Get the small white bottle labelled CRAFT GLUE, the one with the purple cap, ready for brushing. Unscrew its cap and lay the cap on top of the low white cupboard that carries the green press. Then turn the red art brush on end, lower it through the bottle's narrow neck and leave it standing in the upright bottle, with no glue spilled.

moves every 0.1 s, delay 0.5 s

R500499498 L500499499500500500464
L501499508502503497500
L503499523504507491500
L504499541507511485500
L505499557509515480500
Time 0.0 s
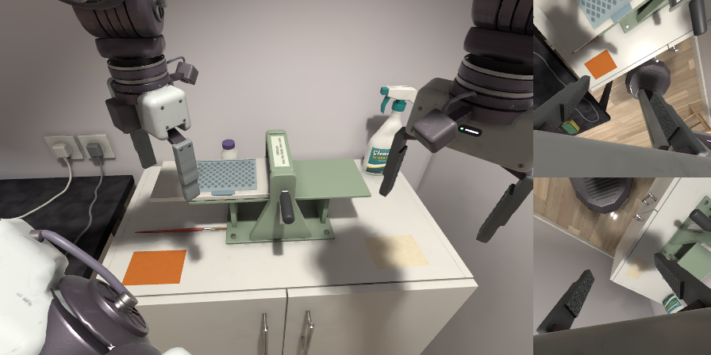C539 R553565313500600500424500565104e572494255 L464571334500600500576500435104e414492296

L506502565512517478500
L506506568515517477500
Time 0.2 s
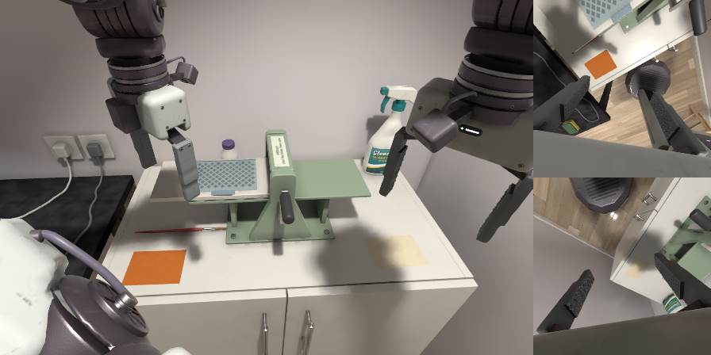C539 R553565313500600500424500565104e572494255 L464571334500600500576500435102e414492296

R501500498 L506510567517516478500
L505514566518515478500
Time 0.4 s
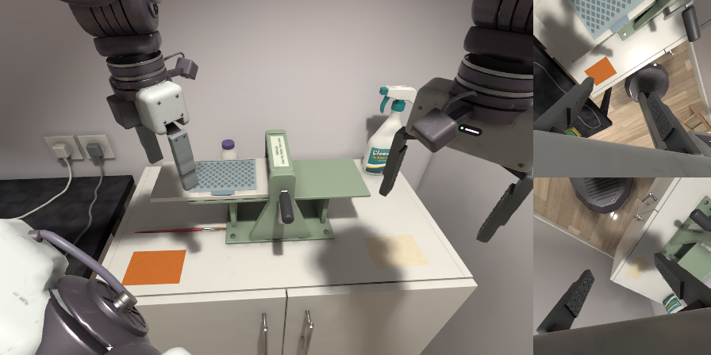C539 R553565313500600500424500565104e572494255 L465571340507600503572497430086e412494297

L504519564518513479500e486555523
L503524563519512479500e490556522
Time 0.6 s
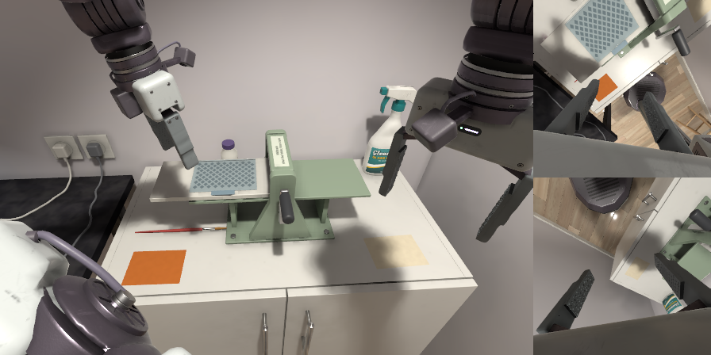C539 R552565313500600500424500565104e572494255 L465571348518598506566493425073e408500300

L501527561519510480500e496551521
L501529558518508481500
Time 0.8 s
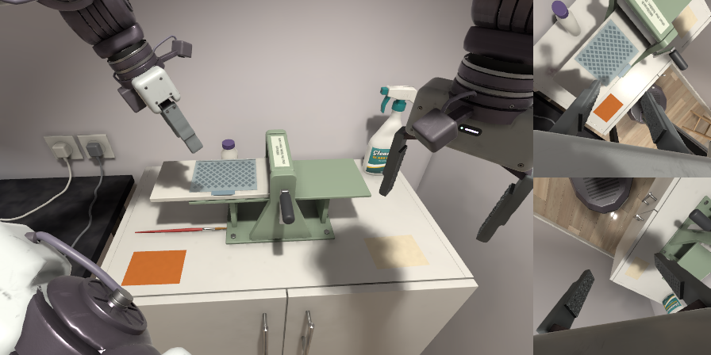C540 R553565313500600500424500565104e572494255 L467573365537592513553491416068e403508304

L499532555517507482500
L498536552516506483500
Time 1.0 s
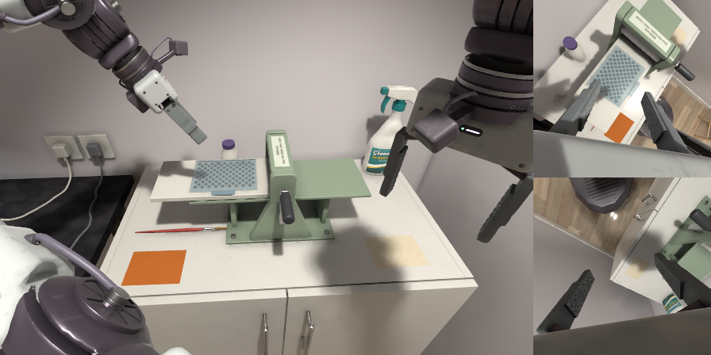C539 R553565313500600500424500565104e572494255 L467576378552584518543494410068e399519309

L495535541511504487500
L494532527505501493500
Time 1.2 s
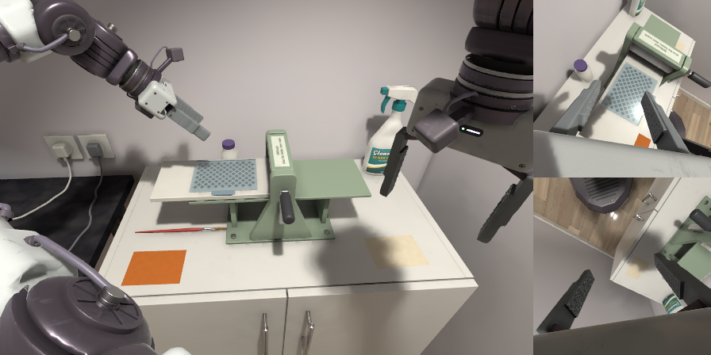C540 R553565313500600500424500565104e573494254 L468581390564573523535499406068e397529313

L493528516500500496500
L494527510498500497500e530532526
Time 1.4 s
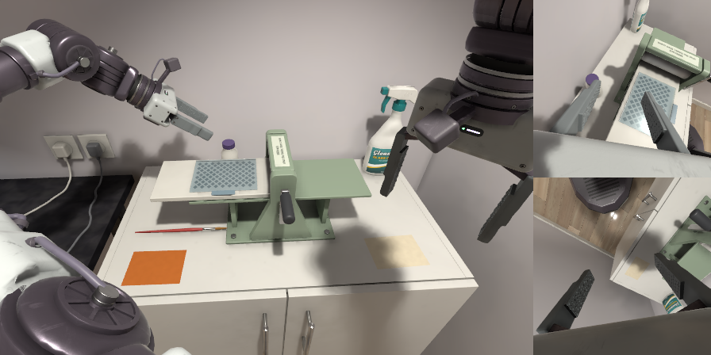C540 R553565313500600500424500565104e573494254 L467585398572565526531504405068e397538317

L496531506495501499500e536523528
L497541501491500502500e537513527
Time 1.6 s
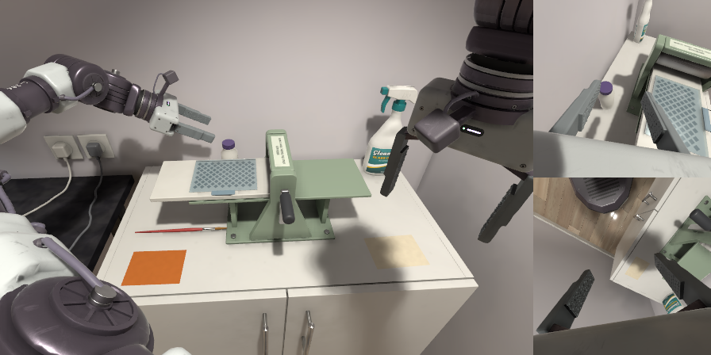C540 R553565313500600500424500565104e573494254 L467594411581551529527512404068e400547322

L498546499489499504500
L505538499492499503500
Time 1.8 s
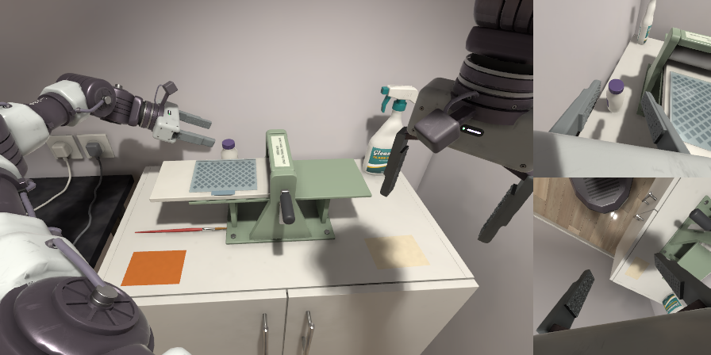C540 R553565312500600500424500565104e573494254 L465600415583547529526513404068e403554326

L512525500
L510512499
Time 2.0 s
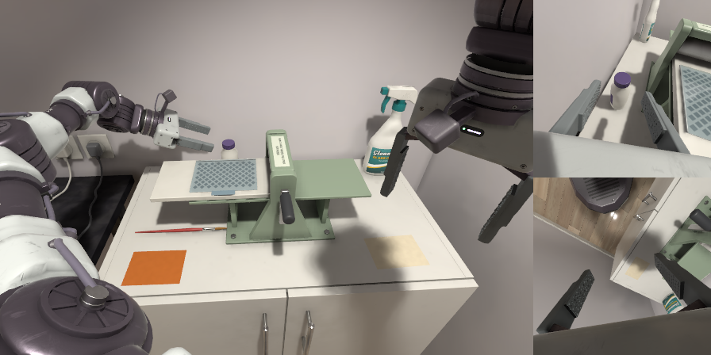C540 R553565312500600500424500565104e573494254 L463606418584546528527510404068e408561331

hold
hold
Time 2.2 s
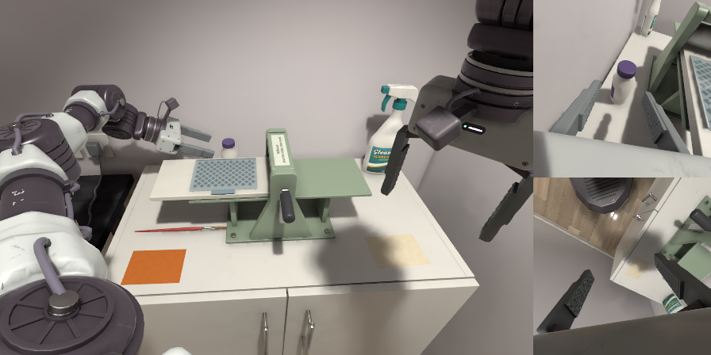C540 R553565312500600500424500565104e572494254 L463614418584549525526504404068e414563336

hold
hold
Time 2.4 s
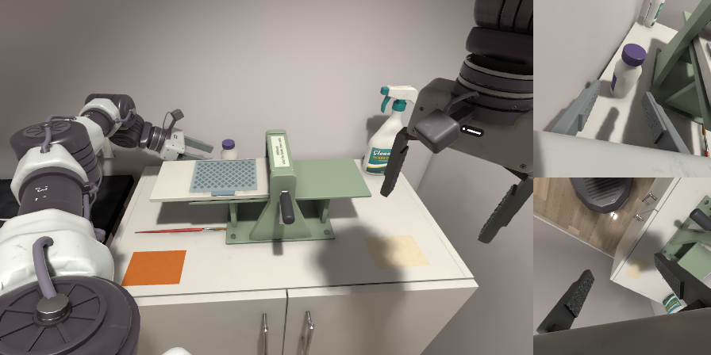C540 R553565312500600500424500565104e573494254 L464621419583551523527500404068e420565339

hold
L509501499
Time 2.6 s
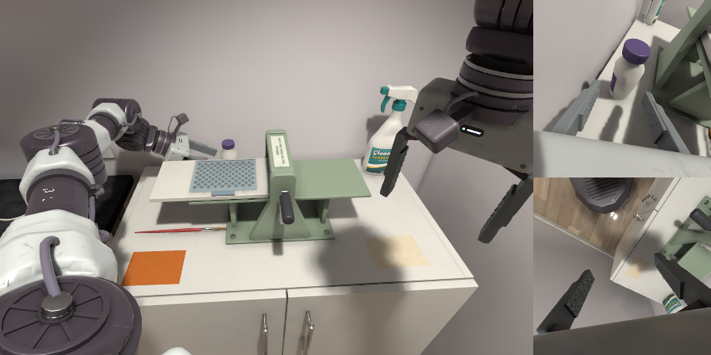C540 R553565312500600500424500565104e573494254 L466623419583551523527500404068e422567340

L518503501
L526505503
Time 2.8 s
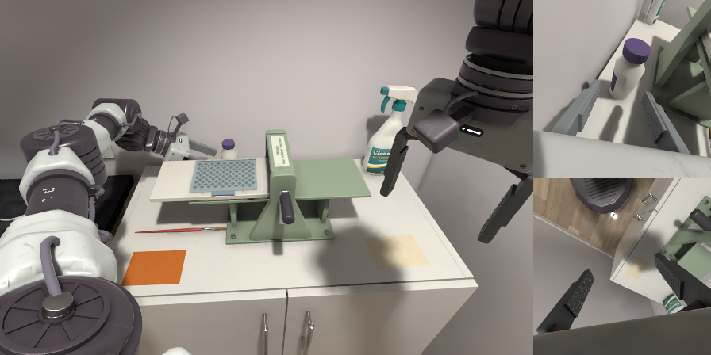C540 R553565312500600500424500565104e573494254 L466623419583551523527500404068e422567340

L527505504
L524505503
L519504502
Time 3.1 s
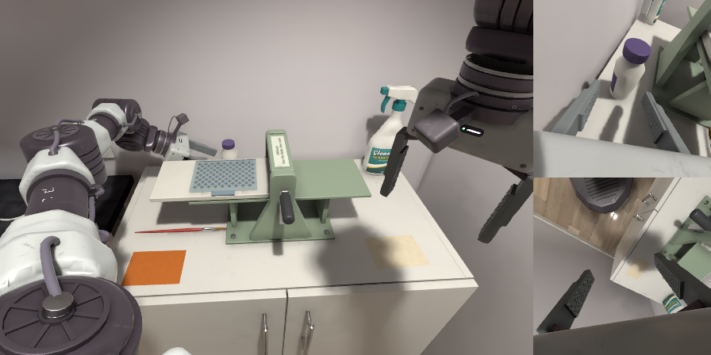C540 R553565312500600500424500565104e573494254 L466623419583551523527500404068e422567340

L511501500
hold
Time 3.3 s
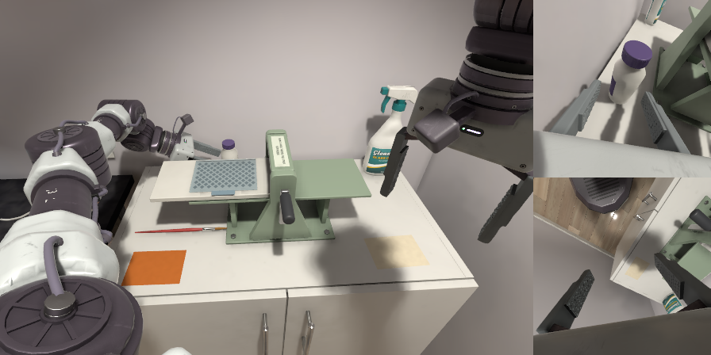C540 R553565312500600500424500565104e573494254 L470624420583551523527500404068e423568341

L501498497
hold
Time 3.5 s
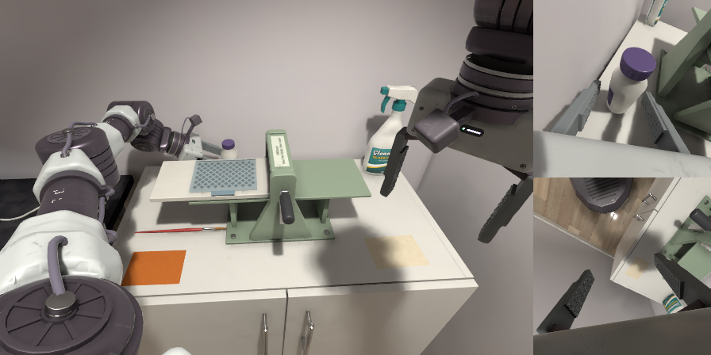C540 R553565312500600500424500565104e573494254 L474625421583551523527500404068e425569342

hold
L500499497500500500466
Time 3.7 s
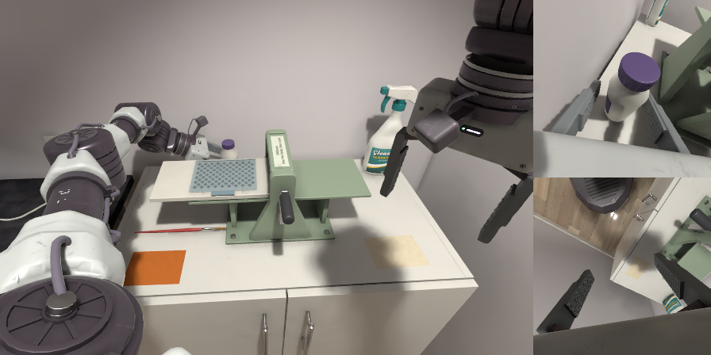C540 R553565312500600500424500565104e572494254 L478627422583551523527500404068e427570343

hold
hold
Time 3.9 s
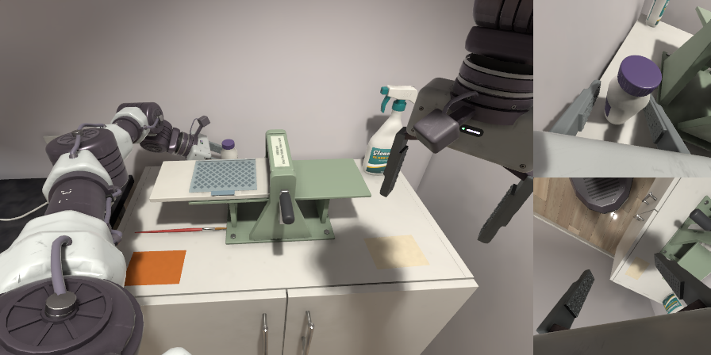C540 R553565312500600500424500565104e572494254 L479627423583551523527500404068e428571343

L501498497
hold
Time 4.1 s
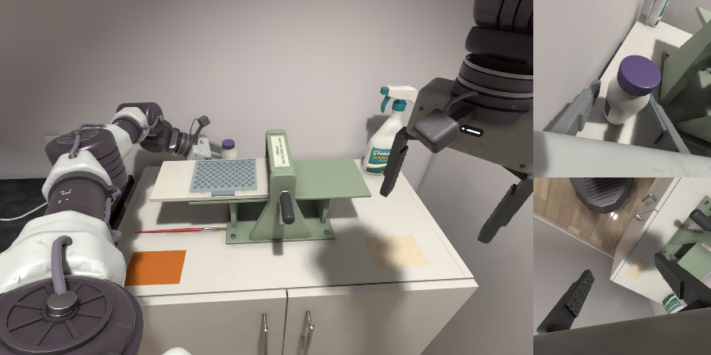C540 R553565312500600500424500565104e573494254 L479627423583551523527500404068e428571343

hold
hold
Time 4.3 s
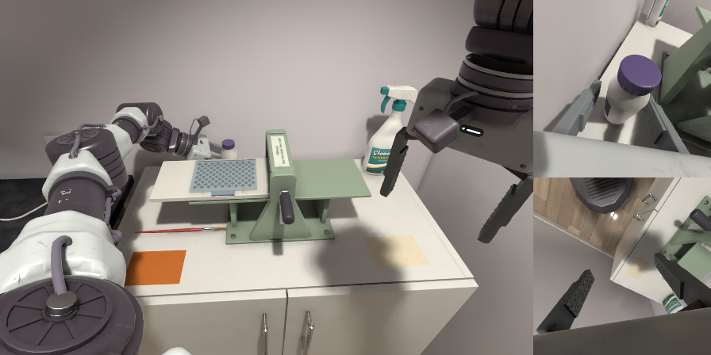C540 R553565312500600500424500565104e573494254 L478627423583551523527500404064e428571343

hold
hold
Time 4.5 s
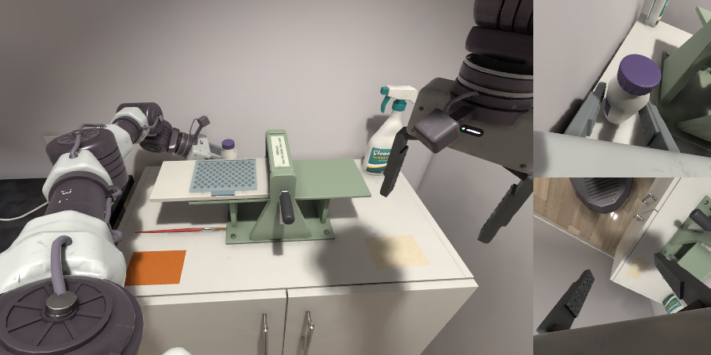C540 R553565312500600500424500565104e572494254 L478627423583551523527500404051e428571343

hold
hold
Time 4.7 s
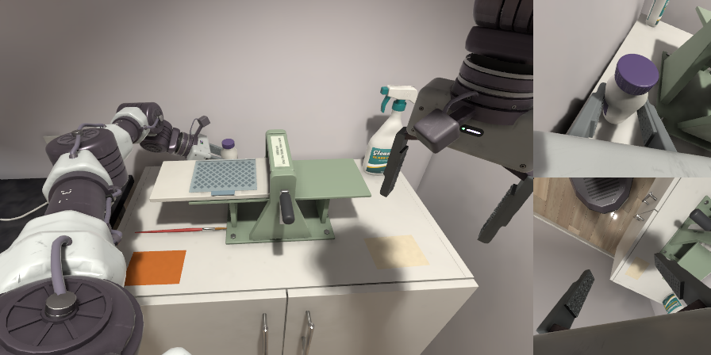C540 R553565312500600500424500565104e573494254 L479627423583551523527500404046e428571343

R500499498500500500460 L493490495
R500500498500500500460 L487480493
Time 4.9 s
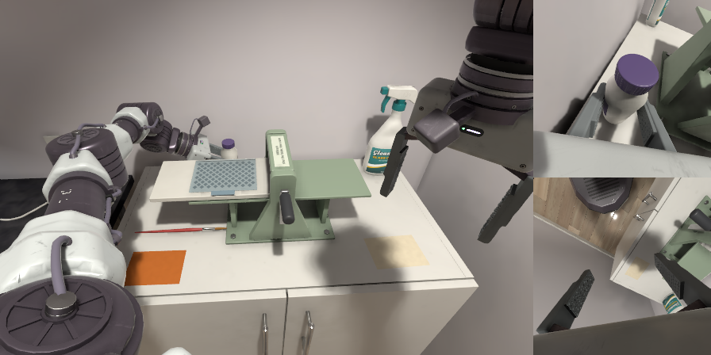C540 R553565312500600500424500565104e573494254 L479627423583551523527500404046e428571343

R499500498500500500460 L490463493
R499500497501500500460 L501450494500501500500
L511439496
L517435497
L520435496500501500500
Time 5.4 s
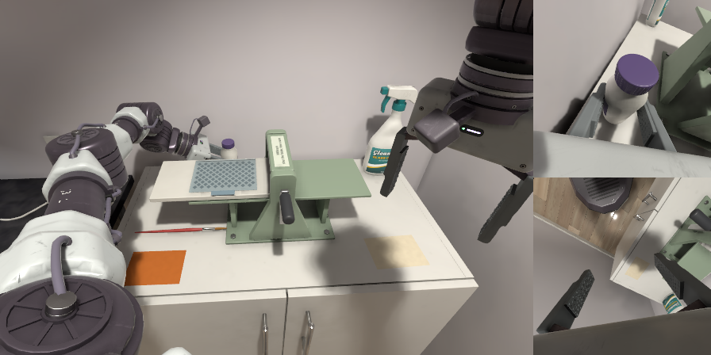C540 R553565312500600500424500565102e572494254 L478626422583551523527500404046e427570343

L522437493
L527441485500502500500e499479500
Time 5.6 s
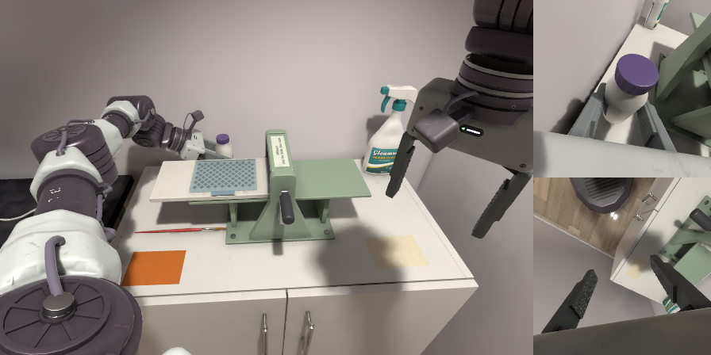C540 R553565312500600500424500565086e572494254 L475620422583551523527500404046e424567342

R500499498 L533447477500503500500
R500499498500500500500 L539456468500503499500
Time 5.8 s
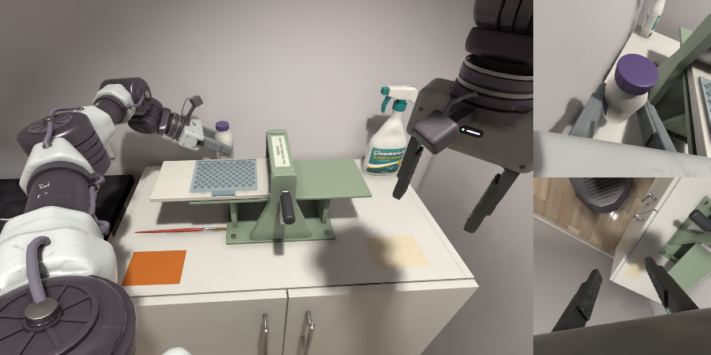C540 R553565312500600500424500565072e574494254 L476612422583552523527500404046e423562342

L542464462500504499500
L545475455500504499500
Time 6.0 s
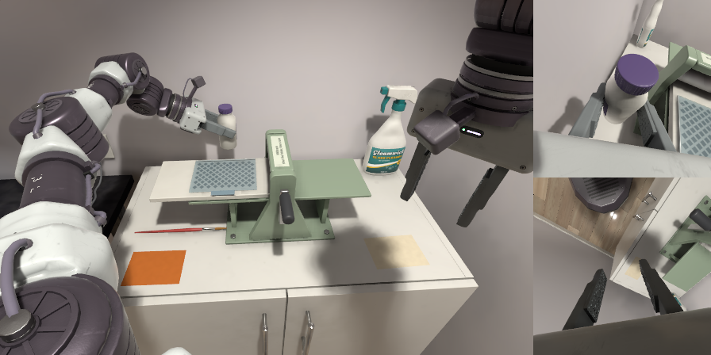C540 R553565312500600500424500565054e573494254 L480597422583552522526500403046e424556342

L545482451500505499500
L546489448500505499500
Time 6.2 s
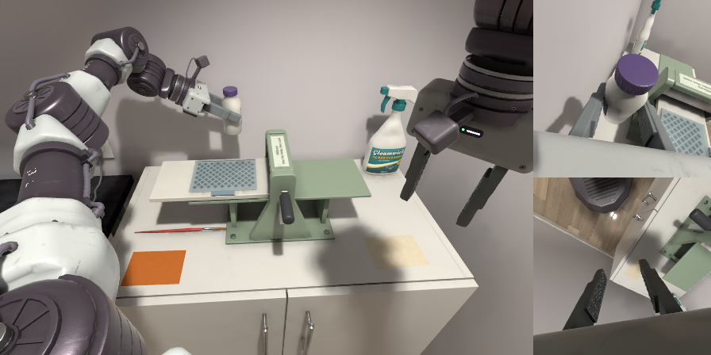C540 R553565312500600500424500565054e573494254 L485585420583552522525500403046e424552342

L545493448500505500500
L545495448500505500500
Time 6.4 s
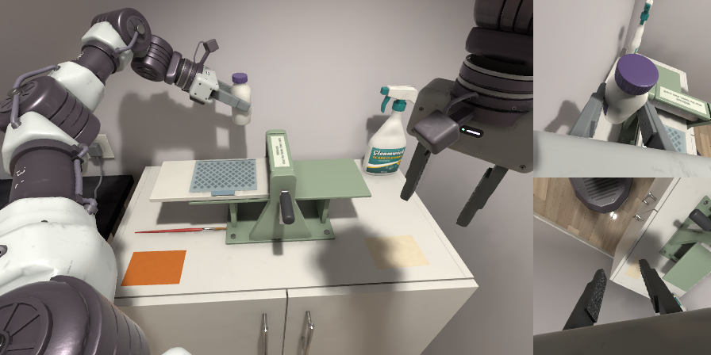C540 R553565312500600500424500565054e573494254 L492576415583552520523500403046e422550341

L546496448500505499500
L546497448500504499500
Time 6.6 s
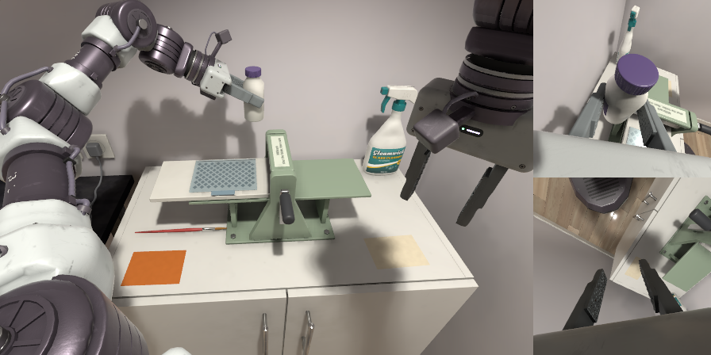C540 R553565313500600500424500565054e573494254 L501571407584552518521500402046e419551339

L545498448500504499500e515500508
L545503449500502500500e519499511
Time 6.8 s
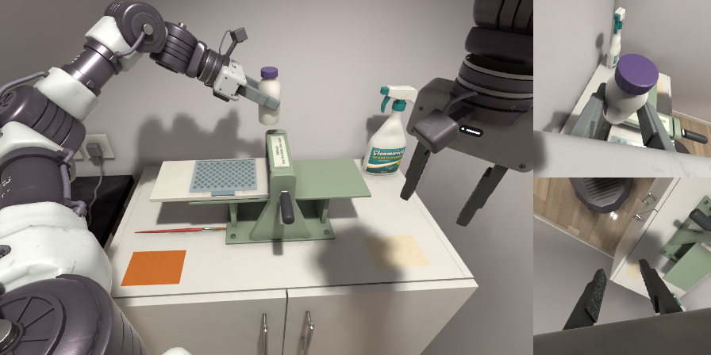C540 R553565313500600500424500565054e573494254 L510569398584552516518500402046e417553338

L544509451500500500500
L543518453500498500500
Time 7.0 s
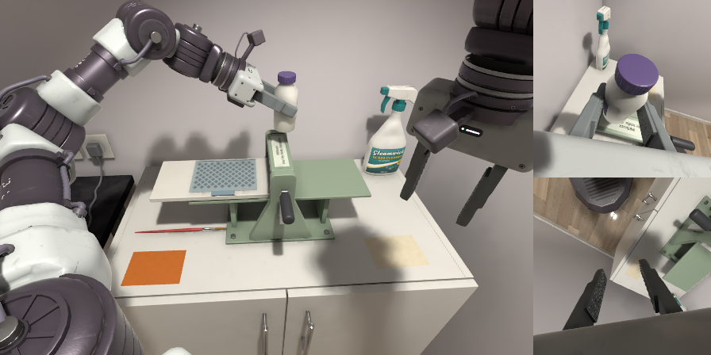C540 R553565313500600500424500565054e573494254 L518568389584552514516500401046e417553338

L541526456500495500500
L537534461500492500500
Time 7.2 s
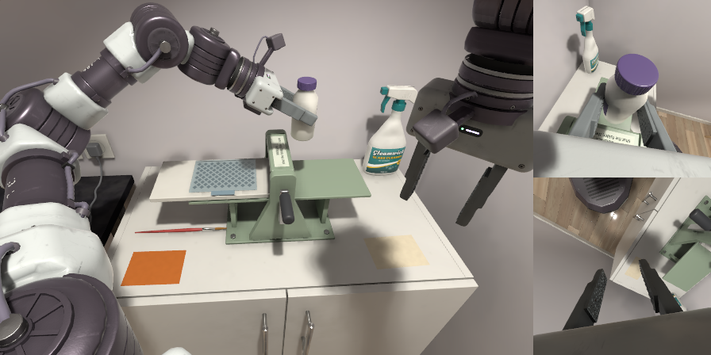C540 R553565313500600500424500565054e572494254 L527568379585552511513500401046e419554340

R501501499 L534541466500490500500
R505508505e497504505 L530547471500488499500
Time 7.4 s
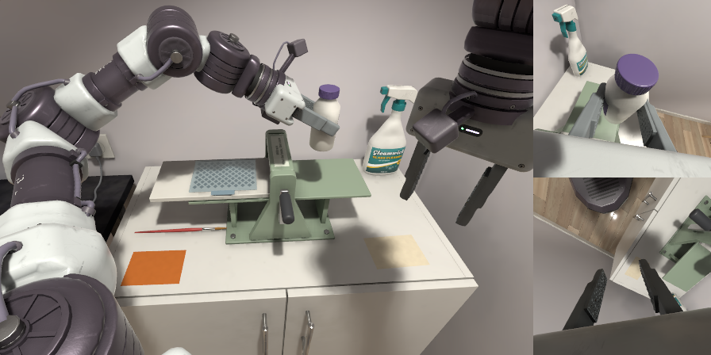C540 R553565313500600500424500565054e572494254 L536568370585552510512500401046e422553342

R510518512500499500500e496507509 L527552475500486499500
R517529521500498500500e497513515 L524555479500484500500
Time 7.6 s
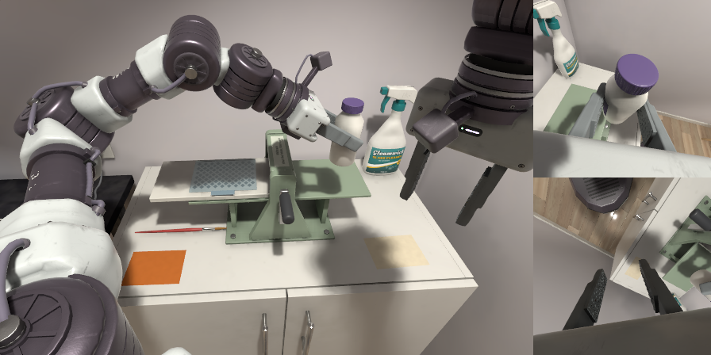C540 R553565313500600500424500565054e572494254 L545571361585552511513500401046e427554344

R522537528500497500500e498522521 L522556481500484500500
R525541531501497500500 L521555482501484501500
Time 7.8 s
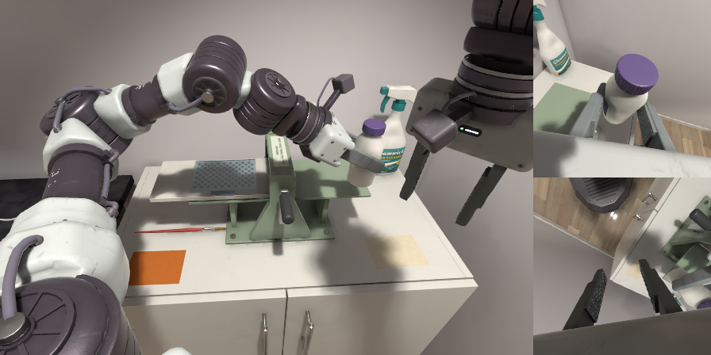C540 R552565313500600500424500565054e572494254 L552578354584552516518500402046e434556347

R525543532501496500500 L519553483501484501500
R523543529 L516542485501487500500e558519492
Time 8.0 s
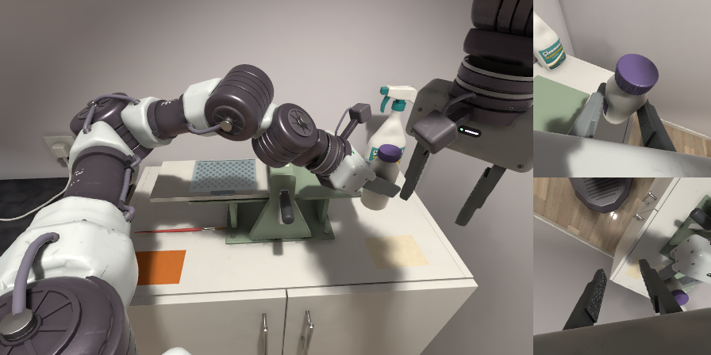C540 R553566314500600500424500565054e572495255 L559587348583552522525500403046e442560350

R519541524501498500500 L511530489500491500500e542508492
R511535515 L505515494e523501495
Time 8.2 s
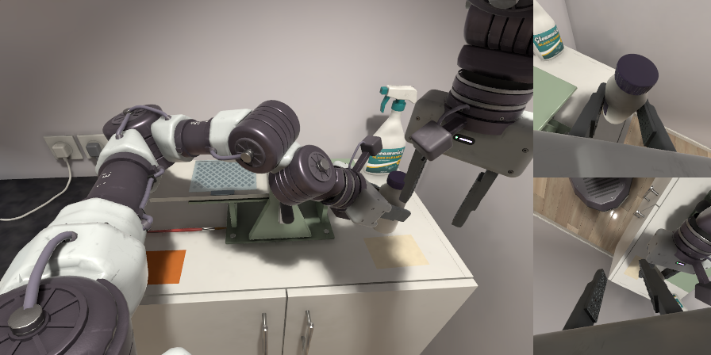C540 R556571317500600499423500564054e571497257 L563598344580551530535500406046e452566352

R504526506501499499500 L501504497500498501500e511499498
R501514500 Le502499499
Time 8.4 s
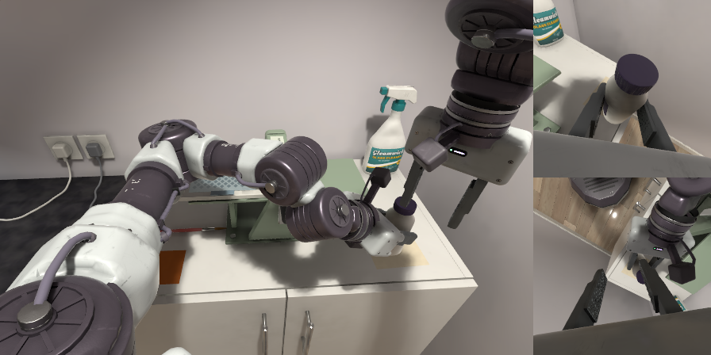C540 R560579324500600499422500563054e571502262 L567609341577552538545500411046e464572352

hold
hold
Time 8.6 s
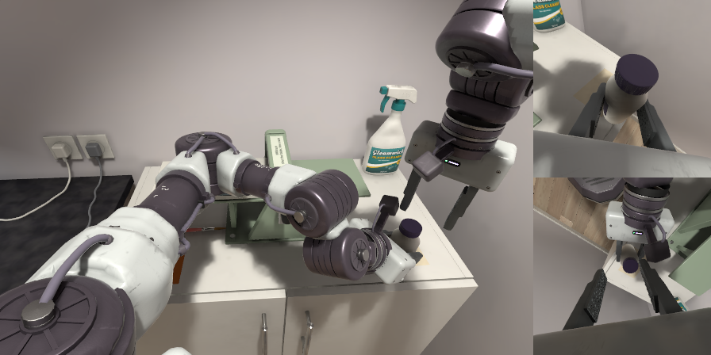C540 R565588330499600499421500561054e570508267 L571618338573551545553500415046e476576351

L500498497
hold
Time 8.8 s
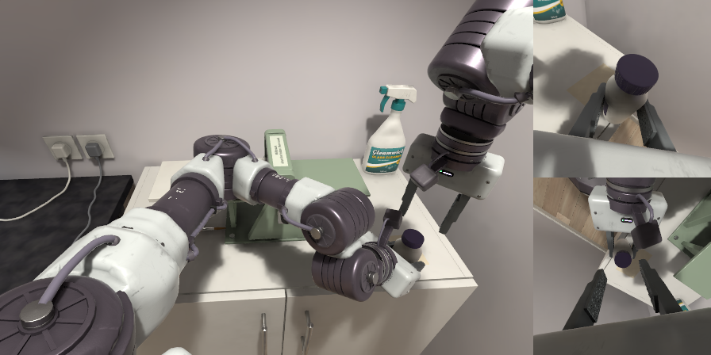C540 R567595334499600499420500560054e569514271 L572622337571551548556499417046e481577350

hold
hold
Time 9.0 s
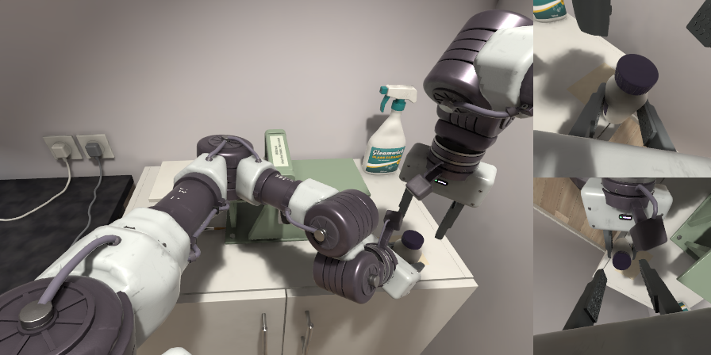C540 R568599334500600499420500560054e570516271 L572622337571552548556500417046e482577350

hold
R500499497
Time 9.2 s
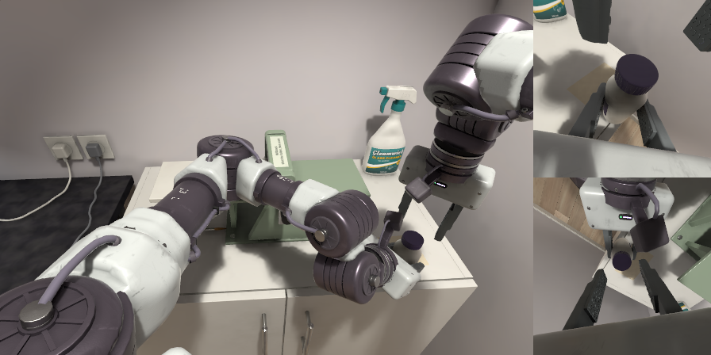C540 R568599334500600500420500560054e571516272 L572622337571552548557500417046e482577350

R500499496
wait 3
R500510498
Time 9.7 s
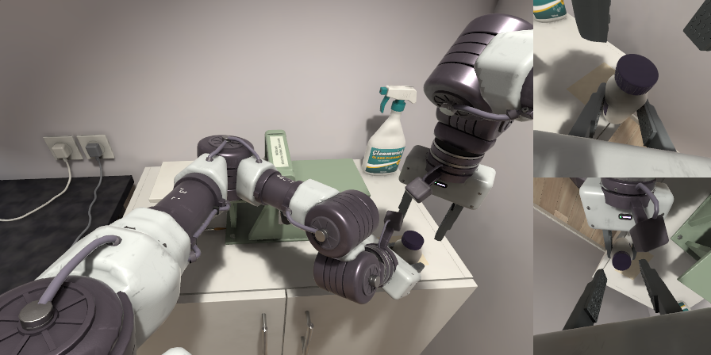C540 R568599334500600500420500560054e571516271 L572622337571552548556500417046e482577350

R500520498
R500526497
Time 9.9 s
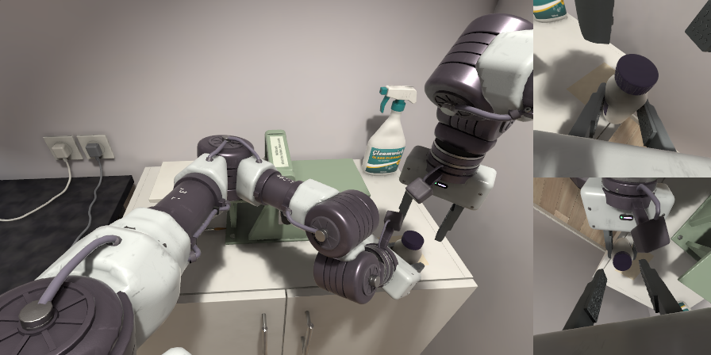C540 R568599334500600500420500560054e571516271 L572622337571552548556500417046e482577350

R500522498e508520506
R500514498
hold
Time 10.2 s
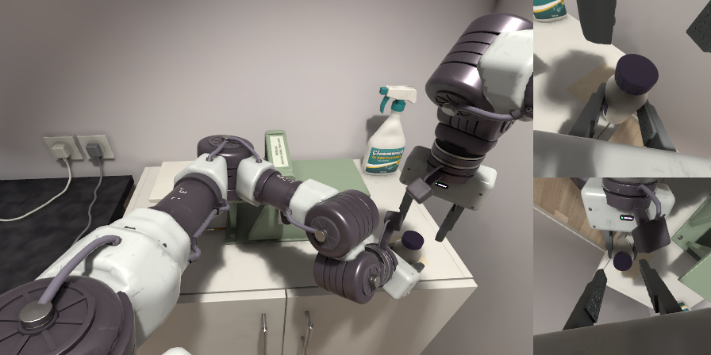C540 R568599334500600500420500560054e571516271 L572622337571552548556500417046e482577350

hold
hold
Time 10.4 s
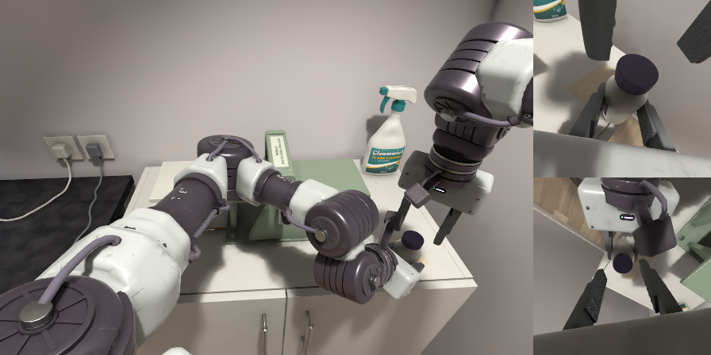C540 R568603334500600500420500560054e573518272 L572622337571552548556500417046e482577350

R499499498500500500467
hold
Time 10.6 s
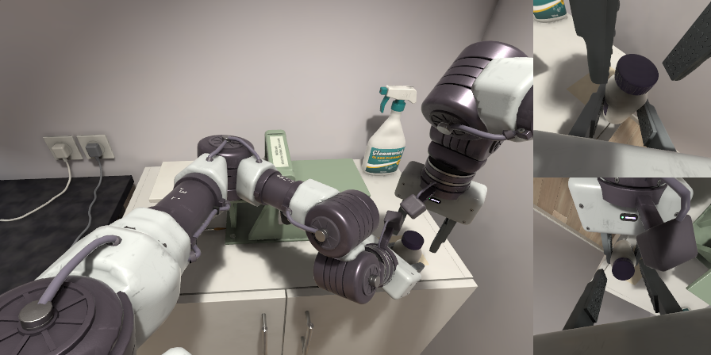C540 R568608334500600500420500560054e574521273 L572622337571552548556500417046e482577350

hold
hold
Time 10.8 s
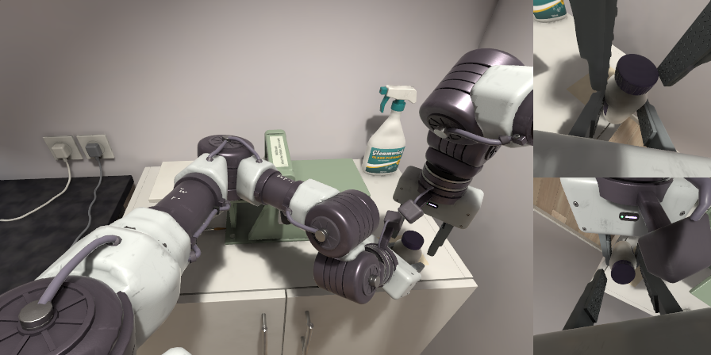C540 R568609334500600500420500560054e575523273 L572622337571552548556500417046e482577350

hold
hold
hold
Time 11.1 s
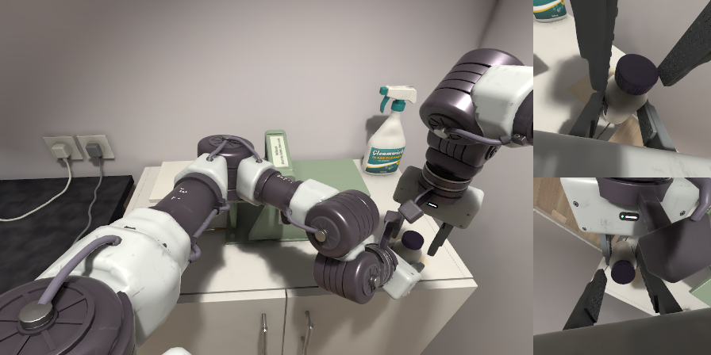C540 R568609334500600500420500560054e575523273 L572622337571552548556500417046e482577350

hold
hold
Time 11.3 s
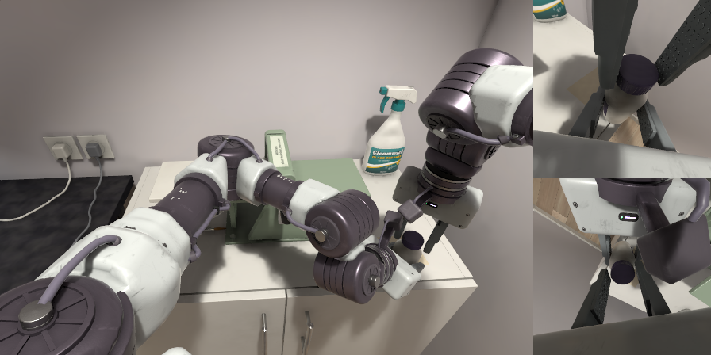C540 R568609334500600500420500560037e575523273 L572622337571552548556500417046e482577350

hold
R501499497500492500500
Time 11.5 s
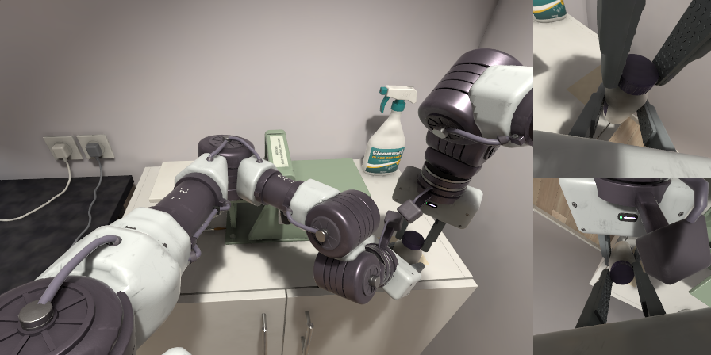C540 R568609334500600500420500560034e575523273 L572622337571552548556500417046e483577350

R501499497500483500500
R501499497500471500500
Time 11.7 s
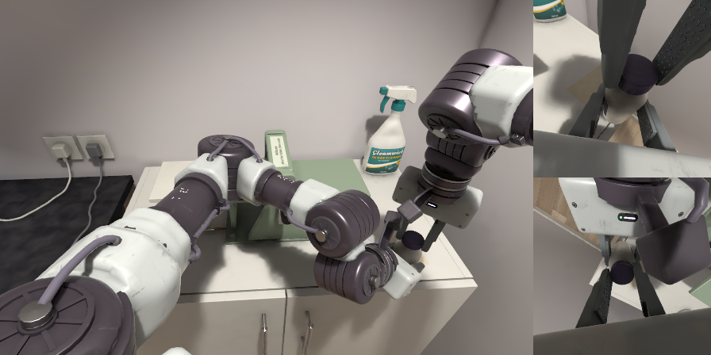C540 R568609334500600500420500560034e575523273 L572622337571552548556500417046e483577350

R500498497500461500500e497498500
R500498497500450500500
R500498497500443500500
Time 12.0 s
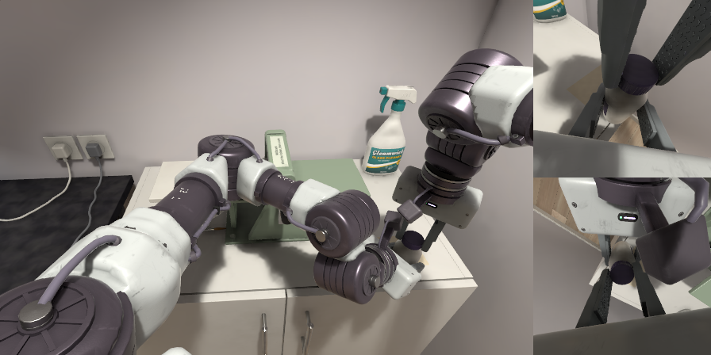C540 R568609334500600500420500560034e575523273 L572622337571552548556500417046e483577350

R500498497500439500500
R500498497500438499500
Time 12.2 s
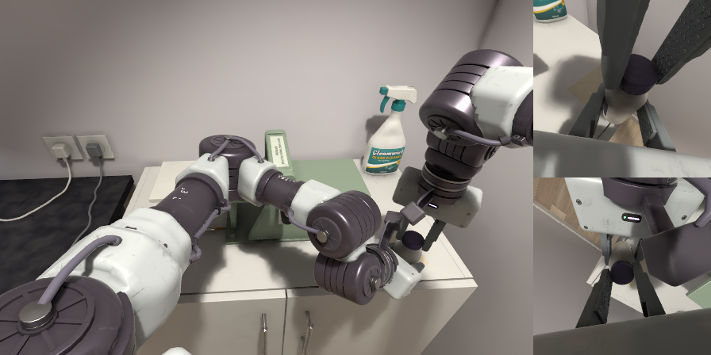C540 R568609334500600500415500552034e575523273 L572622337570552549557500418046e483577349

R500498497500439499500e495498501
R500498498500439500500e497503503
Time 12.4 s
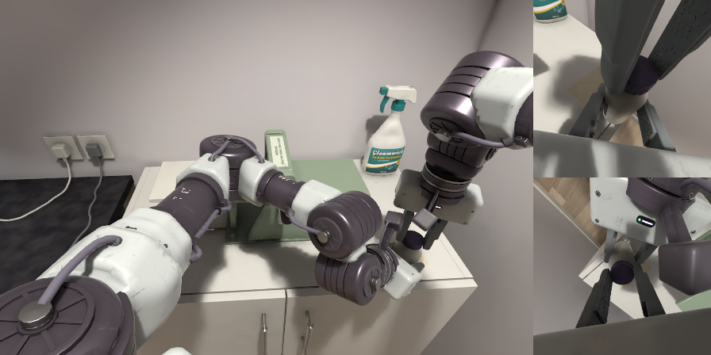C540 R568609334500600500407500538034e575522273 L572622337570552549557501418046e483576350

R501499498500439500500e499505503
R501499498500439500500e498503502
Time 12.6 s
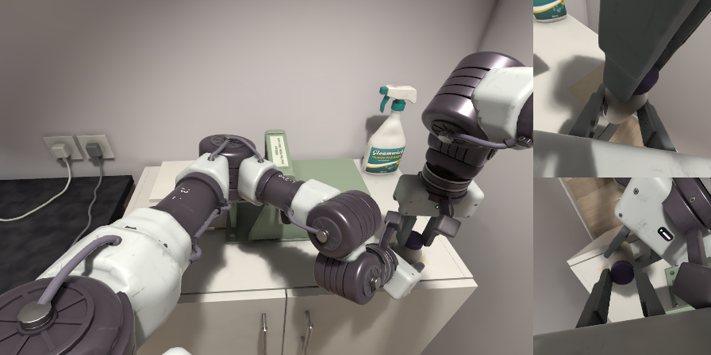C540 R568609334500600500400500495034e575520272 L572622337570552548556500417046e483576350

R501498497500439499500e498502502
R500498497500440499500e497502502
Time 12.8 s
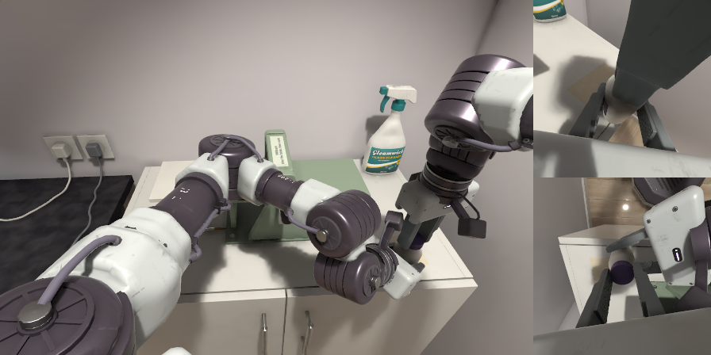C540 R568609334500600501411500455034e573518271 L572622337571552548556500417046e483576350

R500498497500439499500e498502502
R500498498500439499500 L499498498500500500500
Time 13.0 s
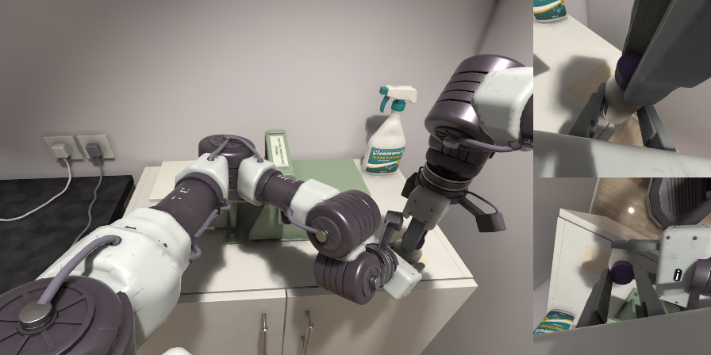C540 R568609334500600501428500430034e573518271 L572622337571552548556500417046e483576350

R501498498500439500500e497501502
R501498498500439499500e498503502
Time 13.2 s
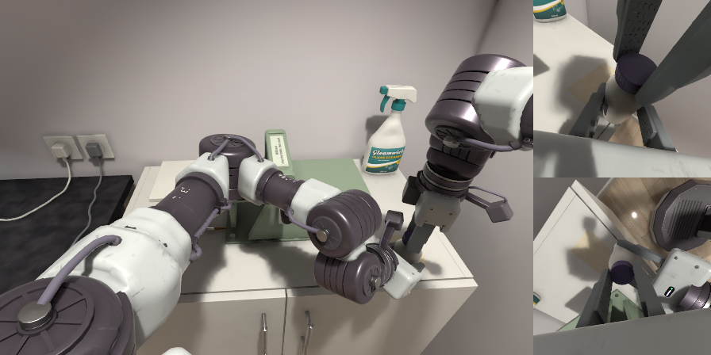C540 R568609334499600500471500404034e573518271 L572622337571552548556500417046e483576350

R501498497500439499500
R501498497500439499500e498501501
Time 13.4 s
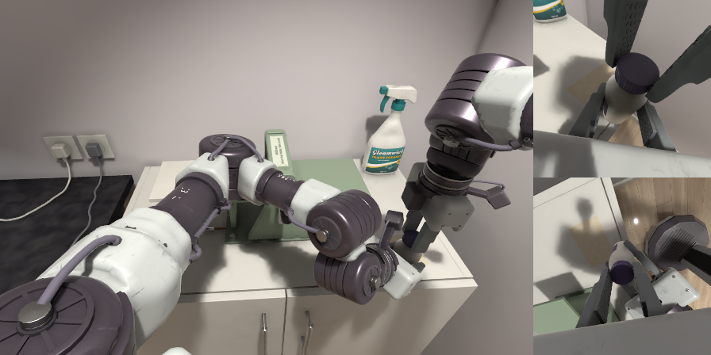C540 R568608334499600500511500401034e573518271 L572622337571552548556500417046e483576350

R501498497500439499500e498502502 L499499497
R501498497500439500500e499503502 L499499497
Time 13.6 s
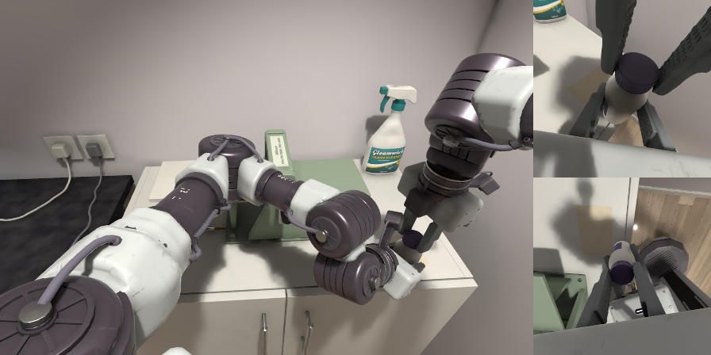C540 R568608334499600500549500413034e573518271 L572622337571551548556500417046e483577350

R501497498500439500500e498502502
R501497498500440500500e497501501
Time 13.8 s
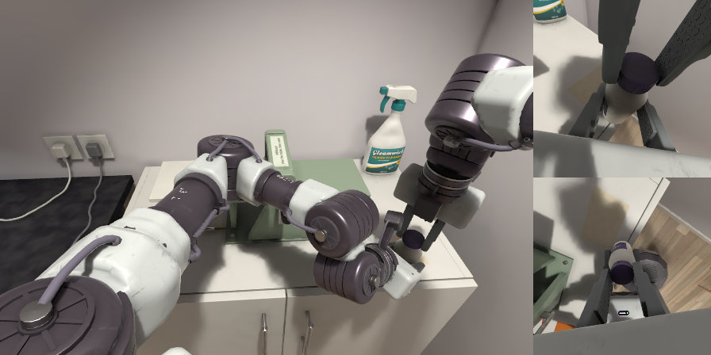C540 R568608334499600500580501439034e573518271 L572622337571551548556500417046e482577350

R500497498500440500500e498501501
R500497497500439499500e497500501
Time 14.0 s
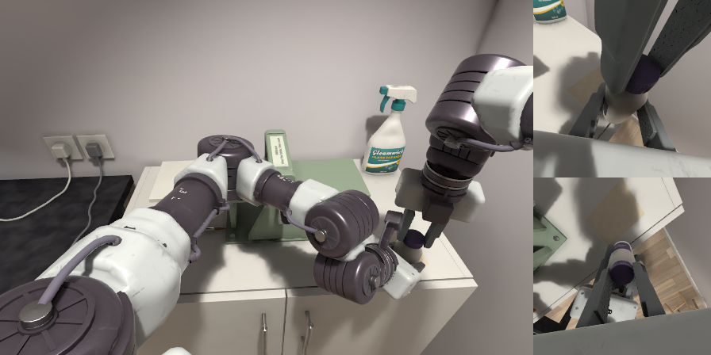C540 R568608334500600500597500476034e572517271 L572622337571551549556500417046e482577350

R500496498500440500500e499501500
R501496498500442500500e499502501
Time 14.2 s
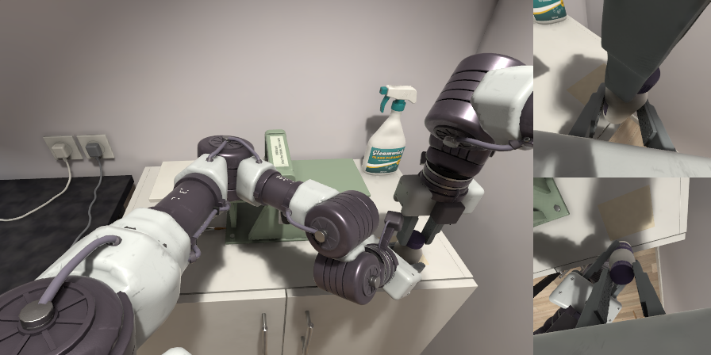C540 R568608334500600500599500516034e573517271 L572622337571551549556501417046e482577350

R501498498500451500500e498501501
R500499498500462500500
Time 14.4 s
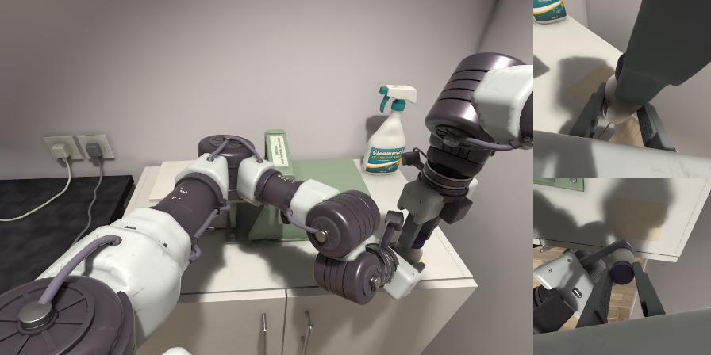C540 R568608334500600500589500545034e573517271 L572622337571551549556501417046e483577350

R500499498500478500500
R500499498500491500500
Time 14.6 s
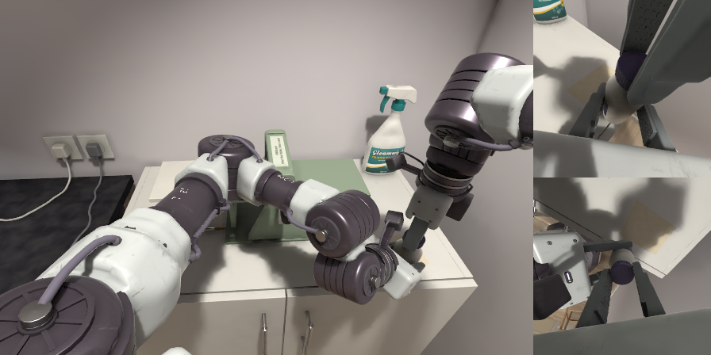C540 R568608334500600500565500576034e572517271 L572622337571551549556501417046e483577350

hold
hold
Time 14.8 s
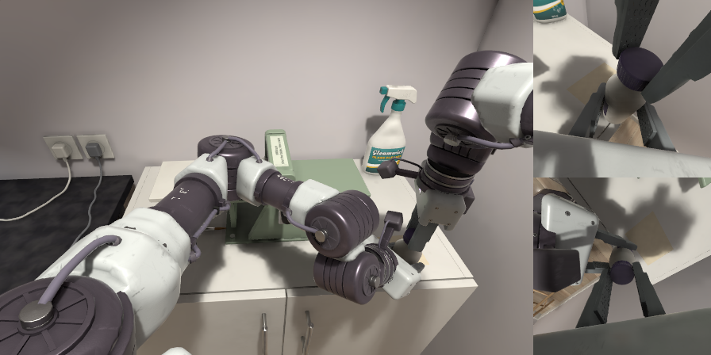C540 R568607334500600500521500598034e572517271 L572622337571552548556500417046e482577350

R503490499
R508481501501502500500
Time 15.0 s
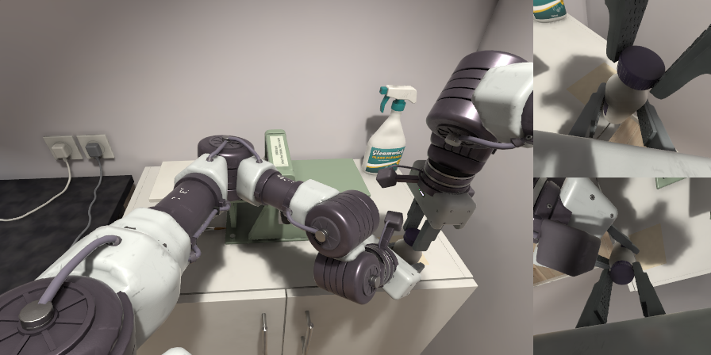C540 R568607334500600500493500600034e572516271 L572622337571552548556500417046e482577350

R523482507503513499500
R534492512505526499500 L499495497
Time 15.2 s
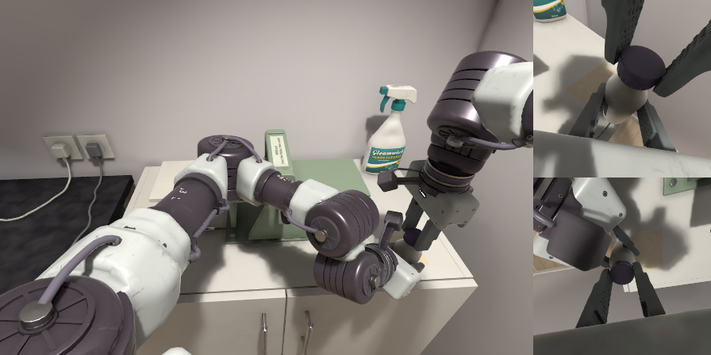C540 R568607334500600500485500599034e572516271 L572622337571552548556500417046e482577350

R539504515508540499500 L495486501500503500500
R538512516510547500500 L491472506500507500500e460487509
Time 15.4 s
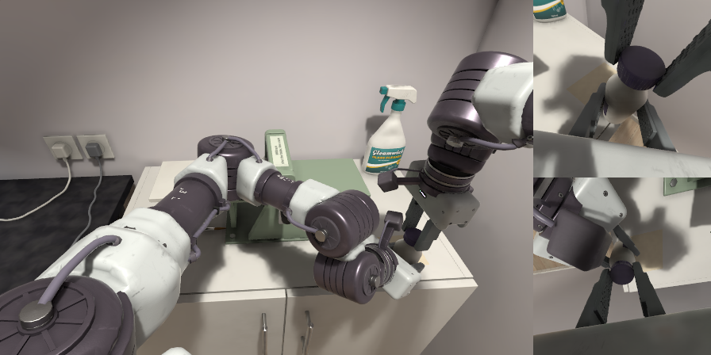C540 R568607334500600500485500599034e572516271 L572622337571552548556500417046e482577350

R535518515512551501500 L484456511500512500500e439478510
R533522514513551502500 L480444513501515499500e432472506
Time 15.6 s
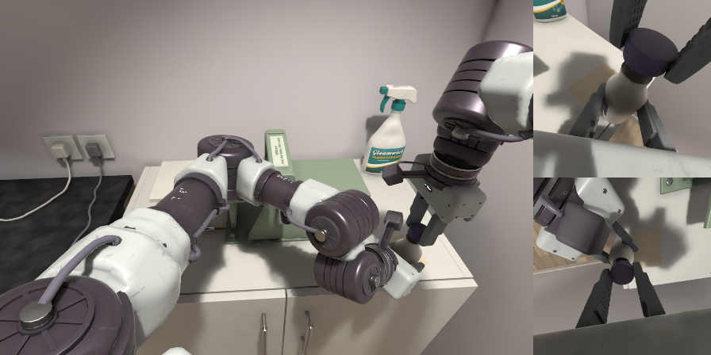C540 R570603334500600501487499599034e571514270 L572622337571552548556500417046e482577350

R532532512512546503500 L478439514501517499500
R530542511511539504500 L477438515500517499500
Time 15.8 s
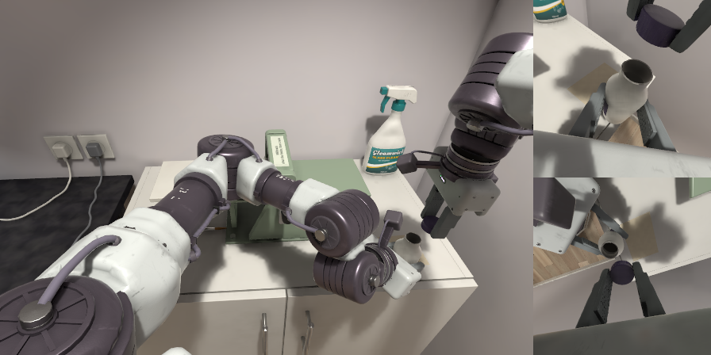C540 R577602338501600504508496600034e573515270 L572621337571552548556500417046e483576350

R522550508507524503500 L476440518500517500500
R513552504504511501500 L474442522500516500500
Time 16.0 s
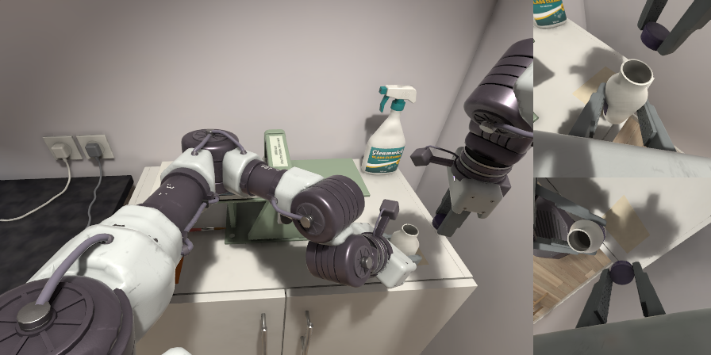C540 R584605341503599510540490591034e577519270 L570616339573552544552500415046e476574351

R506545502 L469447526500514500500
R502535500 L465452530500512499500
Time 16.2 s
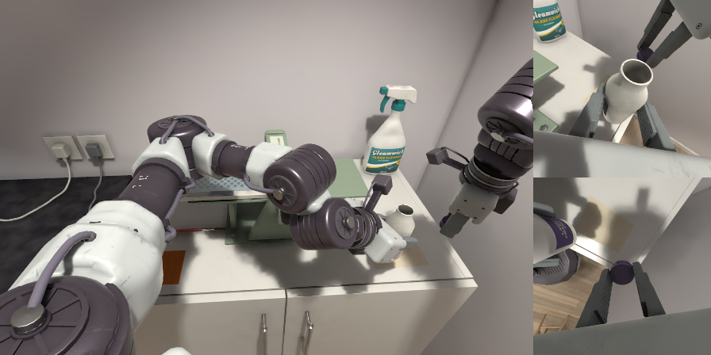C540 R591610344506598517568484571034e583524270 L566606342577552537543500410046e464569352

R501525499 L461460535500509499500
R500518498 L459468540500506500500
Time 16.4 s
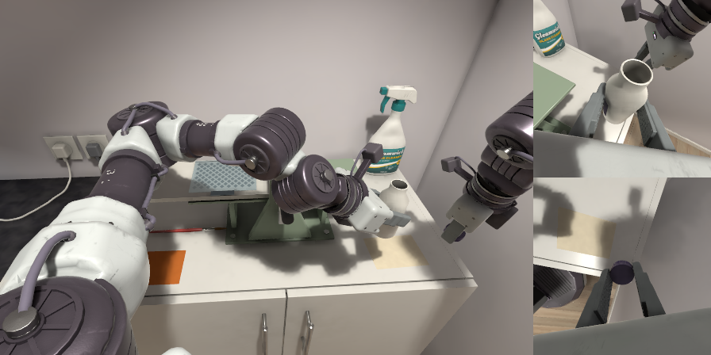C540 R596619347507597521584482552034e588531270 L561594345581552528533500406046e451563352

R500509498 L457478544500503500500
R500503498 L456485546
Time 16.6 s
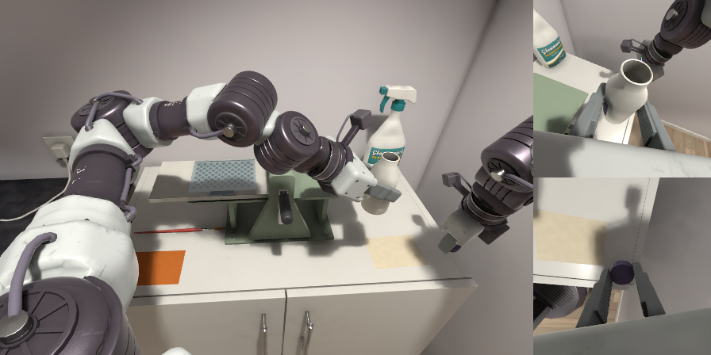C540 R598629347508597522586482547034e590539271 L556584350583552520523500403046e440558349

L454493548501498500500
L454499549501497500500
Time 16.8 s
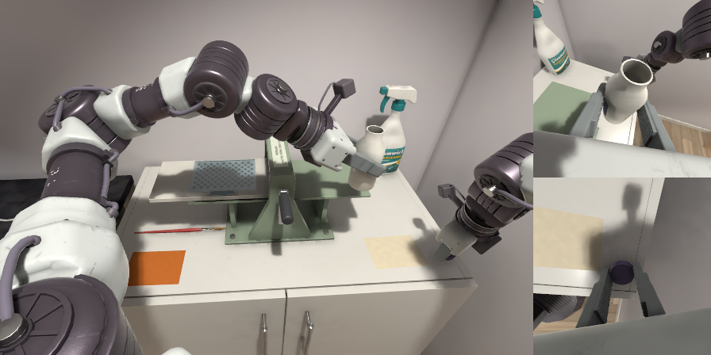C540 R599635348508597523586482547034e590544272 L549575356585552513515500401046e432555346

L455502549500496500500
L455503550500495500500
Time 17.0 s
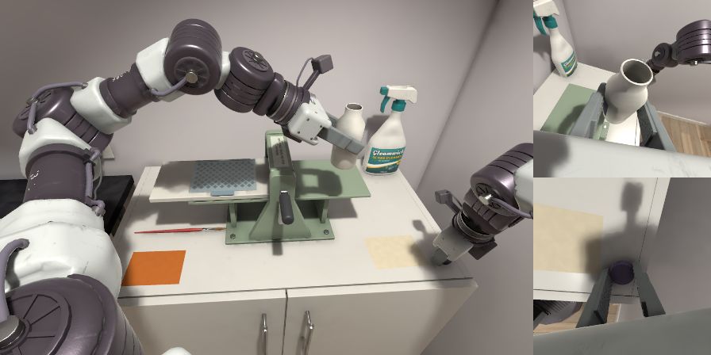C540 R599638348508597523586481547034e590547273 L543571362585552510512500401046e425554343

L455503549500495500500e500496499
L455505549500495501500e506494504
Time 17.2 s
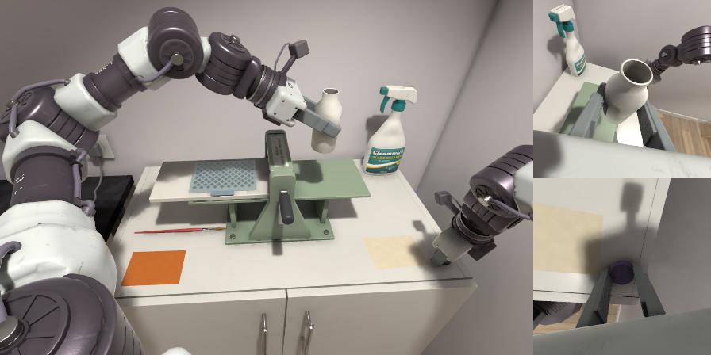C540 R599639348508597523586481547034e590547273 L532568373585551509511500401046e421553341

L455508548500495501500e511493507
L457514545500495501500
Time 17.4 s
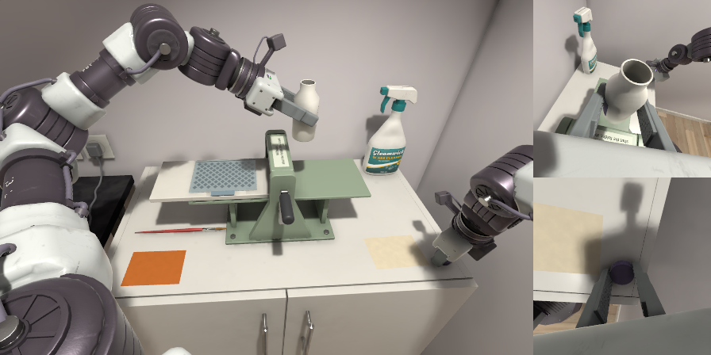C540 R599639348508597523586481547034e591547273 L523568383585551511513500401046e418553339

L457524541501496501500
L459533535501496501500
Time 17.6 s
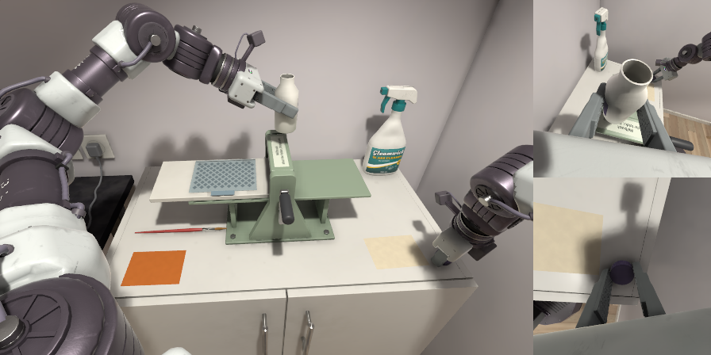C540 R599639348508597523586481547034e591547273 L514569392585551514516500401046e416553338

L463544527
L468552519500497500500
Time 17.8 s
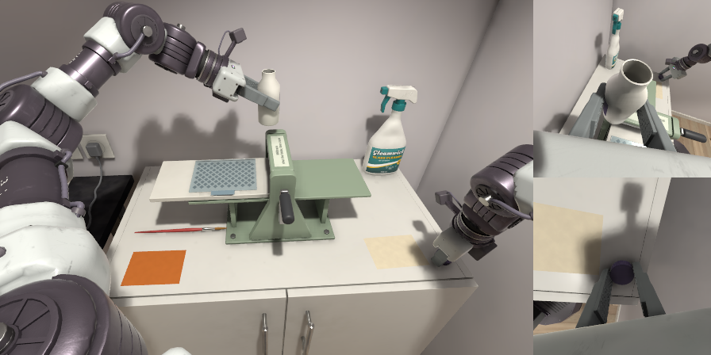C540 R600639348508597523586481547034e591547273 L505570402584551516519500402046e417552338

L474559509
L479562502500498501500
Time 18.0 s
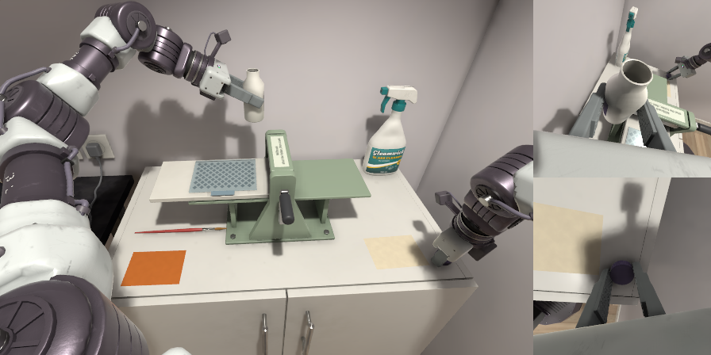C540 R599639348508597523586481547034e591547272 L496573411584551518522500402046e419551339

L482564497
L484562496
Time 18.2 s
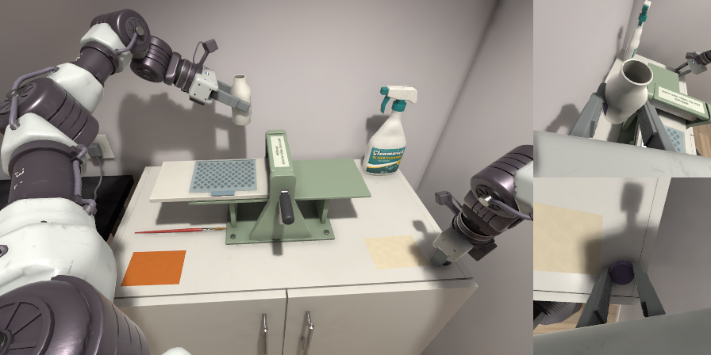C540 R600639348508597523586481547034e591547272 L490578416584551520523500403046e422551341

L493554497500499500500e504527500
L503543500e510522503
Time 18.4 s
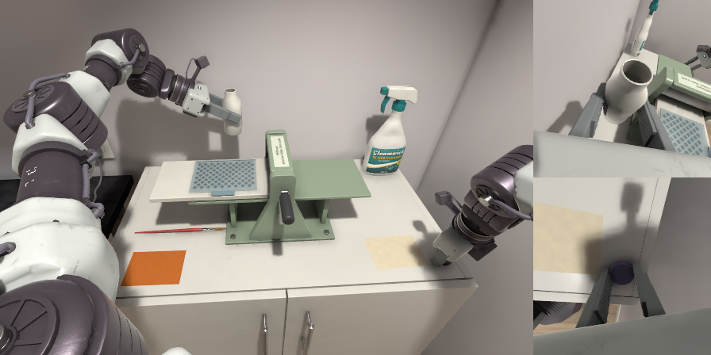C540 R600639348508597523586481547034e591547272 L482591421583551521525500403046e424552342

L510529501e512516505
L511519500e514512505
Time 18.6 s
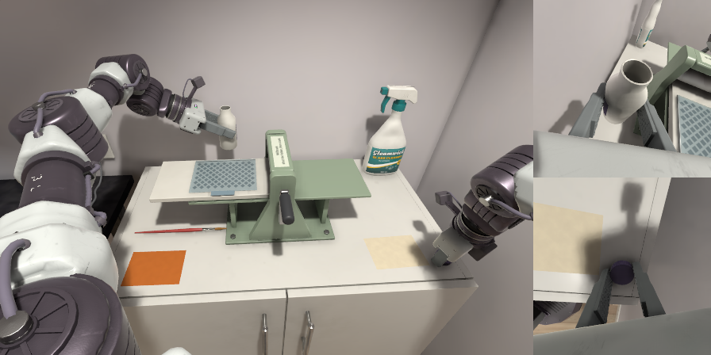C540 R600639348508597523586481547034e591547272 L479600422583551522526500403046e423557342

L507508499
L504502498
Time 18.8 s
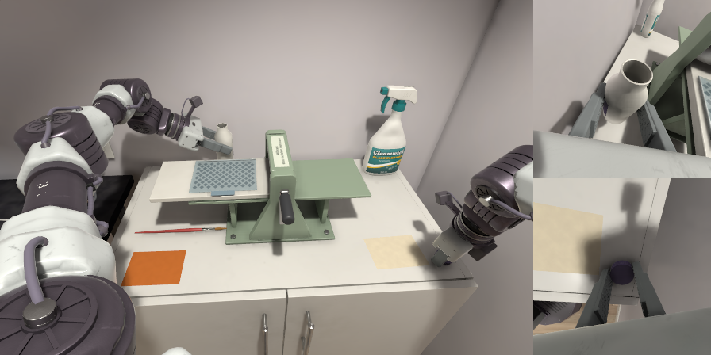C540 R600639348508597523586481547034e591547272 L475615421583552522526500403046e422563341

hold
hold
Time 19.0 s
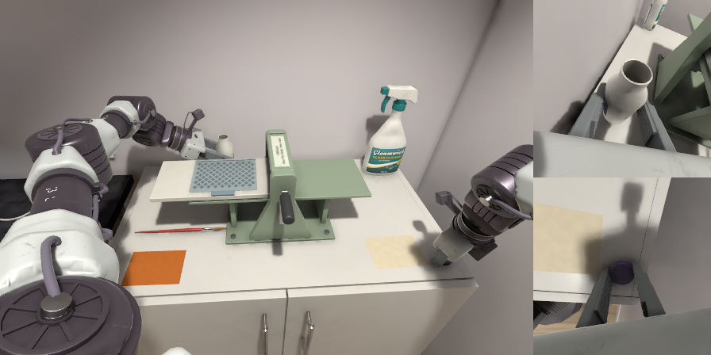C540 R600639348508597523586481547034e591547272 L476622422583551523526500404046e423567341

R499501498500500501513 L501500497500500500522
hold
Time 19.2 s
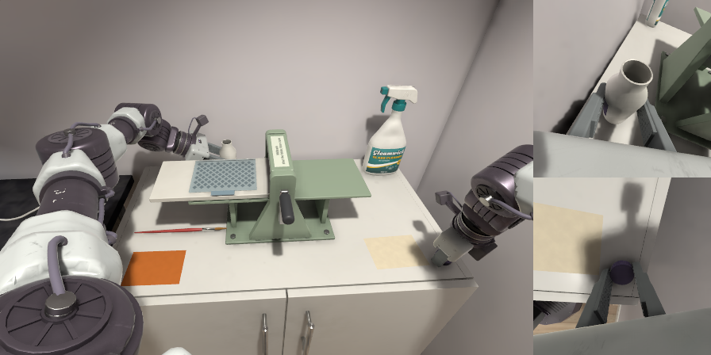C540 R600639348508597523586481547034e591547272 L478627422583551523527500404046e425570342

L501499497
R499501498
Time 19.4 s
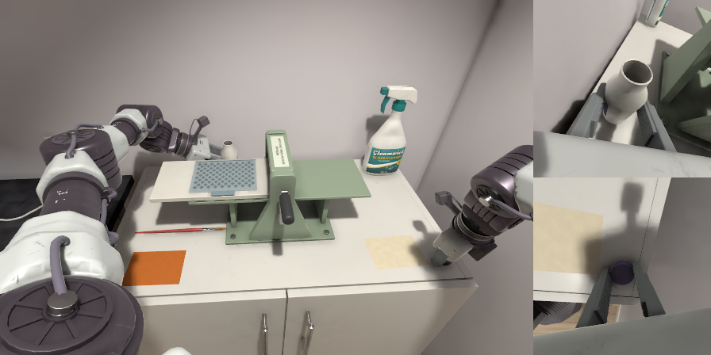C540 R600639348508597523586481547034e591547272 L478627423583551523527500404046e426570342

hold
hold
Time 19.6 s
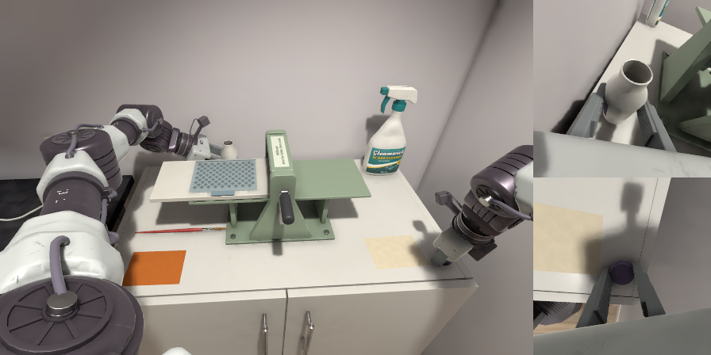C540 R600639348508597523586481547034e591547272 L478627423583551523527500404046e426570342

hold
hold
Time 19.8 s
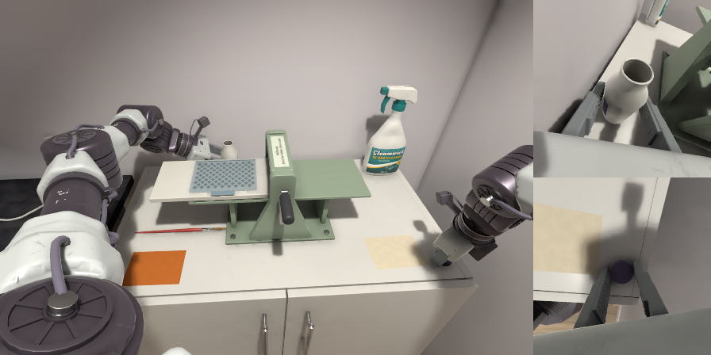C540 R600639348508597523586482547040e591547272 L478627423583551523527500404058e426570342

R497497497 L494497496
R497485498 L481493492
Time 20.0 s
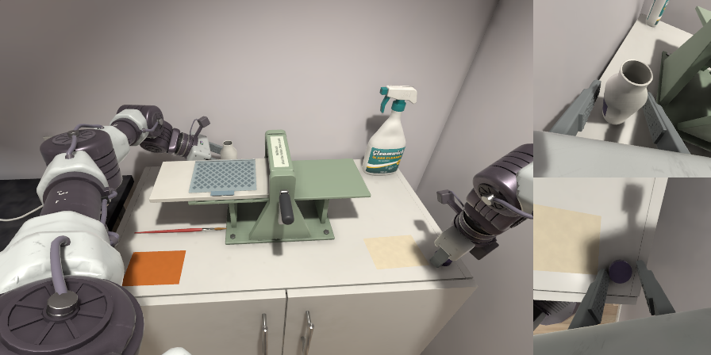C540 R600638348508597523586482547046e591547272 L478627423583551523527500404068e426570342

R498469498 L469486489
R500453498 L463477487
R500447497 L469463487501499501500
R500446498 L480448489502498502500
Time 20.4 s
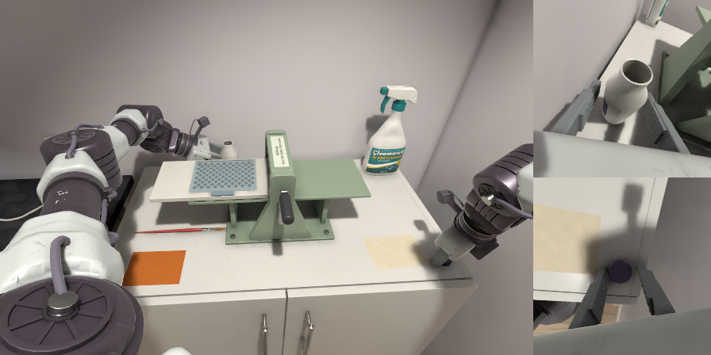C540 R600638348508597523586482547046e591547272 L478627423583551523527500404068e426570342

R500452498 L485441486501497503500
R500463498 L482443478499497504500
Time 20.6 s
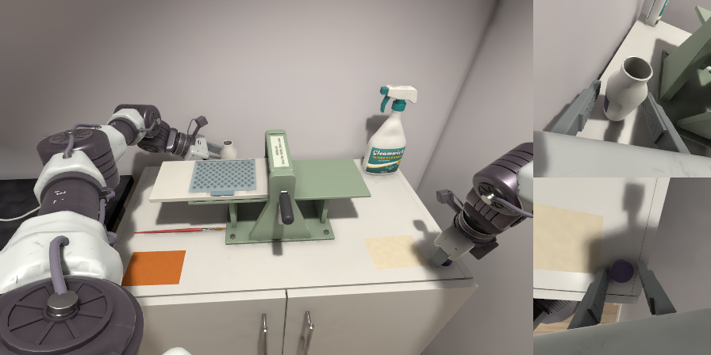C540 R599637347507597523586482547047e591546272 L475626422583552523527500404068e424570341

R500477498 L474455466496496505500
R499489498 L467472454493497505500
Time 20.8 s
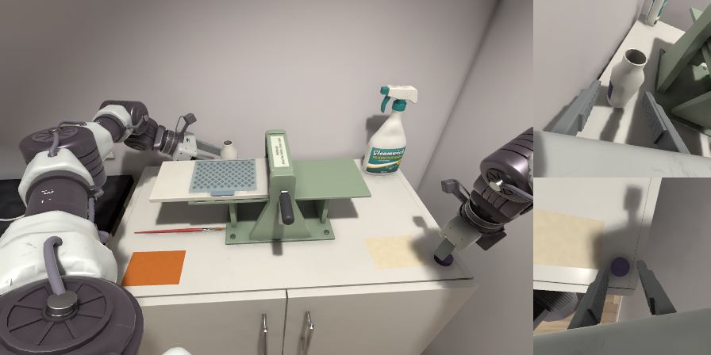C540 R599629347508597523586482547047e591540271 L468623420583551523527500404068e420567339

L462486446491497505500e463490462
L460497443491497505500e466493459
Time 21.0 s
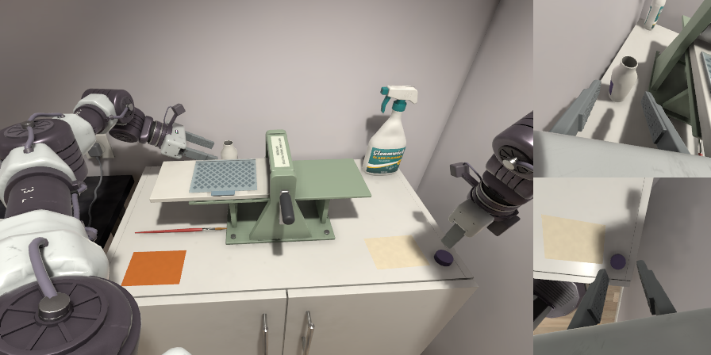C540 R600618348508597523586482547047e590534270 L464614418582552525528502404068e415562336

L461505442491497505500e469492456
L462510441491499506500e473489458
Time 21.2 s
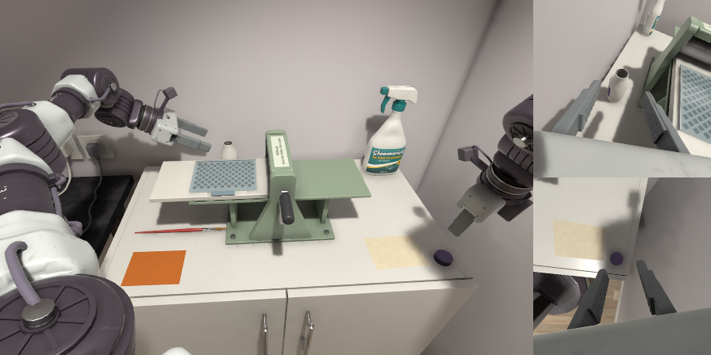C540 R600612348508597523586482547047e589529269 L462605417580554526530502405068e409557332

L466518441493503507500e480484461
L471527443496508508500e484485466
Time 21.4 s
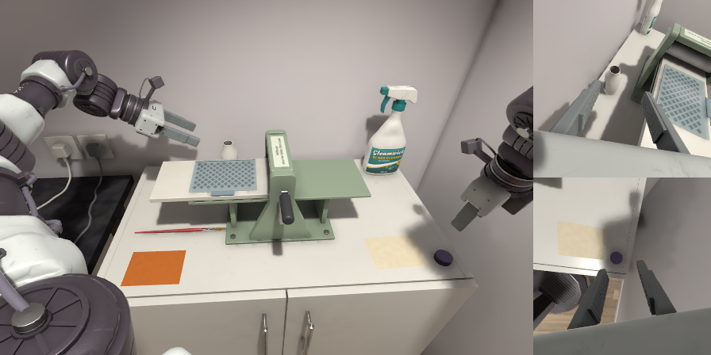C540 R599608348507597523586482547047e588528269 L454596408577558527533499406068e402554325

L482538451501514507500
L496548462506521506500
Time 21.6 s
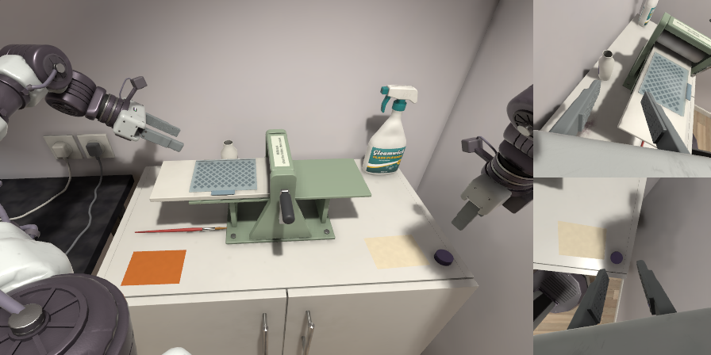C540 R600607348507597523586482547047e588528269 L447595397574562525535495407068e395552316

L509553475507522504500
L517552485506517503500
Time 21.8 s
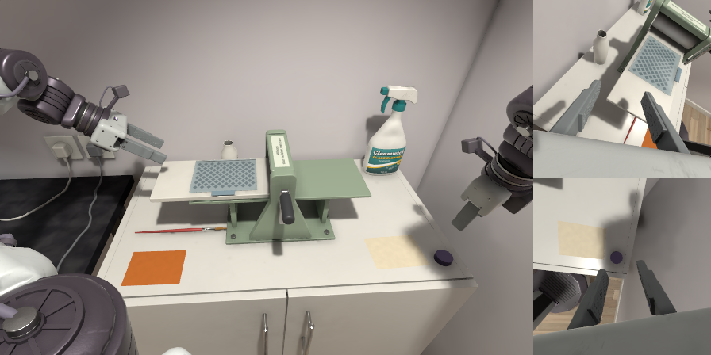C540 R600607348507597523586482547047e588528270 L439597386571566522537491408068e389551307

L519543493503510502500
L518532496
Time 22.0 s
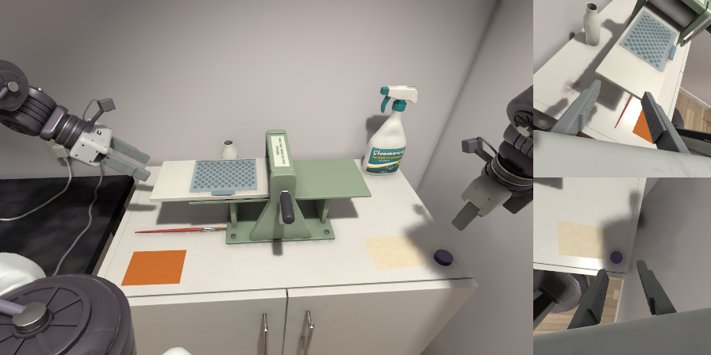C540 R600607348507597523586482547047e588528270 L435600378569570519536490407068e385548299

L513520498
L506508498
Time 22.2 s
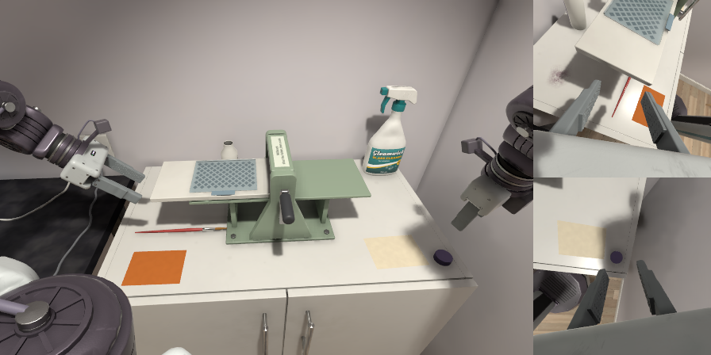C539 R600608348507597523586482547047e588528270 L432608369568572513527493404068e384548296

hold
L500499499
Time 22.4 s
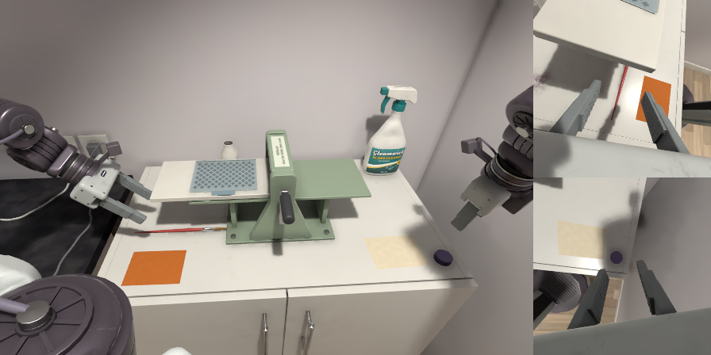C540 R600608348508597523586482547047e588528270 L435621364567574506510499400068e385549298

hold
L501500499501500500460
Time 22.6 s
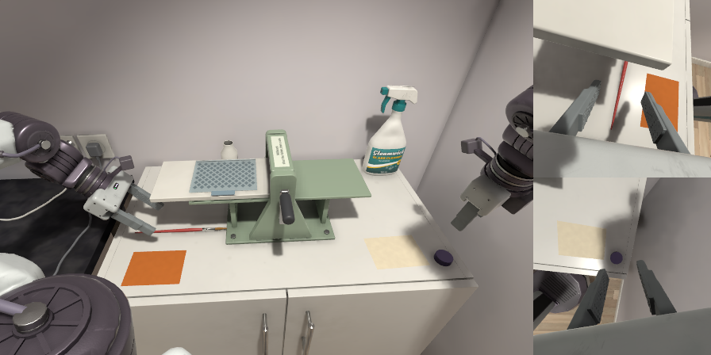C540 R600608348508597523586482547047e588528270 L439628364567574504506500400068e386551300

L504505499501500500460
L508512499500500500460
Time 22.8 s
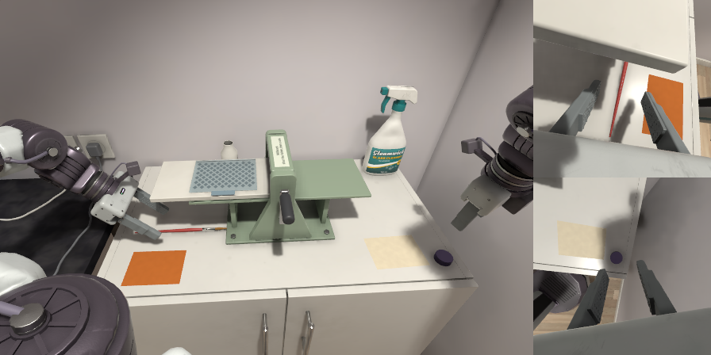C540 R600608348508597523586482547047e588528270 L440631364567574504506500400068e386552301

L510516499
L509516499500500500460
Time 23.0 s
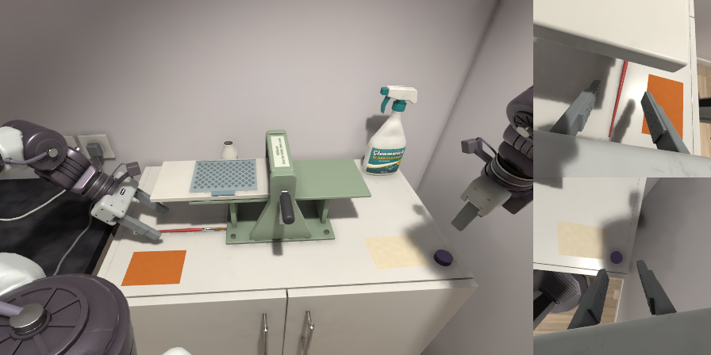C540 R600608348508597523586482547047e588528270 L440631364567575504506500400068e386552301

L505514499501500500463
L502511498
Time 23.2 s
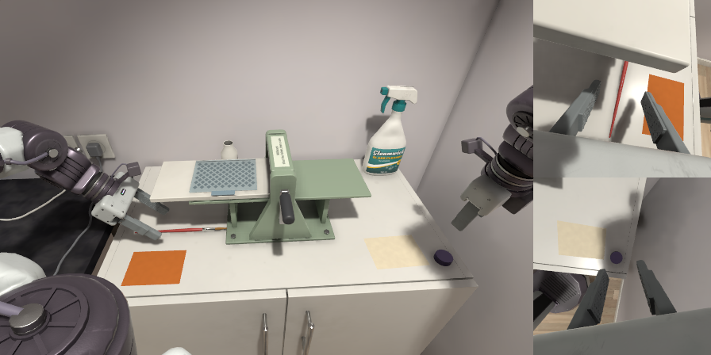C540 R600608348508597523586482547047e588528270 L441631364567575504506500400068e386552301

L500507499500500500500
hold
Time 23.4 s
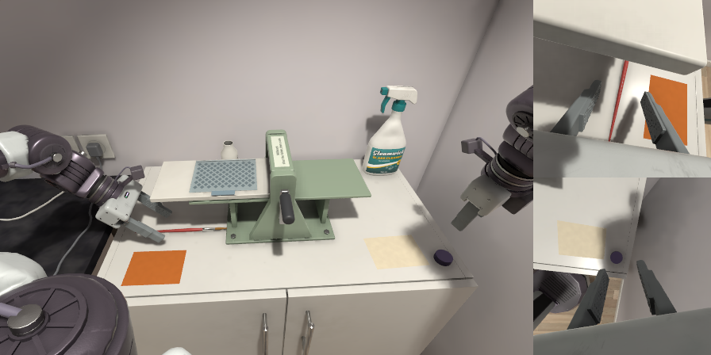C540 R600608348508597523586482547047e588528270 L442633364567574504506500400066e386553302

hold
hold
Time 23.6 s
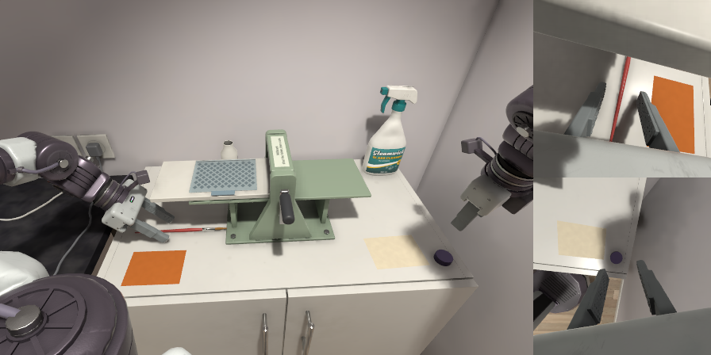C540 R600608348508597523586482547047e588528270 L444637364567574504506500400046e387554303

hold
L499505500500500501490
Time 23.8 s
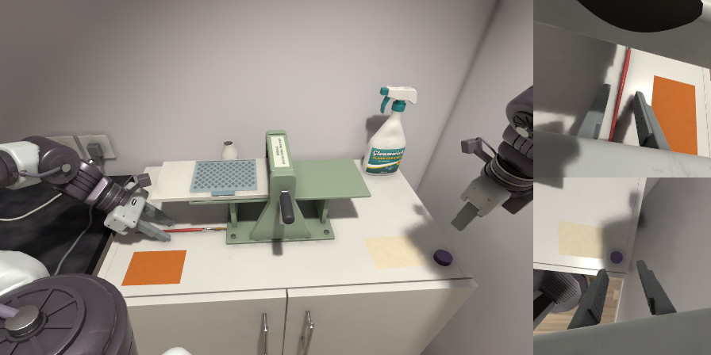C539 R600607348507597523586482547047e588528271 L444638364567574504505500400033e387555304

L499504500500500501490
L499504500500500501490
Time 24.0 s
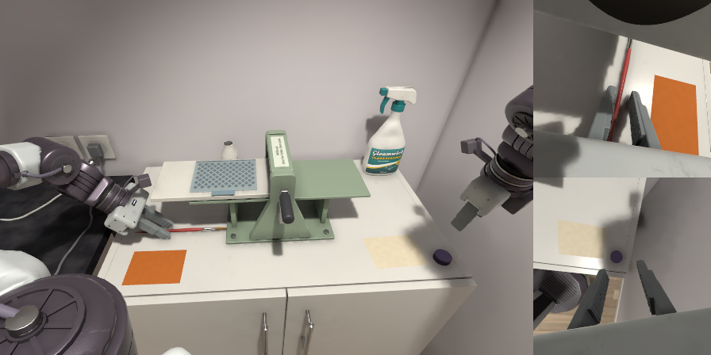C539 R600608348507597523586482547047e587528271 L444639365568574504505500400022e387555305

L500504499500500501481
hold
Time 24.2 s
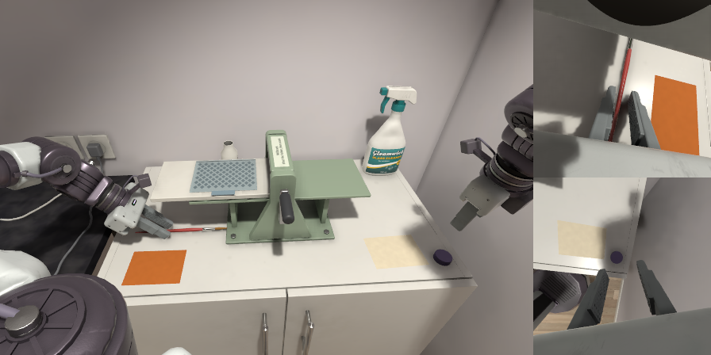C539 R600608348507597523586482547047e587529271 L444639364568574504505500400022e387555305

hold
hold
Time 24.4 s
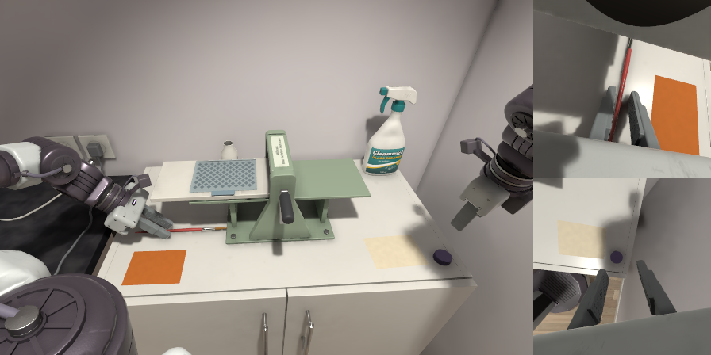C539 R600608348507597523586482547047e587528271 L444639365568574504505500400021e387555305

L500502498
hold
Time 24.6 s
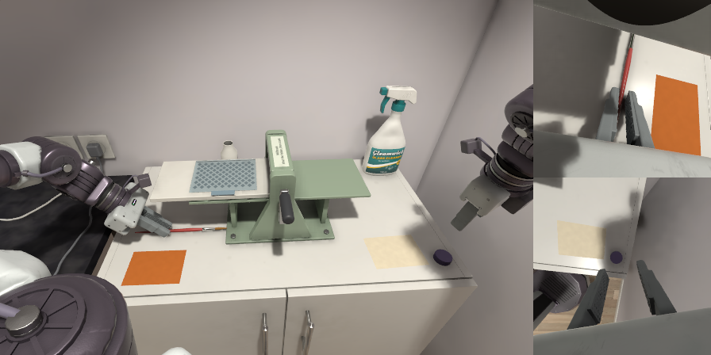C539 R600608348508597523586482547047e587528270 L444639365567574503505500400011e387555305

hold
L494490497502502501500
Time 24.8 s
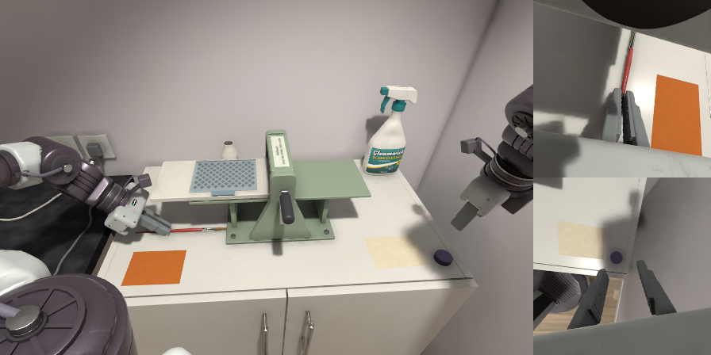C539 R600608348508597523586482547047e588528270 L444639364567574504505500400006e387555305

L487479494506507501500
L482470489516520501500e495487488
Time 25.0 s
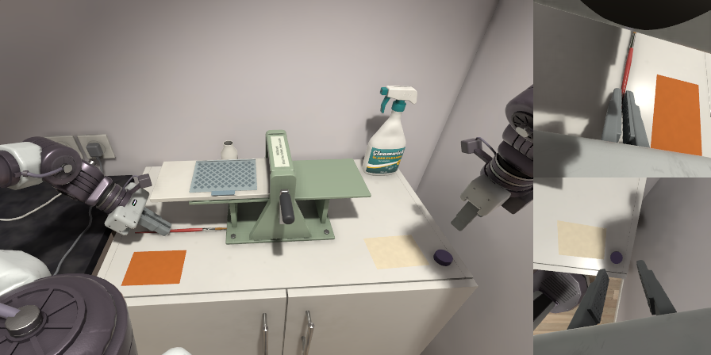C539 R600608348508597523586482547047e588528270 L444639364567574504505500400005e387555305

L482470483526533501500
L484466482533541502500
L487461484535542502500
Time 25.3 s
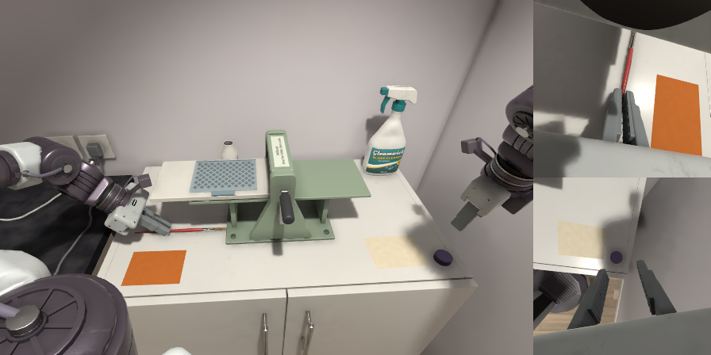C539 R600608348508597523586482547047e588528270 L444639364567574504505500400005e387555305

L492450490535539502500
L495440495533535502500
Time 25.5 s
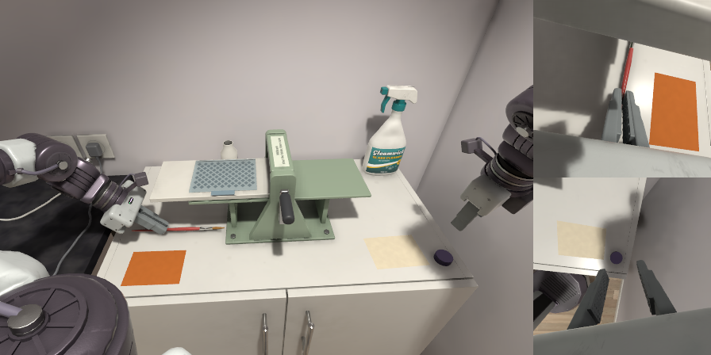C540 R600608348508597523586482547047e588528269 L442636363566575504502503400005e386553302

L498434500530529503500e501470483
L501433503528524503500e503472484
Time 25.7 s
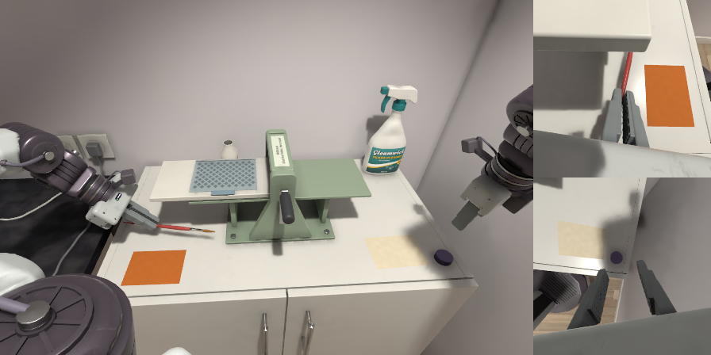C540 R600607348508597523586482547047e588528270 L438630361566575502482519404005e385550299

L504434507526520503500
L507434511525518503500
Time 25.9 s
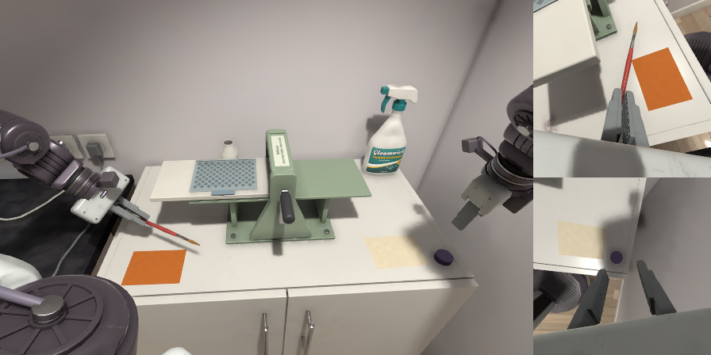C540 R600607348508597523586482547047e588528270 L436623358565576502456540420005e384544296

L512436519526516505500
L517442527527515506500
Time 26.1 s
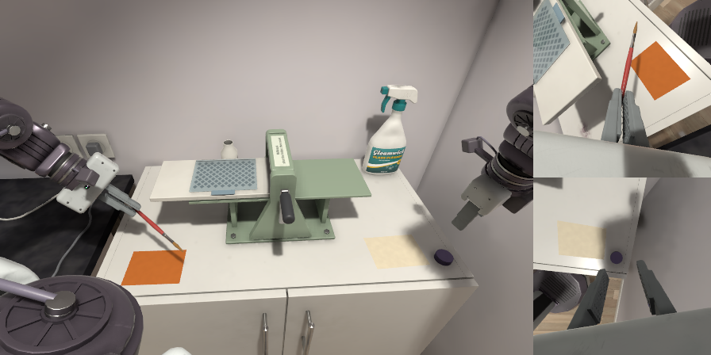C540 R600607348507597523586482547047e588528270 L434612357564577503438554443005e384537291

L524451538528514508500
L529462547528511510500
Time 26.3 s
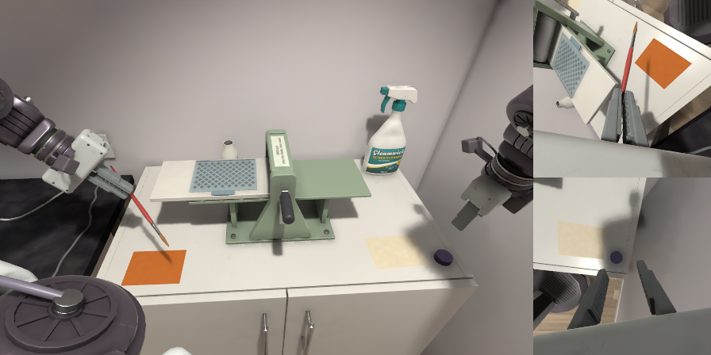C540 R600607348508597523586482547047e588528270 L434599357563577507429561466005e385531288

L534476553526508510500
L537487556524505510500
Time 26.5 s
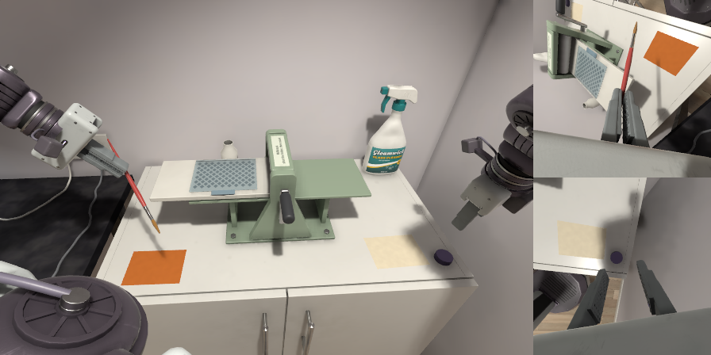C540 R600607348507597523586482547047e588528270 L435589359562578511425563481005e386525285

L538495558523503510500
L537500558521501510500
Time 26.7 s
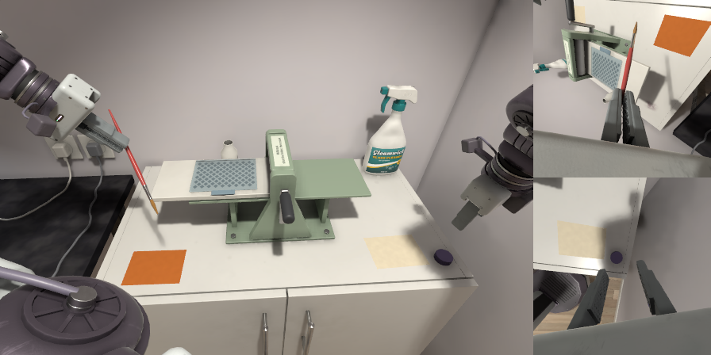C539 R600607348508597523586482547047e588528270 L438575364560578520420560505005e388521285

L537503557520500510500
L537504556519500511500
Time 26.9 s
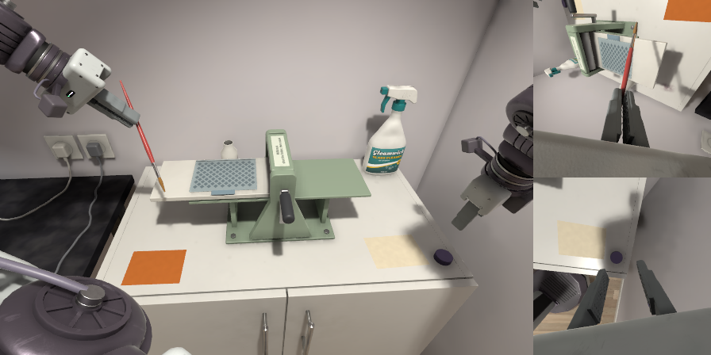C539 R600607348508597523586482547047e588528270 L442568371558577526418555518005e391517288

L536504555518499511500
L533505552517499511500
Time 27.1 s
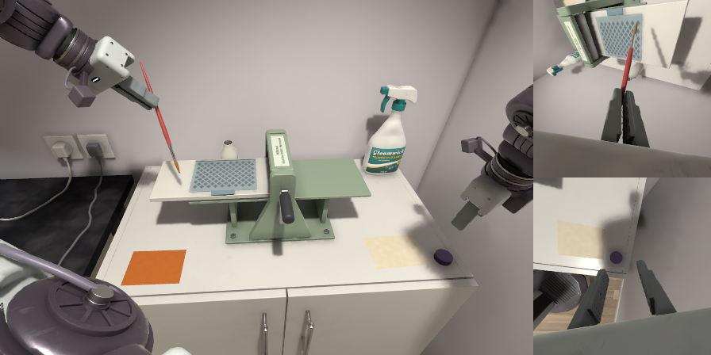C540 R600607348508597523586482547047e587528270 L450564384553576538415542533005e394515295

L524509538513499508500
L514513522508500504500
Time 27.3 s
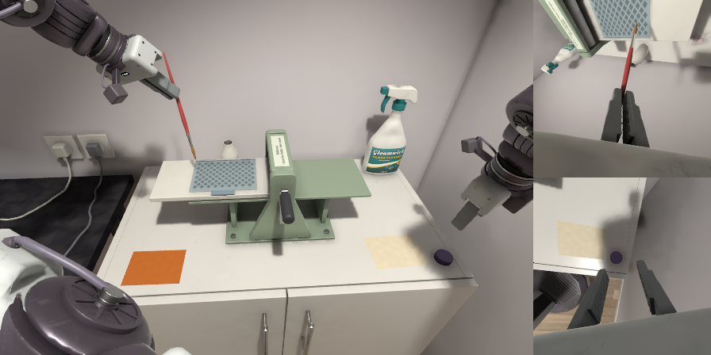C540 R600607348508597523586482547047e588528270 L456564393549574545414533539005e398515302

L504510508504499501500
L499504501
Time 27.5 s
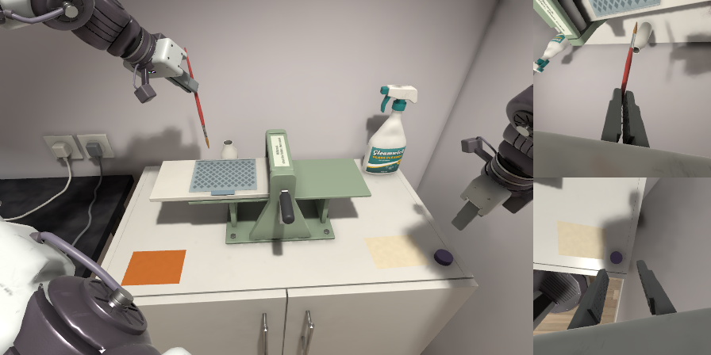C540 R600607348508597523586482547047e588528270 L464565407543571556412519543005e404514310

hold
L500498498500500500500
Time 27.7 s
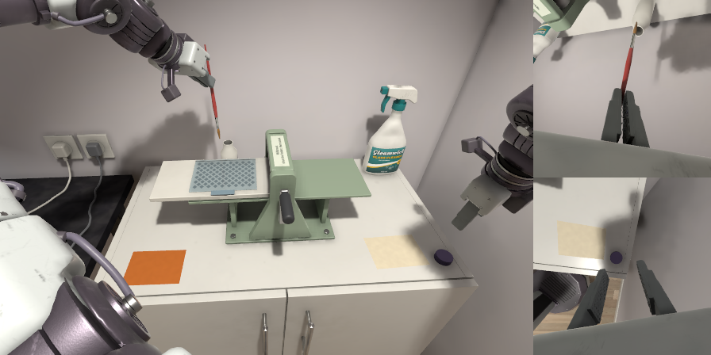C540 R600607348508597523586482547047e588528269 L471566417537568563411507545005e411512318

L500499498
L500503499
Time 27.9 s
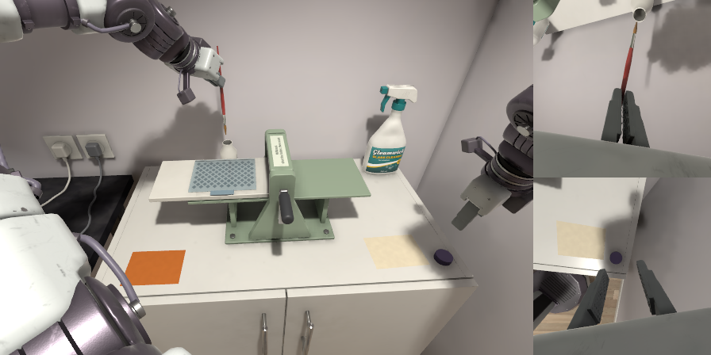C540 R599608348507597523586482547047e587528269 L474569422534566567411500545005e415512321

L499510498
L499517498500500499500
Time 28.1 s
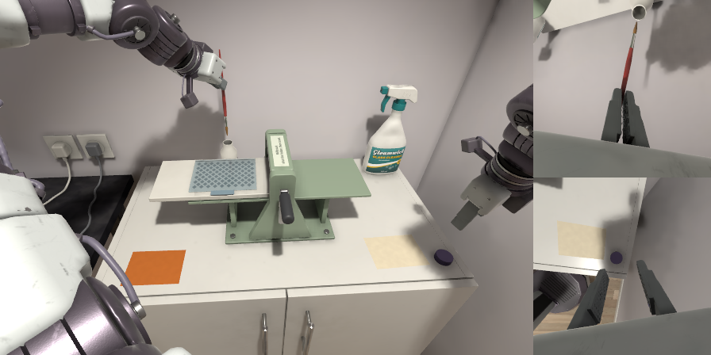C540 R599607348508597523586482547047e588528269 L474570423534565568410500544005e415513322

L499520498
L500524499
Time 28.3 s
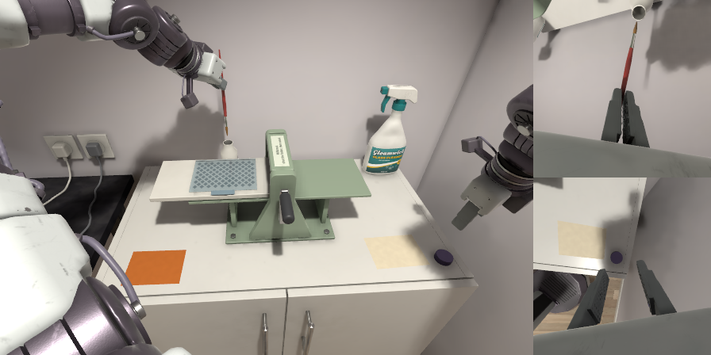C540 R600607348508597523586482547047e588528269 L474570423534565568410500544005e415513322

L500530499
L500536498
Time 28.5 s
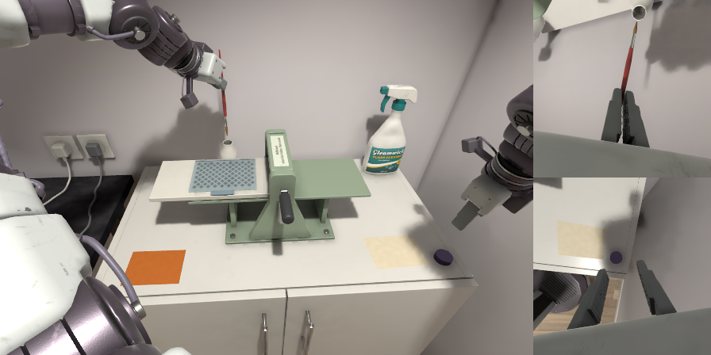C540 R599607348507597523586482547047e587528269 L474570423534565568410500544005e415513322

L499538498
L499538498
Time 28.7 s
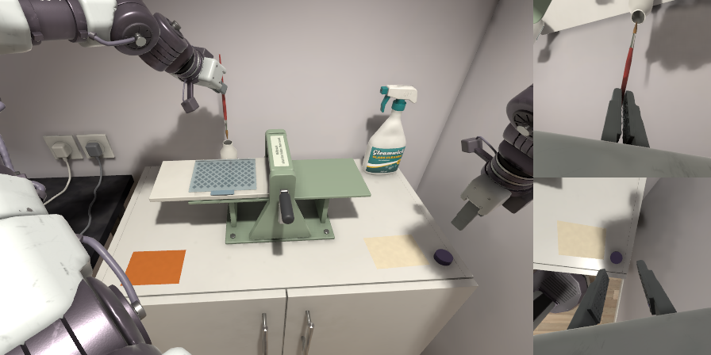C540 R599607348507597523586482547047e587528269 L474574423534565568410500544005e414515323

L500535498
L500530498
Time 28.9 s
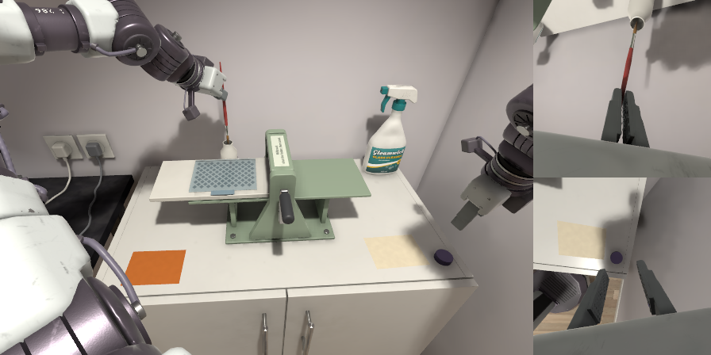C540 R599607348508597523586482547047e588528269 L474578423534565568410501544005e414517324

L500521498
L499512498
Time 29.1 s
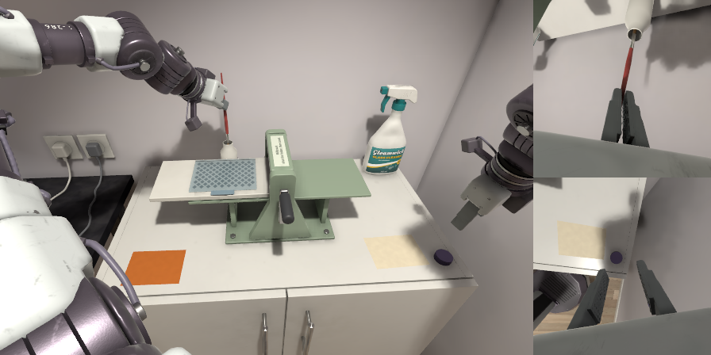C540 R599607348508597523586482547047e587528269 L474585424534565568410501544005e413521326

hold
hold
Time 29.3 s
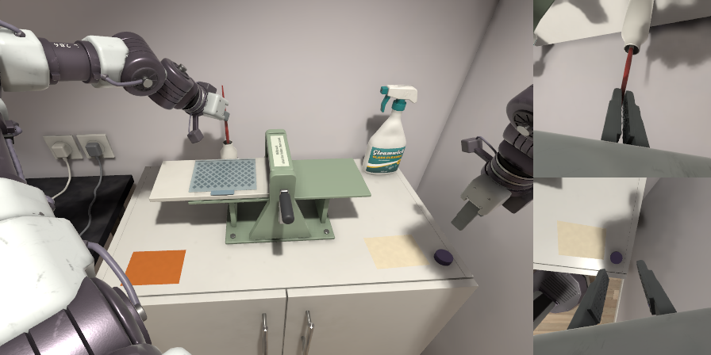C540 R599607348508597523586482547047e588528269 L474593424534565568410501544005e412526328

L500498498
hold
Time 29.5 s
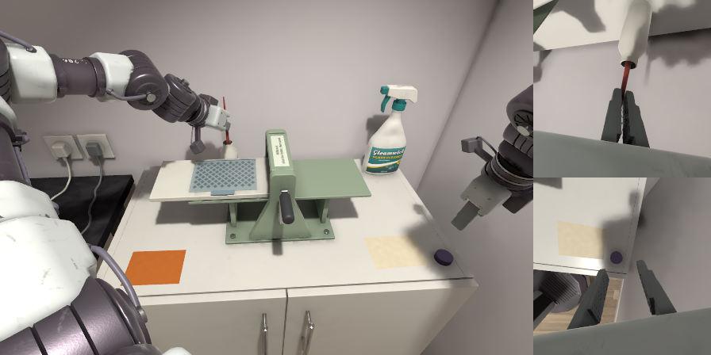C540 R599607348508597523586482547047e588528269 L474598423534565568410501544005e412529329

L500499498500500500534
hold
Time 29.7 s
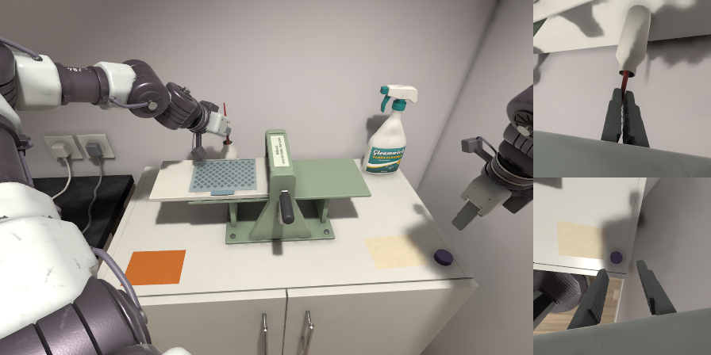C540 R599607348508597523586482547047e588528269 L474602423534565568410501544005e412531330

hold
hold
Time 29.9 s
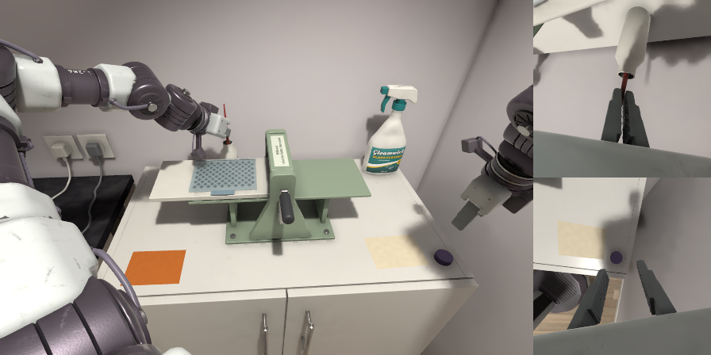C540 R599607348508597523586482547047e588528269 L474603423534565568410501544005e412531330

hold
hold
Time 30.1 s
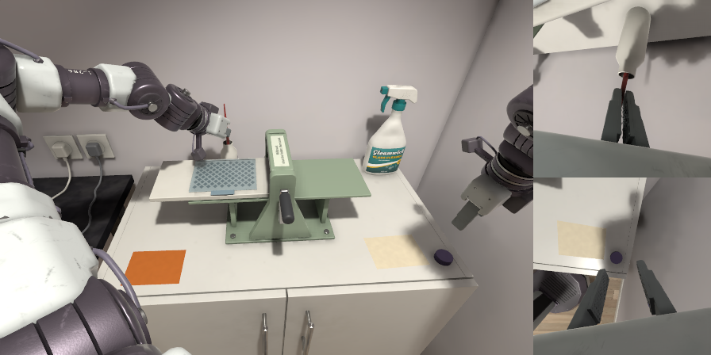C540 R599607348508597523586482547047e588528269 L474603423534565568410501544005e412531330

hold
hold
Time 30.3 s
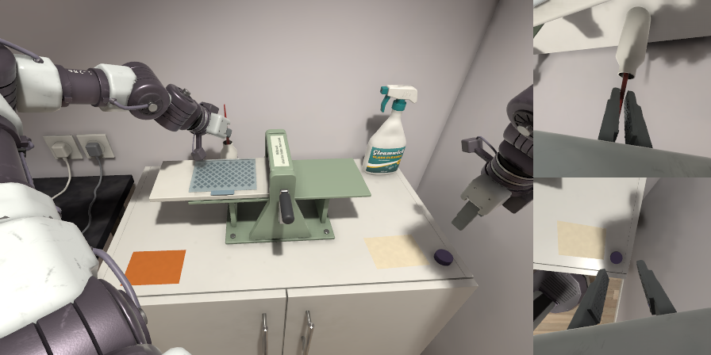C540 R599607348508597523586482547047e588528269 L474603423534565568410501544014e412531330

hold
hold
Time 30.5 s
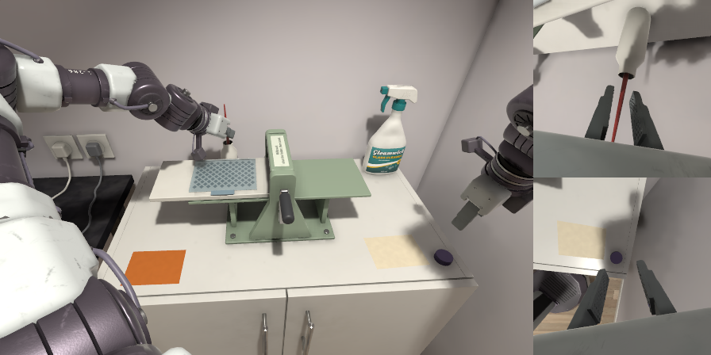C540 R599607348508597523586482547047e588528269 L474603423534565568410501544031e412531330

L499498497
L494495488
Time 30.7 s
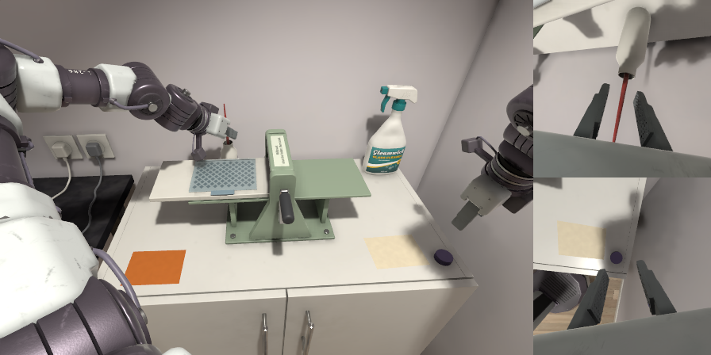C540 R599607348508597523586482547047e588528269 L474603423534565568410501544040e412531330

L489491478
L485485469
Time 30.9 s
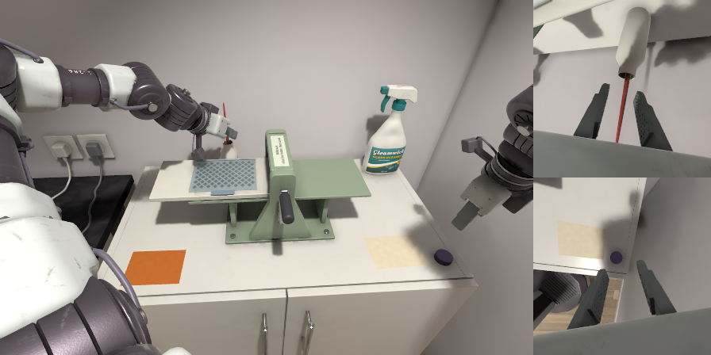C540 R599607348508597523586482547047e588528269 L474603423534565568410501544040e412531330

L483481465e486476475
L482475464
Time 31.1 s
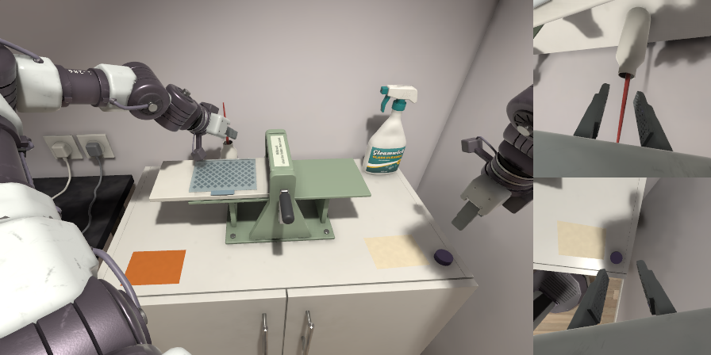C540 R599607348508597523586482547047e588528269 L474603423534565568410501544040e412531330

L483471466
L486473472
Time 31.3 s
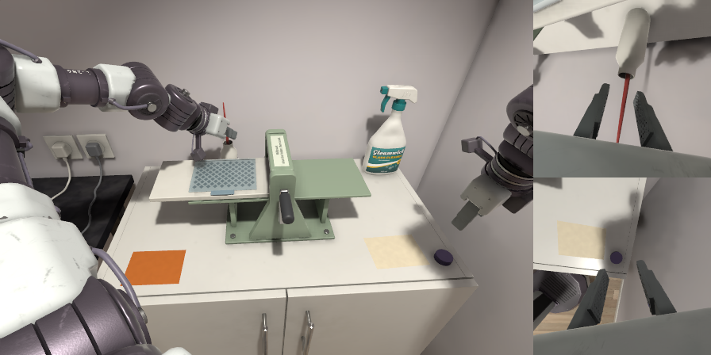C540 R599607348508597523586482547047e587528269 L474603423534565568410501544040e411531329

L490480480
L494489489
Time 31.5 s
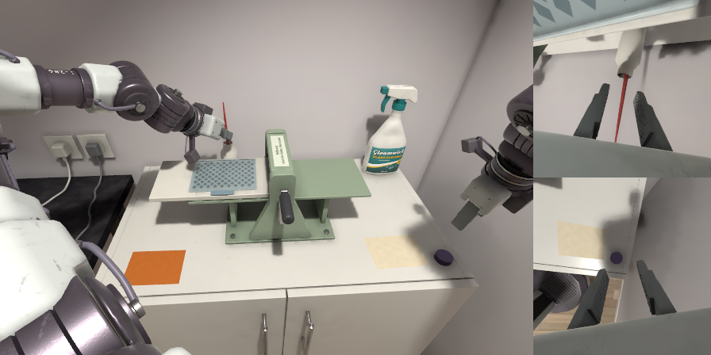C540 R599607348507597523586482547047e587528269 L472601418534564568410501544040e407530324

L498495495
hold
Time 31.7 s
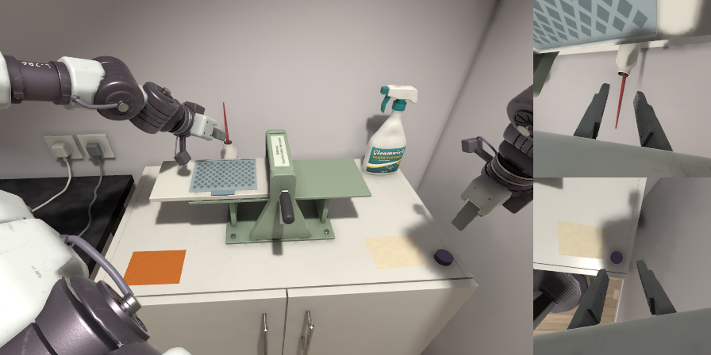C540 R600607348507597523586482547047e588528269 L469598412534564568410501544040e404523318

hold
hold
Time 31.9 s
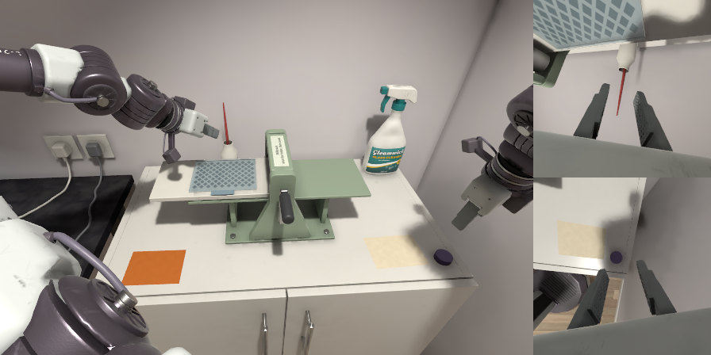C540 R600607348507597523586482547047e587528270 L465592406534564568410501544040e402517312

hold
hold
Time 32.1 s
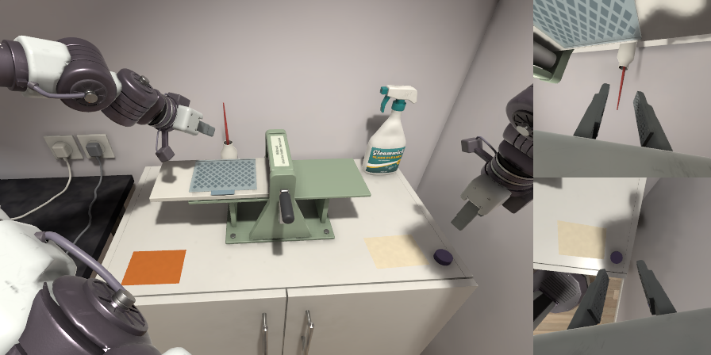C539 R599607348507597523586482547047e587528270 L464588403534564568410501544040e402515310

L500497497
hold
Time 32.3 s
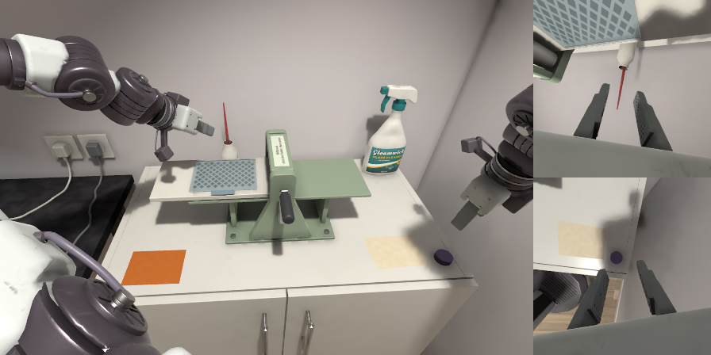C540 R599607348508597523586482547047e587528270 L464588402534565568410501544040e402515309

hold
hold
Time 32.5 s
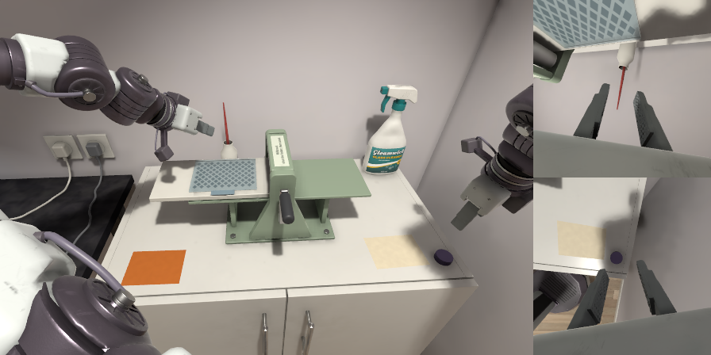C540 R599607348508597523586482547047e587528270 L464588402534565568410501544040e402515309

hold
hold
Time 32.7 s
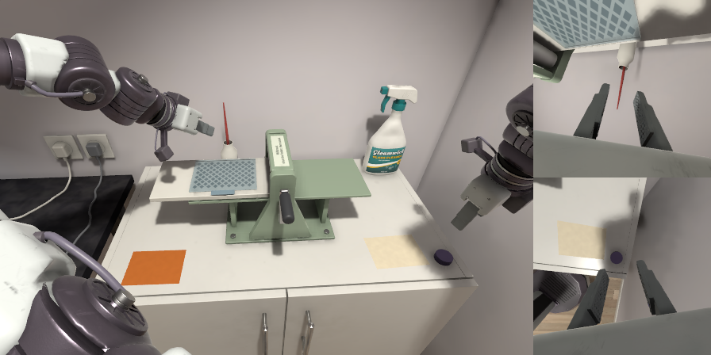C540 R599607348508597523586482547047e587528270 L464588402534565568410501544040e402515309

hold
hold
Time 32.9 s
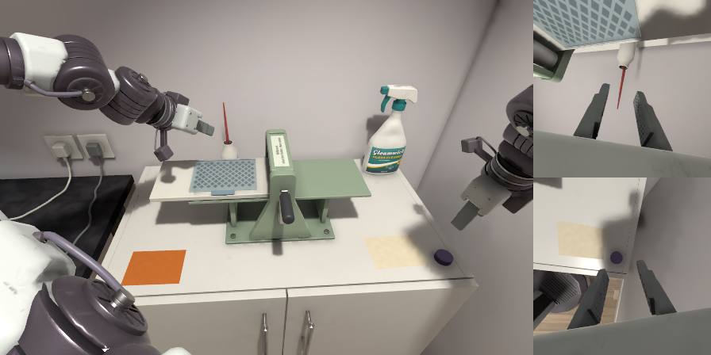C540 R600607348508597523586482547047e588528270 L464588402534565568410501544040e402514309

hold
hold
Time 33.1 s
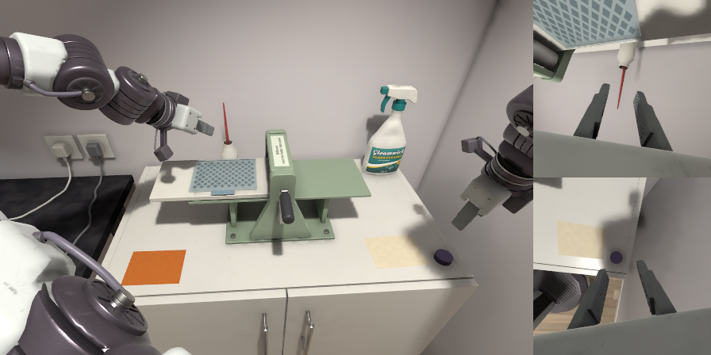C540 R600607348508597523586482547047e588528270 L464588402534565568410501544040e402514309

hold
hold
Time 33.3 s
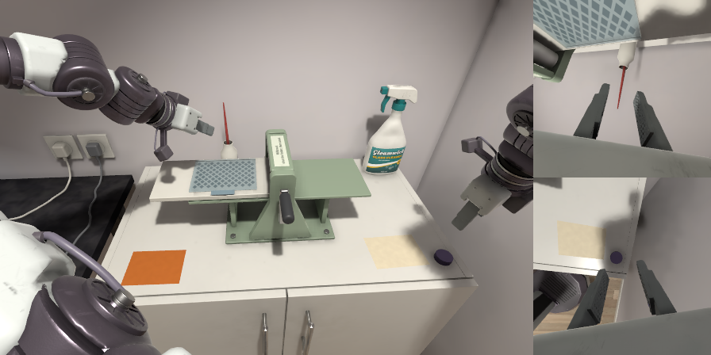C540 R600607348508597523586482547047e588528270 L464588402534565568410501544040e402514309

hold
hold
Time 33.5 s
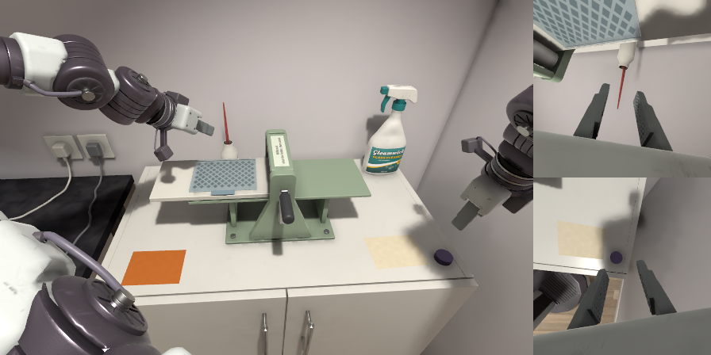C540 R600607348508597523586482547047e588528270 L464588402534565568410501544040e402514309

hold
hold
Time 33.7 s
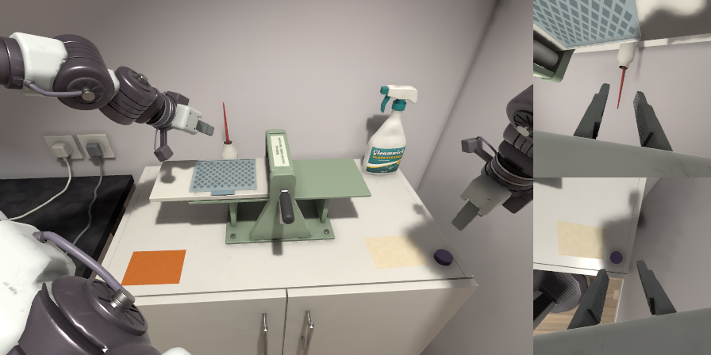C540 R600607348508597523586482547047e588528270 L464588402534565568410501544040e402514309

hold
hold
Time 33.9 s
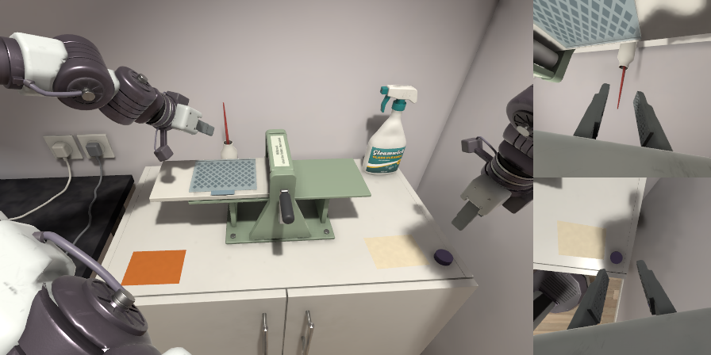C540 R600607348508597523586482547047e588528270 L464588402534565568410501544040e402514309

hold
hold
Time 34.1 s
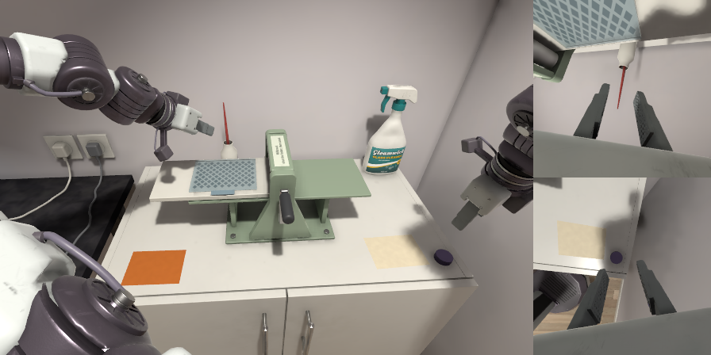C540 R600607348508597523586482547047e588528270 L464588402534565568410501544040e402514309

hold
hold
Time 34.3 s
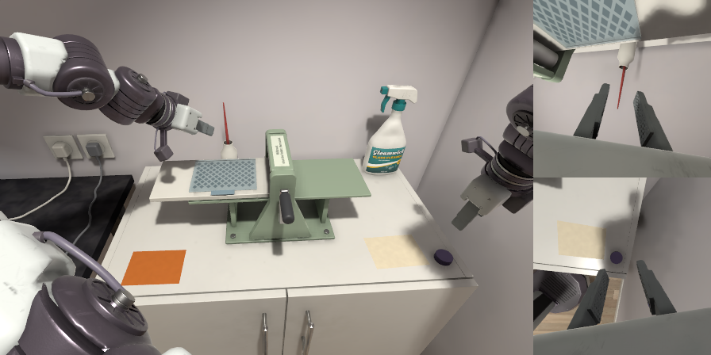C540 R600607348508597523586482547047e588528270 L464588402534565568410501544040e402514309

done
